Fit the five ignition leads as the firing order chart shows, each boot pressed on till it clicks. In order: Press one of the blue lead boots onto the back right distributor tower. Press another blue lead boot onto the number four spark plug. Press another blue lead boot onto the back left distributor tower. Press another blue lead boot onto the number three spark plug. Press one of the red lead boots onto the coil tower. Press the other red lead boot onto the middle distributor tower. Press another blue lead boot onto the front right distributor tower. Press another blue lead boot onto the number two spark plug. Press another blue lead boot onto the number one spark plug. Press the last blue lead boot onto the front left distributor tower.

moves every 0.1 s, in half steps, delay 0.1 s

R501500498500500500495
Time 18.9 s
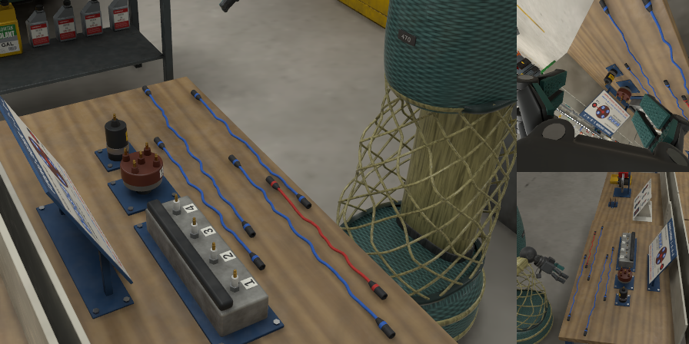C536 R468687704443567453580533450112e525694840

R499502496500504500500
R497506491498508499483e492474500
R492512479496516499500e479450500
R487518469494524498480
R483524459495532496500
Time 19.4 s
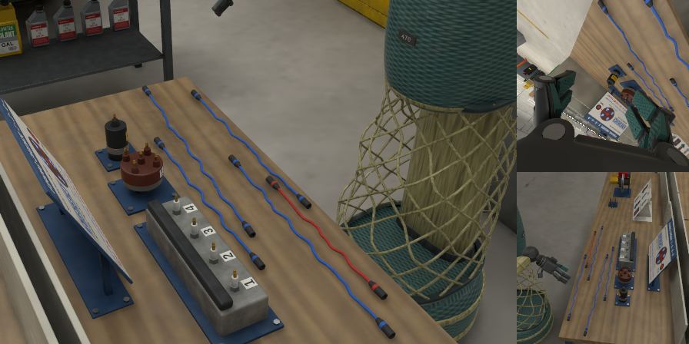C536 R467689701439567457575531442090e522688839

R482526457495534496482
R484526457492536498500
R485528460492536498489
R483528459493534496500
R483530459493534496495e437390407
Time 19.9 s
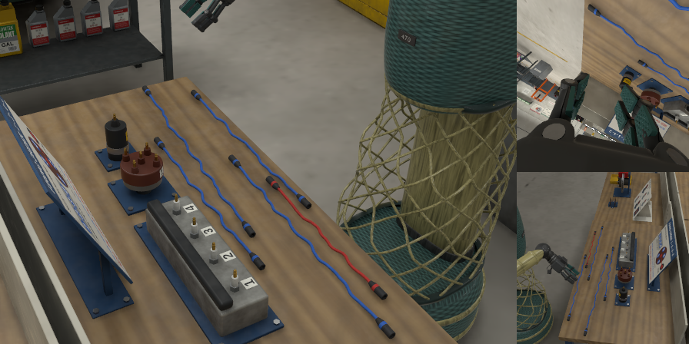C536 R462697691430566474553525419056e506656827

R485532460493536496500
R485534462493536496500
R485534462492536498500
R487536462492536498500
R486538464493534496500
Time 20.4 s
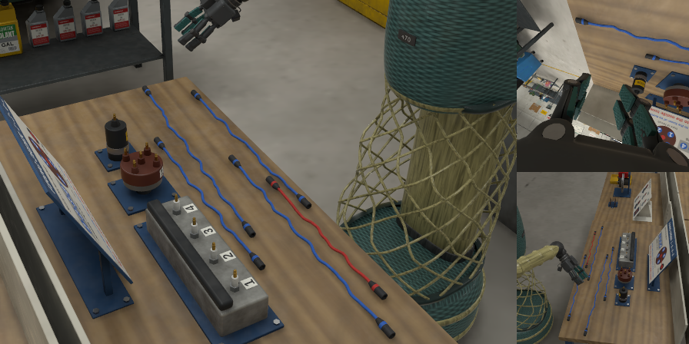C536 R457706680427568495523517404051e489631800

R486536464493534496500
R488538465493536496500
R488538463493536496500
R488538465493534496500
R488538465492534498500
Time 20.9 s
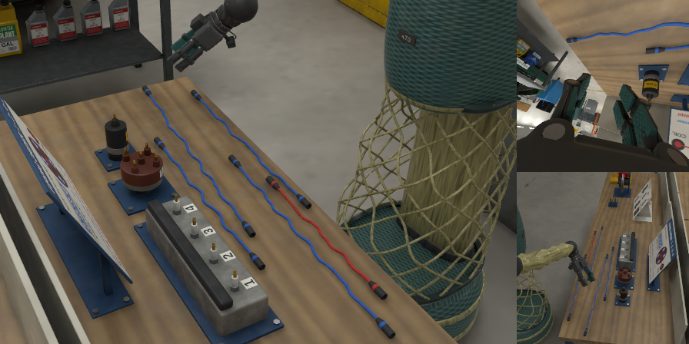C536 R452718670432571516487510401051e477625768

R487538467492536498500
R486538464493536496500
R486538464493534496500
R488538465493534496500
R487538467492534498500
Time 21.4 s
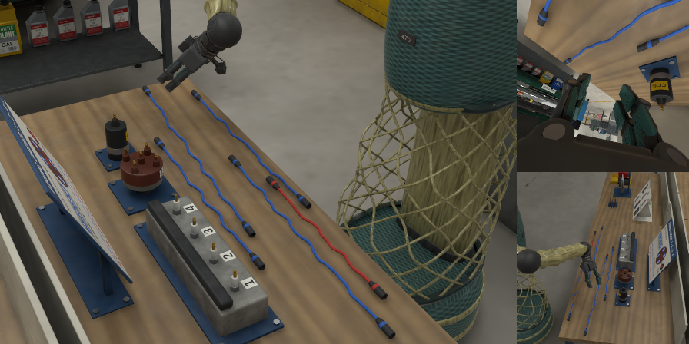C536 R449727661441574531458505409051e472629751

R486538464490534497500
R487536462491534495500
R488536465493536496500
R488536463492536498500
R487536462492534498500
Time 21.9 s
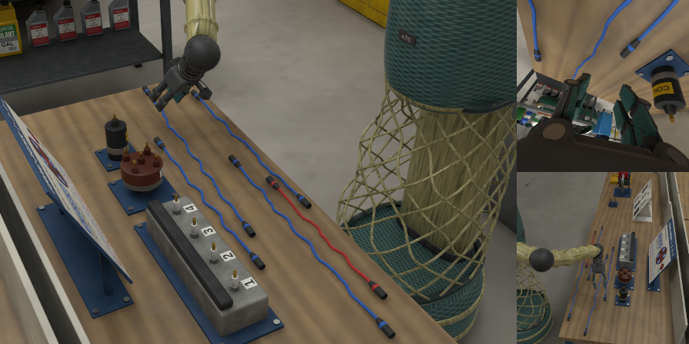C536 R445738652457579544430502428051e469636735

R487532467492530498500
R490528472494526498500e496532467
R492520479496520499500e496528478
R494510486496512499500
R498506493498506499500
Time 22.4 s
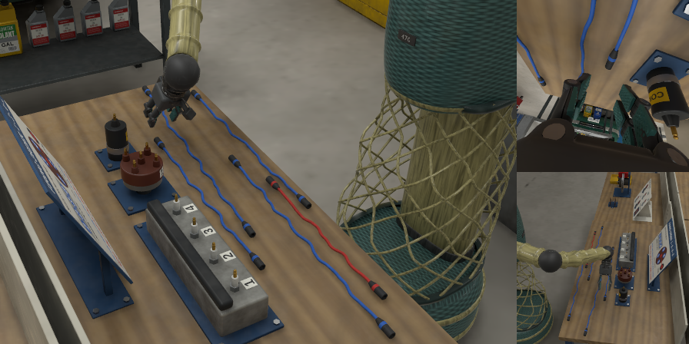C536 R442745644470582549415500448051e468645724

hold
hold
hold
hold
R499510504500500500493
R496524507500500500483
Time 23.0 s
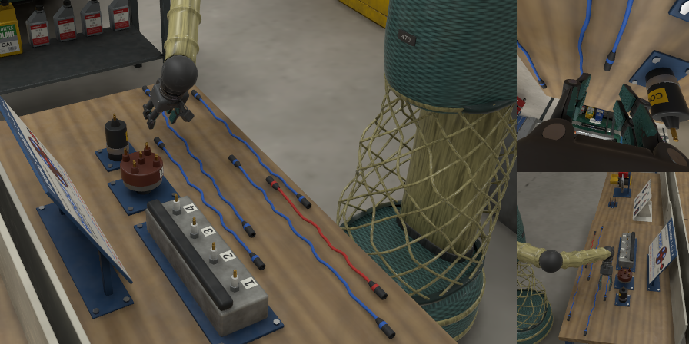C536 R442746644471582549414500449046e467646723

R493540510
R493550510498500499497
R493550508
R496546505
R499540502
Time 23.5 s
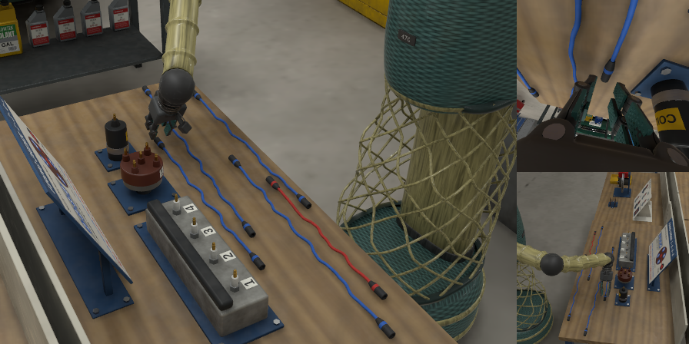C536 R440758646471582549414500449031e467651723

R501532498
R501520498
R502512501
hold
hold
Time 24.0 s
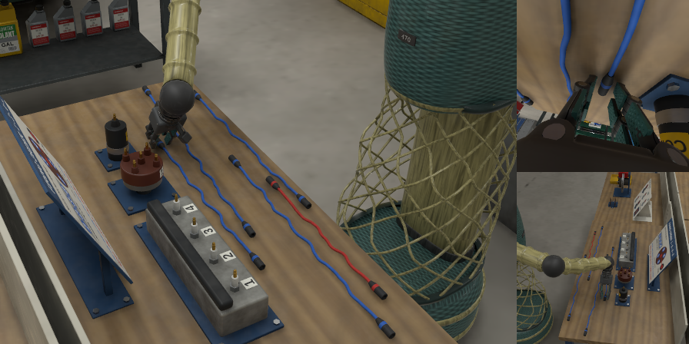C536 R440764646471582549414500449031e466655721

R501498498500500500469
hold
hold
hold
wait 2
R500484500
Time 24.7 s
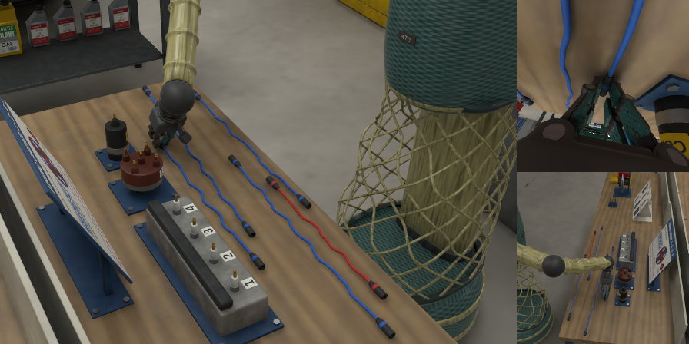C536 R440764646471582549414500449016e466655721

R504470501
R520458510490504499500
R538452520480508498500
R549448530472512496500
R558450535468514494500e504486614
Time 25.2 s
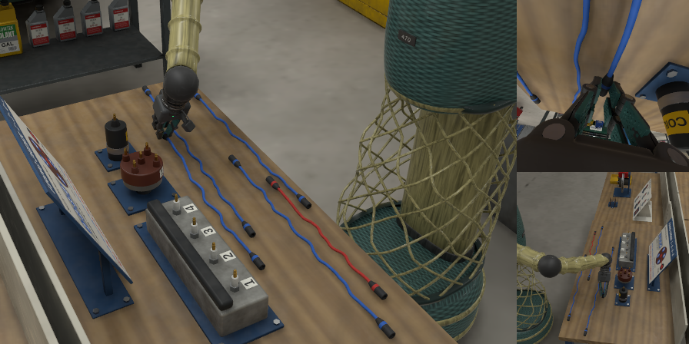C536 R444756648472586543413496451016e466650729

R563450534464514493500e510494624
R561452532464514493500
R554454527464514493500
R546460521467512492500
R531468509471510493500
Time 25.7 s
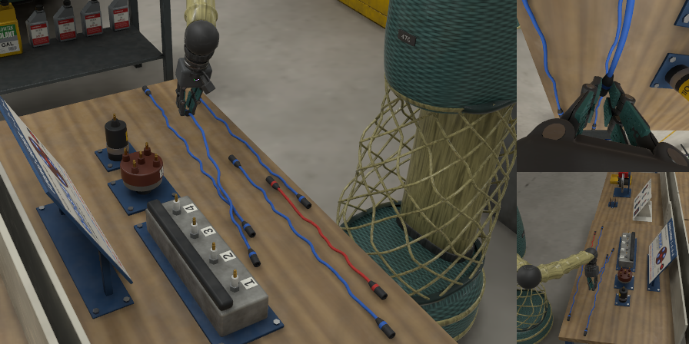C536 R459743657480597517407487465016e469647760

R517478499476510495500
R513482493478508495500e511542554
R507486490480506496500e508576549
R499492491484506497500e507588540
R493494487484506497500e505586531
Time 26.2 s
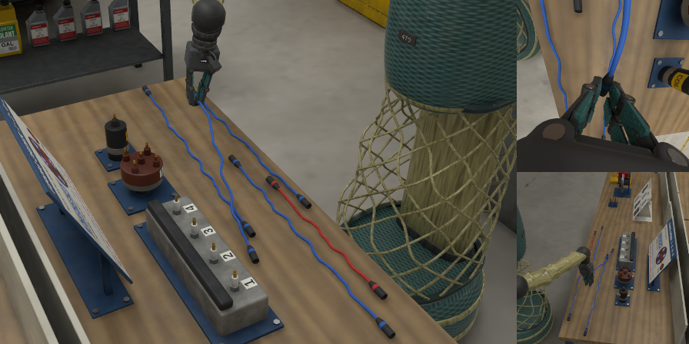C536 R464736656485599495404485477016e473661778

R492494485484506497500
R494492486485506500500
R488492479484508499500
R478494468478508497500e514630510
R472498462476508497500e516646503
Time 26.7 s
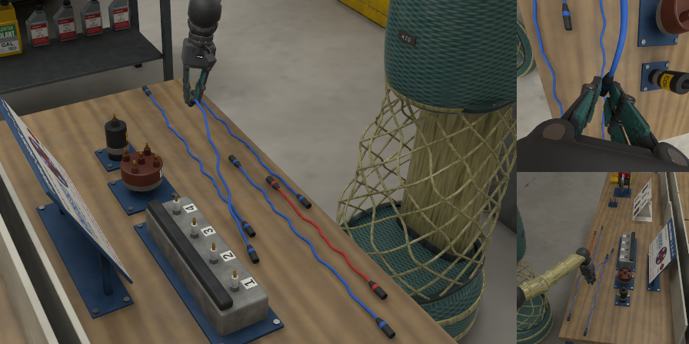C536 R462734652486598483403484484016e474669782

R462496453470512497500e519644500
R453494443464516495500e523640494
R448494438460516494500e525634487
R442494432458518495500e527632479
R442496432456518495500e529624473
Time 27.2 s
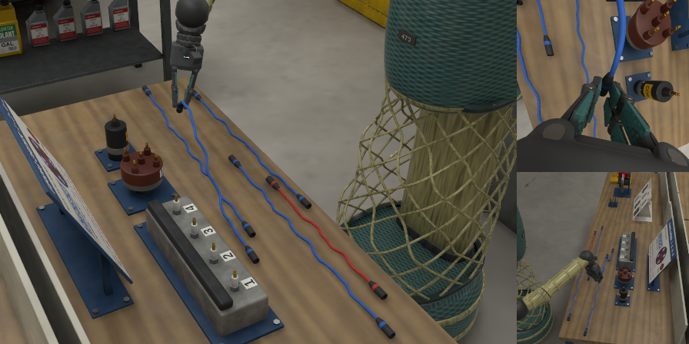C536 R453733640488592462401486497016e479703778

R447496433459516496500e528610469
R452494437463516497500e528594465
R454492438463516497500e529586461
R456494438463514497500e528578458
R458496441465512498500e524568457
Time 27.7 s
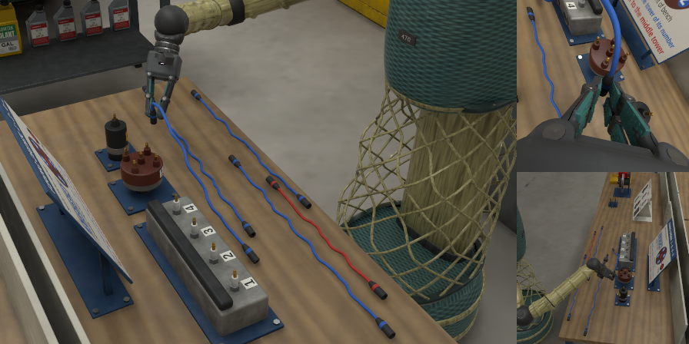C536 R439731623485574434401493515016e486727768

R461496442470512497500
R468494446477510499500
R476496449484506499500
R483500453490504499500
R490502457494502500500e502516459
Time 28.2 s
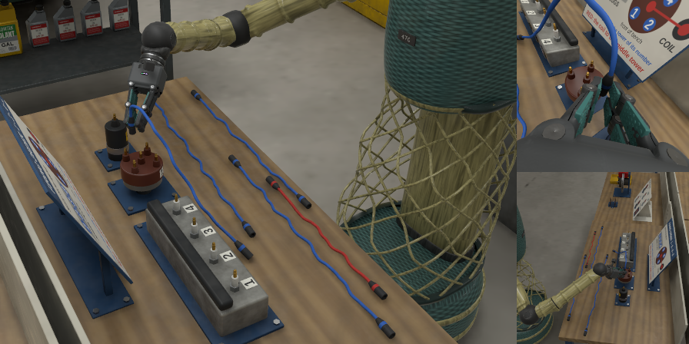C536 R430731610481559422403500523016e488735759

R493502462497502501500e502514461
R497500470
R498500480
R499500489
hold
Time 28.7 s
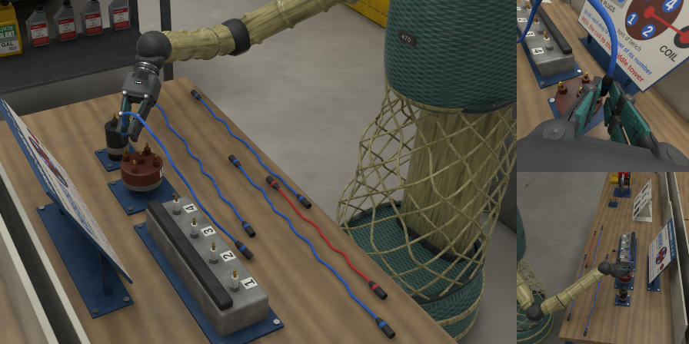C536 R428731602480558421403500524016e487737750

hold
hold
hold
hold
hold
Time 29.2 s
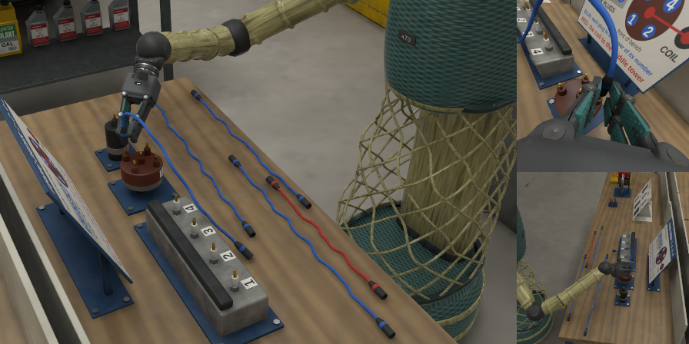C536 R428732601480557421403500524016e487737750

hold
R503504499496502499500
R501512496494502498500
R501514496494502498500
R501512498494502500500
R503512499
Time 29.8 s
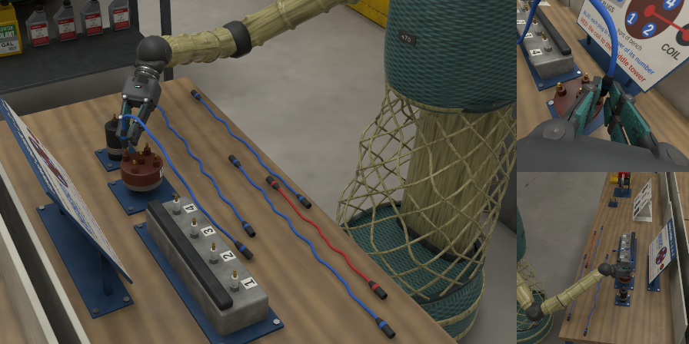C536 R428734601480555419403502526016e489739750

R503514499
R501512498
R500510500
hold
hold
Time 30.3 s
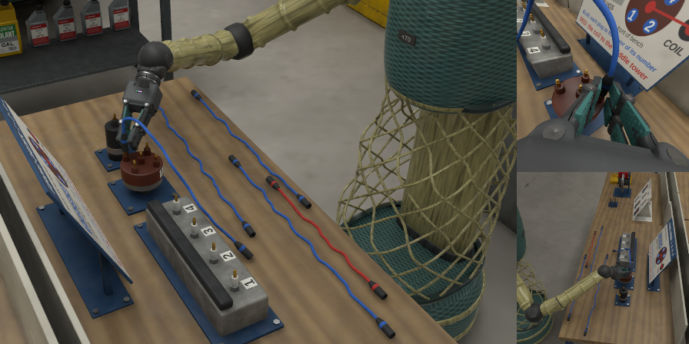C536 R428737601479554418403502526016e490741751

hold
R503508499e495492503
R503514499e494490506
R501520498e496492507
R501520498
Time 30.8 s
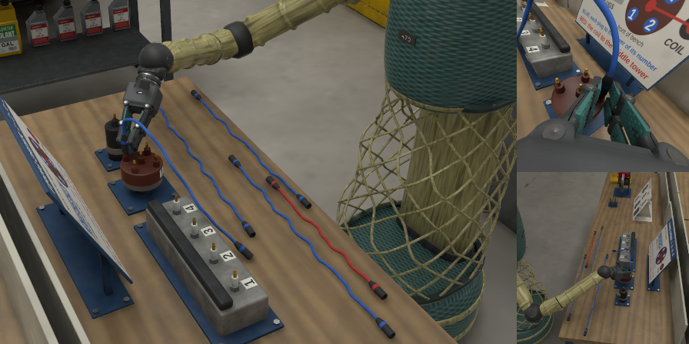C536 R428738601479553418404502526016e490740752

R501524498
R501526498
R501518498
R503508499
R503502499
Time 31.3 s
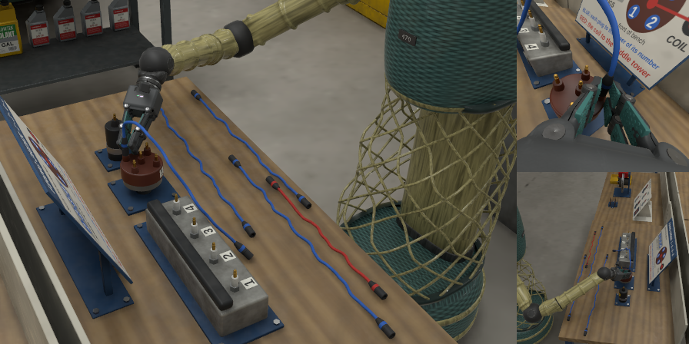C536 R428740601478552417403501526016e490740753

R503496499
hold
hold
hold
R502500501500498500510
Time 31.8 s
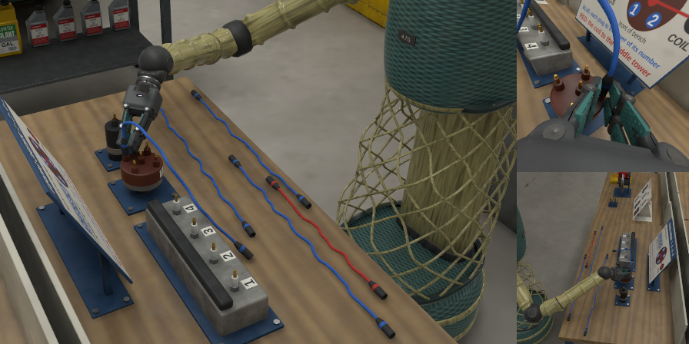C536 R428739601479554419404502526016e489739752

R502500501500498500509
hold
hold
hold
hold
R502492507e506506502
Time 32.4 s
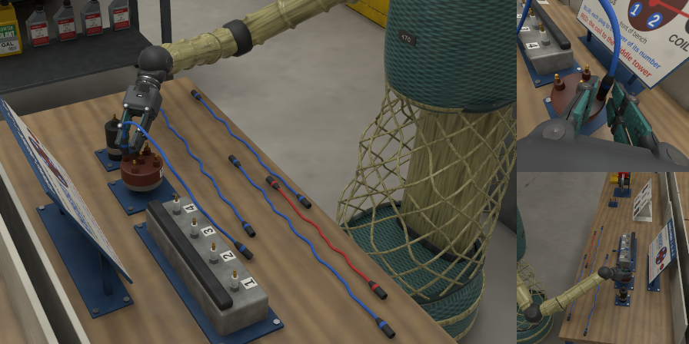C536 R428740601480554418403502525025e489739753

R505486518e505504512
R513478527501498503500e494482532
R518472529503494505500e481458547
R522472517505484512500e474444542
R527478502505474518500e470440528
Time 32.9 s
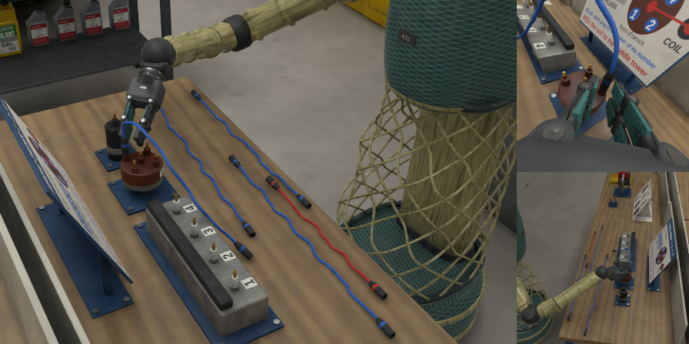C536 R430735606480554419403500524025e488736759

R530480492506470521500e467432519
R530480491508470521500e466426515
R530478491508470521500e467422511
R531480489507470523500e470426508
R531482489507470523500e478450497
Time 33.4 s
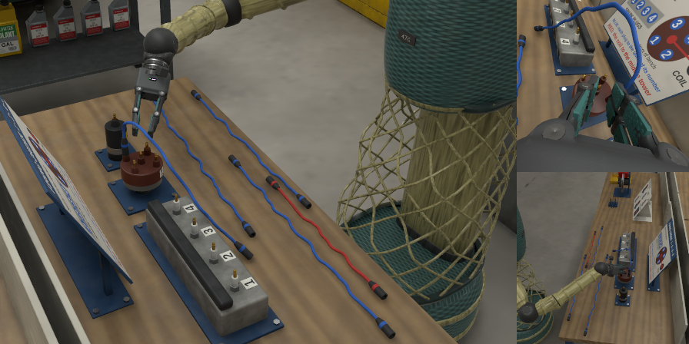C536 R438730605490557418402480498025e480717764

R530480491508470521500e486474490
R530480491508468521500
R531480489508468521500
R531482489508470521500
R531480489507470523500
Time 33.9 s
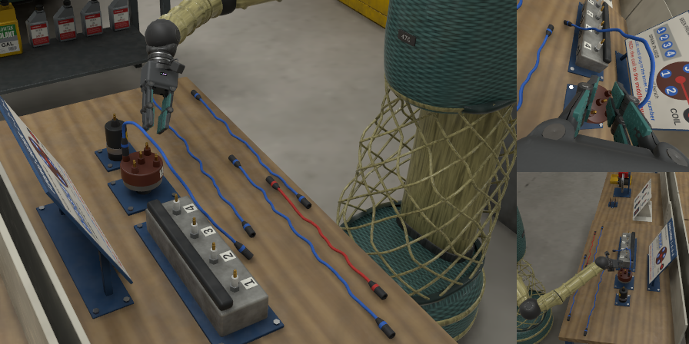C536 R446725602501561421413462470025e476709762

R530482491507470523500
R530482491508470521500
R531480489508472521500e491488474
R531480489507472523500e491488474
R531482489507470523500e491484474
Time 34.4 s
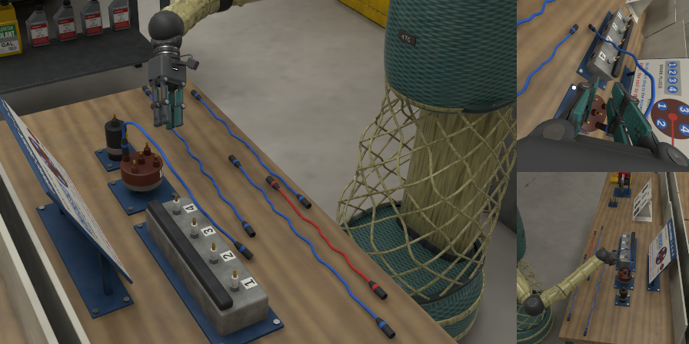C536 R454720599508568427434448445025e473704757

R530482491508470521500e491482474
R530480491508470521500e491482470
R531482489510470522500
R529484488507470523500
R529486488507472523500
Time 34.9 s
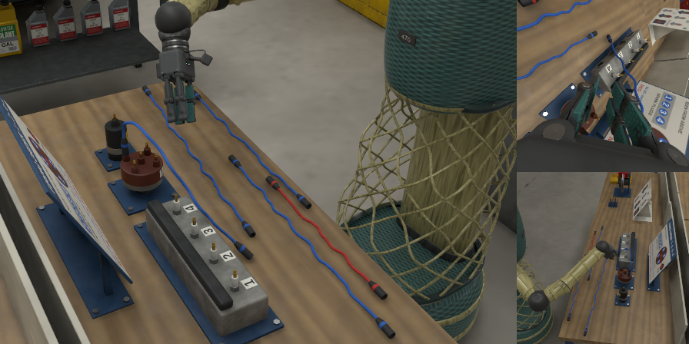C536 R462715597513575435465442427025e471700750

R529490486508472521500
R528494484508470521500
R525500480508470521500
R523506480507470523500e496490459
R524508478507470523500e497494461
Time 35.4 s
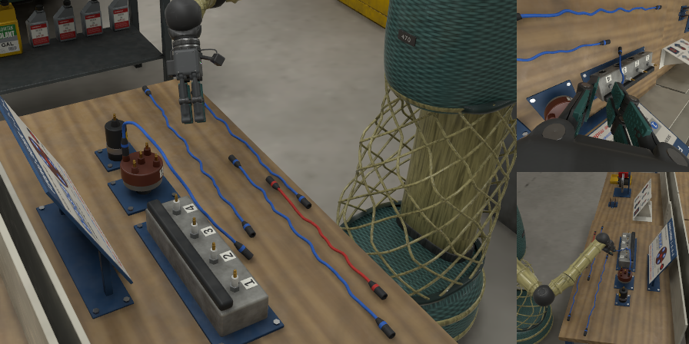C536 R469714593513582444499444417025e469695741

R524512478507472523503e498492460
R524514476508472521500
R522512475508472521500
R522512475507470523500
R522514475507470523500
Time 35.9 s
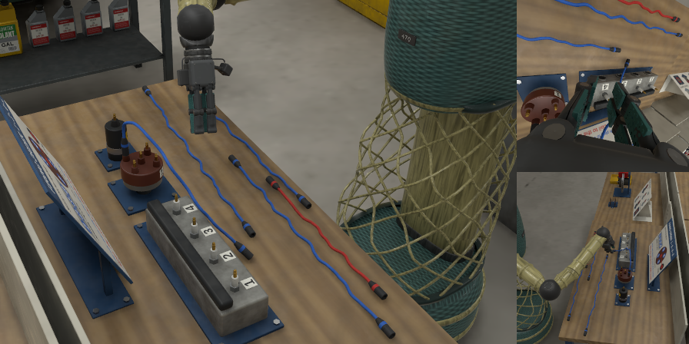C536 R475717587509588453533453418028e468692731

R522514475507470523500
R522512475507472523500
R522512475507472523500e502492459
R522512475508472521503
R522514475508470521503
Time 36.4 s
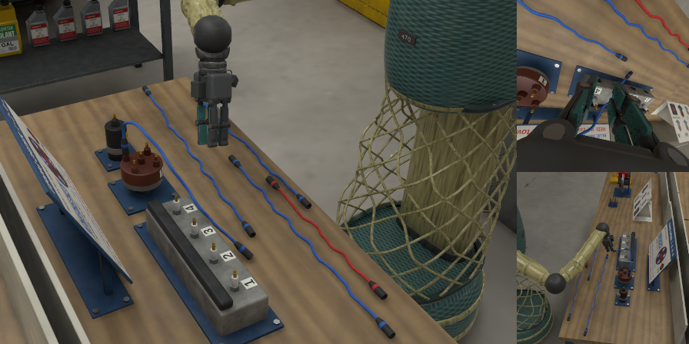C536 R481720580502592461563469429028e468689720

R522514477507470523500
R524512476507470523500
R522512475508472521500
R522514475506470521500
R522514475504470520500e506494466
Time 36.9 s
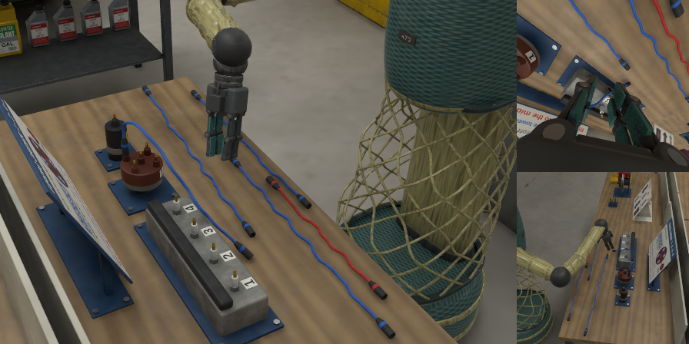C536 R487724573493594467585489449031e469685709

R522510475505468518500e507500471
R522512475505466516500
R522514475506466514500
R524514476504466514500
R522514475505466512500
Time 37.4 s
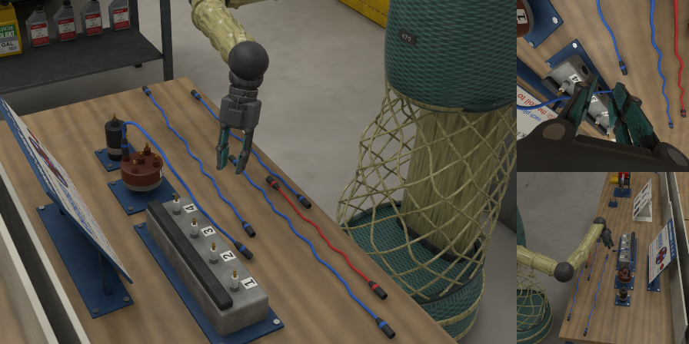C536 R493729566487594469598507480031e471683700

R522512475505464512500
R522512475505464512500
R522512475503466511500e508502475
R524512476503466511500
R522514475505464512500
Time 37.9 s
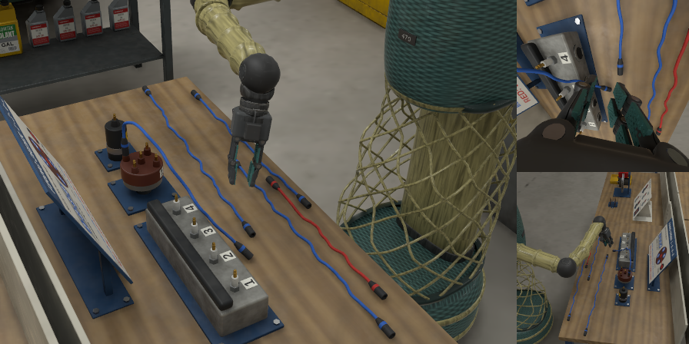C536 R499732560487594468597518513031e473682692

R520514475505464512500
R520518477505464512500
R517518478503464511500
R515518478503464511500e508504480
R515522479505466512500e508504480
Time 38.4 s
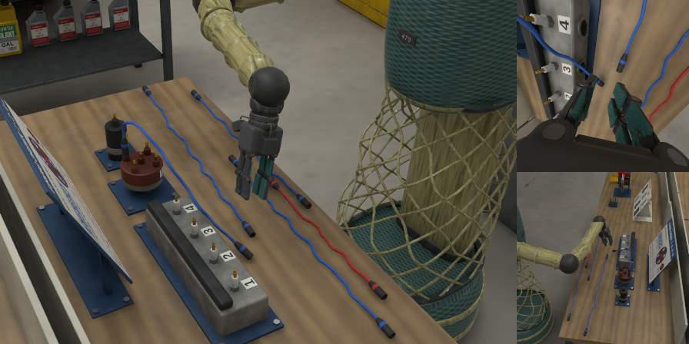C536 R504737553488594467585527546031e475681686

R513526479505466512500e508502480
R511526478505464512500e508502481
R508526480505464512500e511506478
R508526480503464511500
R508526480503466511500
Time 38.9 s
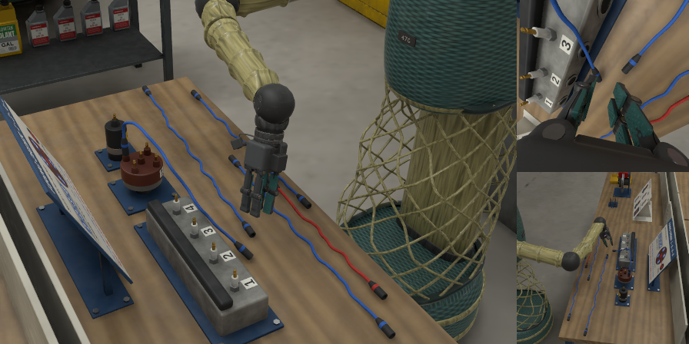C536 R507743548488594468564532570031e478681681

R510530480505466512500
R508528480505464512500
R508526481503466511500
R510524482503468511500
R507520483503472509500
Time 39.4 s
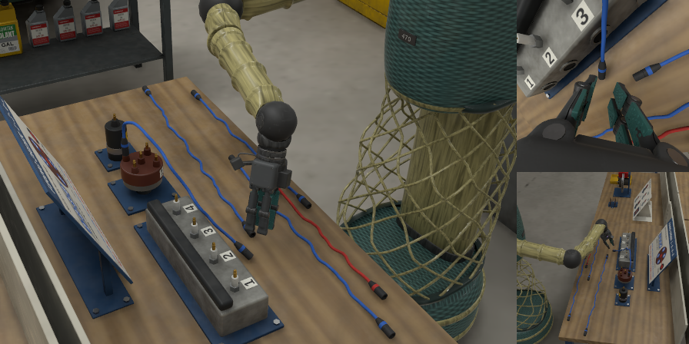C536 R509751542489594467533535588031e480682675

R504516487504478508500e509510486
R505512491503484505500e504506493
R504508495501490503500e504504495
R501502498499496502500
hold
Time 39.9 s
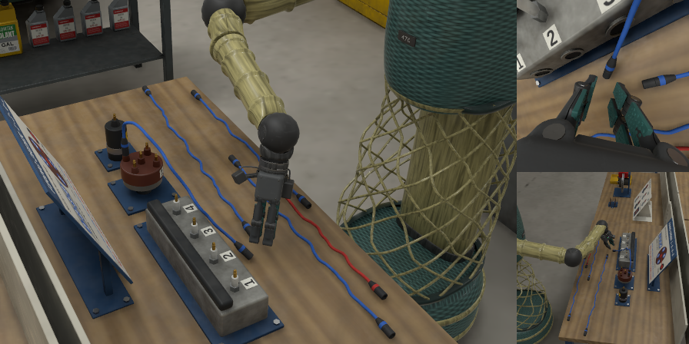C536 R510755539490594468514534593031e482683671

hold
hold
hold
hold
R494508498
R486518498
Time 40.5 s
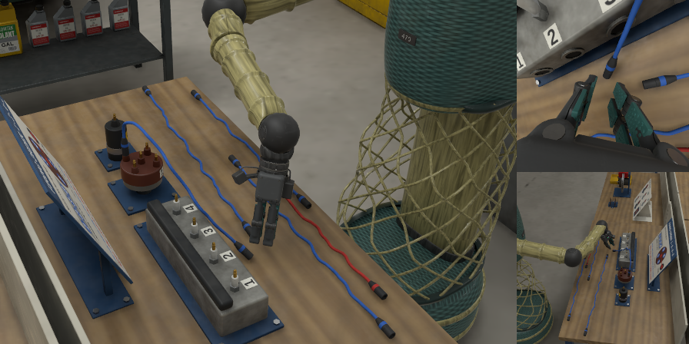C536 R510755539489594467514534593031e482683672

R478528495
R475532494
R478528495
R484520497
R489512496
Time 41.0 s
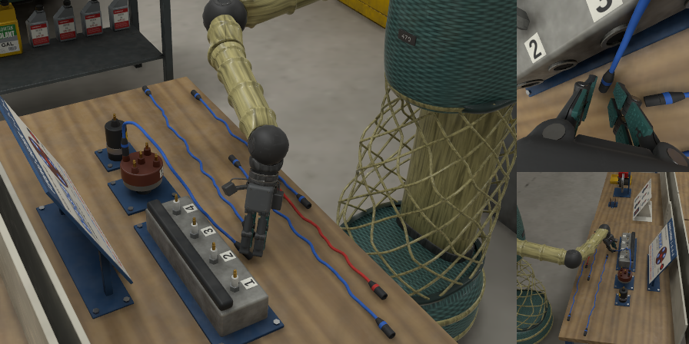C536 R505763538489594467514534593031e483686671

R494506498
hold
R500500500500500500469
hold
hold
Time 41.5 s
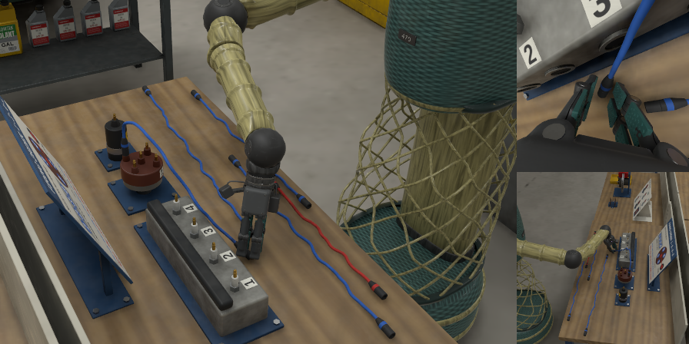C536 R503764538489594467514534593016e483687671

hold
hold
hold
R506486502
R507472504501500503500
R501458509503496511500
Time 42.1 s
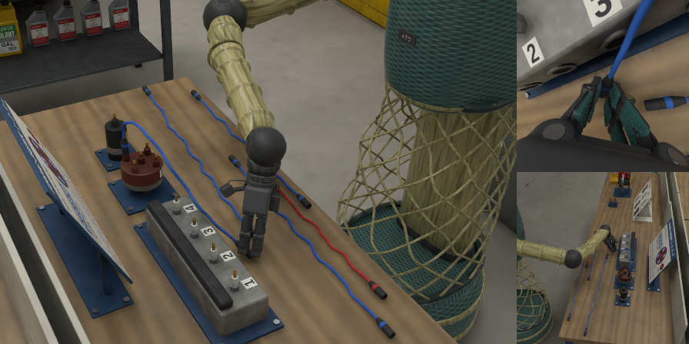C536 R504762538489594467514534593016e483686671

R490452514504494520500e494460500
R480450519506492527500
R473450521509490532500
R471448518510488535500
R471450518510488535500
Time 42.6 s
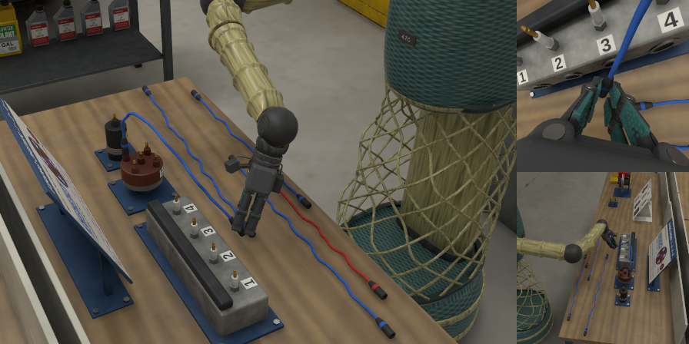C536 R499748543468590471497530595016e481671671

R469452520510488535500
R466454523510490535500e499454504
R465458525508490534500e498458506
R463466524508490534500
R461470526510488536500
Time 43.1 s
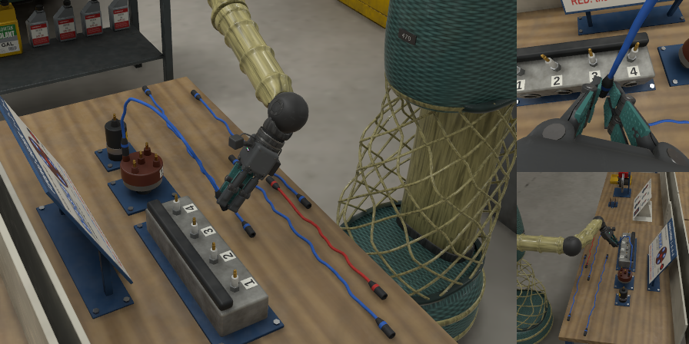C536 R490737548446580473480520596016e481660672

R458472527510488536500
R456478528509490532500
R455482524508492530500
R455488517505494525500e496488511
R459492510505494518500
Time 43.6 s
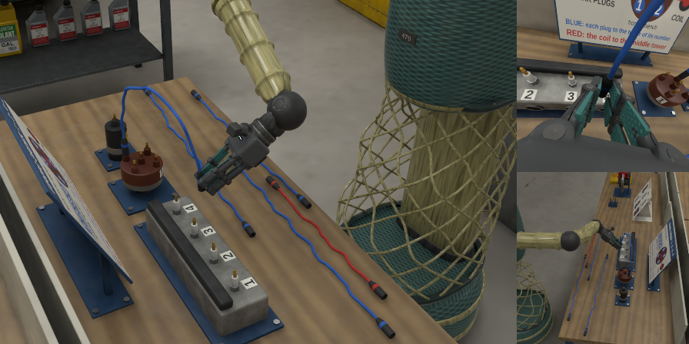C536 R478731555427562472467504594016e481649675

R460496500503496511500
R463498493
R468502490
R472502489
R479500493
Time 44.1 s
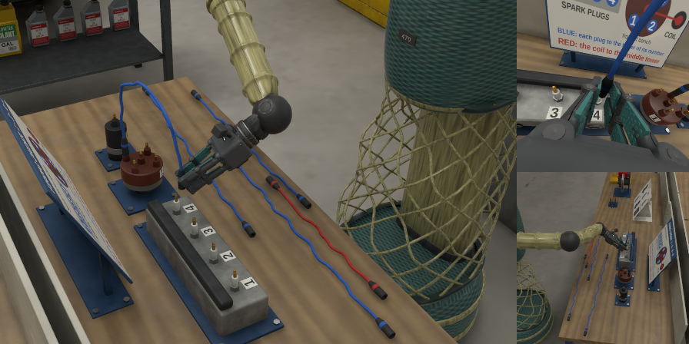C536 R468731554424558471465500594016e480649676

R489500496
hold
hold
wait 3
R500506500
R498512499
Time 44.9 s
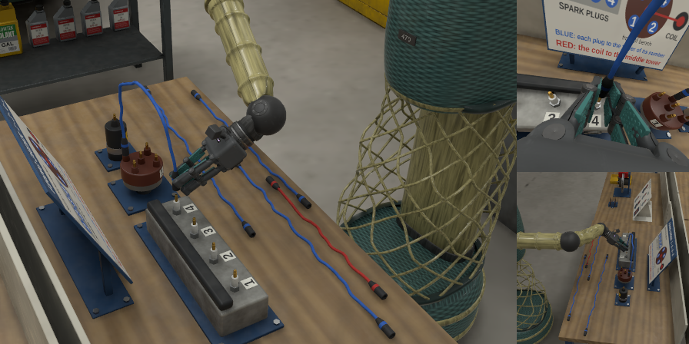C536 R466731554424558471465500594016e480649676

R498516499
R500518500
R502516501
R500512500e498516499
R500510500
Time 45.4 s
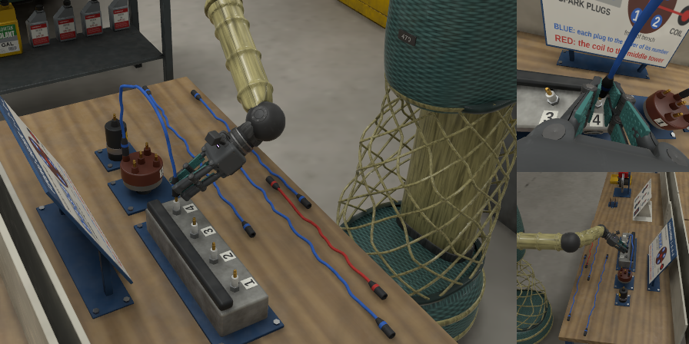C536 R466735554424558471465500594016e480651675

R500510500
hold
R501504498
hold
hold
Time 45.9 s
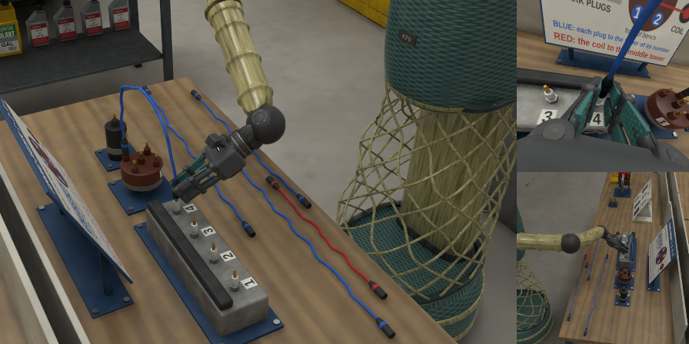C536 R466737554423558471465500594016e480653675

R500508500
R500514500
R501522498
R501522498
R501524498
R501526498
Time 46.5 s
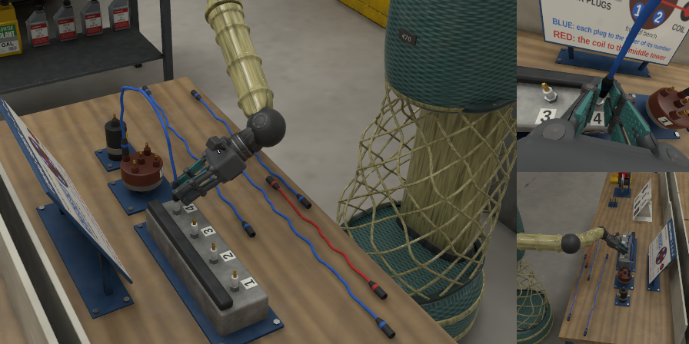C536 R466739554423557471465500594016e480654674

R501516498
R500508500
R501502498
R501498498
R501496498
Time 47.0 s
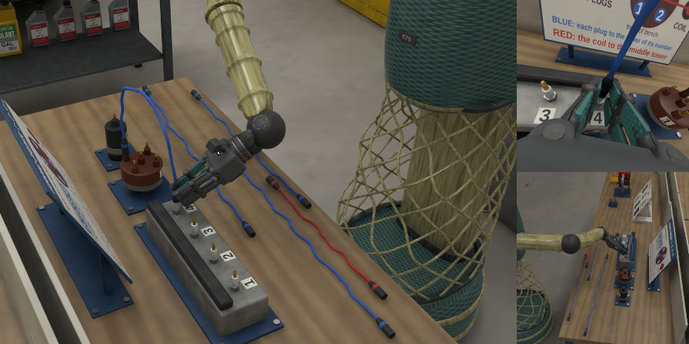C536 R466740554423557471465500594016e480654674

hold
hold
R501498498
R501500498499500502510
R501500498499500502509
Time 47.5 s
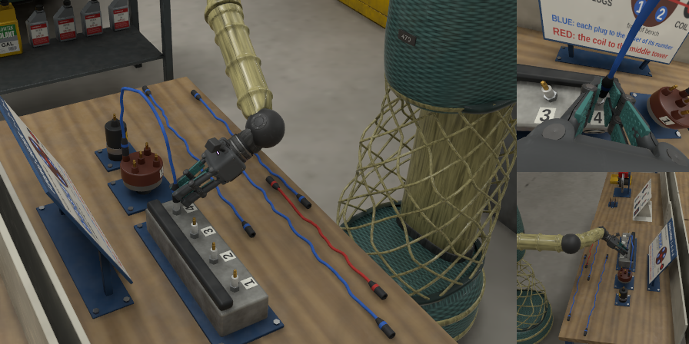C536 R466740554424558471465500594017e480654674

hold
hold
hold
hold
R509494505
R520486508
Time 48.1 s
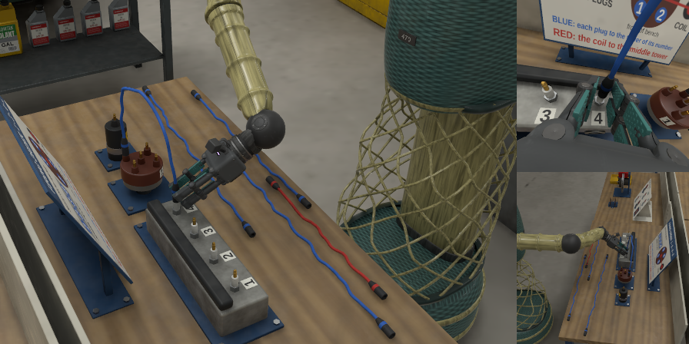C536 R466740553423557471465500594025e480654674

R532476512499502496500
R541474517499504491500e497488510
R544478520495510484500e494496513
R543488522493516477500e491508516
R544492520490520472500
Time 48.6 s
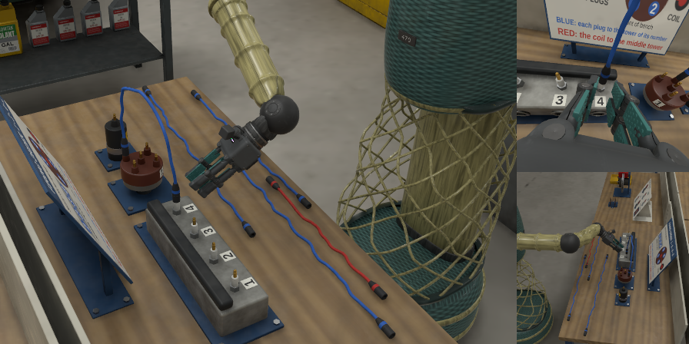C536 R476734558427563473470506595025e480651677

R546496521491520470500
R543494522491520470500
R543496522491522470500
R544500520489522467500
R544504520489520467500e485532527
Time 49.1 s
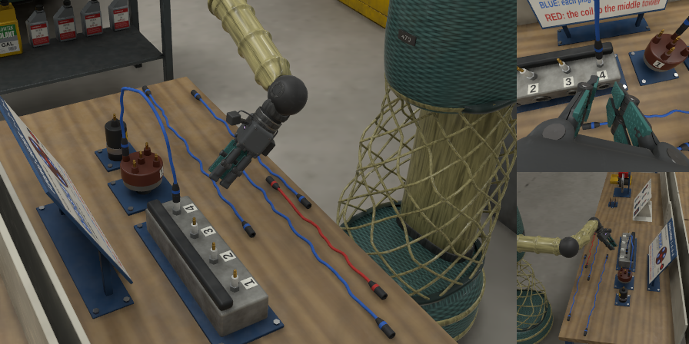C536 R488733564442579479492520598025e477654682

R543506522489520469500
R543512522491520470500
R542514519491520470500
R545516518491520468500
R542518519489520467500
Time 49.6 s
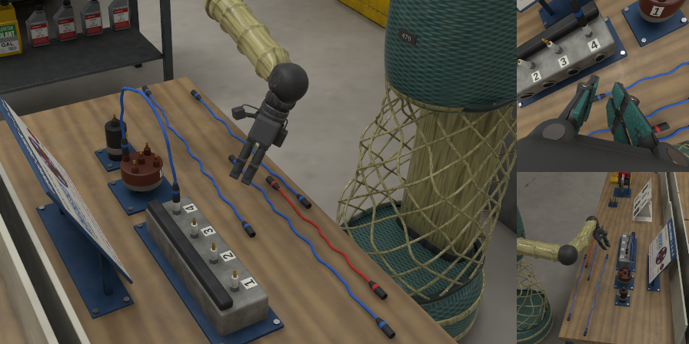C536 R500735569463591480518528594025e474662689

R542520521489520469500
R542518519491520470500e490544532
R542518519491520470500e492550531
R545518518489520469500
R542516519489520469500
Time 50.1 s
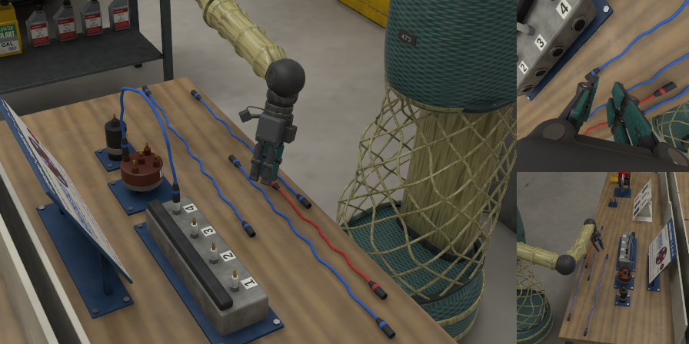C536 R513740575488596474546528584025e470675699

R544518520491520468500
R542518519491520468500
R542520519489520469500
R542518519489520469500e498556546
R542520519489520469500
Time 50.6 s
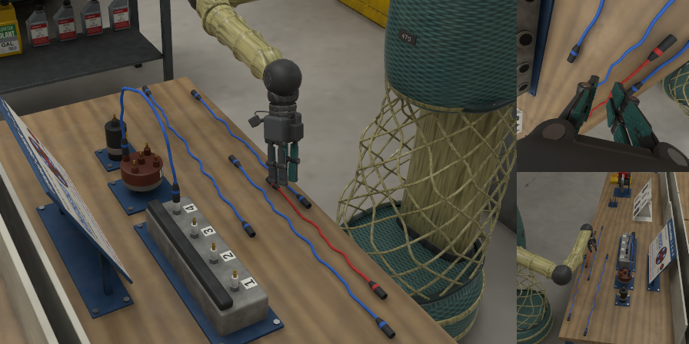C536 R523744580507594467566520572025e469684707

R539522516489520469500
R537524516489520469500
R535526515490518472500
R531524514491516474500
R526520512492514479500
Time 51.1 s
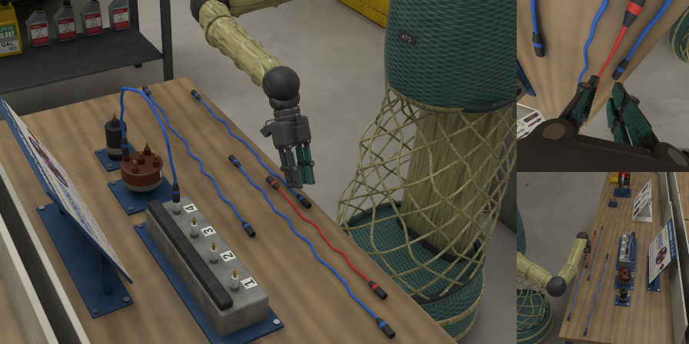C536 R534751585526585454583505556025e471701721

R517512507494508486500
R511506504497504491500
hold
R502502501
hold
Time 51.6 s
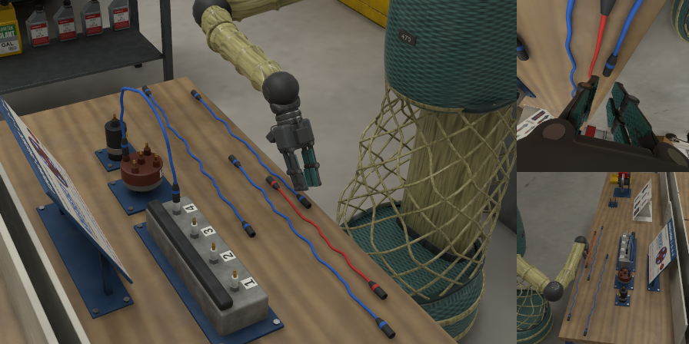C536 R537753586531581450585500552025e471705724

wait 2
R500512500e503514503
R499524502
R501536503
R501540503
R502536501498500499500
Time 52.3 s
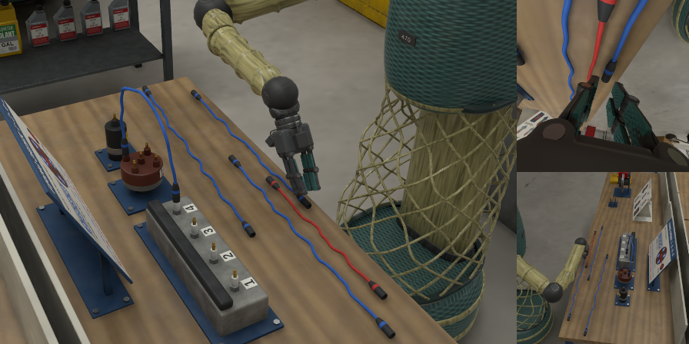C536 R537759586531581451585499552025e473709725

R500524500
R500516500
R500508500
hold
R500502500500500500475
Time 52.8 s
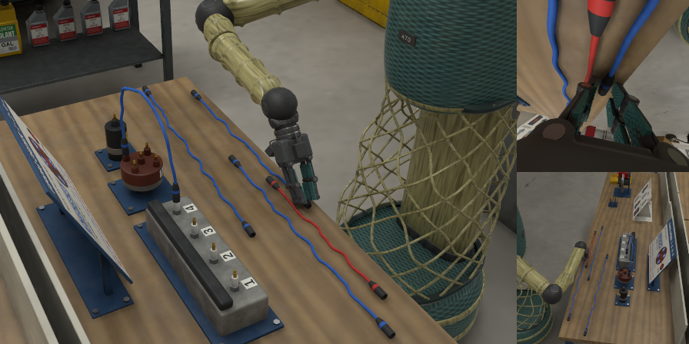C536 R537764586531581450585500552025e473711726

hold
hold
hold
hold
hold
R501486498e501498498
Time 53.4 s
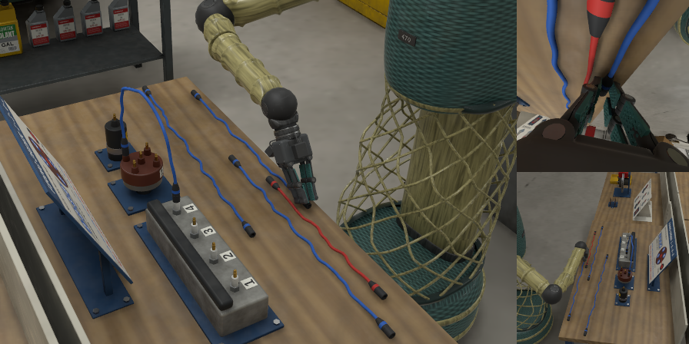C536 R537764586531581450585500552015e473711726

R497472497501500503500e497490495
R483462488508496509500
R463462478514492517500
R446462466518490524500
R440466463521488527500e493436429
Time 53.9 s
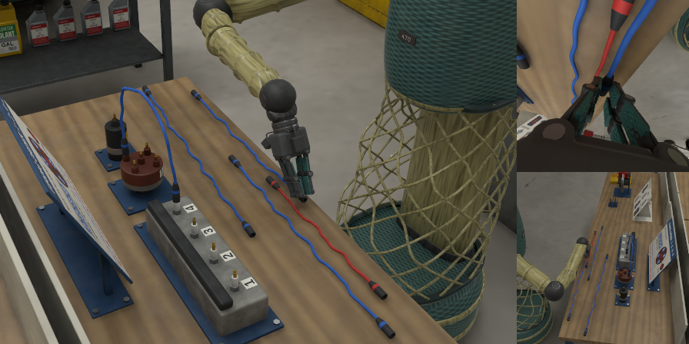C536 R531756583526586456583503555015e471701717

R437466460522486530500e498440424
R435468459522488530500
R435468461522488530500
R435468461522486530500
R435466461520486529500
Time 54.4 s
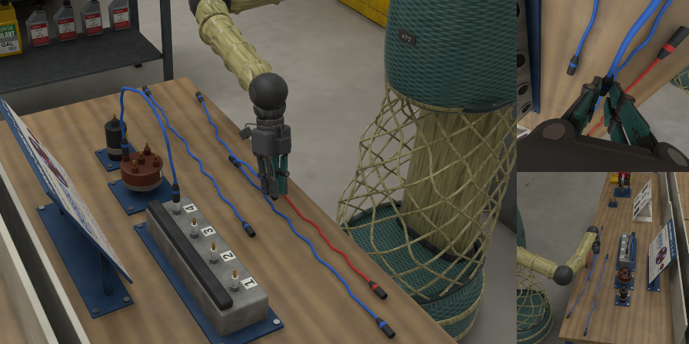C536 R515749574508596474575511565015e471687702

R435466461520488529500e518446428
R434466463522488532500
R435470465522486532500
R436472472522486532500
R434474482522488530500
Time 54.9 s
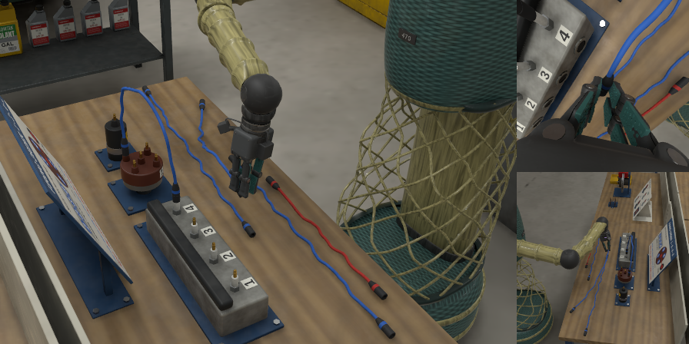C536 R495740563481598495560516578015e477669680

R433476494520488529500
R434480505520486531500e514462475
R434482517522486532500e509470484
R435486526522486530500
R433486534522486530500
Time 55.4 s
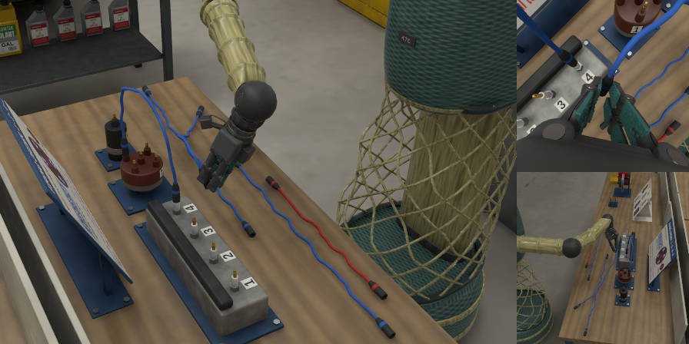C536 R477734564456589509546514588015e480659674

R436494539522486530500
R434490538522488530500
R436490539522488530500
R436490537520488529500
R439492535519488527500e496486511
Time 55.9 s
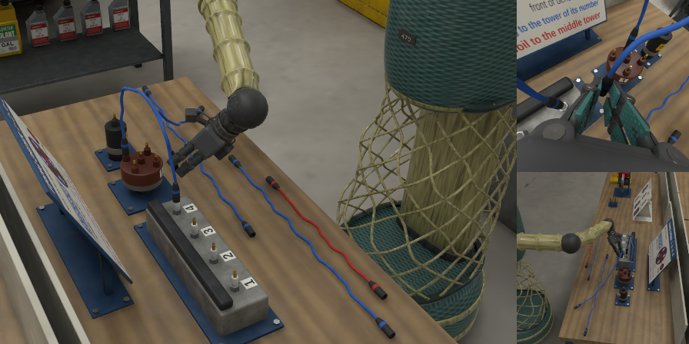C536 R459732574432571518532506595015e480651675

R442494532514490521500
R446498527512492516500
R452500519508496509500
R460500515505498506500
R464502510
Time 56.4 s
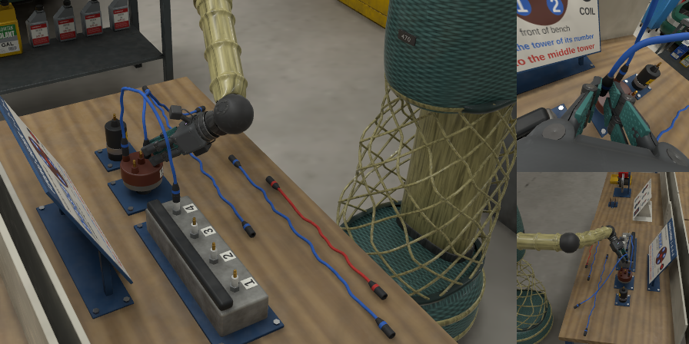C536 R446731580422559520525500597015e479649678

R470502509
R479502506
R489500503
R496500501
hold
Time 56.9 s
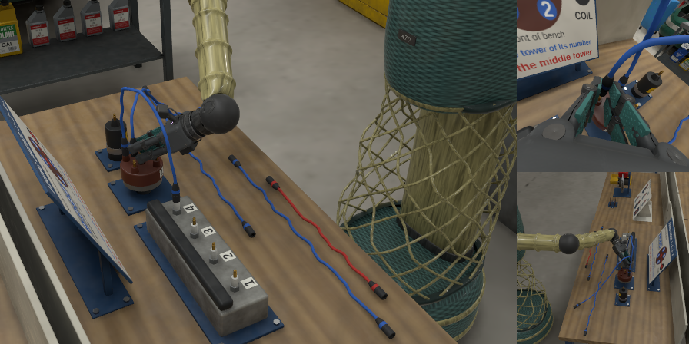C536 R439731583421558520525500597015e478649680

hold
hold
hold
R502506501
R502512501
R500516500
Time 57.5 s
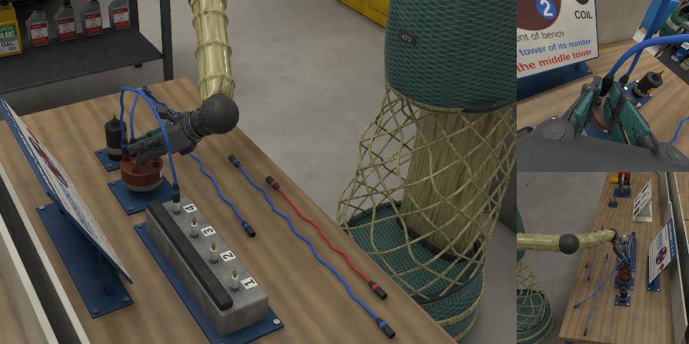C536 R439733583421558520525500597015e478650680

R500516500
R502514501
R502512501
R500510500
R500508500
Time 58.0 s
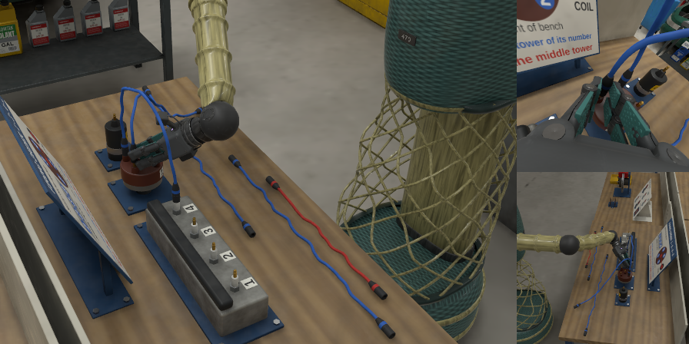C536 R439736583421557520525500597015e478652680

R500506500
hold
hold
hold
hold
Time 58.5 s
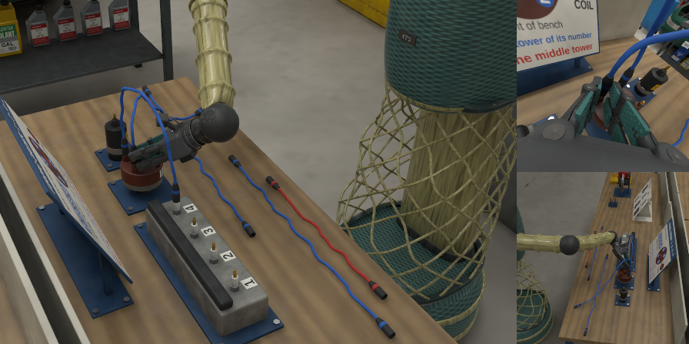C536 R438737583420557520525500597015e478652679

R500508500
R500514500
R500520500e497518501
R500520500
R500522500
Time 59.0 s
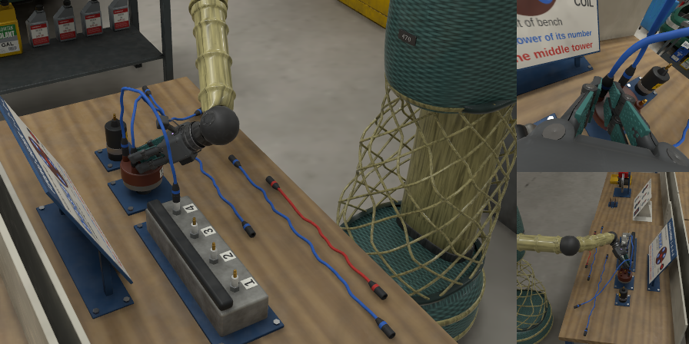C536 R439739583420557520525500597015e478654679

R500524500
R500516500
R500508500
R500502500
R502496501
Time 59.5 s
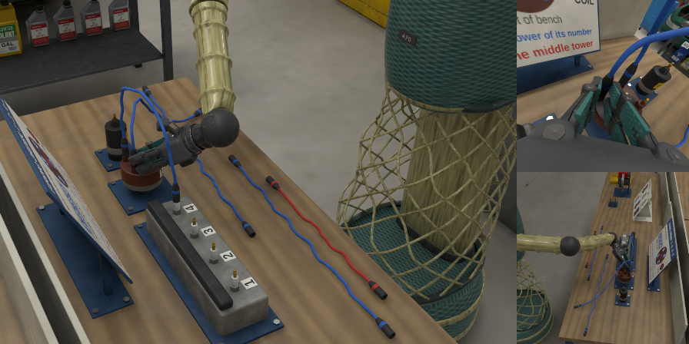C536 R438740583420557520525500597015e478654679

hold
hold
hold
hold
hold
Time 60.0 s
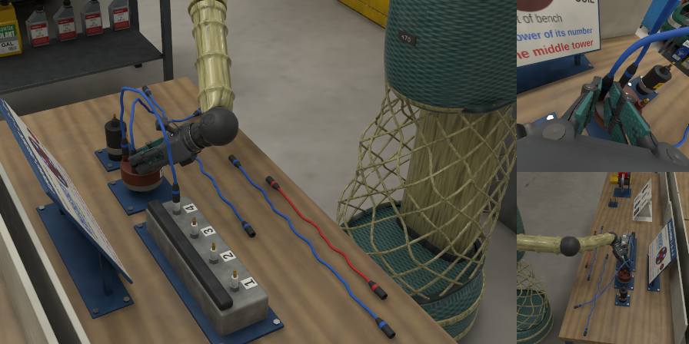C536 R438740583421558520525500597015e478654679

hold
hold
R502500501500500500510
R502500501500500500509
hold
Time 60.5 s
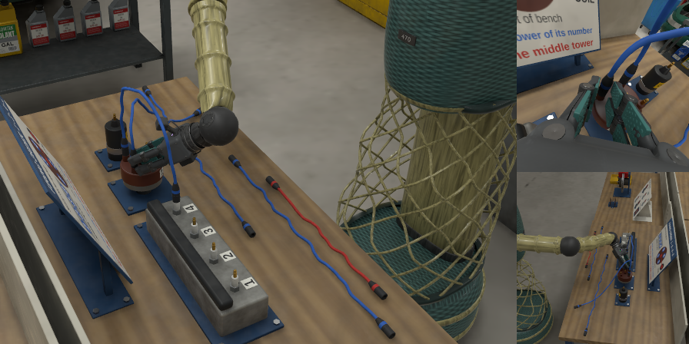C536 R439740583421558520524500597025e478654679

hold
hold
hold
hold
hold
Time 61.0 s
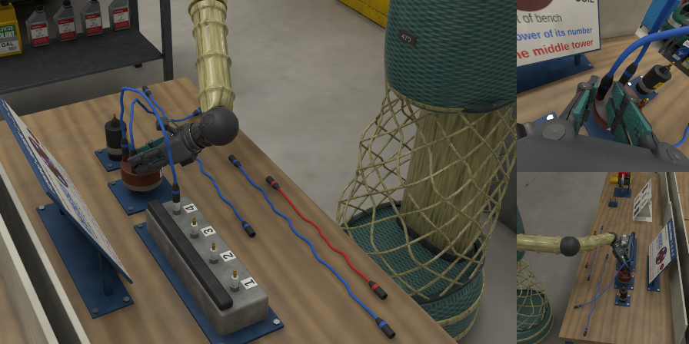C536 R439740583421558520525500597025e478654679

hold
hold
hold
R503498499
R509494497
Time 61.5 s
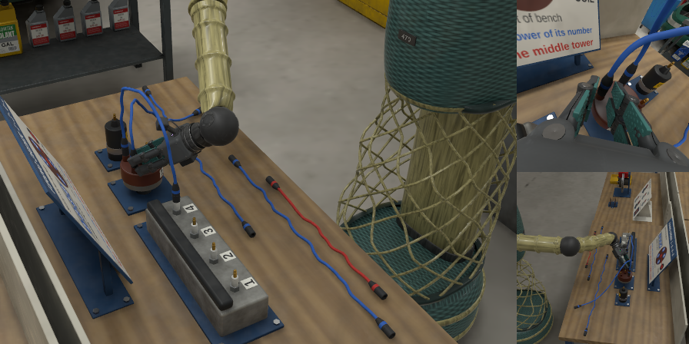C536 R439740583421558520525500597025e478654679

R518486497
R527478500501498498500
R535474509504496493500
R530478532507492485500
R519486554509486478500
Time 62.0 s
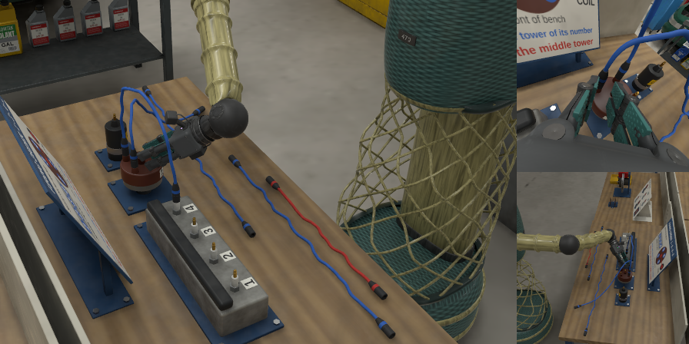C536 R445735584422560519522497598025e478651680

R512492571511482470500e469478593
R510494574512482468500e470486596
R512496575512482468500
R512496575511482470500
R512498575511482470500
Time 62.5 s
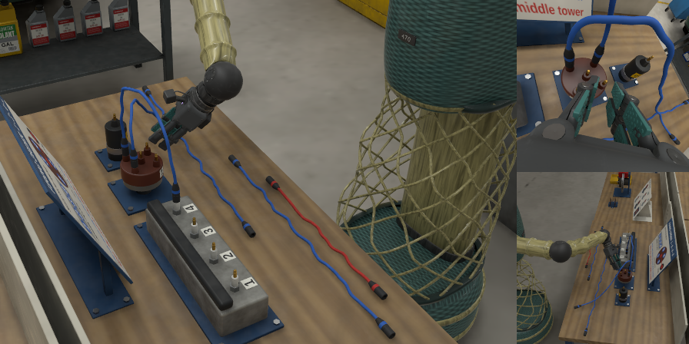C536 R449733602438577514503484599025e471645703

R512502575514482469500
R512506575514482469500e489504582
R513508573512482468503
R512512575512482468500
R512514575512482468500
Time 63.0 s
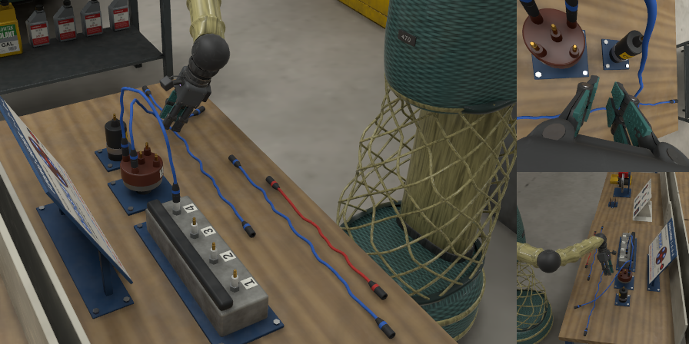C536 R453734623459590514480476595027e468644726

R512518575514482469500
R512520575514482469500
R512518575512482468500
R512518575512482468500e502522561
R514518576514482469500e502524553
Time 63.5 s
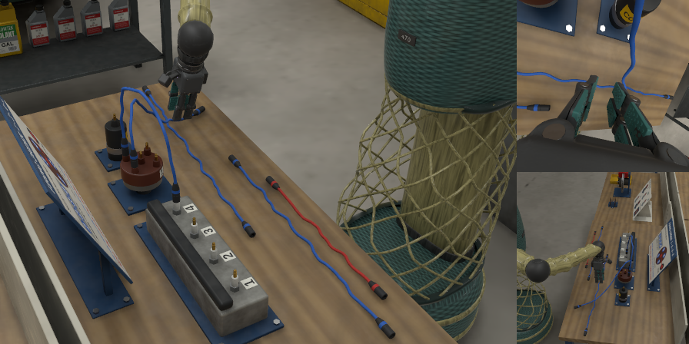C536 R456738643483597519457475587028e467646744

R514518576514482469503
R513516573514482469500
R513518573514482469500
R512518575511482470500
R511518573511482470500
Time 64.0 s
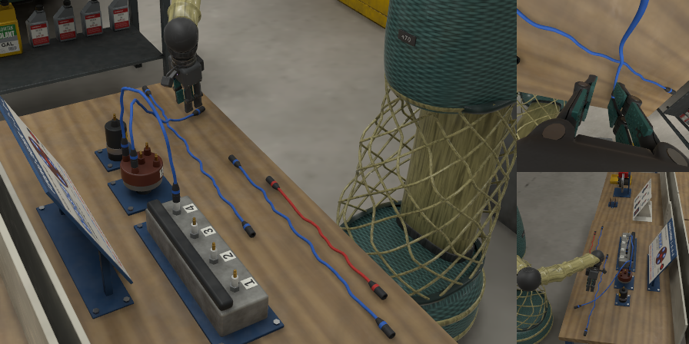C536 R460743663506595529436481575031e469651758

R512520571513482471500
R513524567513484471500
R512524562513484473500
R511524560512484474500
R509522551509486478500
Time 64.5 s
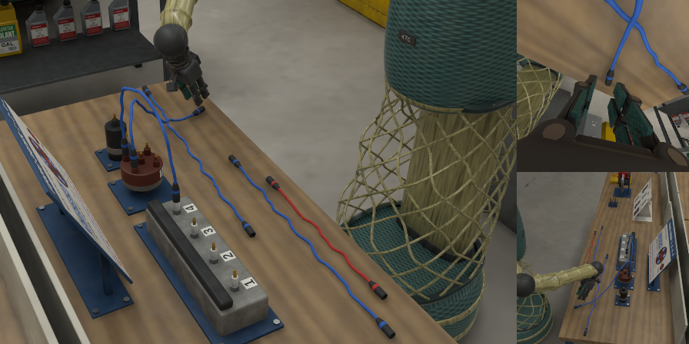C536 R463749681525588541422493562031e470655767

R507518538508490481500
R505510525505494489500e501514509
R504506514504496493500
hold
R501500503
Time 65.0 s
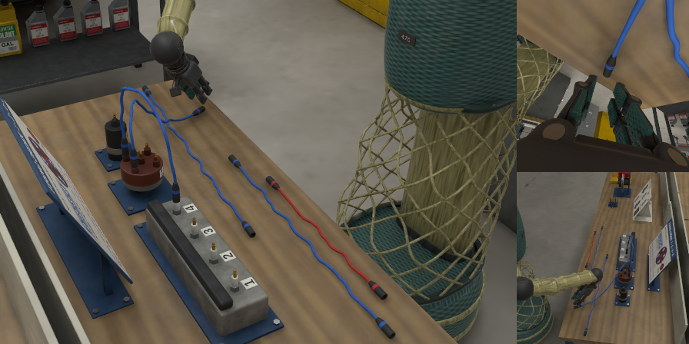C536 R464753689532582548417500556031e471659770

hold
hold
hold
R502514501495496503500
R501528504490494505500
R503536505492496506500
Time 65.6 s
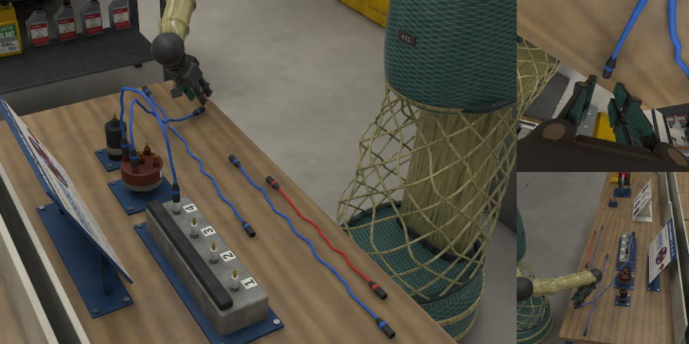C536 R464755690531583547416501554031e471659770

R502538501
R499534497
R499526497
R501516498
R503508499
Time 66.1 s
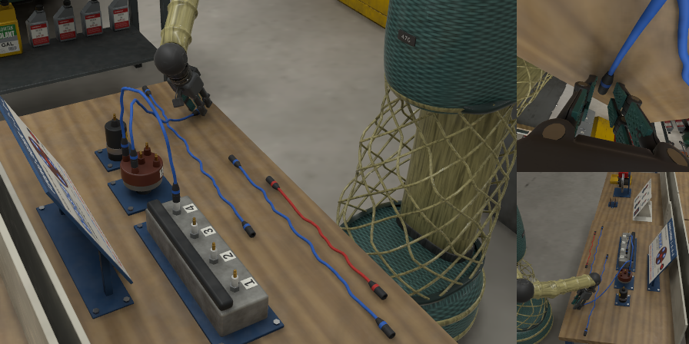C536 R464764690528585545415500553031e470662770

hold
R500500500
R500500500499500502469
hold
hold
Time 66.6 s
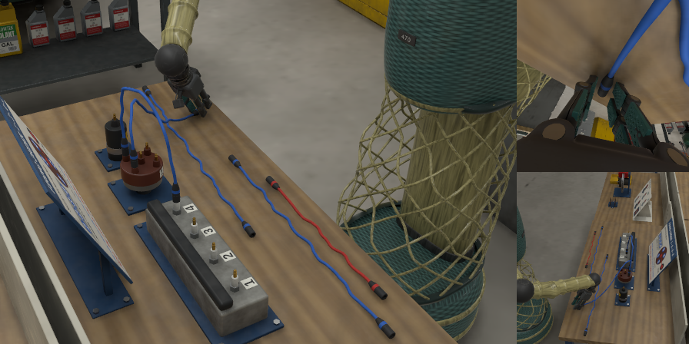C536 R464764690528585544415500553021e471663770

hold
hold
hold
hold
hold
R502486501
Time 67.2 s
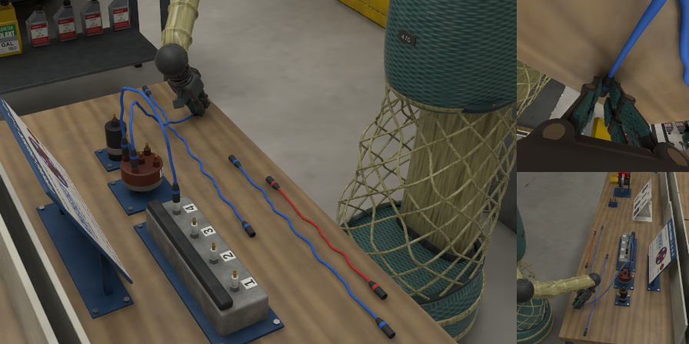C536 R464764690528585544415500553016e471663770

R502472494498500499500
R505462470492500504500
R511460443488502511500
R513462418483504516500e495488482
R515466404478504518500
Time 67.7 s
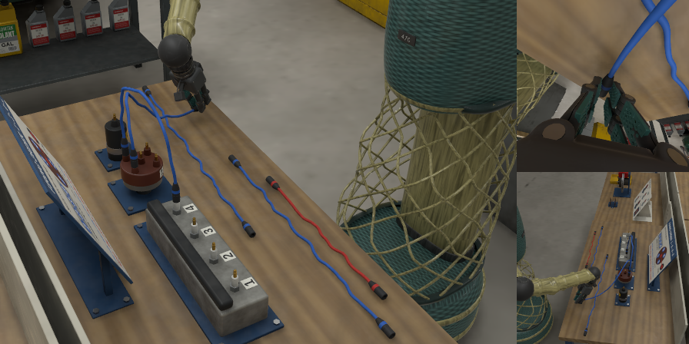C536 R466755679522590537416498555016e470659768

R517468398475504520500
R516468396475506521500
R515468398475506520500
R517466398475504520500
R516466396475504521500e493490460
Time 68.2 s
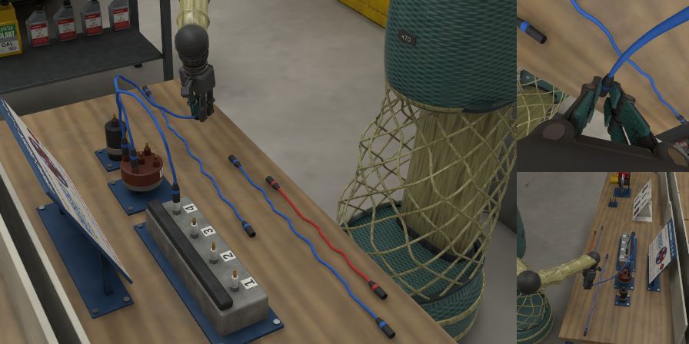C536 R469748654507598517419496559016e469655760

R516466396475506521500e493494454
R515470398475506520500
R515470398475504520500
R516472396475504521500
R516474394475504521500e497494434
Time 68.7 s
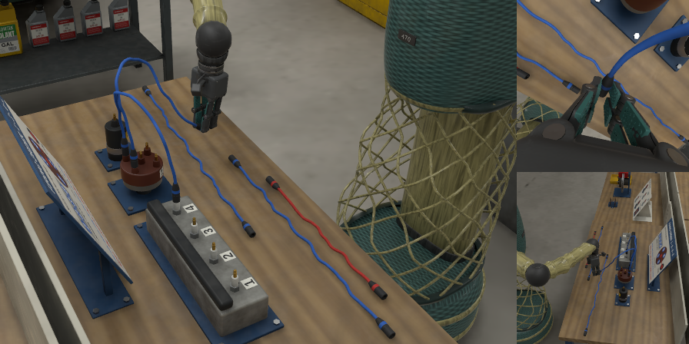C536 R473739627489599496423494564016e467652746

R516478394475504521500e499500430
R516484394475504520500e500500433
R516486394475504521500e502500427
R517488392475506521500e503506421
R517488392475506521500e506508420
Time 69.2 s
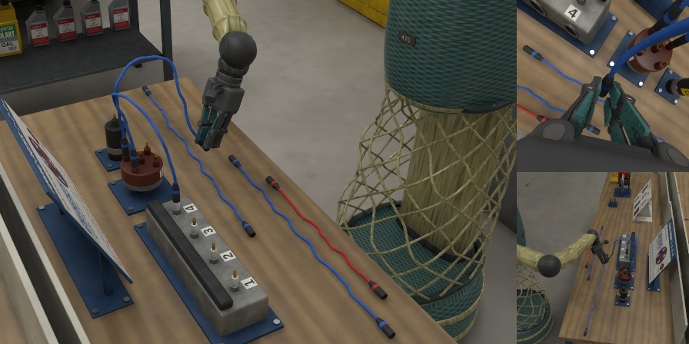C536 R477735598470592475427494568016e467651727

R516492394476504522500e509514417
R517492392475504521500e512518416
R517494392475504521500e513522416
R516492394475504521500e518524415
R516492394475504521500e523524413
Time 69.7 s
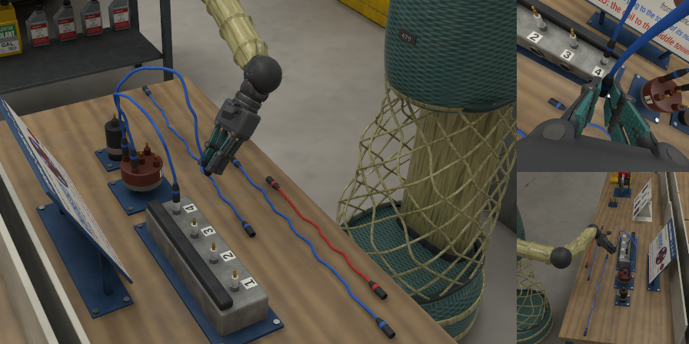C536 R481732569452577459431497573016e469654704

R512492399477504520500e526524416
R508492406480504519500e526526422
R501496421483502516500
R493498435486502510500
R484502451492502506500
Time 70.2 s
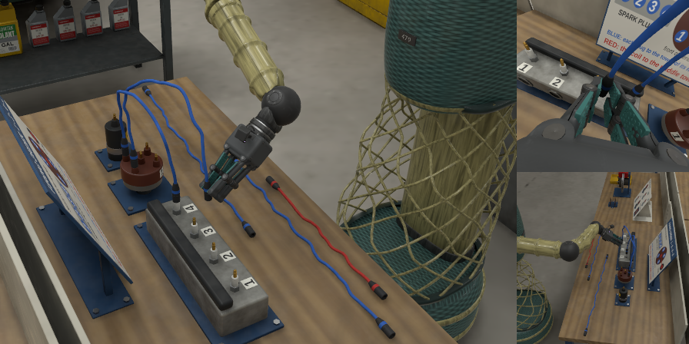C536 R483730543439560448435500576016e477661681

R476502463496500505500
R475504473e507510485
R476504482e502514494
R485502489e501510498
R490498491e500500494
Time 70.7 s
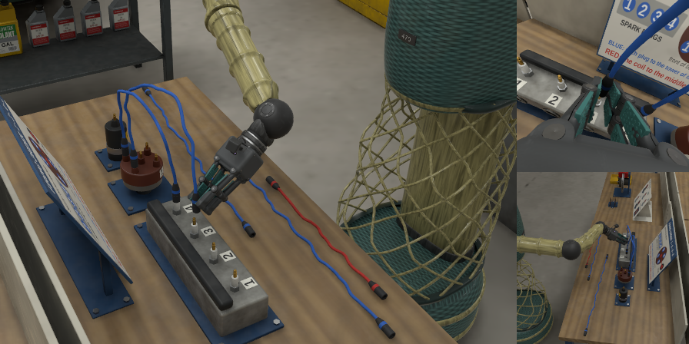C536 R477731536438558447435500576016e479663677

R499502496500500500500
hold
hold
hold
hold
hold
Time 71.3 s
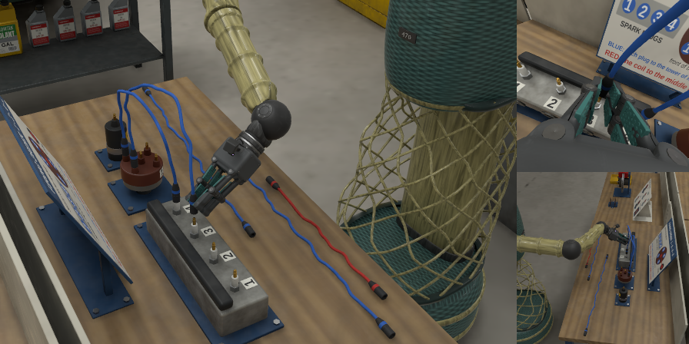C536 R477731536438558447435500576016e479663676

R498506499
R498514499
R498518499e499516502
R500516500
R499514502
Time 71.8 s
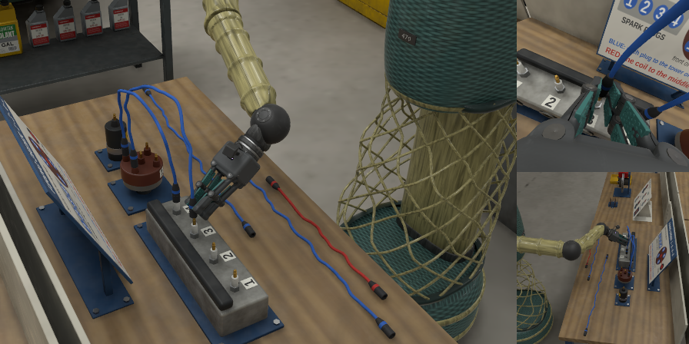C536 R476735536438558447435500576016e479666676

R500510500
R502514501
R500514500
hold
R498512499
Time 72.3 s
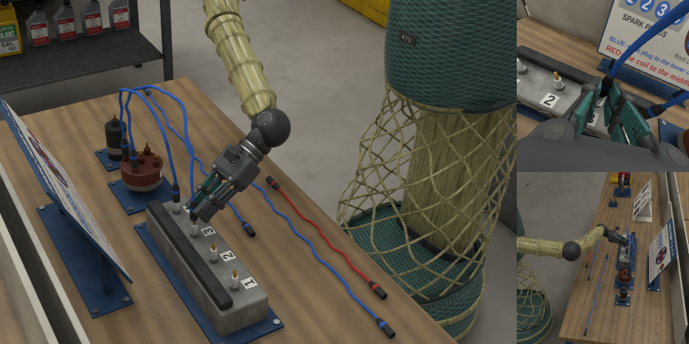C536 R476736536438557446435500576016e479666676

hold
hold
R498510499
R498516499
R498520499
R500520500
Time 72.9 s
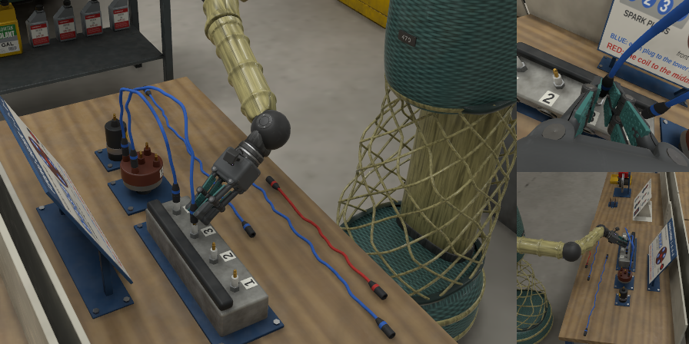C536 R477738536438557446435500576016e479667675

R500524500
R500526500
R500516500
R500510500e500508500
R500504500e499504502
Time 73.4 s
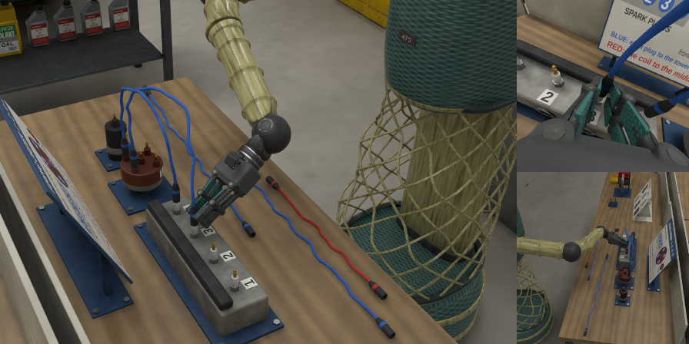C536 R477740536437556446435500576016e479668675

R500498500e497500501
R500496500e499498502
Re497500501
hold
hold
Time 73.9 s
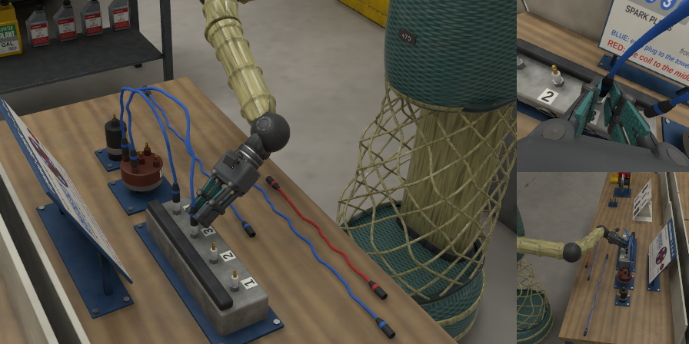C536 R477740536438558447435500576016e479668675

R500498500
R500500500500500500510
R500500500500500500509
hold
hold
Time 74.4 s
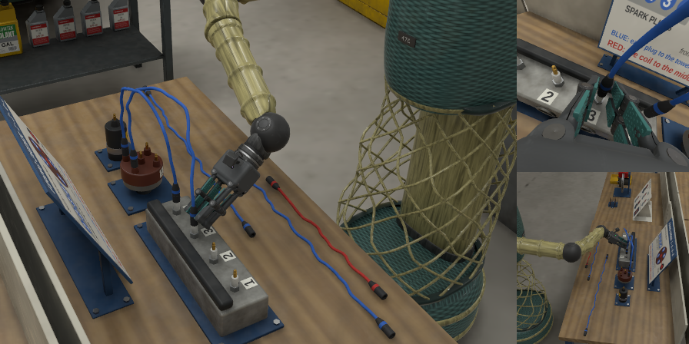C536 R476740536438558447435500576025e479669675

hold
hold
R506494506
R515486513
R525478522500496500500
R531476528500490500500
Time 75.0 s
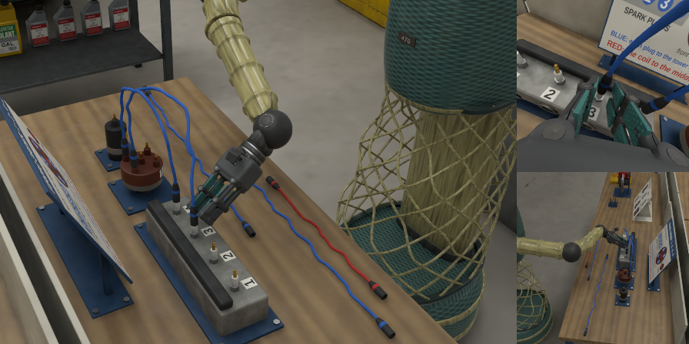C536 R479738538438558447434500575025e479667676

R527480529504482501500e480482538
R522488530506472500500
R518492529507466498500
R518496529507464498500
R516494528507462498500e482474557
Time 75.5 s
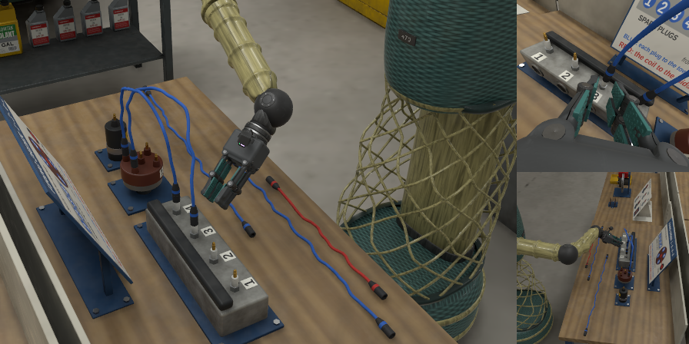C536 R485734546452560436419497559025e474661688

R518494531509462499500e485472556
R518494531509462499500
R518492529506462500500
R518496529506462500500
R518496529507462498500
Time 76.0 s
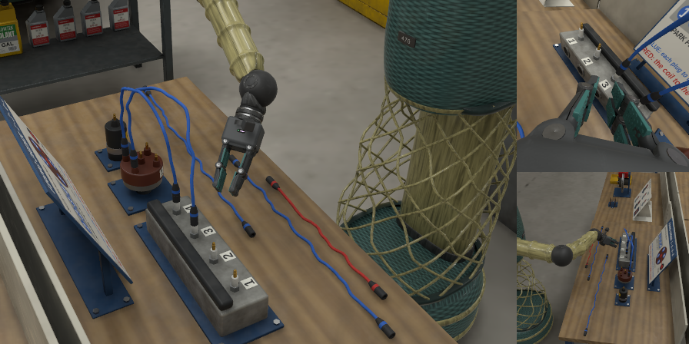C536 R491732555478565427403494524025e470650703

R518500531509462499500e506436521
R520504529509462499500e514422509
R520506529509462499500e524408491
R519506527509464499500
R510502516504478499500e547390456
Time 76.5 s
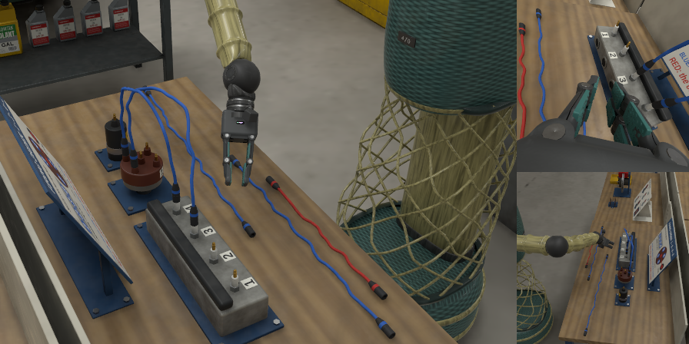C536 R496734563504570429401495489025e475629704

Re540422458
R500500500503498499500
Re528456471
R504502501502496501503e530458470
R511506512504484501500e561424439
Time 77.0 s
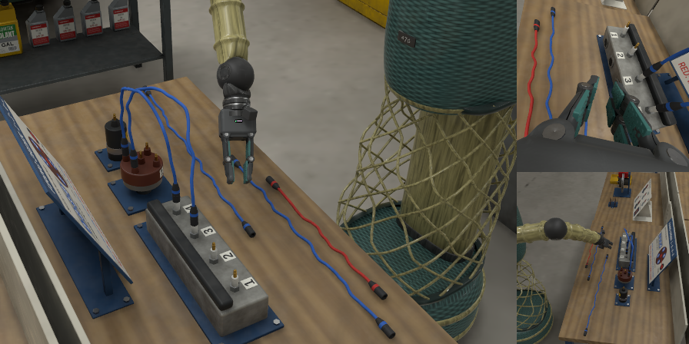C536 R496733564507571430401496486025e481617697

R514508521506472500504e590400413
R517510526508466500500e592414411
R518512531508466500500e578444424
R515514532510466501500
R516512530512470502500
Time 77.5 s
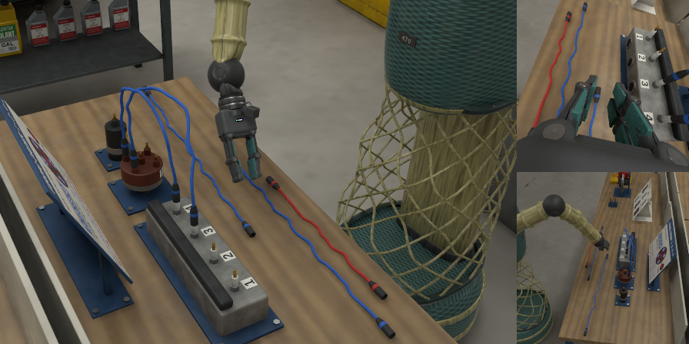C536 R500736570525574438408497460029e500598679

R513508519510482501500e518492483
Re476514522
Re459524538
Re458524539
Re461524538
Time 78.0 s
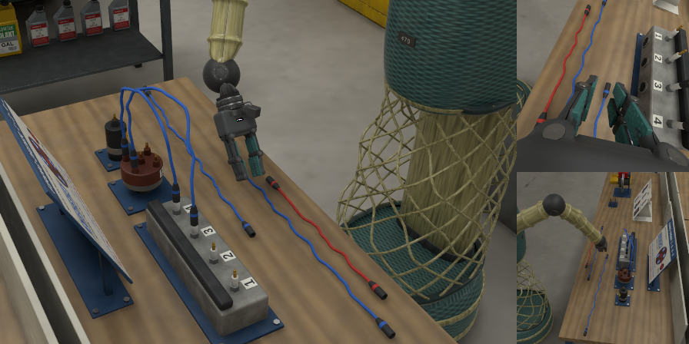C536 R501737574531578445413499450029e501598678

Re464526535
Re467526534
Re469526532
Re470526530
Re472526529
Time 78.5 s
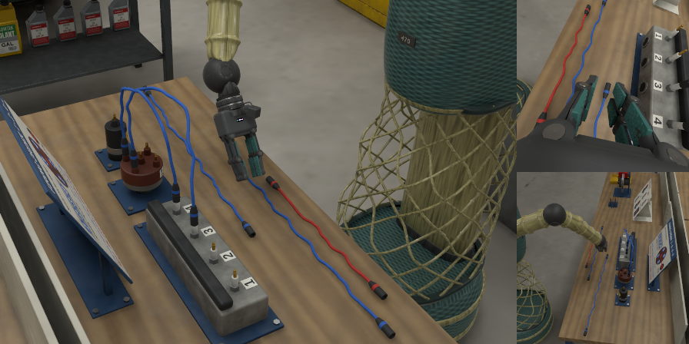C536 R502737574531578445414499450029e492604687

Re475526528
R500500500e475526526
R500498500498500499500e475526526
Re478528525
R500500500e478530525
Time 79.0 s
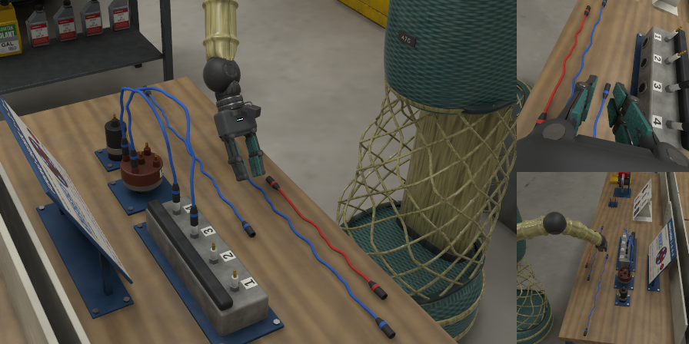C536 R502737574531577445414499450029e485611694

Re478530525
Re478532525
Re478534525
Re477536526
Re477540526
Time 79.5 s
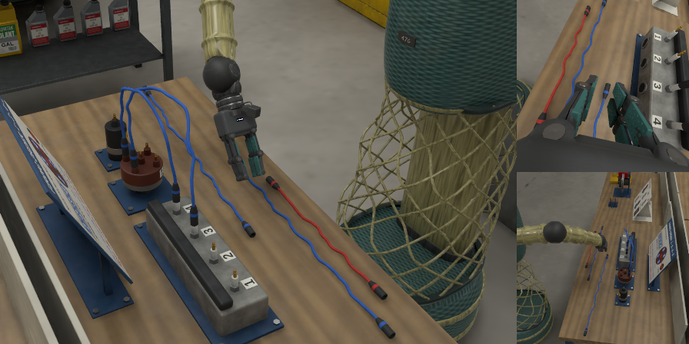C536 R502737573531577445414499450029e478621702

Re479540527
Re479544527
Re477552528
Re477558528
Re478560531
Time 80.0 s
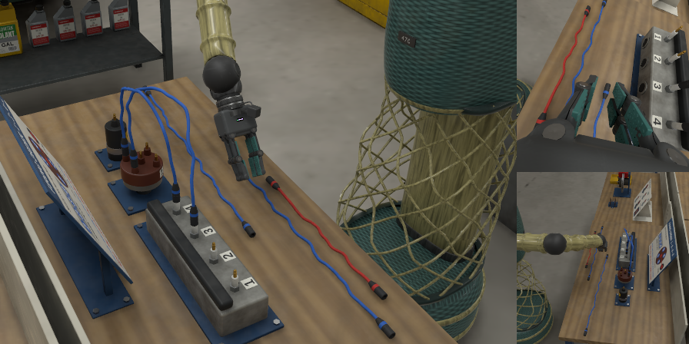C536 R502737573531578445414499450029e474630708

R503500503502498501500e482556524
R510504516510490503500
R515510526517486507500
R518512529522488511500
R518514529525492514500
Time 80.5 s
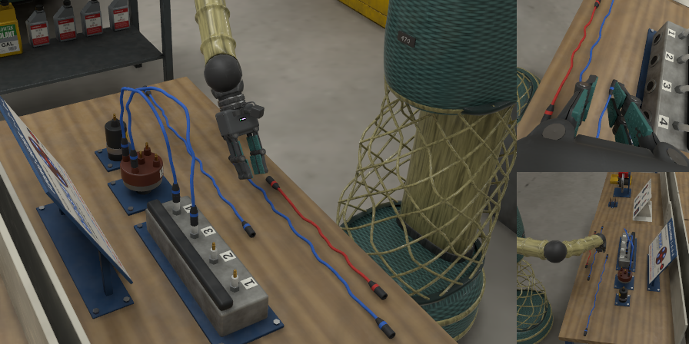C536 R504739577532583454417500444029e471639711

R516512530528496517500
R515512532531500520500e539424441
R516510530533502523500e545426435
R516512530533504523500
R515512532533504523500
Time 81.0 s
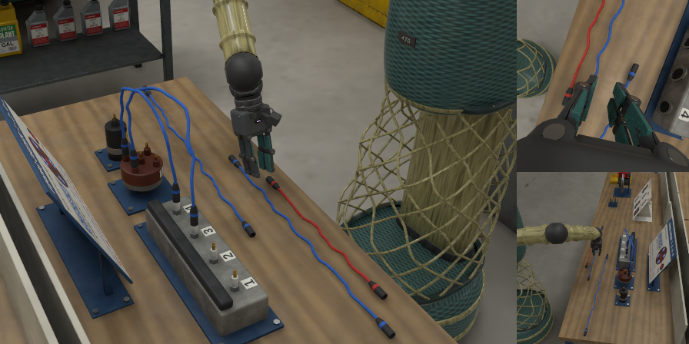C536 R508742586517596479418501443029e479622698

R515512532533502523500
R515512532533502521500
R515514532533502521500
R514516529533504521500e555476423
R514516529533504523500e555484423
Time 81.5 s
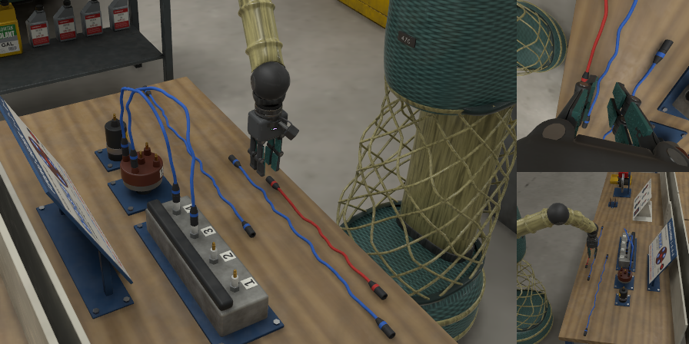C536 R511746594497600507416502445029e494608679

R514518529533502523500
R516518528533502521500
R515518526531502520500
R511518524530502520500
R510514522526502517500
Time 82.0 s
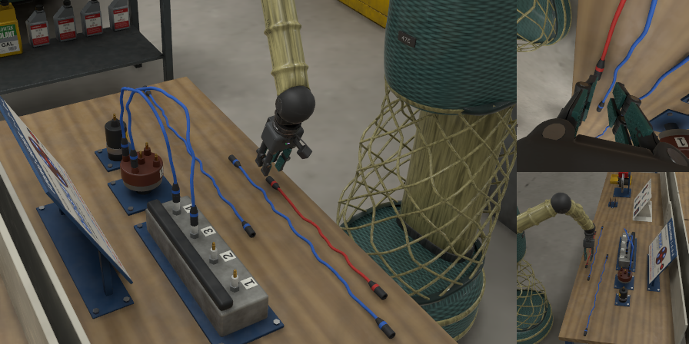C536 R515751602479591535415501447029e508606659

R509512518521502515500
R507508511512502510500e522512471
R505504506507502504500
R501500504504500501500
R499500502
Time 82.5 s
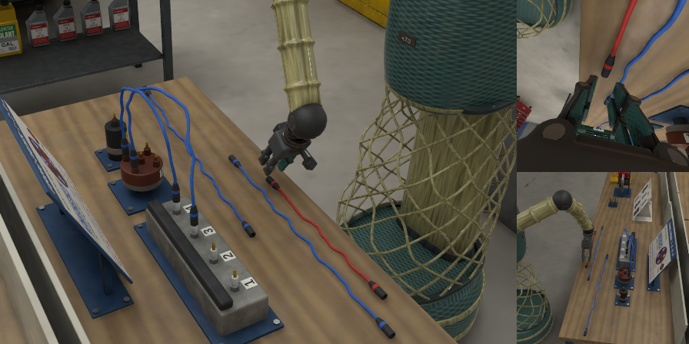C536 R516753605472583548414500449029e516609649

hold
hold
hold
R502512501502500501500
R503524499
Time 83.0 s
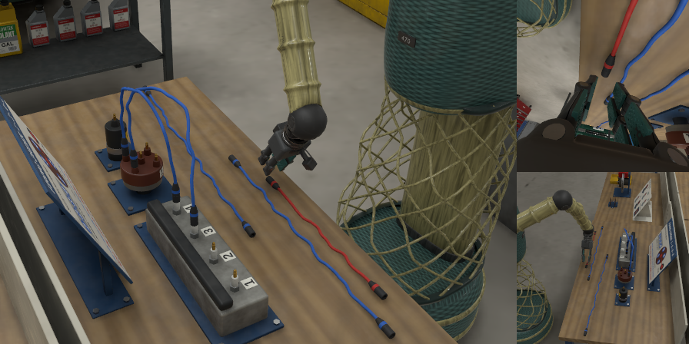C536 R516753605471583548414500449029e517609648

R503536499501500503500
R503538499501502503500
R502534501e497530484
R500526500500500500500e494524492
R500516500
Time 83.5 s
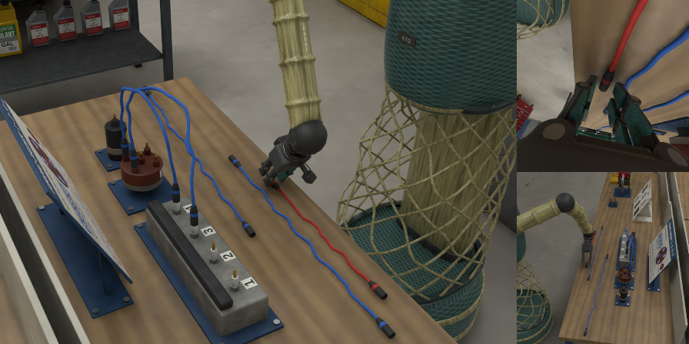C536 R517762605471582550414500449029e517615644

R502508501
R502502501
hold
R500500500
R500500500500500500471
hold
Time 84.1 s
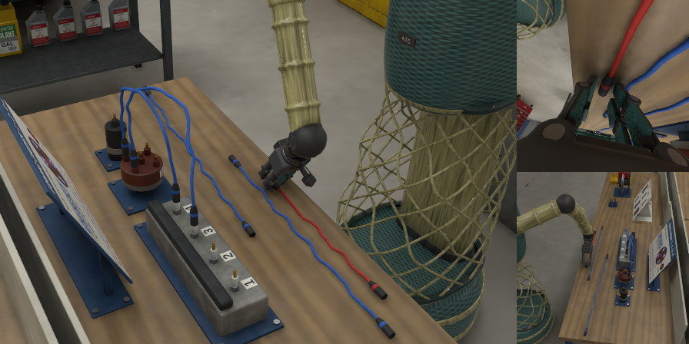C536 R517764605471582549414500449029e517617643

hold
hold
hold
hold
R500484500
R496470505498500499500
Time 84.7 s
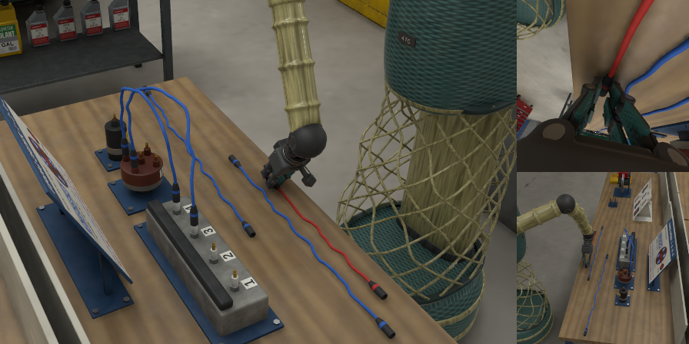C536 R517764605471582549414500449016e517617643

R480460523490504499500
R463460545480510498500e462442574
R447460563471514497500e447434605
R438464573468514496500e444432621
R437464575466514496500e450436629
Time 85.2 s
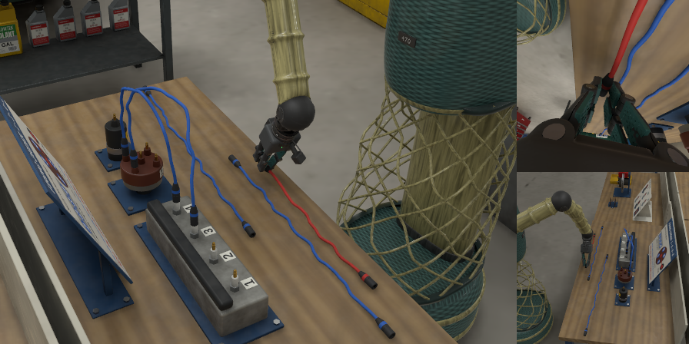C536 R510755614474588540411494455016e511605658

R438464573466514496500e454442634
R439464575466514496500e461448641
R437464575466516496500e465456646
R437464575465516498500e470464650
R438464573465514498500e477472656
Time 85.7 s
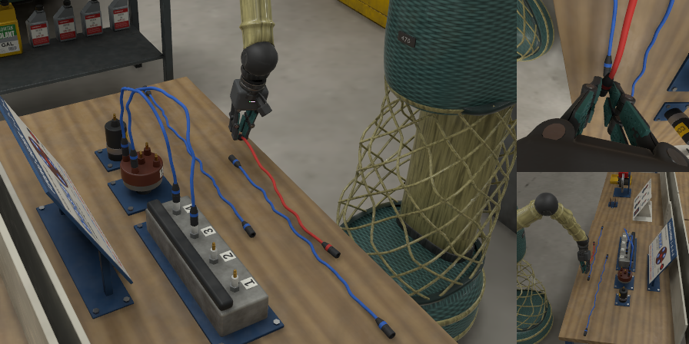C536 R493745634481598512405486471016e499590695

R438464573466514496500e482482660
R436466570466514496500e485494663
R433468561465514498500e488508660
R433470548465516498500e491522650
R427474534467516498500e491534636
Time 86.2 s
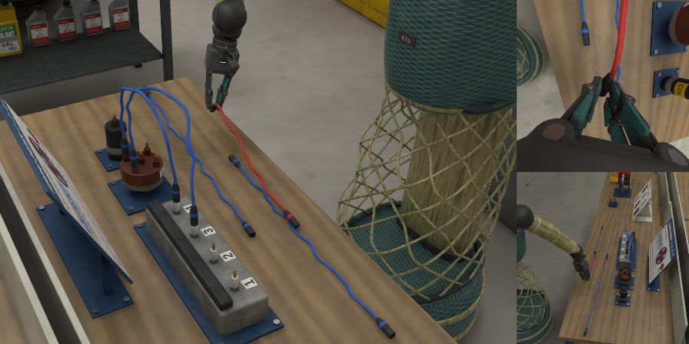C536 R474736654484596479402482492016e493588746

R425478521467514498500e489544618
R422482503465514498500
R418484489463516497500
R414488480463516497500
R414488473465514498500e475574553
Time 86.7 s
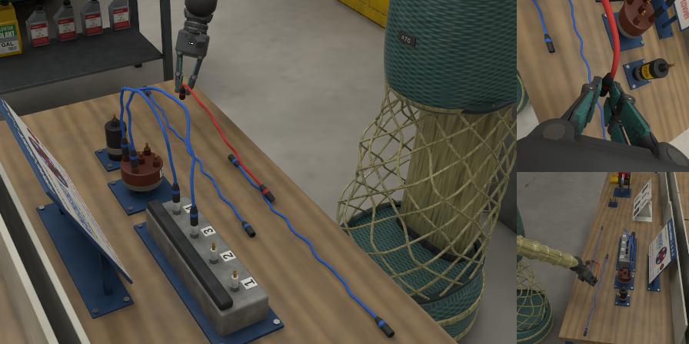C536 R455731657482587454402485509016e490599768

R413488469465514498500
R413488469463514497500
R416490468463514497500
R420490469467514498500
R432492469473512498500
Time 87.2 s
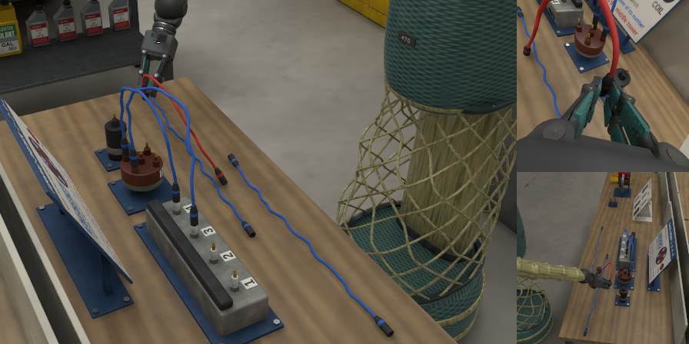C536 R432728649478569432404494526016e483621780

R448494465479508500500
R464498462485506500500
R477500459492504500500
R485500460
R492502466
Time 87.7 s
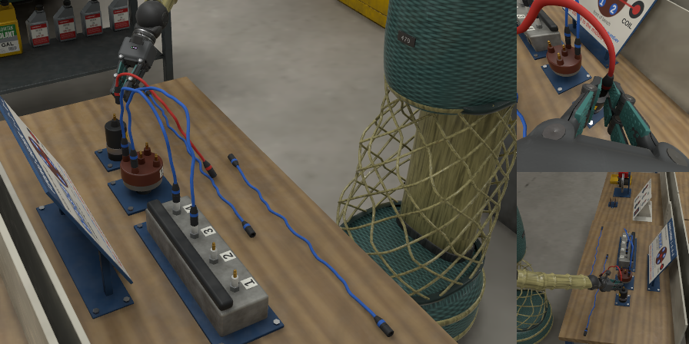C536 R418728640473558423406500533016e478635779

R495500475
R498500485
R500498492
hold
hold
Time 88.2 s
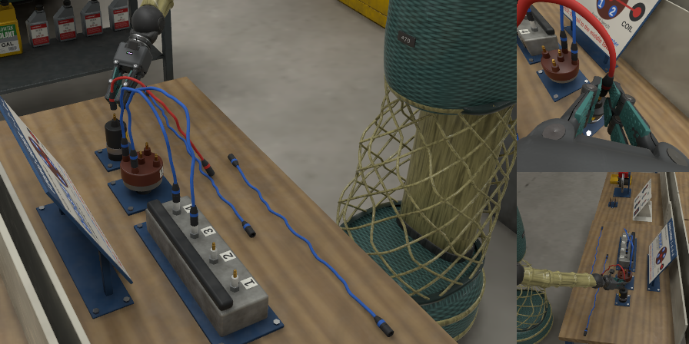C536 R416728635473557423406500533016e476634773

hold
hold
hold
hold
R503498499
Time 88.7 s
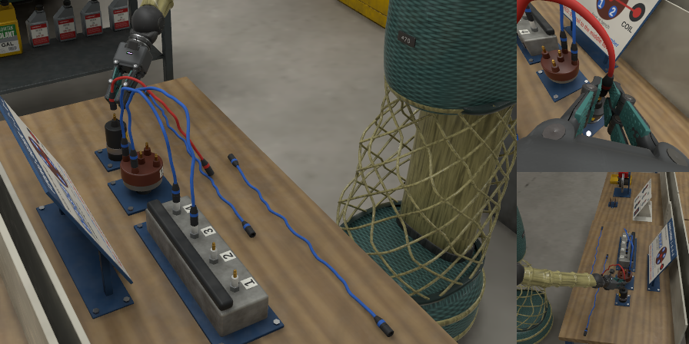C536 R416728634473557423406500533016e476634773

hold
hold
R503504499
R502512501
R502516501
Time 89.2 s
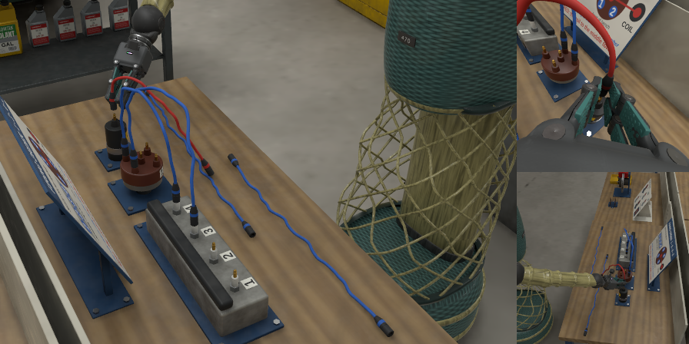C536 R416729634473557423406500533016e476634773

R502516501
R502514501
R501514498
R501512498
R503510499
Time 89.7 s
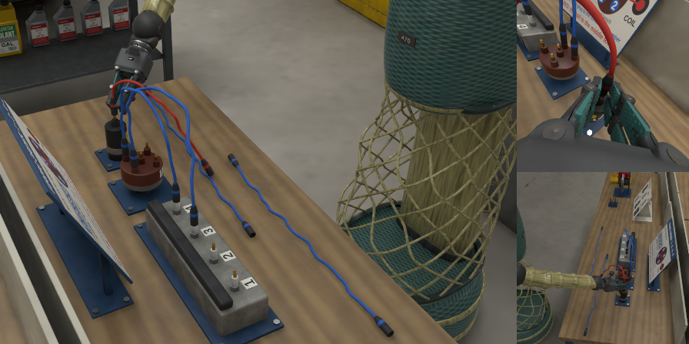C536 R416733635473557423406500533016e475636771

hold
hold
hold
R503508499
R503514499
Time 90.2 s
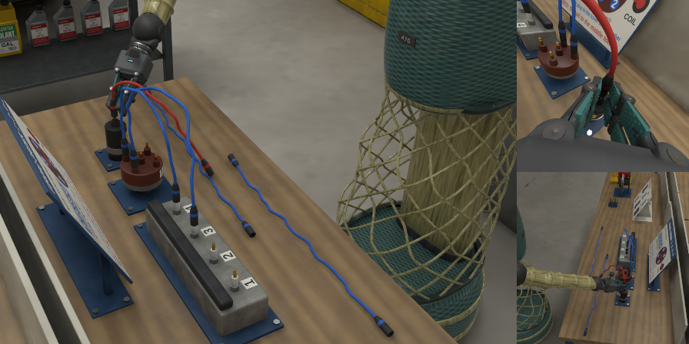C536 R416734635472557423406500534016e475636771

R503520499
R503520499
R503522499
R503524499
R503520499
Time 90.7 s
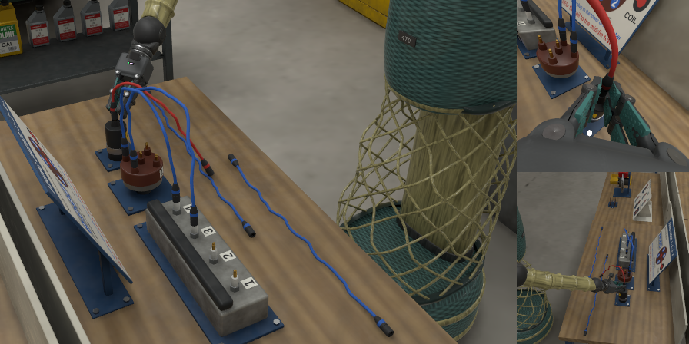C536 R416736635472556422406499534016e474637770

R503508499
R503502499
R503496499
hold
hold
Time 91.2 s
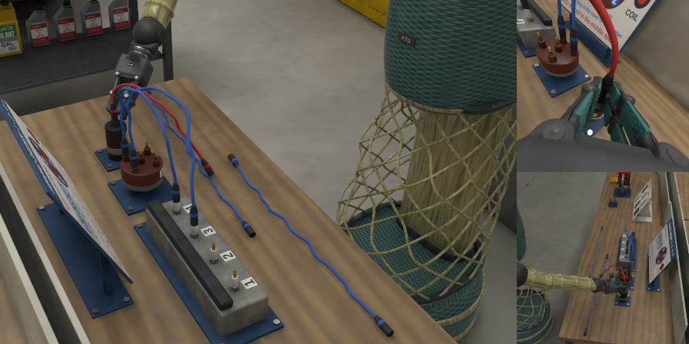C536 R416737635472557423406500533016e474637770

hold
R503498497500500500510
R503500499500500500509
R503500499
hold
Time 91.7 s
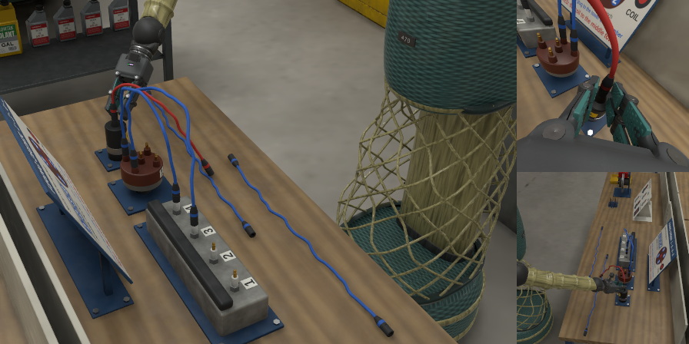C536 R416737635473557423406500533026e474636770

hold
hold
hold
R504494508
R510486516
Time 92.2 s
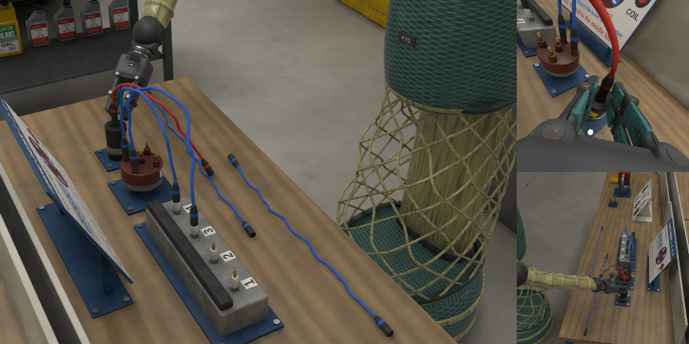C536 R416737635473558423406500533025e474637770

R520478525501502498500
R530474526501504496500
R538480514502506494500
R538488506504510493500
R535492501507514492500
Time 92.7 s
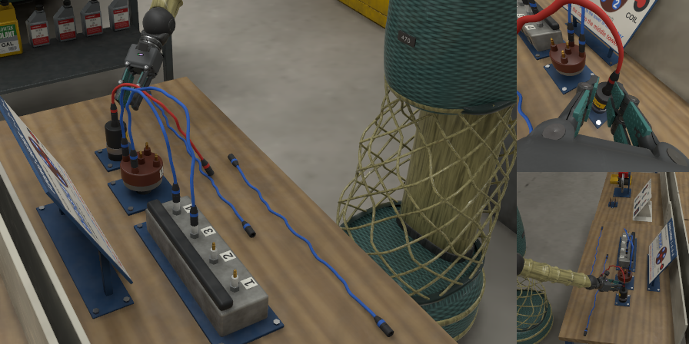C536 R423732640472559424407503537025e478623769

R538492499507514492500e529404413
R558492497506520487500e536408411
R576494496509526484500e547404397
R583496490512528483500e553406384
R584502484512530481500e557416371
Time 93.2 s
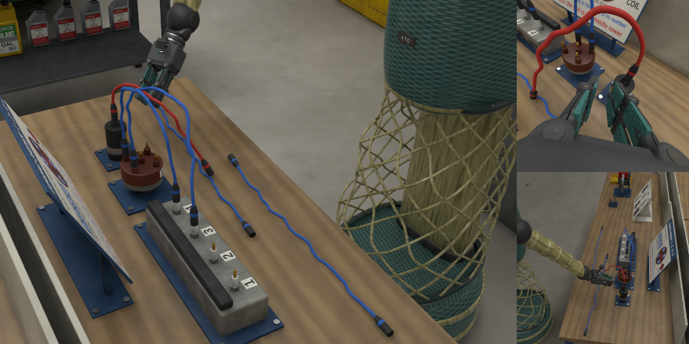C536 R438730640466567434416511554025e487596745

R581510481510530480500e560430360
R578520478510530480503e563446356
R576530471510530480500e560464360
R575534467510530482503
R572538464510530482500
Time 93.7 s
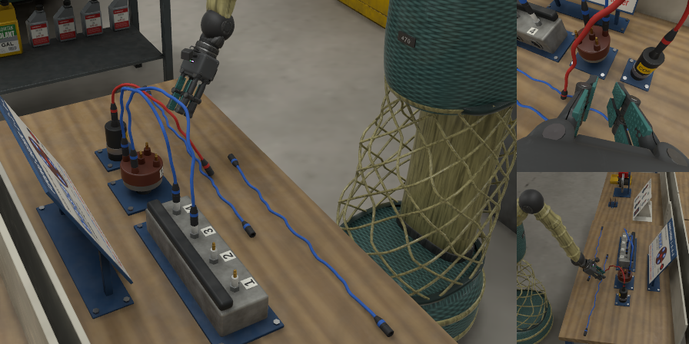C536 R459734635462578450438518576028e503580710

R570540463510528480500
R568540463510528480500
R568540463510528480500
R562542461510528482503
R554542462509526484500
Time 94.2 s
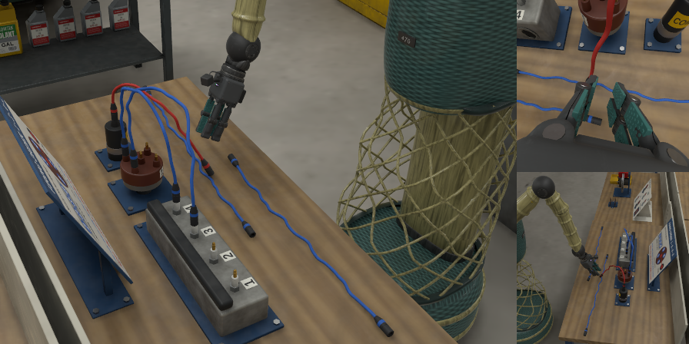C536 R479746624466589470467519592031e522581670

R541540462507524485500
R530536465506520487500
R520528475505514489500
R514516483502508492500
R505508491501504498500
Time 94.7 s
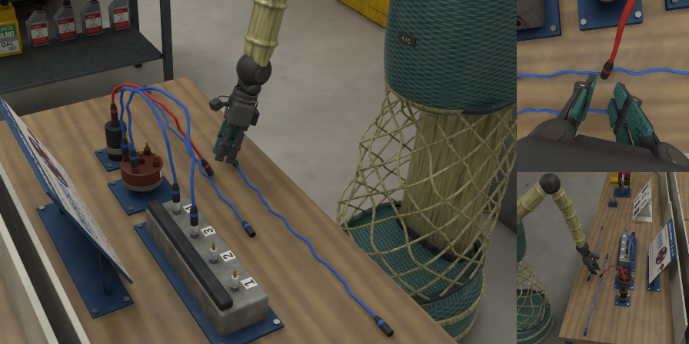C536 R486755616472594480484516597031e532586654

hold
R502500501500500500500
hold
hold
hold
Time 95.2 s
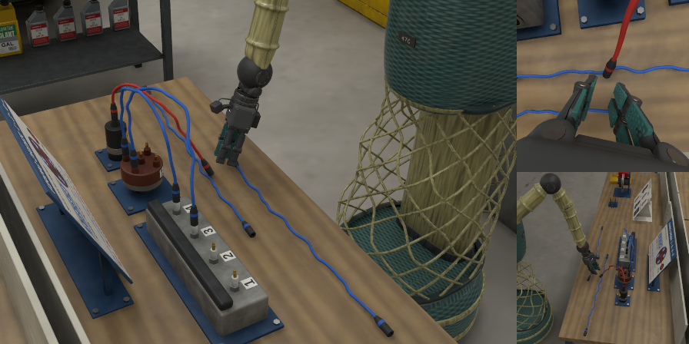C536 R487755615472594480485516597031e533587653

hold
hold
hold
R497500501
hold
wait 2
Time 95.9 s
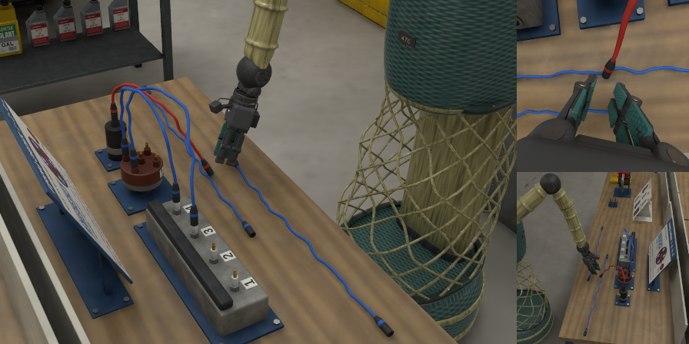C536 R486755615472594480485516597031e532587653

R490506499
R478514497
R473520494
R473522492499500502500
R479520493
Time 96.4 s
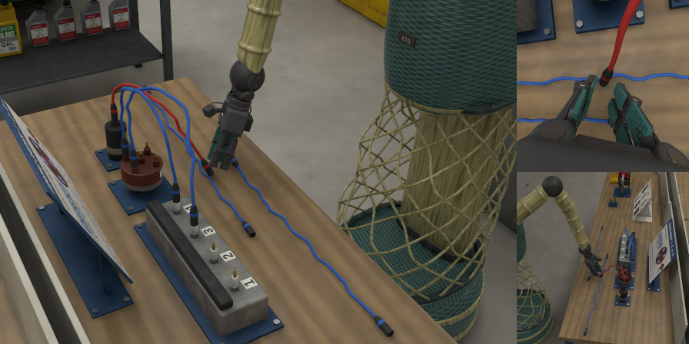C536 R481760615472594480485516597031e528592652

R485514495
R490508497
R494504498
hold
hold
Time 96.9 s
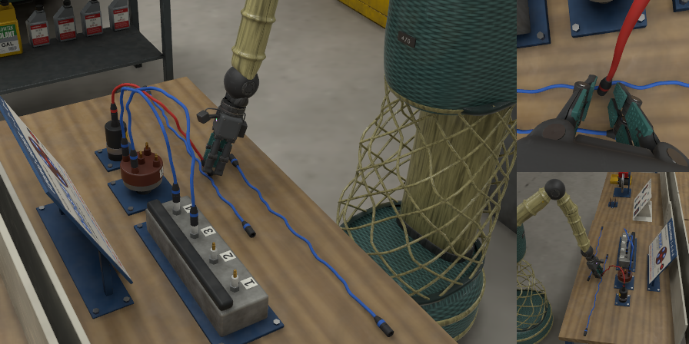C536 R479762614471594480485516597031e526594651

R500500500500500500469
hold
hold
hold
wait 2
R506486502
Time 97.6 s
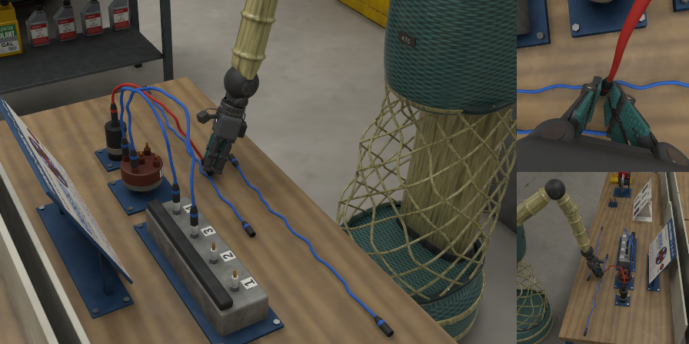C536 R478762614471594480485516597016e526594651

R510472503500498500500
R501460503498490506500
R487458500497482510500
R471458497496474511500
R463458497495468515500
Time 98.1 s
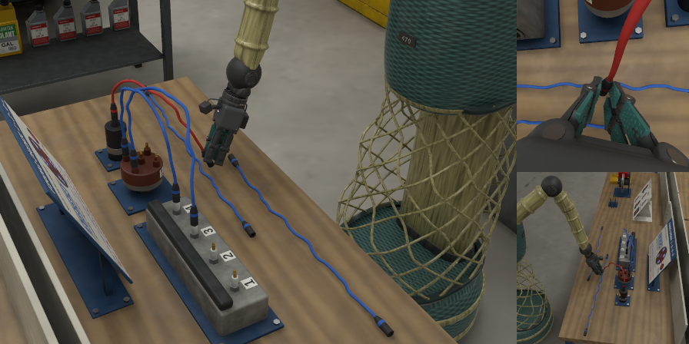C536 R478754614469592477477517596016e528588656

R462458494493466517500
R464460495493468515500
R463460497493468515500
R461460496493466517500
R459462496493466517500
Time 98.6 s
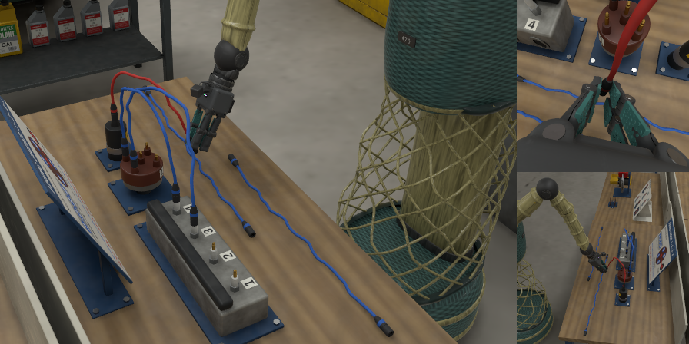C536 R468743613466586462447516583016e517583673

R456466495493468515500
R454470492493468515500
R452472492493466515500
R450476493493466517500
R448478492493468517500
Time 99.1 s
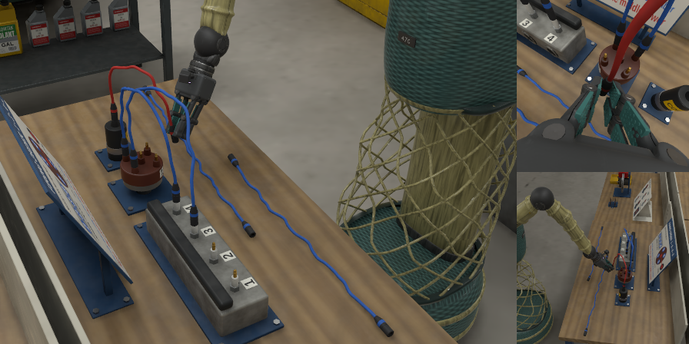C536 R456735611469579447422511562016e503585695

R450482491493470515500
R454484488494472513500
R457488484495476511500
R465492479495482509500
R475498471498490506500
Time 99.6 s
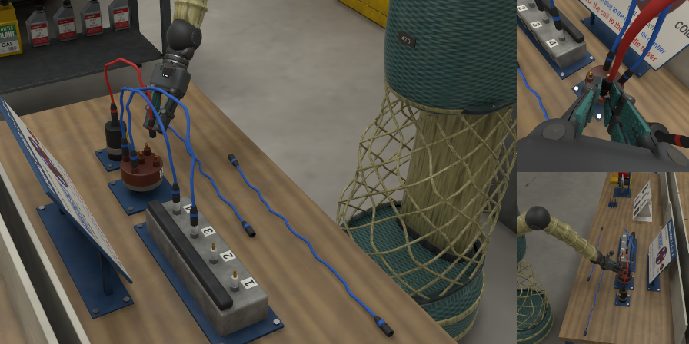C536 R443730608475572435407502538016e488596717

R483500466499496502500
R490500465
R492502472
R493502481
R496500486
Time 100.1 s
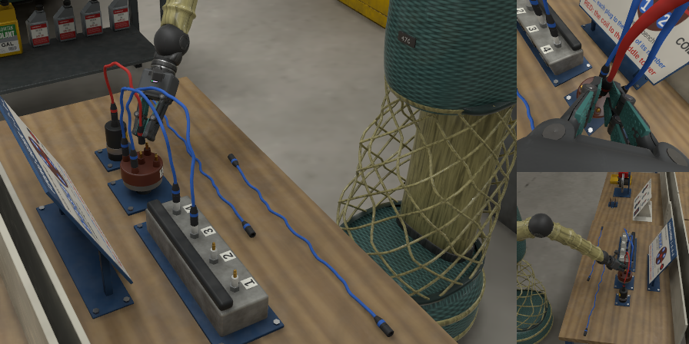C536 R438730600477571433406500533016e484603716

hold
hold
hold
hold
hold
R503506499
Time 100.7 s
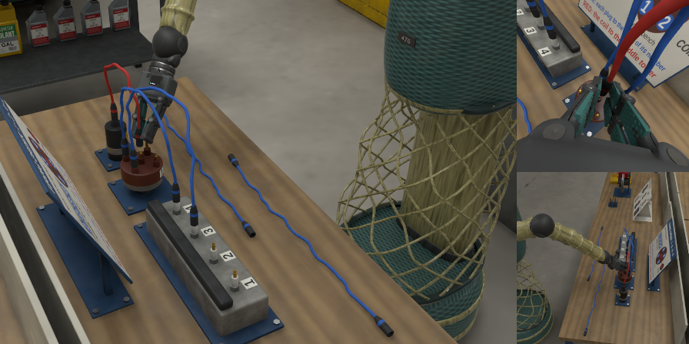C536 R437731598476571433406500534016e484604714

R503512499
R503518499
R502518501
R500514500
R500512500
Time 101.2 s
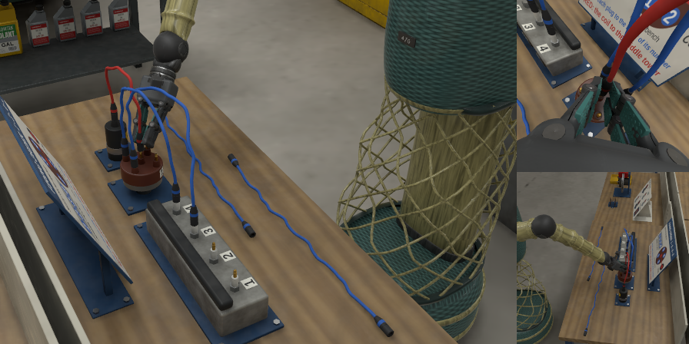C536 R438734598477571433406500534016e483605713

R500510500
R500508500
R502506501
hold
hold
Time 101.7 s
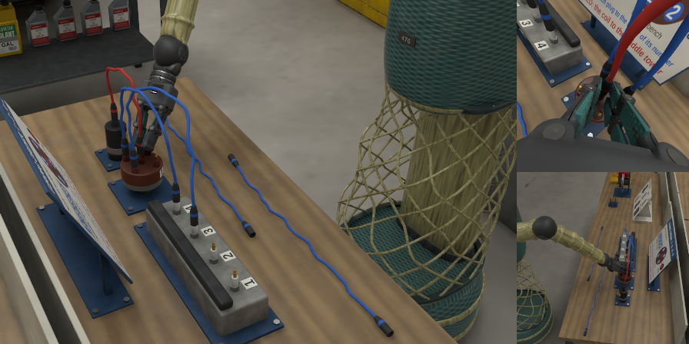C536 R438736598476570433406500534016e482607712

R503510499
R503516499
R502520501
R502520501
R502524501
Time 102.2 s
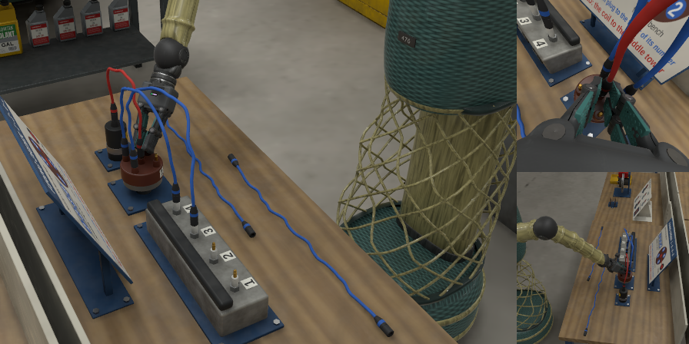C536 R438738598476570433406500534016e482609712

R501524498
R503516499
R502508501
R502502501
R502496501
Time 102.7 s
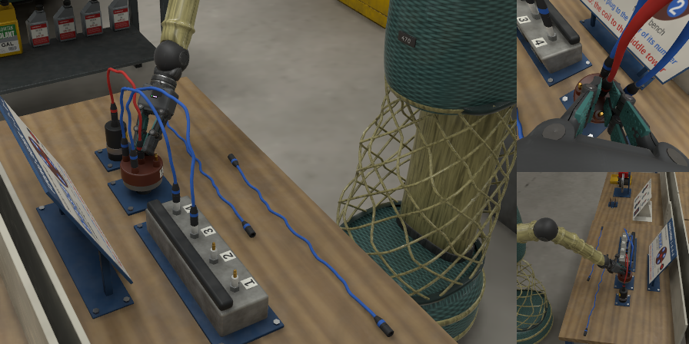C536 R438739598476570432406500534016e481609712

hold
hold
R503502499
R503506499
R502512501
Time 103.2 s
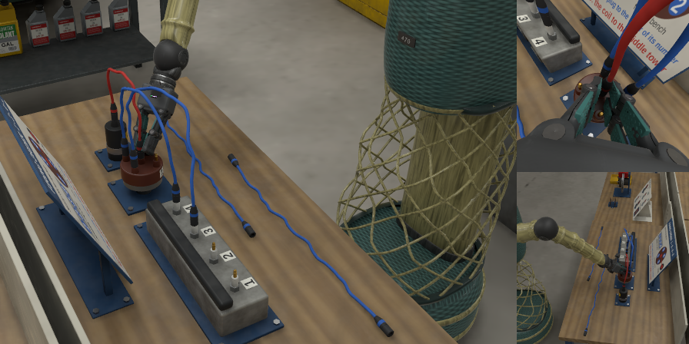C536 R438739598476570433406500534016e482609711

R502518501
R502520501
hold
R502514501
R502508501
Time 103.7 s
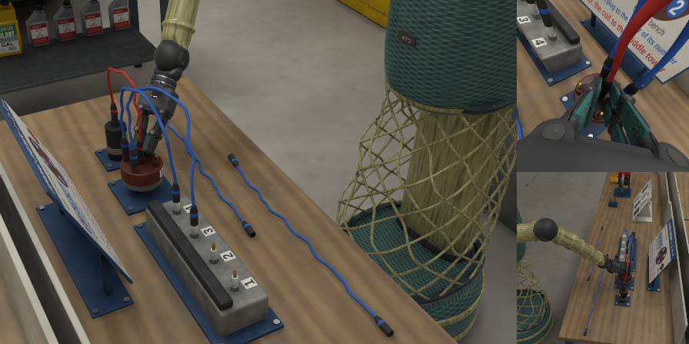C536 R438739598476569432406500534016e481610712

R503502499
R503496499
hold
hold
R502498501
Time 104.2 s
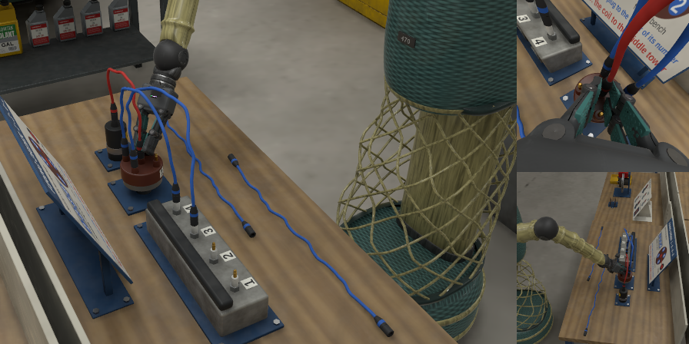C536 R438739598476571434406500534016e482608711

R502500501500498500510
R502500501500498500509
hold
hold
hold
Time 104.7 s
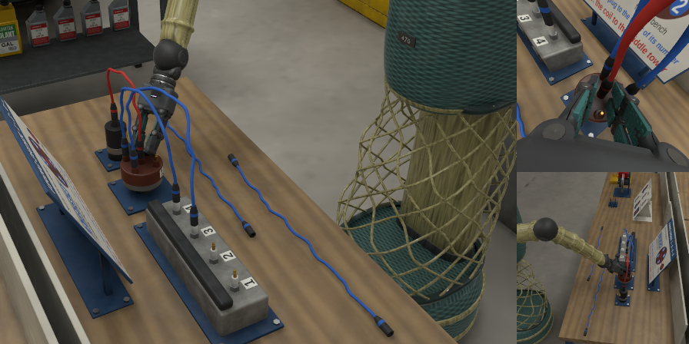C536 R438739598477571433406500533025e481609712

hold
R502492507
R506484514
R515474526504500501500
R524470530508496500500
R533472527516492501500
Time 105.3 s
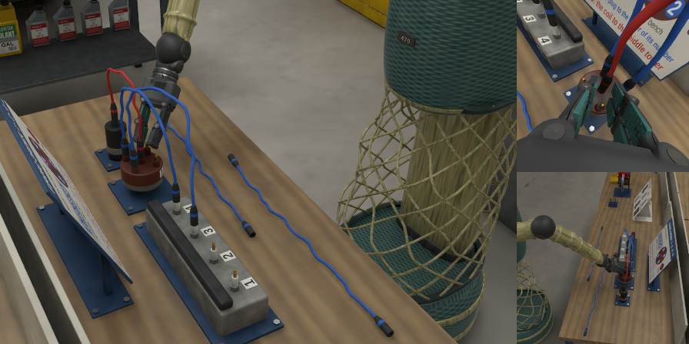C536 R440735602477572434405499533025e483605714

R540484525527488502500
R546490521533486502500
R547492519535486501500
R546494521537486501500
R547500523537486501500
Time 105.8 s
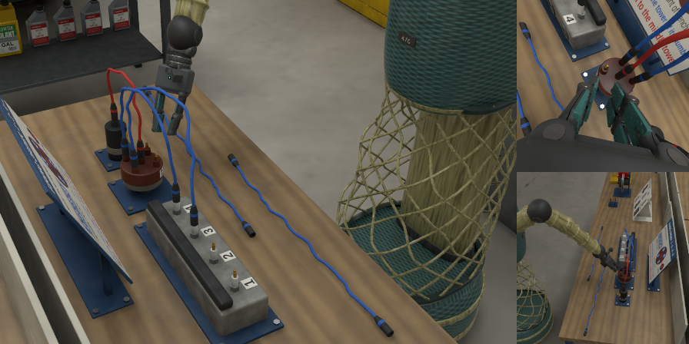C536 R451731609483586452402492520025e494590707

R546508521535486501500
R545514518535486501503
R544518520535484501500
R544522520537484501500
R544522520537486501500
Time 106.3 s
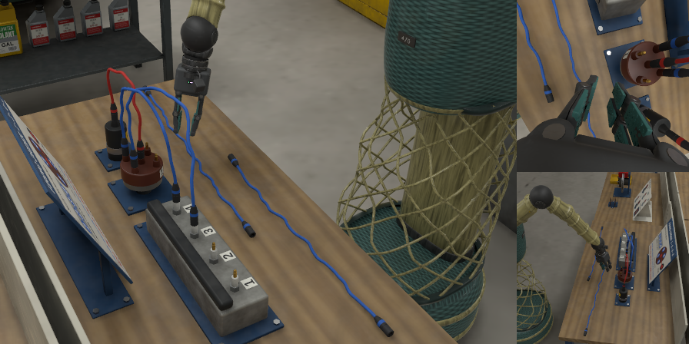C536 R463734615487597480401487503028e506583692

R544524520535486502500
R544524520535486502500
R544524520535486501500
R544524520535484501503
R544524520535484501500
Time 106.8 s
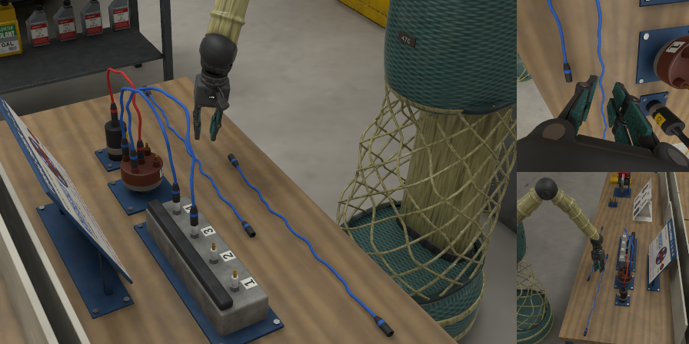C536 R476741621486598513402488483030e520583669

R542524519535486501500
R541524517535486502500
R540528519537486503500
R538530518535486501500e530540436
R533530514531486501500e510540455
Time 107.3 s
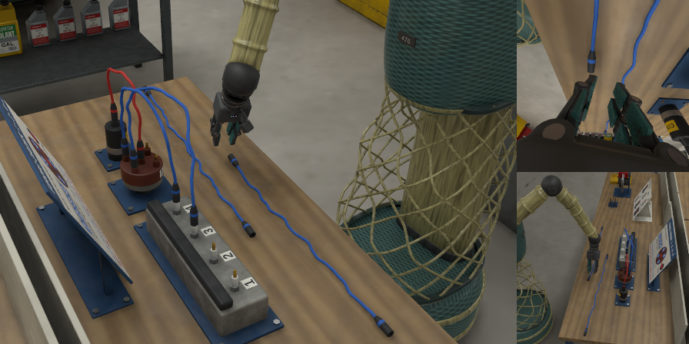C536 R487748626481589541406495467031e531591651

R526526512527490502500e495538469
R518518510518492502500e488528484
R513512506511496499500e487518494
R507504504506498500500e492510498
R502502501
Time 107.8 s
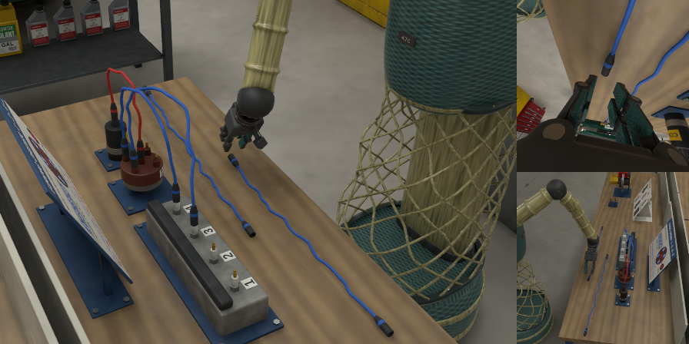C536 R491752629477582553408500461031e529597647

hold
hold
R500498500
hold
hold
hold
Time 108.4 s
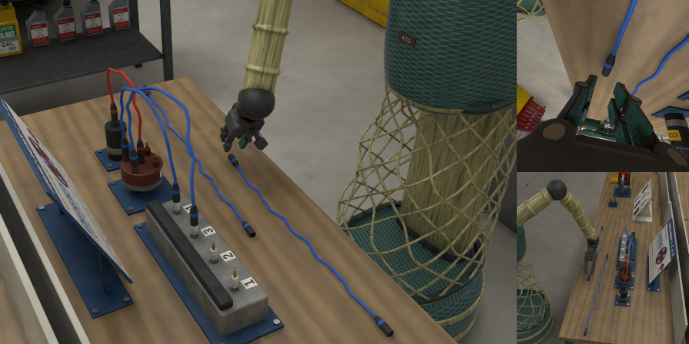C536 R491752629477581553408500461031e529598647

R500510500
R502522501
R501536503e476530497
R499542502e461538505
R499540502e471534499
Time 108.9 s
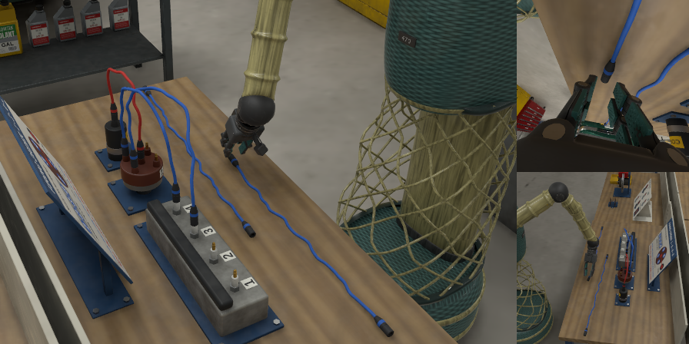C536 R491758629477581554408500461031e526601646

R502530501e488524492
R502516501
R502508501
R500504500
hold
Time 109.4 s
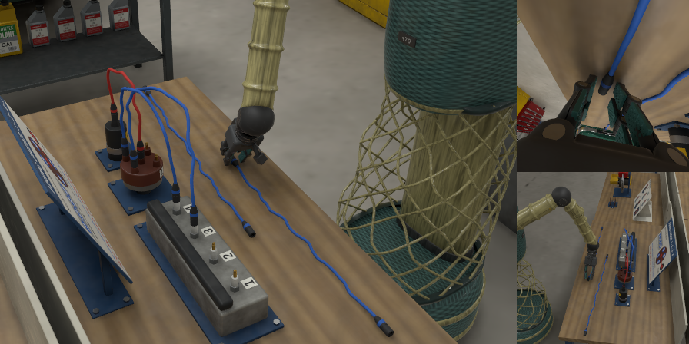C536 R491764629477581553408500461031e522607645

R500500500500500500469
hold
hold
hold
hold
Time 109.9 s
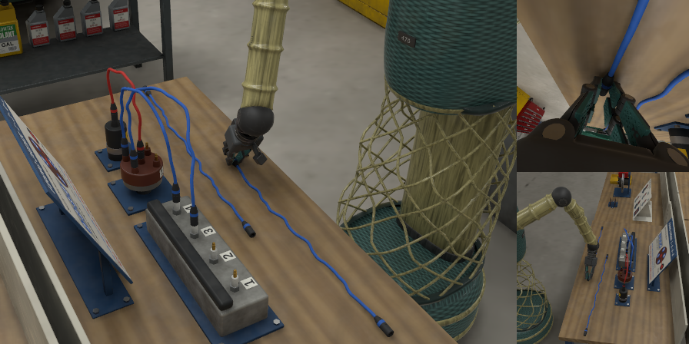C536 R491764629477581553408500461016e522607645

hold
R500484500
R499472497498502499500
R491466495490504499500
R481466494482506498500
R469470491471508497500
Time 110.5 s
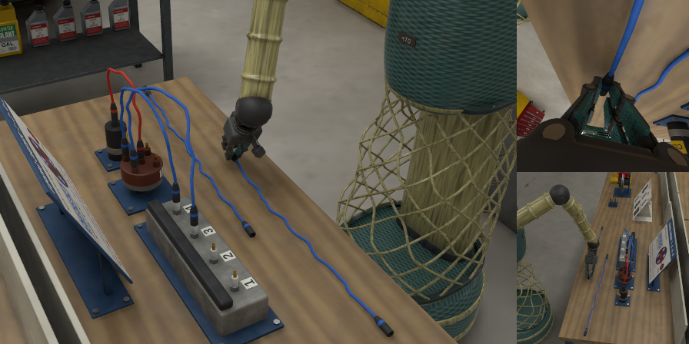C536 R489757628479585548407498463016e521600651

R464474487465510498500
R464476487465512498500
R464478487465512498500
R462478486463512497500
R462476486463510497500
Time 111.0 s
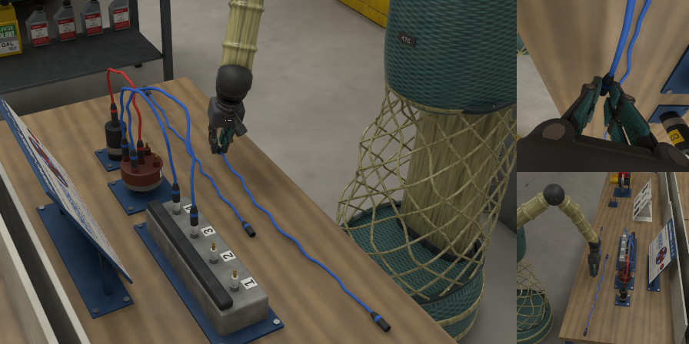C536 R480752625484596524404490474016e514593665

R464476487463510497500e458484581
R465476485463510497500e459490579
R465476485465512498500
R464476487465512498500
R464476487463510497500
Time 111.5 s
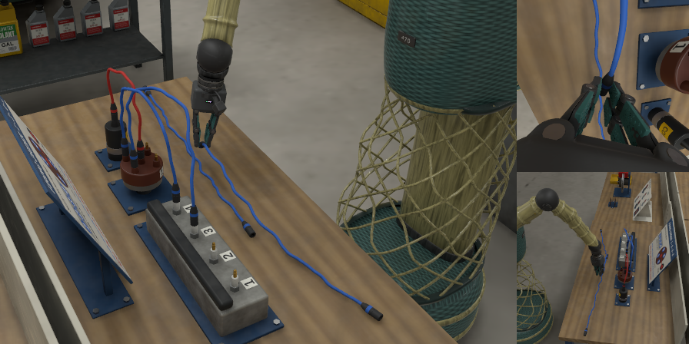C536 R470746621487599493402486488016e505588685

R464476487463510497500
R464476487463510497500
R465476485463510497500
R464476487463512497500
R463476491463512497500
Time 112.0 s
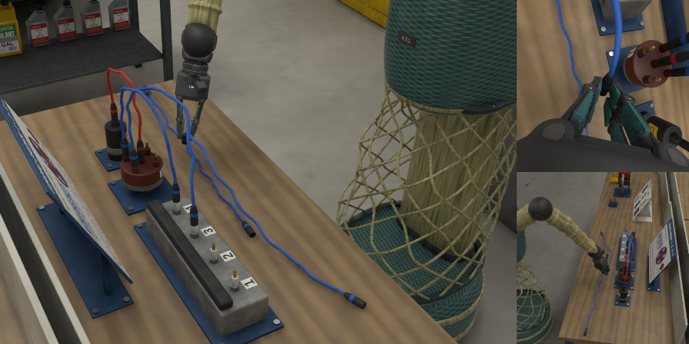C536 R461740617487592462401487502016e496590704

R462476494463510497500
R463478499463510497500
R461480505463512497500
R462482509465512498500
R464482508467510498500
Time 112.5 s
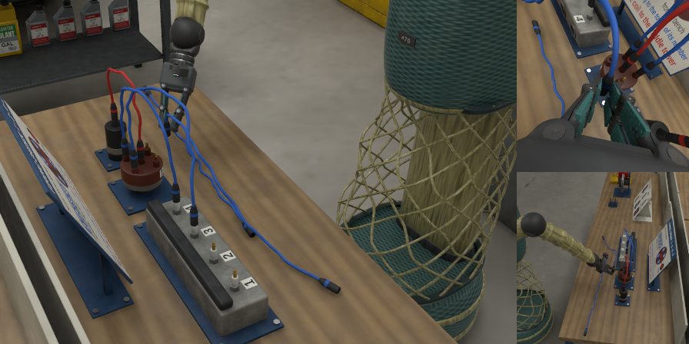C536 R449733617483573434402494518016e484600729

R467484504469508499500
R471488497473508498500
R476494488480506498500
R482498476488502498500
R489500469494502500500
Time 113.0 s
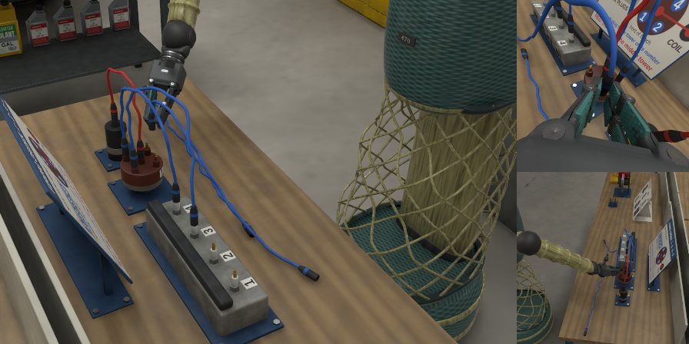C536 R442731615480558421403500524016e478613743

R491500468
R495502469500500500500
R496502478
R497502489
hold
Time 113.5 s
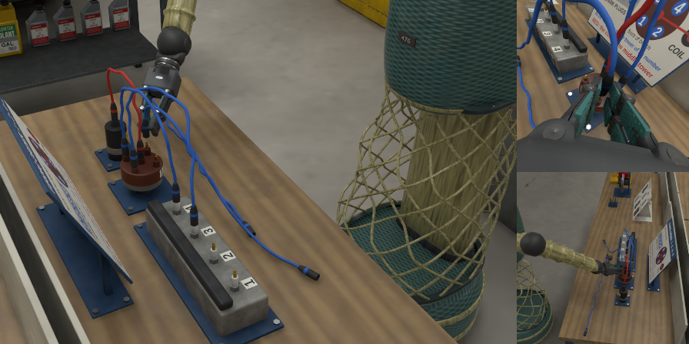C536 R440732608480558421403500525016e477615737

hold
hold
hold
hold
hold
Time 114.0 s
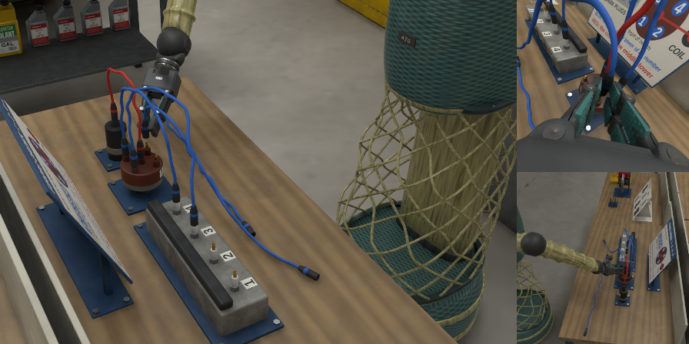C536 R440732608480557421403500525016e477615737

R503498499
hold
hold
hold
hold
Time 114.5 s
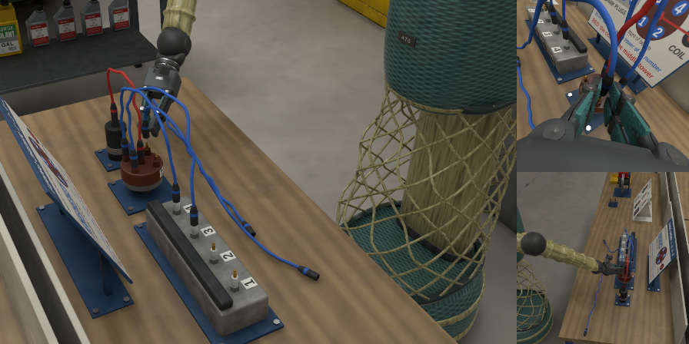C536 R440731608480557421403500525016e477614737

hold
hold
hold
hold
hold
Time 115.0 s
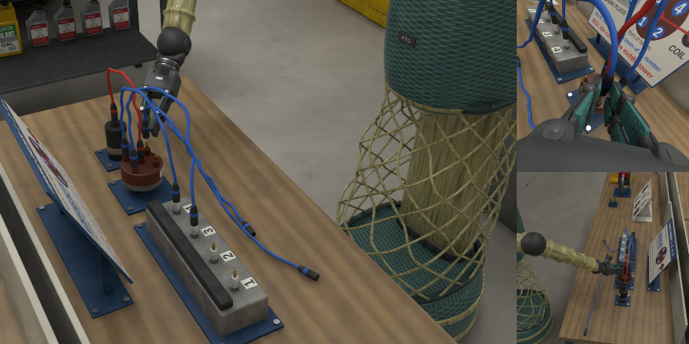C536 R440731608480557421403500525016e477614737

hold
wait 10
R500506500
R502514501
R502516501
R500516500
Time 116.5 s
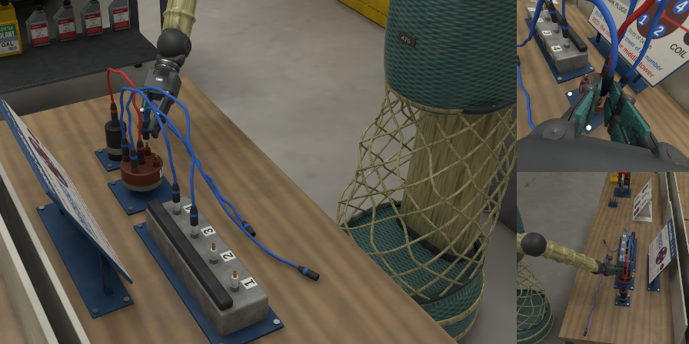C536 R440734608480557421403500525016e476616736

R500514500
R502514501
R503512499
R501510498
hold
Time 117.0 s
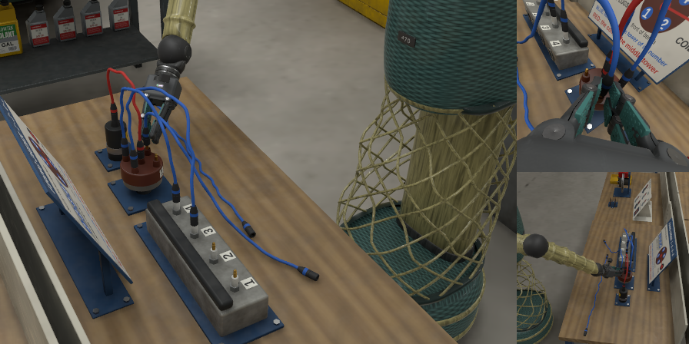C536 R440737608480557421403500525016e475618735

hold
hold
hold
R501508498
R501514498
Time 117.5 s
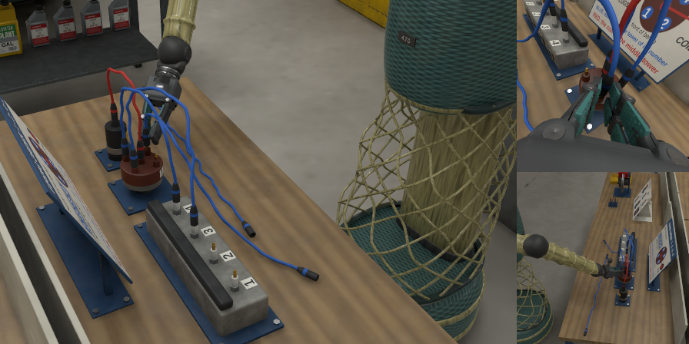C536 R440737608480557420403500525016e475618735

R501520498
R501520498
R501522498
R501524498
R501516498
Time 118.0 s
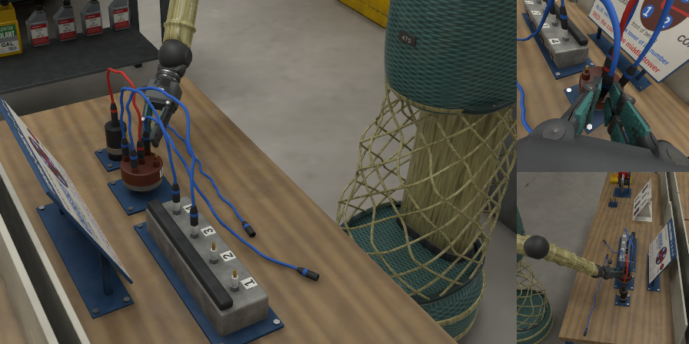C536 R440740608479556420403500525016e474621734

R502508501
R502502501
R503496499
hold
R503496499
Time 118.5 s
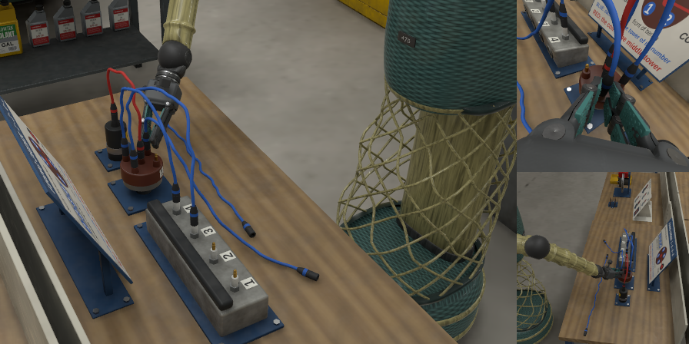C536 R440740608480557421403500525016e475619734

hold
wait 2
R503500499500500500510
R503500499500500500509
hold
hold
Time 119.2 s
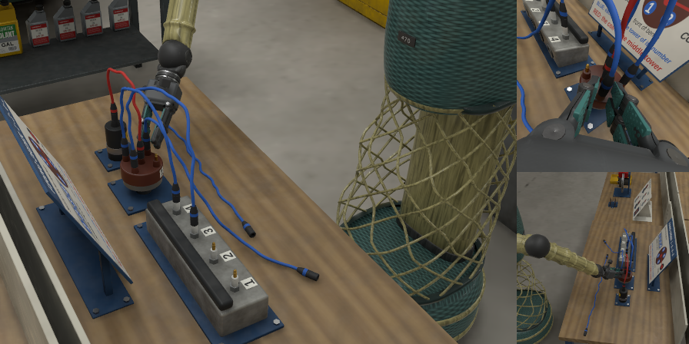C536 R440740608480558421403500525025e475619733

R499500502
hold
hold
hold
hold
R502494507
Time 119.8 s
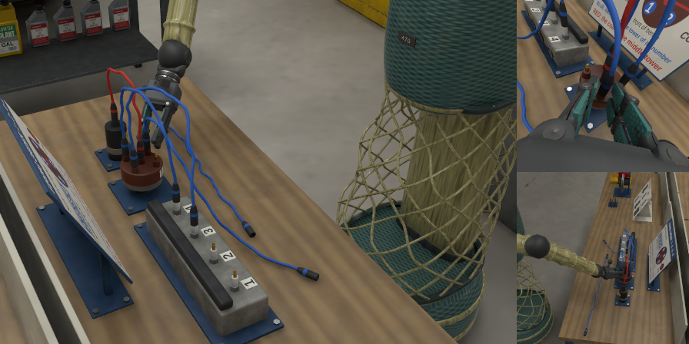C536 R440740608480558421403500525025e475619733

R505486516
R514478523501502498500
R525474522502504494500
R543480503506510487500
R557488480508516480500
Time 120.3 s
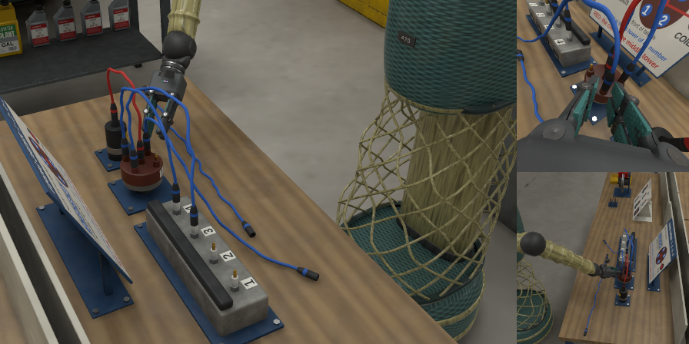C536 R444736613480559422404503527025e477614737

R563492465512522476500
R568494464512524474500
R570494463512522474500
R568494463512522474500
R566496462513522473500
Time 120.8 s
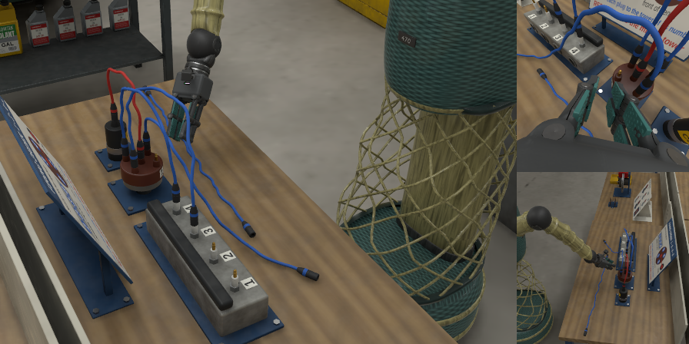C536 R461734604480571432414521547025e489596713

R567496460513522473500
R565498459510522474500
R564498457510522474500
R560502454513522473500
R557506453513522473500
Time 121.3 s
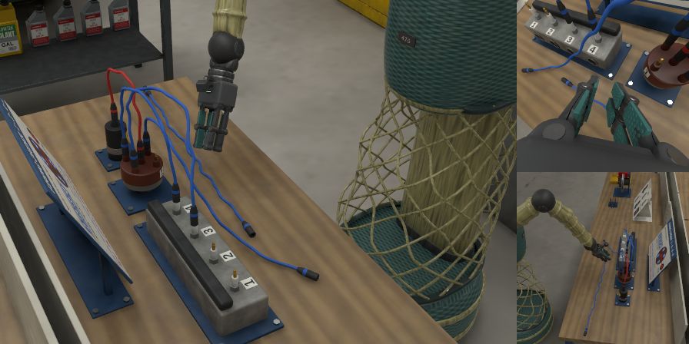C536 R480733592487583445436535568025e505585688

R556508448510522474500
R554510448510522474503
R552514447512522474500
R551514443510522474500
R549514442510522474500
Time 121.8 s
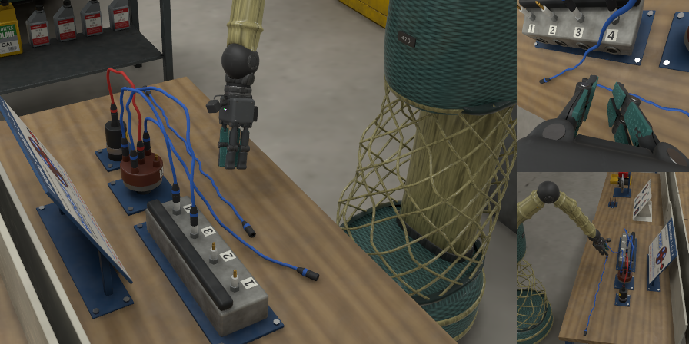C536 R493736579496589455459539582028e514586674

R549514444511522472500
R549514444511522472500
R551514443510522474500
R551514443510522474500
R551516445510522474503
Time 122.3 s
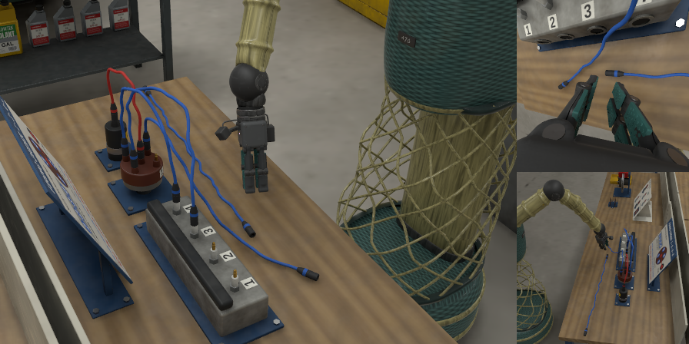C536 R508740562513593465490536593028e523593655

R549514444510522474503e511538457
R549514444510522474500e511540459
R549514444510522474500
R547514443510522474500
R545516443510522474500
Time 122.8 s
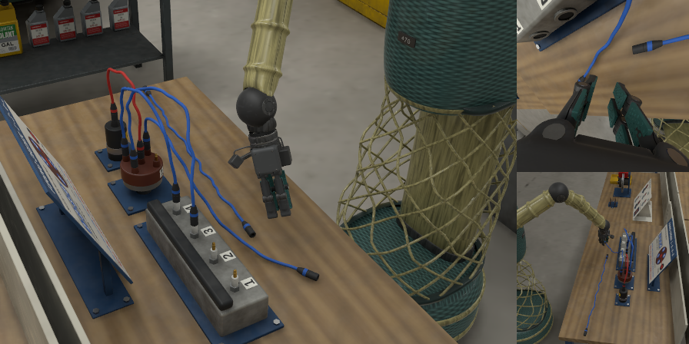C536 R521744546529591470518525595031e528604643

R542518444510520476500
R541518443508520475500
R536520444508520475500e487560475
R531522447507520477500e477564480
R526522451507518479500e483562480
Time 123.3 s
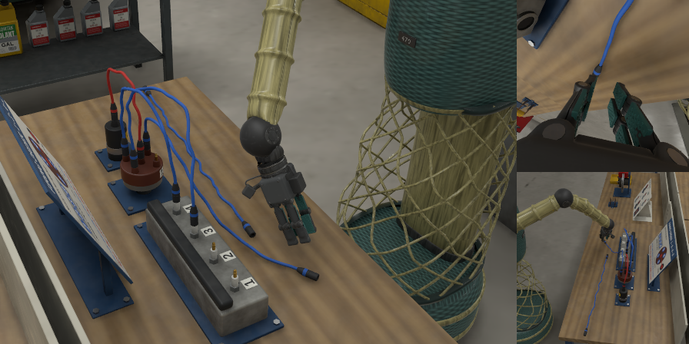C536 R531749533542586472538511592031e528615635

R521518458506516481500e483556486
R519512466505512485500e481548494
R512508476503508490500e486532498
R506506487502506494500e492520498
R504502495
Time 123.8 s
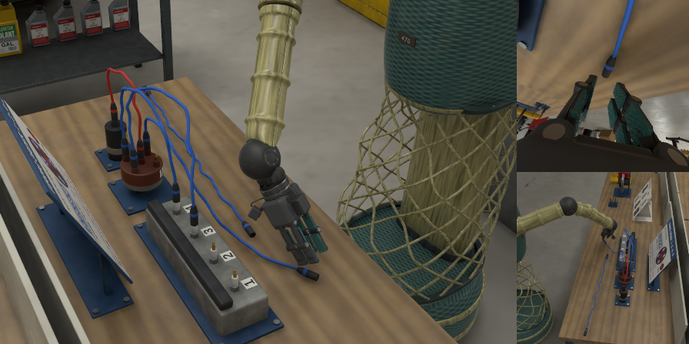C536 R535753523550581471549500587031e525629631

hold
hold
hold
hold
R500510500
R502522501
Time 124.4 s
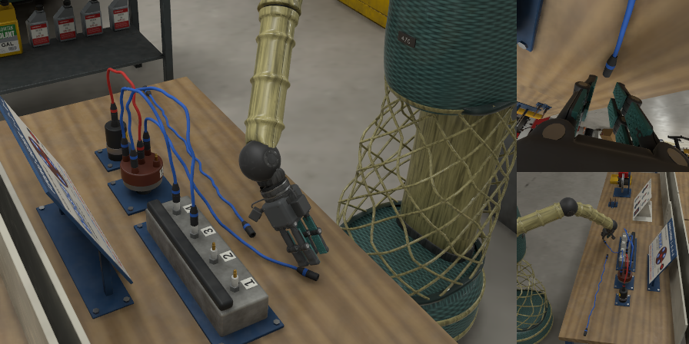C536 R536753523551581471550500587031e524630631

R502536501
R500540500
R502536501
R503526499
R502518501
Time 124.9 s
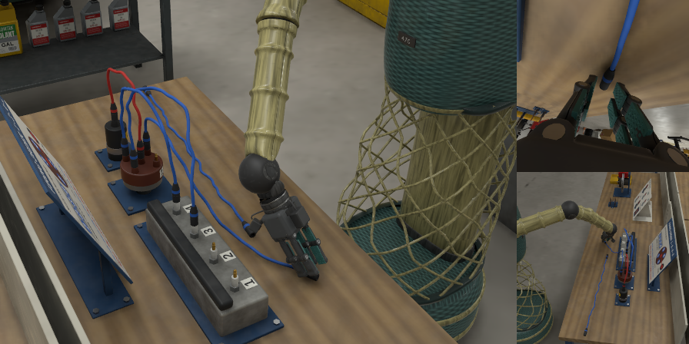C536 R536762523551581471550500587031e523637630

R500510500
hold
hold
R502500501500500500469
hold
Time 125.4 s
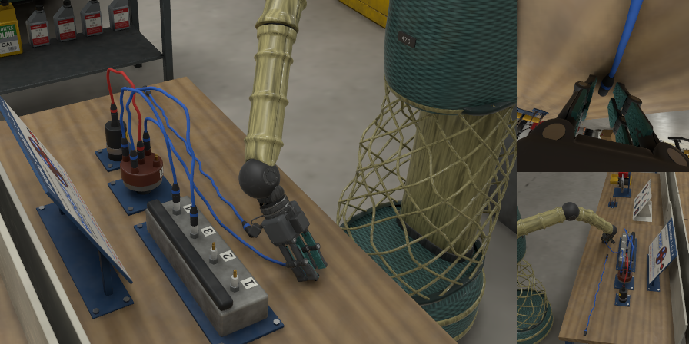C536 R536764523551581471550500587031e523639629

hold
hold
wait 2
Re492502506
Re474512515
Re459522525
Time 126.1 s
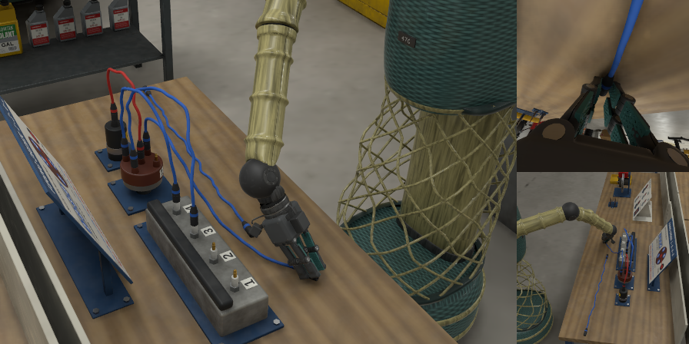C536 R536764523551581471550500587016e523639630

Re453528529
R498498499e455530530
Re460530527
Re463532526
Re462536528
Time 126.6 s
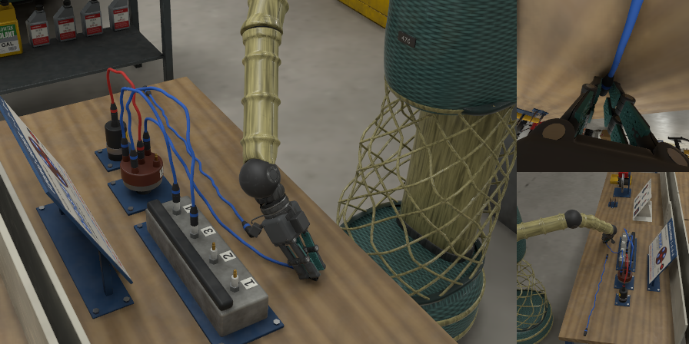C536 R536764523551581471550500587016e512646636

Re466540523
Re466540527
Re468540528
Re471544525
Re474546523
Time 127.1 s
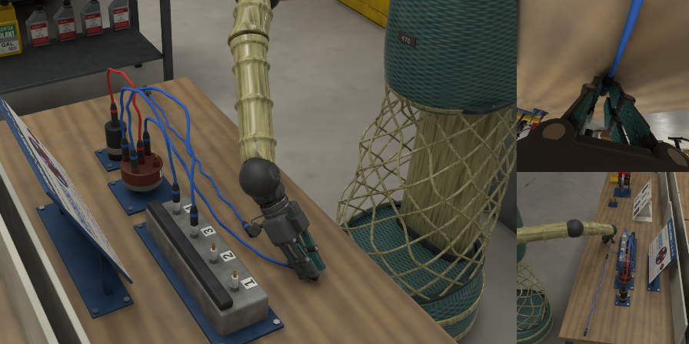C536 R536764523551581471550500587016e503656643

Re475548526
Re476552524
R500490500e482532517
R500478500e490504514
R496466499500498506500e499472502
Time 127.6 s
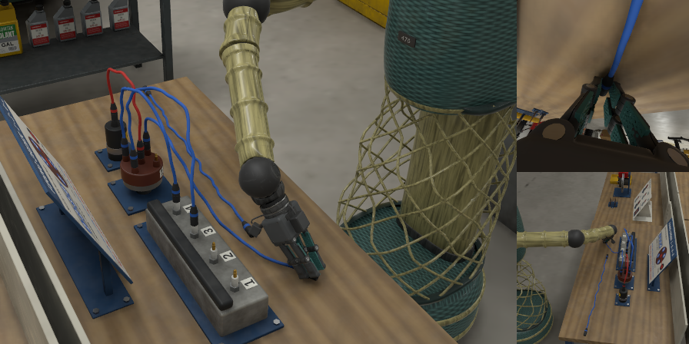C536 R536764523551581471550500587016e497668649

R491464501499492516500e506452495
R485464500499486525500
R480466498499484531500
R479470500500482534500
R477470499500482534500
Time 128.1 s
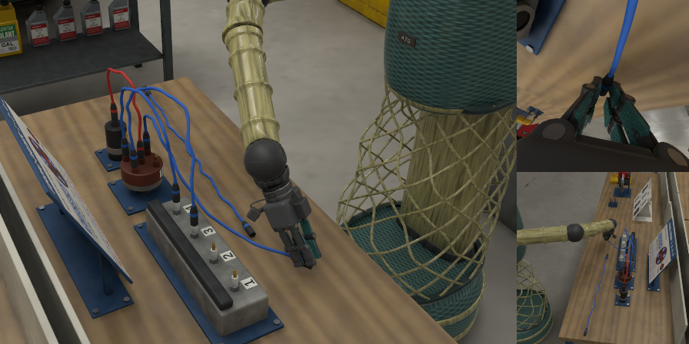C536 R532754523537589474540510591016e500652647

R477470499499482535500
R477470499498484535500e530438484
R480470498498484533500
R477470499500482534500
R475468499499482535500
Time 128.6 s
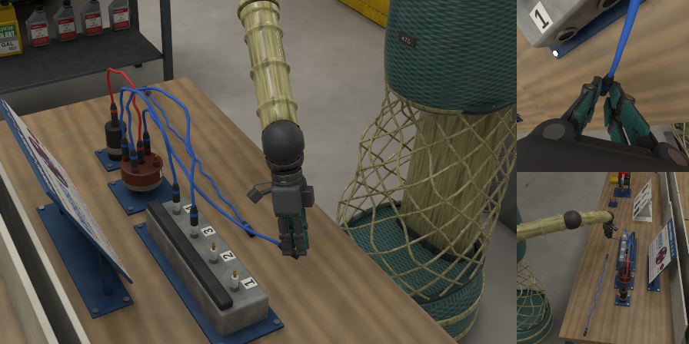C536 R526747523514596477521520596016e506639643

R480470498498482535500e530450491
R479470500498484533500e528456492
R475472499498484533500e535454490
R475474499500482534500
R475476499500482534500
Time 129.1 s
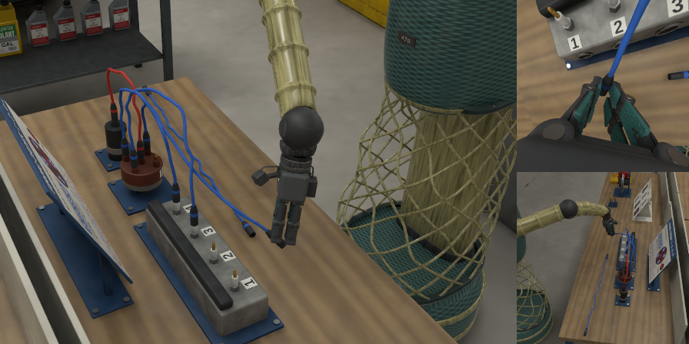C536 R519739522487596475498525597016e515625641

R475480501498482535500
R472484502498482535500
R470484501498484533500e546464485
R470488501498484533500e535474488
R468490501498482533500e514488496
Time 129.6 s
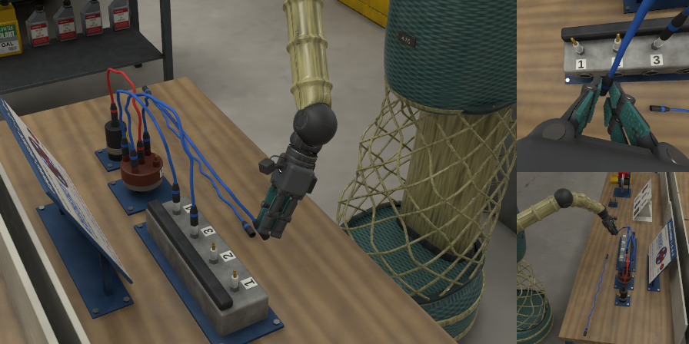C536 R511733522461587469472521594016e529612637

R468492503498482535500e495502503
R468490503498484535500e481512509
R470490501498484533500e481512507
R468490501498484533500e488508505
R468492501499484531500e486512504
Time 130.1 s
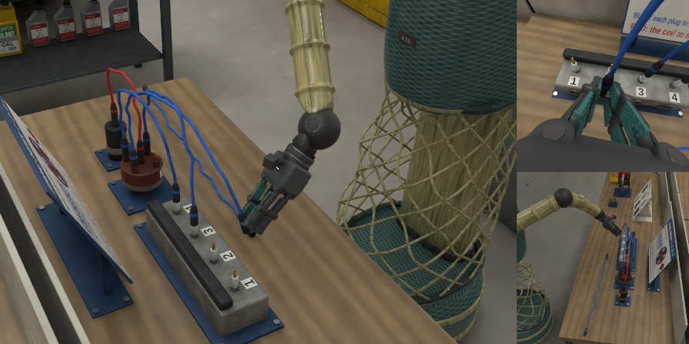C536 R502731523442571460452510587016e526614638

R470494497498486527500e487514502
R468496490498488520500e495510496
R469498486500492515500e500512494
R470500482500496508500
R468502482
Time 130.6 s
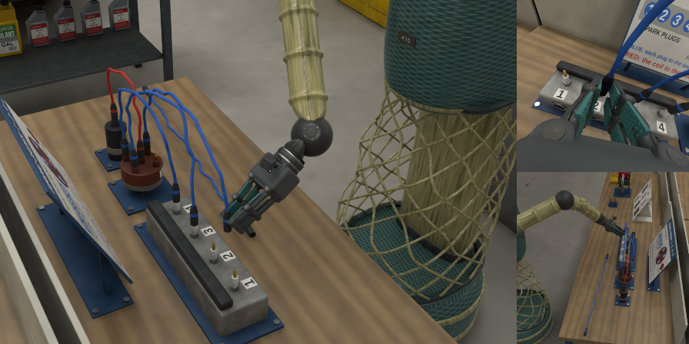C536 R494730521434559453442501582016e524616638

R472502483
R479500485
R488500490
R495500494
hold
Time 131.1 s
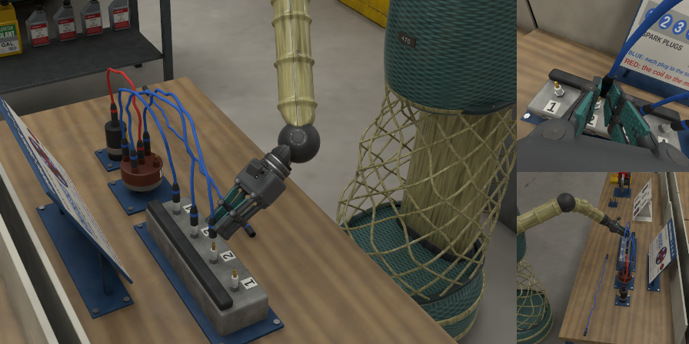C536 R488730516434558452442500581016e523620637

R500500500
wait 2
R501504503502500501500
R501510503
R504514501502498501500
R504516501504498501500
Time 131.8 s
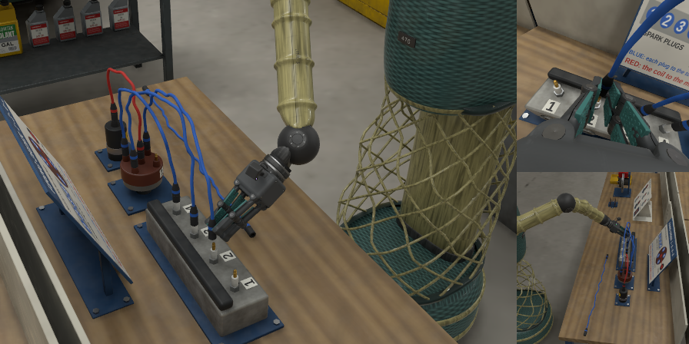C536 R488732517434558453442500581016e523621636

R501514503
R499510502
R500510500
R500510500
R500508500
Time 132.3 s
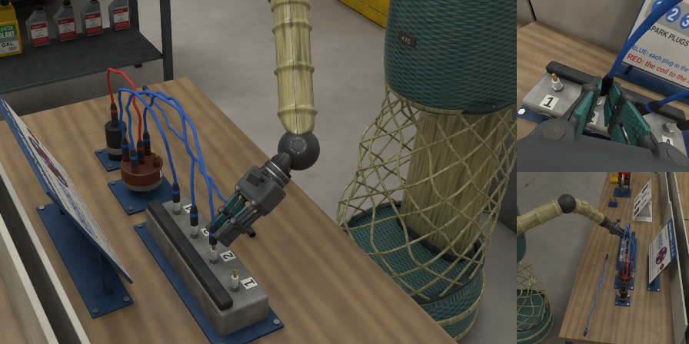C536 R488735517434558453441498581016e523623635

R500510500
hold
hold
hold
R500508500
R500514500
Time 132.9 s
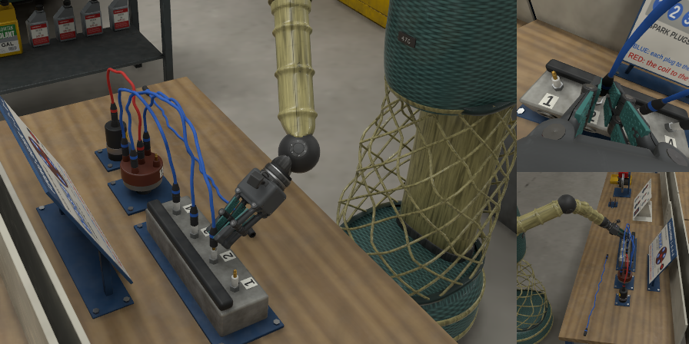C536 R488737517434558453441498581016e523624634

R500522500
R500522500
R500524500
R498526499
R498516499
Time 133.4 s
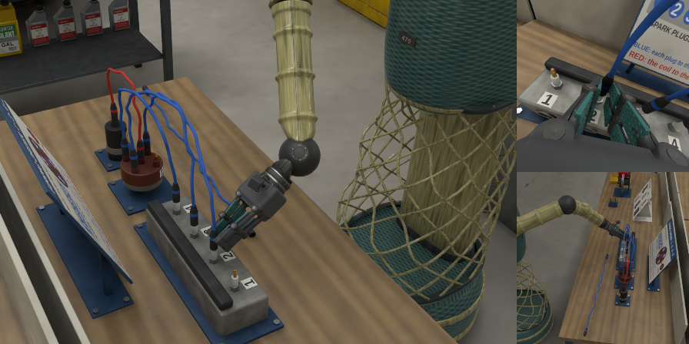C536 R488739517433557452441498581016e524626633

R500508500
R500502500
R500496500
hold
hold
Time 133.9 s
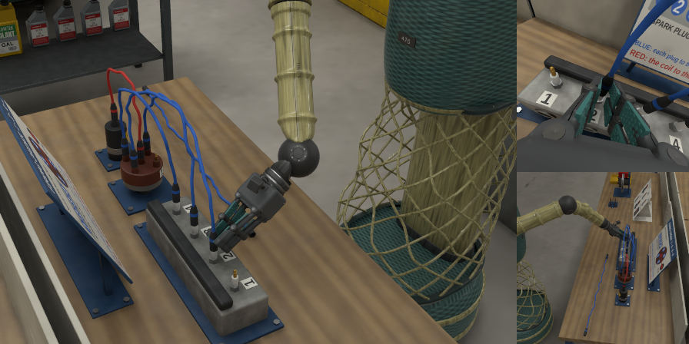C536 R488739517434558453441498581016e524626634

R500498500
R500500500500500500510
R500500500500500500509
hold
hold
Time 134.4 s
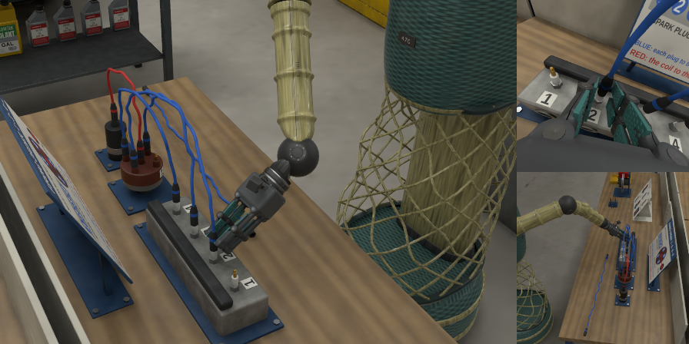C536 R488739517434559453441498581025e523626634

hold
hold
R506494506
R515486511e495484511
R523478520499502497500e496474513
R528476525498504493500e499466516
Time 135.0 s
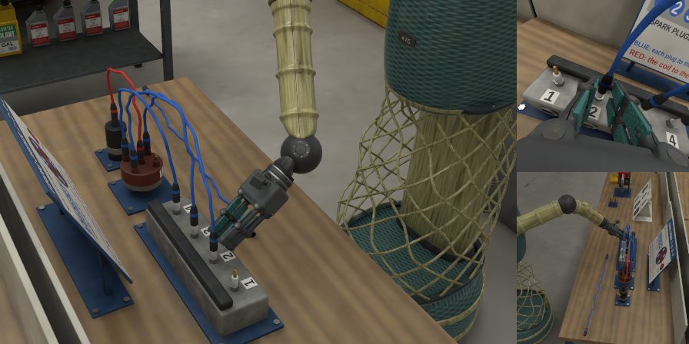C536 R491737519434559453441499581025e523622636

R521478527496510486500e489472522
R513486527494518477500
R507492525494522473500
R503492524494522471500
R504492526494522471500
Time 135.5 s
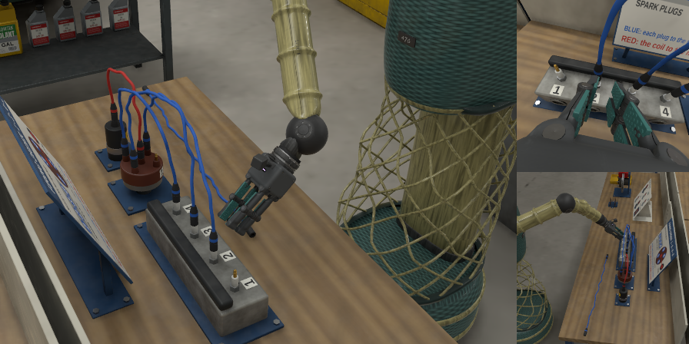C536 R495733526439568459454512588025e519618641

R504494526494522471500
R502498526494522471500
R505502525492522470500
R505506525492522470500
R506508523494522471500e461516532
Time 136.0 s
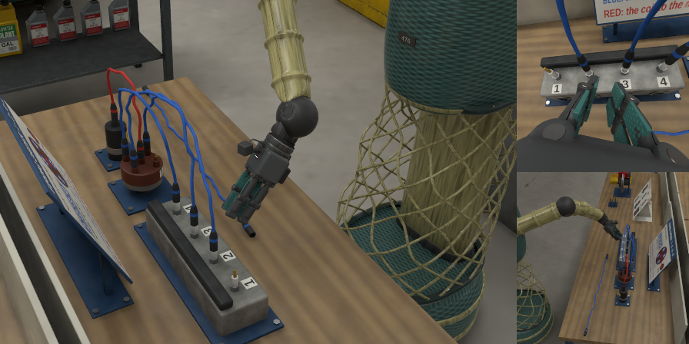C536 R496733533451580465478527594025e511617649

R504510522494522471500e459522531
R504514522492522470503
R504514522492522470500
R506516523494522471500
R506516523494522473500
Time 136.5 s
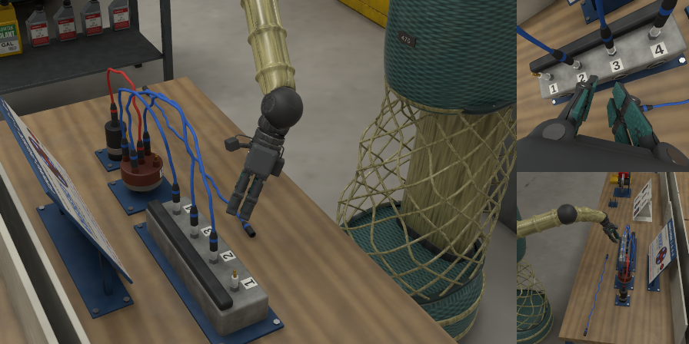C536 R497736539467589469507535593028e500621658

R506516523492522472500
R506516523492522470500e461530538
R504516522494522471500e460536540
R504514522494522471500
R506514523492522470503
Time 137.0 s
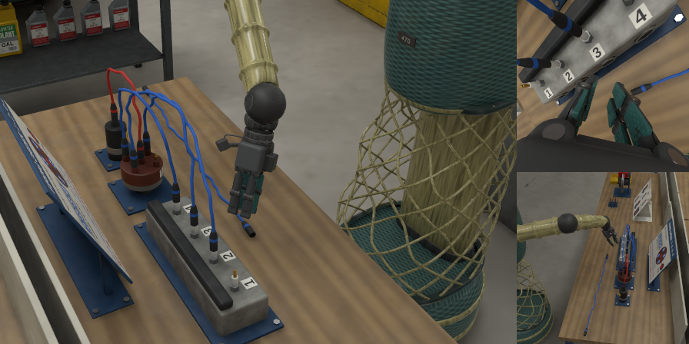C536 R499741545487594468538535585028e489630669

R506514523492522470503
R506516523492520470500
R504518520492520470500
R504516520492522472500e468538542
R504516520494522473500
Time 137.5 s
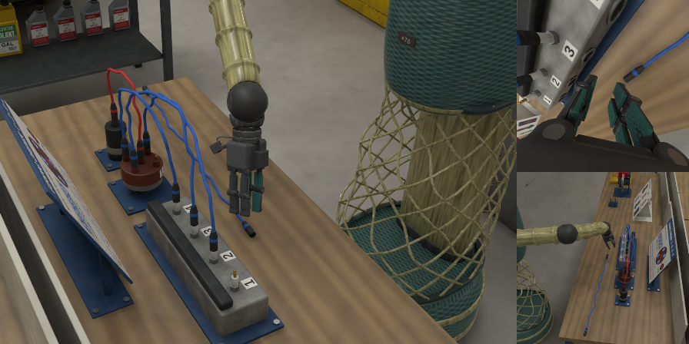C536 R500744551503593462561528574031e483636677

R504518520494522471500
R505518518492522470500
R505520516492522470500
R503520516492520472500
R502520513494520473500e479546542
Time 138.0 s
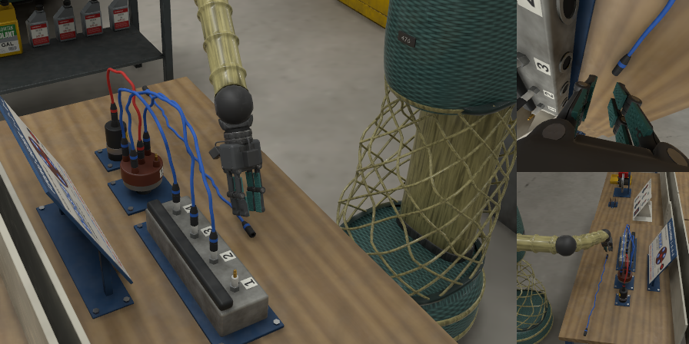C536 R502750556519586453582512556031e474648690

R505516512494518477500e482542536
R503514509495514482500e487532527
R502508507495508488500e492522520
R501504503498504493500
R502502501499502496500
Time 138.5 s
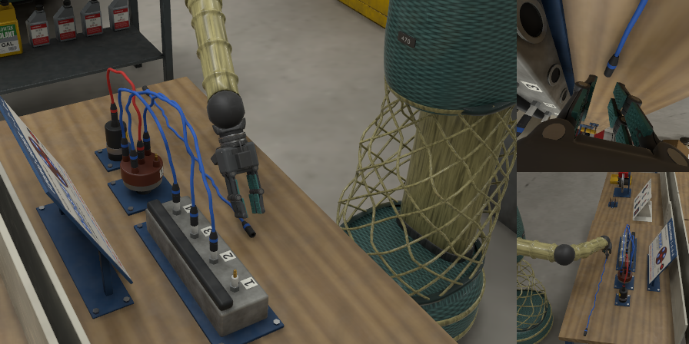C536 R502753558526581448589501546031e471656696

hold
hold
hold
hold
R502512501
R502524501
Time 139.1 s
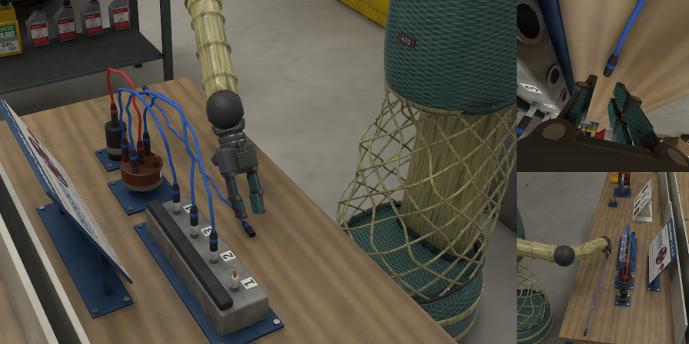C536 R502753558527581447589500546031e471657697

R504536501502502501500
R504540501
R503536499
R500528500
R500516500
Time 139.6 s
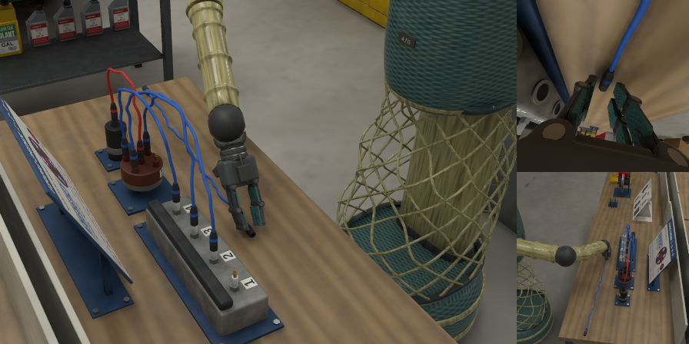C536 R503763558526581448589500545031e472660694

R500508500
hold
hold
R500502500500500500469
hold
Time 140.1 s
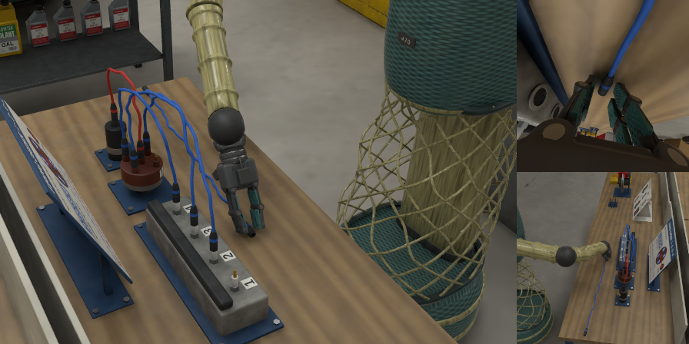C536 R503764559526581448589500545031e472661693

hold
hold
hold
hold
R501486498
R505472497501498503500
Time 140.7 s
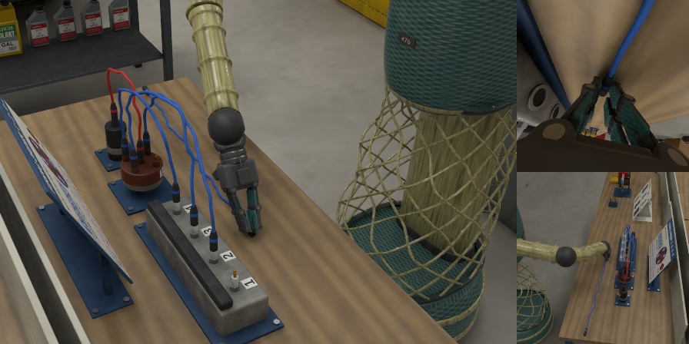C536 R503764559526581448589500545016e472661693

R520462489503492509500
R536462478507488519500
R550468467511484526500e538422424
R556470461512480529500
R559470460512480529500
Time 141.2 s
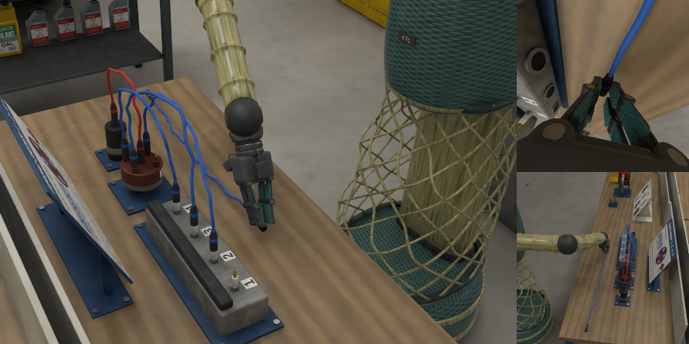C536 R512754552518588456582511556016e480643679

R558472461511480531500
R558470461513480531500e570436415
R561468460513478531500e570448421
R558470461511478531500e574452424
R558470461511480531500e578454426
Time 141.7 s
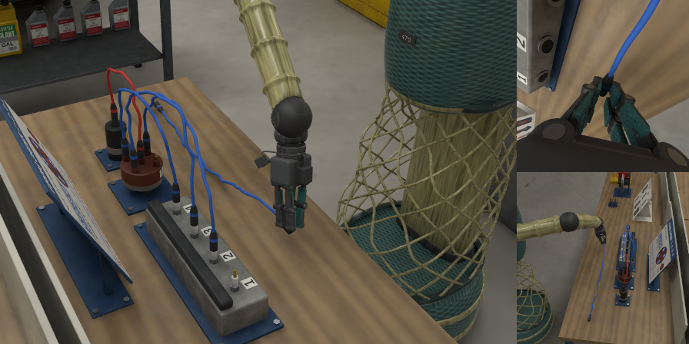C536 R526747543501594467566524571016e494630661

R558470461511480531500
R556470461512480529500
R552472462512480529500
R543472461511480531500e580478443
R528476463511480531500
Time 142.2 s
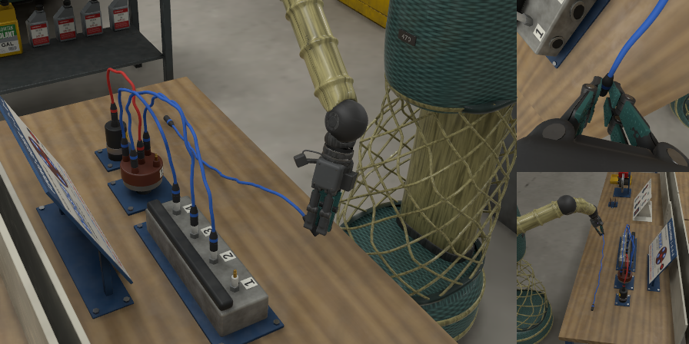C536 R540740532480595476543531585016e516619642

R514478462511478531500
R497480461511478531500
R485484462511480531500e551506465
R468488463509480530500e520526475
R455490463509480530500e495546482
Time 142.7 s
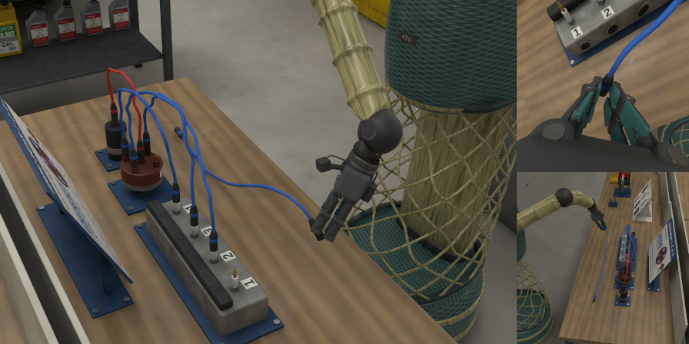C536 R541734521459589480516529594016e533618630

R449492463509480530500e486554485
R449492463511478531500e490552486
R449492463511478531500e498544487
R449492463511480531500e500546485
R449492463509480530500e502540488
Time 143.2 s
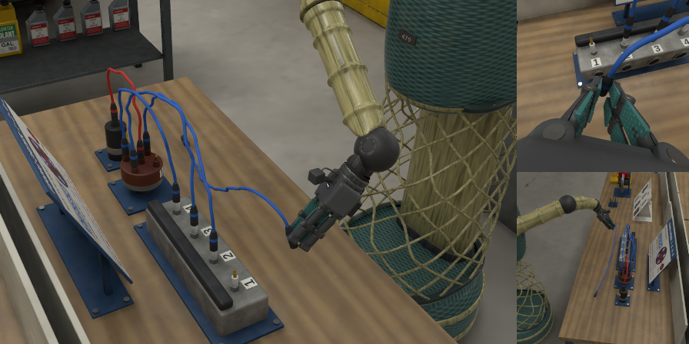C536 R525732510438576479489518598016e531633625

R449492463509478530500e502538488
R448492465509478530500e500540487
R450492466508480528500e491544495
R451494470507484523500e495536494
R451498474505488518500
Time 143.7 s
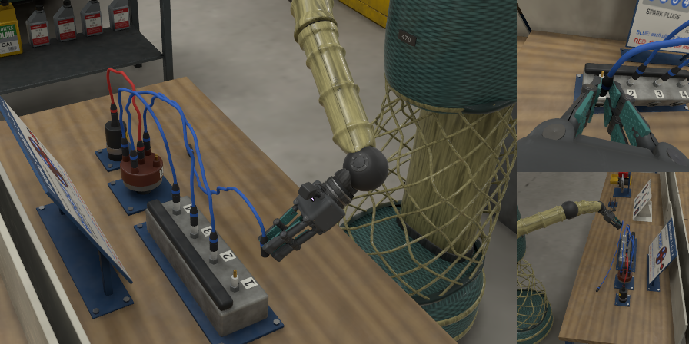C536 R513730502427563473470505595016e531642623

R457498478503492511500
R462502482502496507500
R464504487
R470504489
R479500493
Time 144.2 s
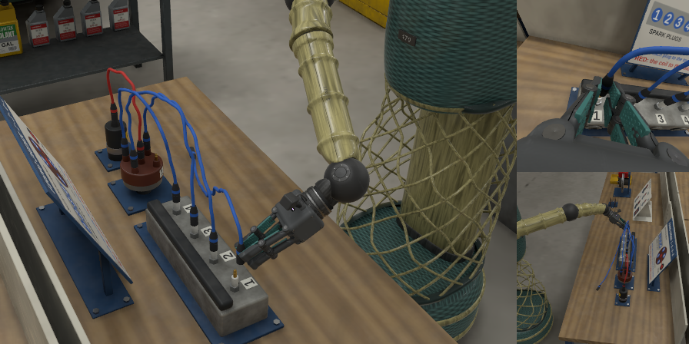C536 R501731496423557471465500594016e532648621

R487500496
Re495508503
hold
hold
hold
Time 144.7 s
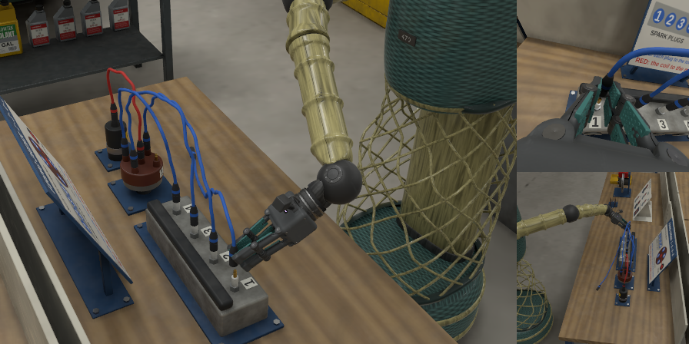C536 R500731495423557471465500594016e531649622

hold
hold
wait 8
R501504503
R503510503
R503514503
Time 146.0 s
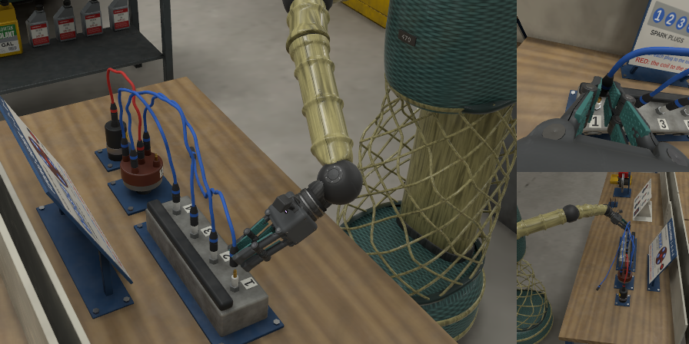C536 R500731496423557471465500594016e531650622

R504514501
R502514501
R499512502
R499510502
R500508500
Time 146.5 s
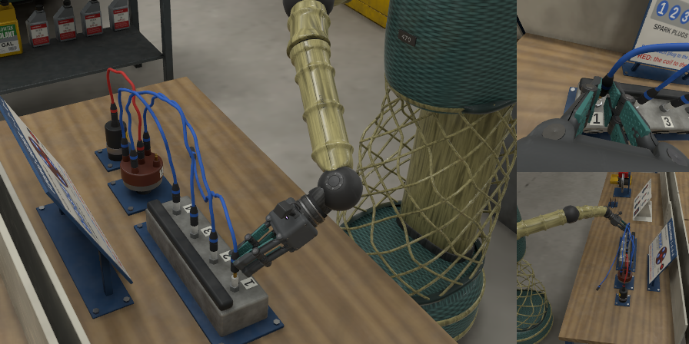C536 R500735496423557471465500594016e532652621

R502508501
R500510500
hold
hold
hold
R500508500
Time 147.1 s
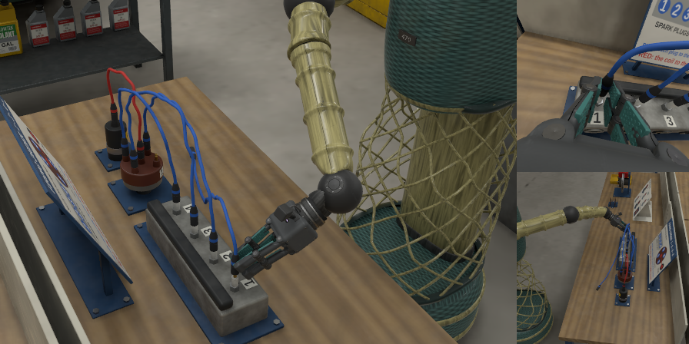C536 R500737496423557471465500594016e532653621

R500514500
R500520500
R500520500
R500522500
R500524500e493522502
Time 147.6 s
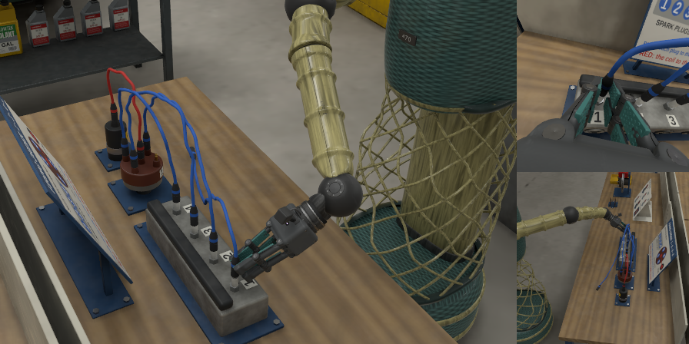C536 R500739496422556471465500594016e533654620

R500518500e496514501
R500508500e497502503
R500502500
R500496500
R500494500
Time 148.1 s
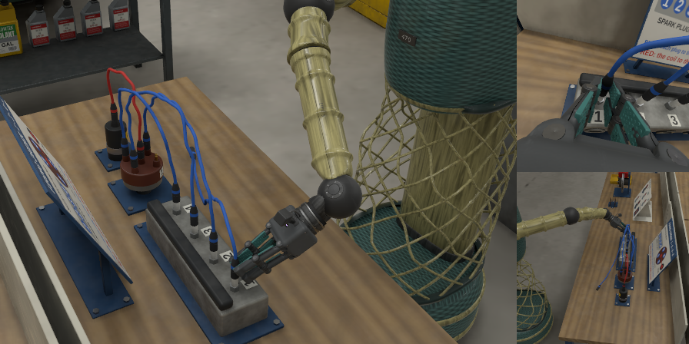C536 R500740496423557471465500594016e532655620

hold
hold
hold
hold
hold
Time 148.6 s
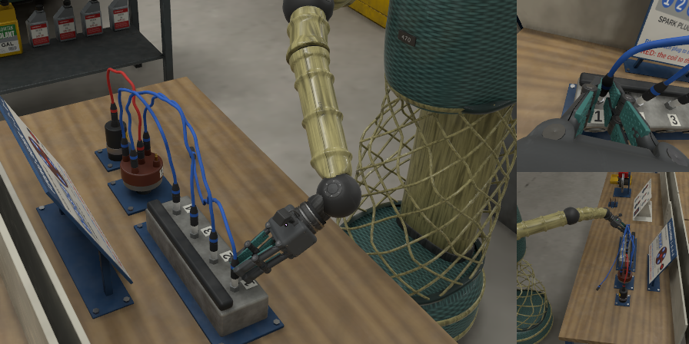C536 R500739496423558471465500594016e532655621

hold
R500498500
R500500500499500502510
R500500500499500502509
hold
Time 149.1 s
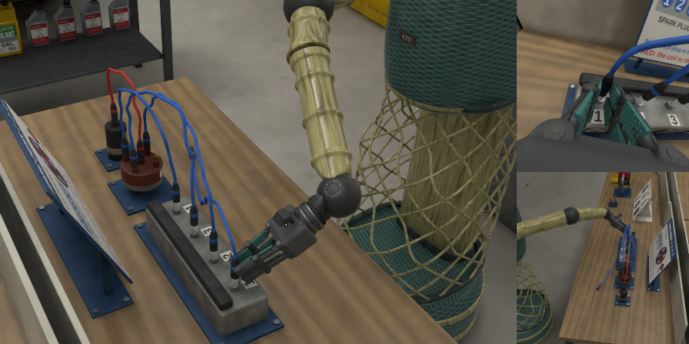C536 R500739496423557471465500594025e532655620

hold
hold
hold
hold
R509494505
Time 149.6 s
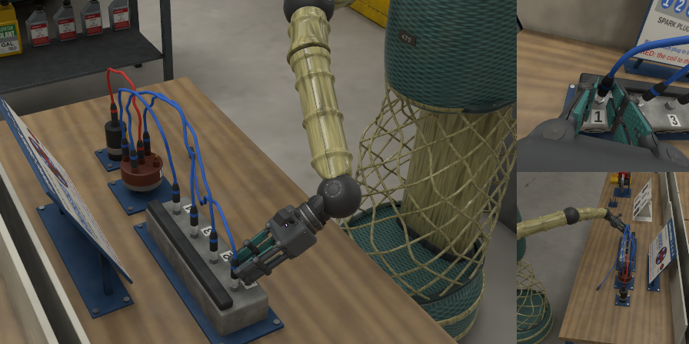C536 R500739496423557471465500594025e532655620

R518486510501498498500
R527478521503498497500
R531476537508496496500
R520480558515490492500e455444538
R504488581523484488500e432440558
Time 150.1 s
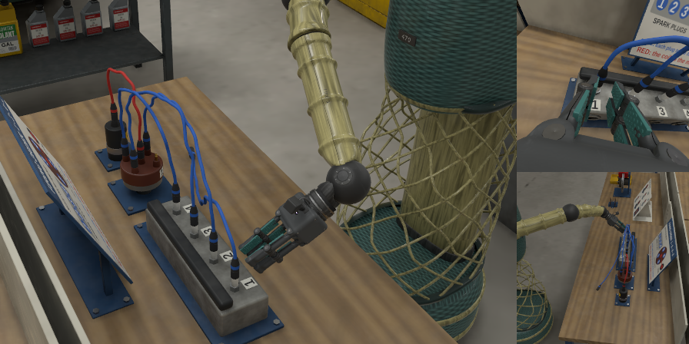C536 R506735502425560471462497592025e530647623

R494492592526480485500e425442567
R493494596528480484500e428448570
R495494597530480484500e434454570
R493496596530480484500e439462569
R489498597530480484500e443466570
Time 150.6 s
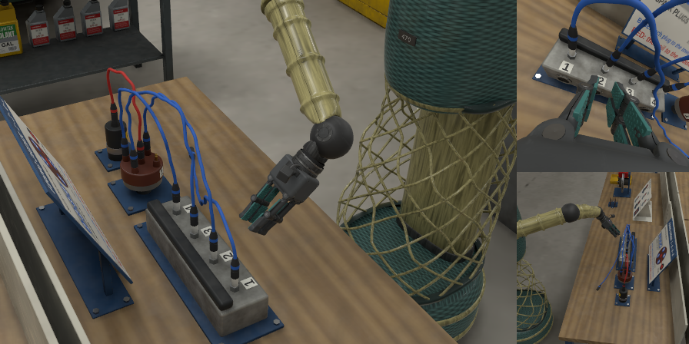C536 R506733530441577475443481580025e509630644

R485502596531480482500e445474571
R481504595531480482500e447482569
R477508593530480484500e450488568
R473510592530480484500e452494567
R470512591530480484503e455500565
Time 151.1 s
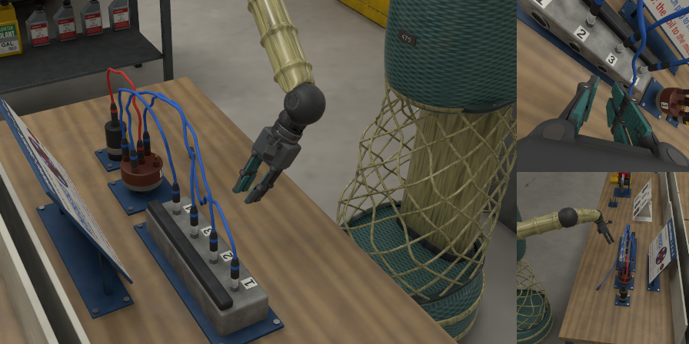C536 R501734553455588486427472562025e497625659

R466514590530480484500e457504564
R461516591530480484500e460508561
R461518591530480484500e463510558
R462518589530480484500e466512554
R462518589530480484500e468514555
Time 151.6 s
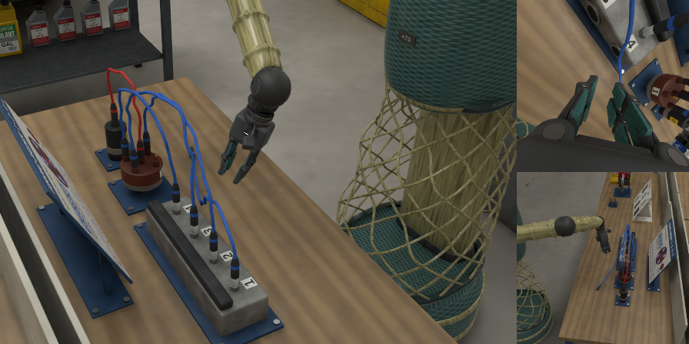C536 R492738577469595503413470539028e486626677

R461518591530480484500e474512549
R461518591530478484500e477512547
R462518589530478484503e478514543
R462518589530480484500e479516540
R462518589529480486500e482514536
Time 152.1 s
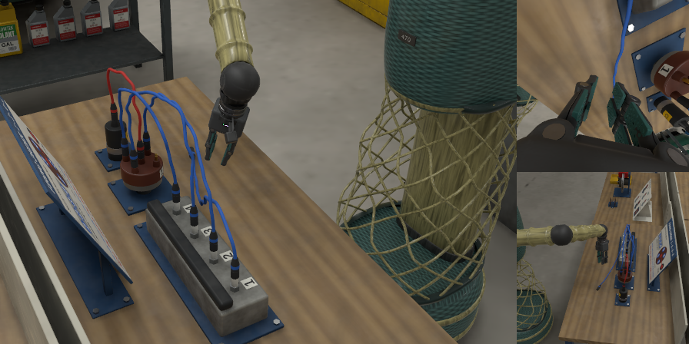C536 R482742601480595523404477514031e479629690

R462520582529482486500e487514529
R462520576527482487500e488516524
R462522570525482487500e490516520
R461522565524484489500e491516516
R463522560522486490500e493516510
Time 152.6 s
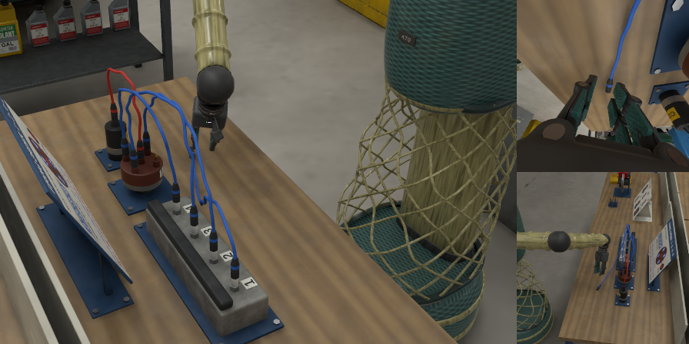C536 R472747622487590542401489492031e475632699

R465522552520486489500e493516508
R470518543518488491500e494516505
R477514535514490494500e496514501
R485510522509492497500
R491504514507496498500
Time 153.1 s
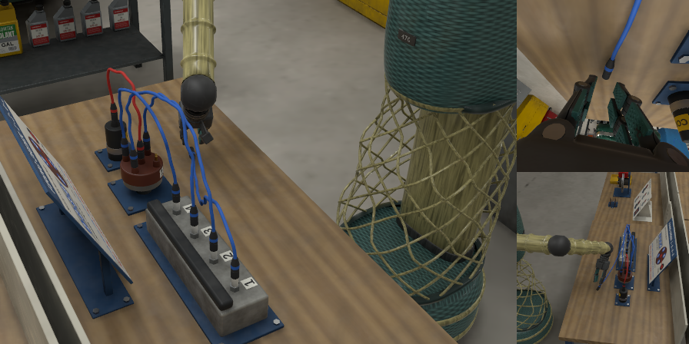C536 R463753634488583555402500480031e473637702

hold
R500500500
hold
hold
hold
R500510500
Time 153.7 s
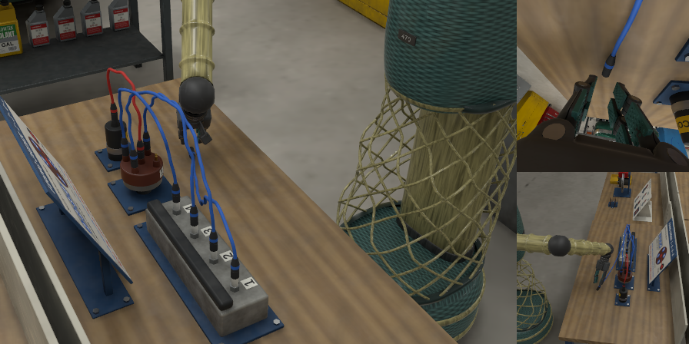C536 R463753635488582556402500479031e473637701

R499522502
R501536503
R502542501e495530494
R502538501
R500528500
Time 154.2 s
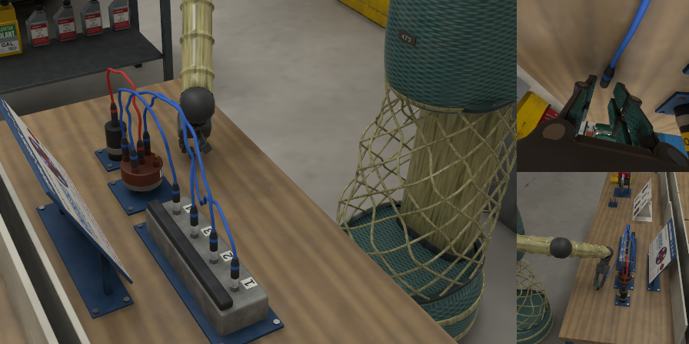C536 R463761635488582556402500479031e472641700

R500518500
R501508498
hold
R500500500498500499469
hold
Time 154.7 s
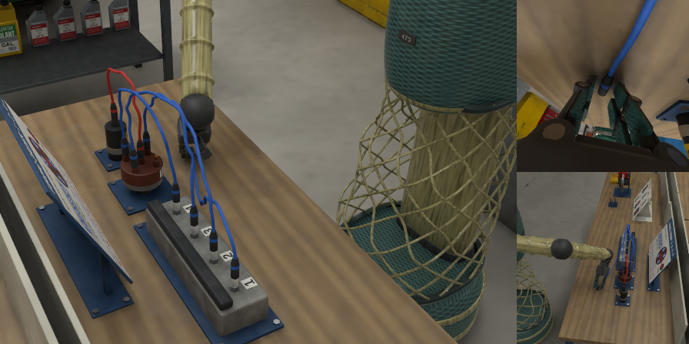C536 R463764636488582556402500479031e472644699

hold
hold
hold
hold
R502486501
R501472498499500502500
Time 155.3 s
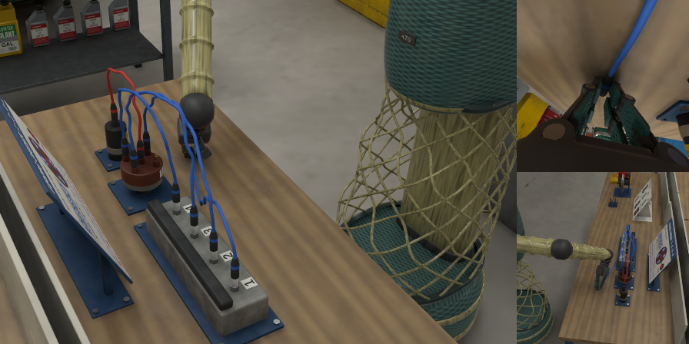C536 R463764636489582556402501479016e472644699

R500464494491504503500
R499464489482508505500e494478538
R498464487475512507500e492480552
R497470484470516508500
R497472482468516509500
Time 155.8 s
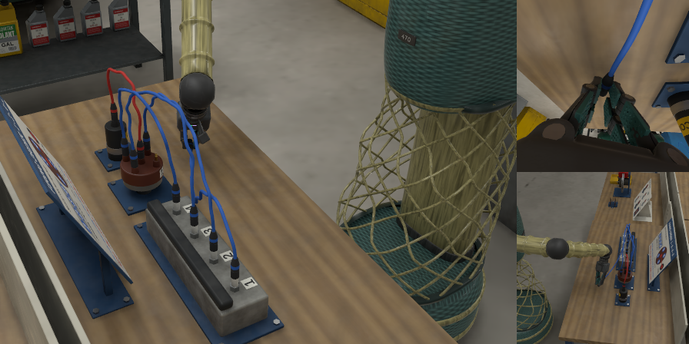C536 R462754633488590542401492488016e471637709

R496468480468516509500
R498470480468516509500
R495470482468516509500e495492557
R495472482468514509500
R495470482466514508500
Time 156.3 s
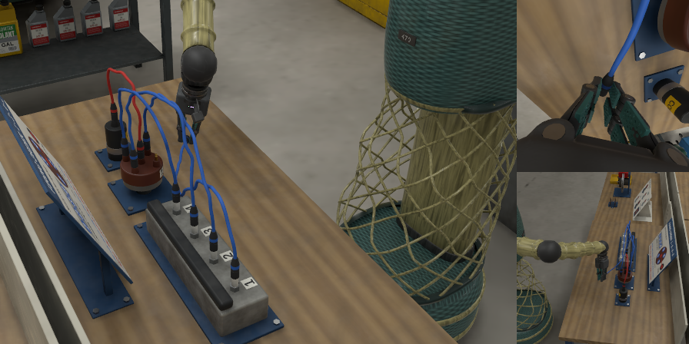C536 R461747628484597519402483505016e470633721

R498470480466514508500
R498468480468516509500
R498472480468516509500
R496474480468514509500e498506546
R496476480468514509500
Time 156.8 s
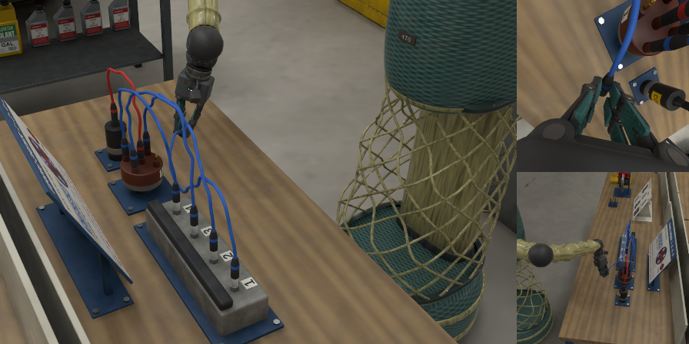C536 R460740623477597492405479525016e471630734

R494478477468516509500
R498480474468516509500
R498484474468514509500
R498488474468514509500
R496488474468516509500
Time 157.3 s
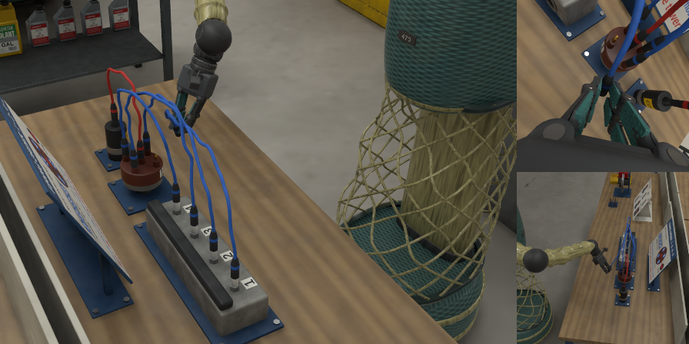C536 R459734616466589468412482544016e470633742

R496490472467516511500e492540519
R499492470467514511500
R498492472468514509500
R496490472466516508500
R496492472468514509500
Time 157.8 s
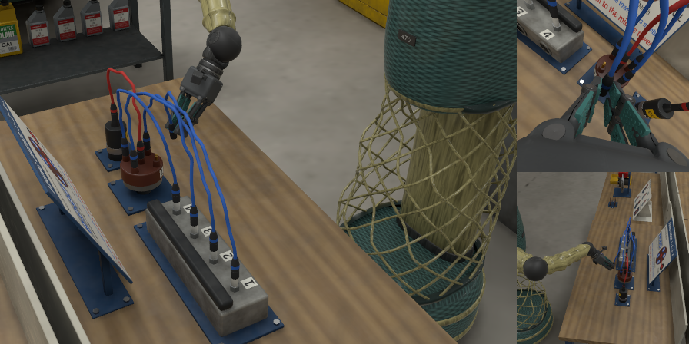C536 R457732608453573450421491561016e468642746

R494494471472512510500
R490496472479510508500
R486498472484508505500
R480500471491506503500
R477504472495502503500
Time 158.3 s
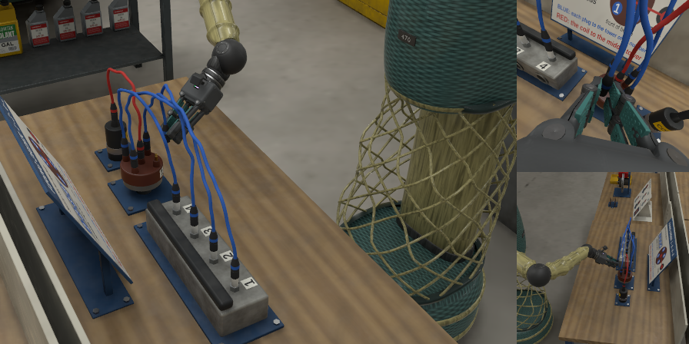C536 R455731601443559442428500570016e467653745

R477502474497500501500
R481502480
R488500486
R492500491
hold
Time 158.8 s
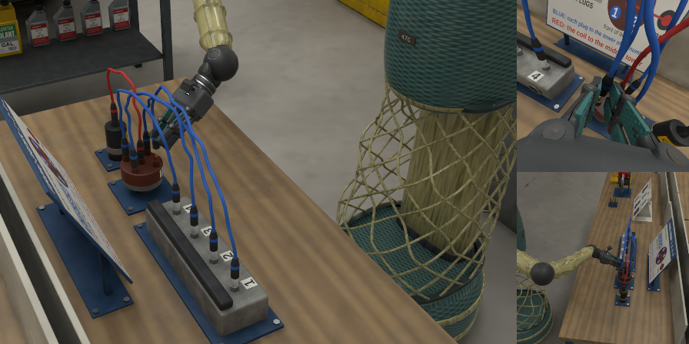C536 R449731595443557441428500570016e466654740

hold
hold
hold
hold
hold
hold
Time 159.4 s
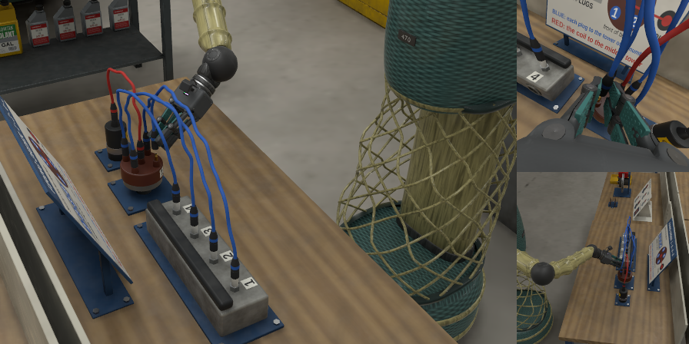C536 R449731595443557441428500570016e466654739

hold
R503506499
R503514499
R502518501
R500518500
R500516500
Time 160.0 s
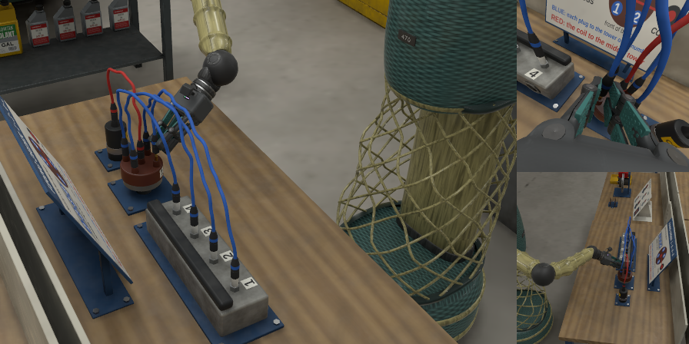C536 R449734595443557441428500570016e466656739

R501512498
R503512499
R502510501
hold
hold
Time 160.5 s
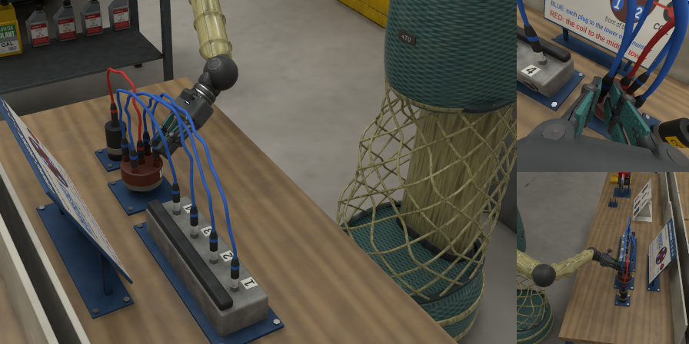C536 R449737595442557441428500570016e466658738

R501504498
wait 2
R501510498
R501514498
R501520498
R501520498
R501524498
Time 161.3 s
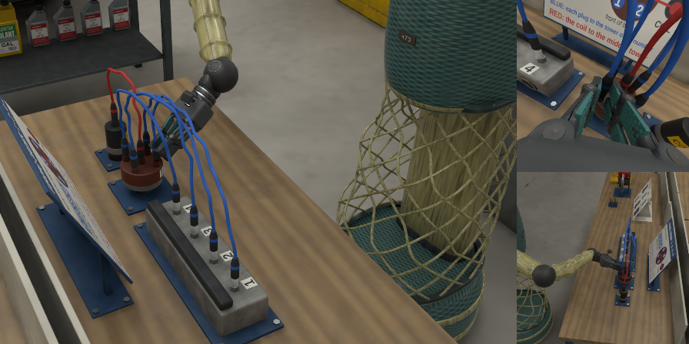C536 R449739595442556441429500570016e466659738

R501526498
R501516498
R501510498
R501504498
R501498498
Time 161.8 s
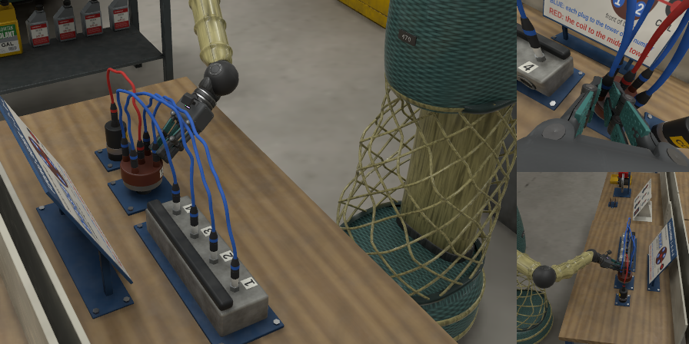C536 R449740595442556441429500570016e466661738

R501496498
hold
hold
R503498499
R501500498500500500510
R501500498500500500509
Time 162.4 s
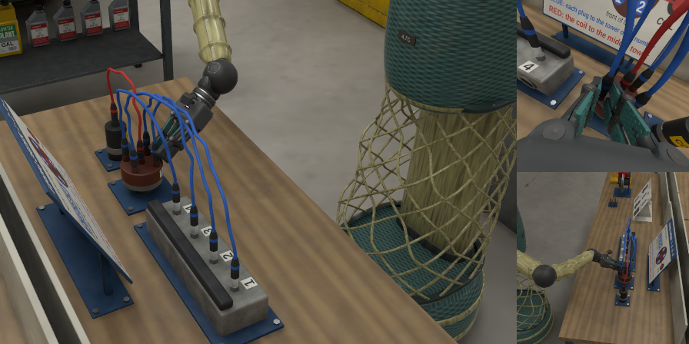C536 R449740595443557441429500570016e466660738

hold
hold
hold
hold
R502500501
hold
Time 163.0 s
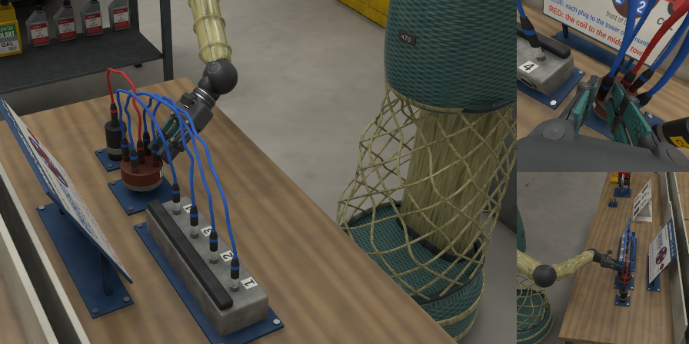C536 R449740595443557441429500570025e466660738

hold
R506494506
R515486513500500500503
R528474525503500499503
R543466538506500494509
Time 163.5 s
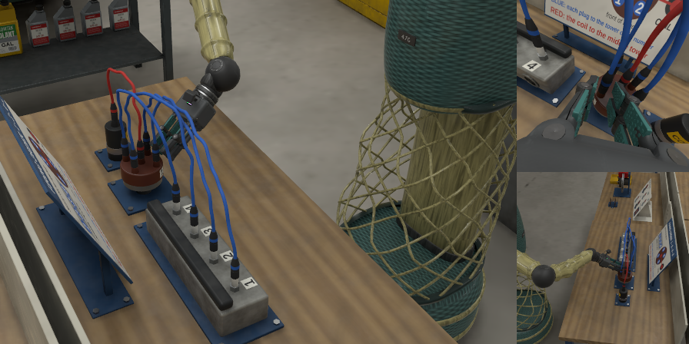C536 R452737598443558442429500570028e466658741

R559462547513500485500
R569462555521500479526e509442532
R578460560526500477500e511434531
R580460560529500473540e513432525
R576462557527500473537e514438521
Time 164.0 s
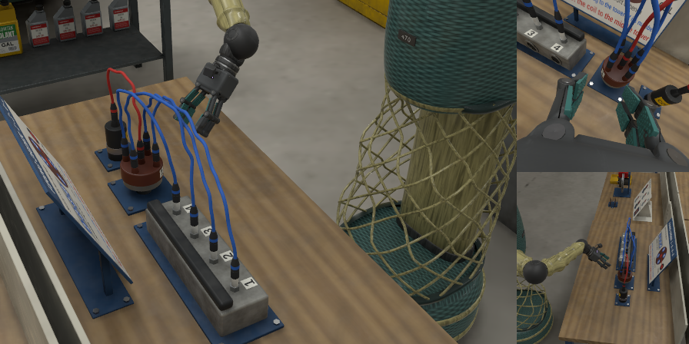C536 R468728611453574452429500570065e468646748

R569466553527500475539e512452514
R553476539520500481500e510464509
R533484523514500488500e505476504
R517494512
R505498504503500497500
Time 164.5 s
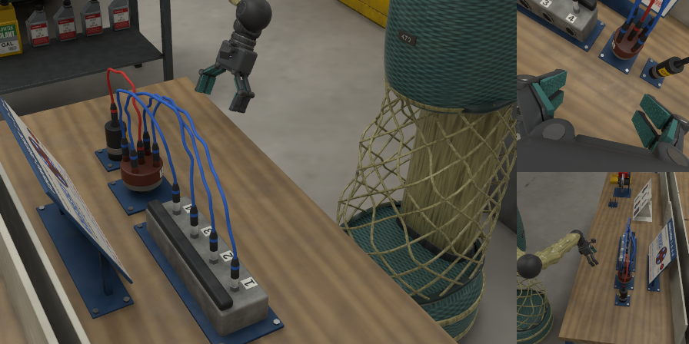C536 R482721622466588466429500570112e471635752

hold
hold
hold
hold
R503500499
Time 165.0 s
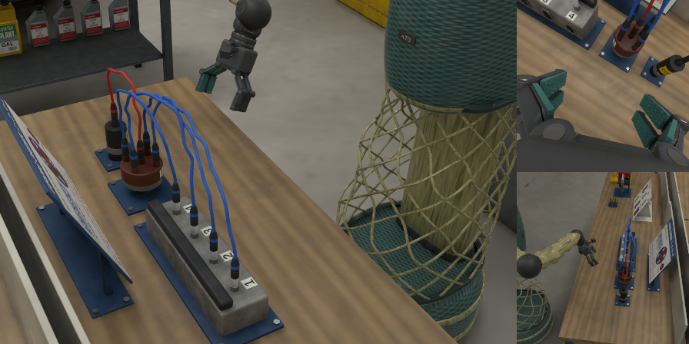C536 R482721622467588466429500570112e471635752

hold
R501500498
hold
hold
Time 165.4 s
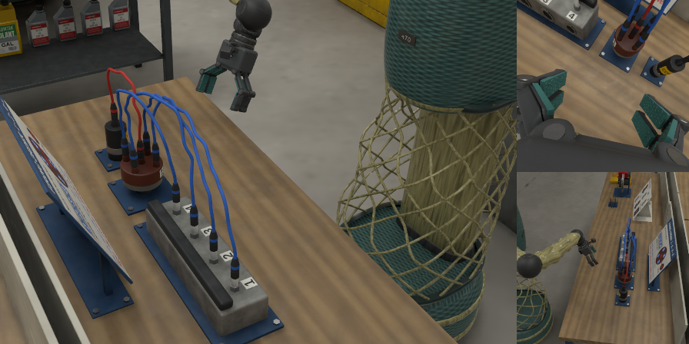C536 R482721622467588466429500570112e471635752

hold
hold
hold
hold
hold
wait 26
done
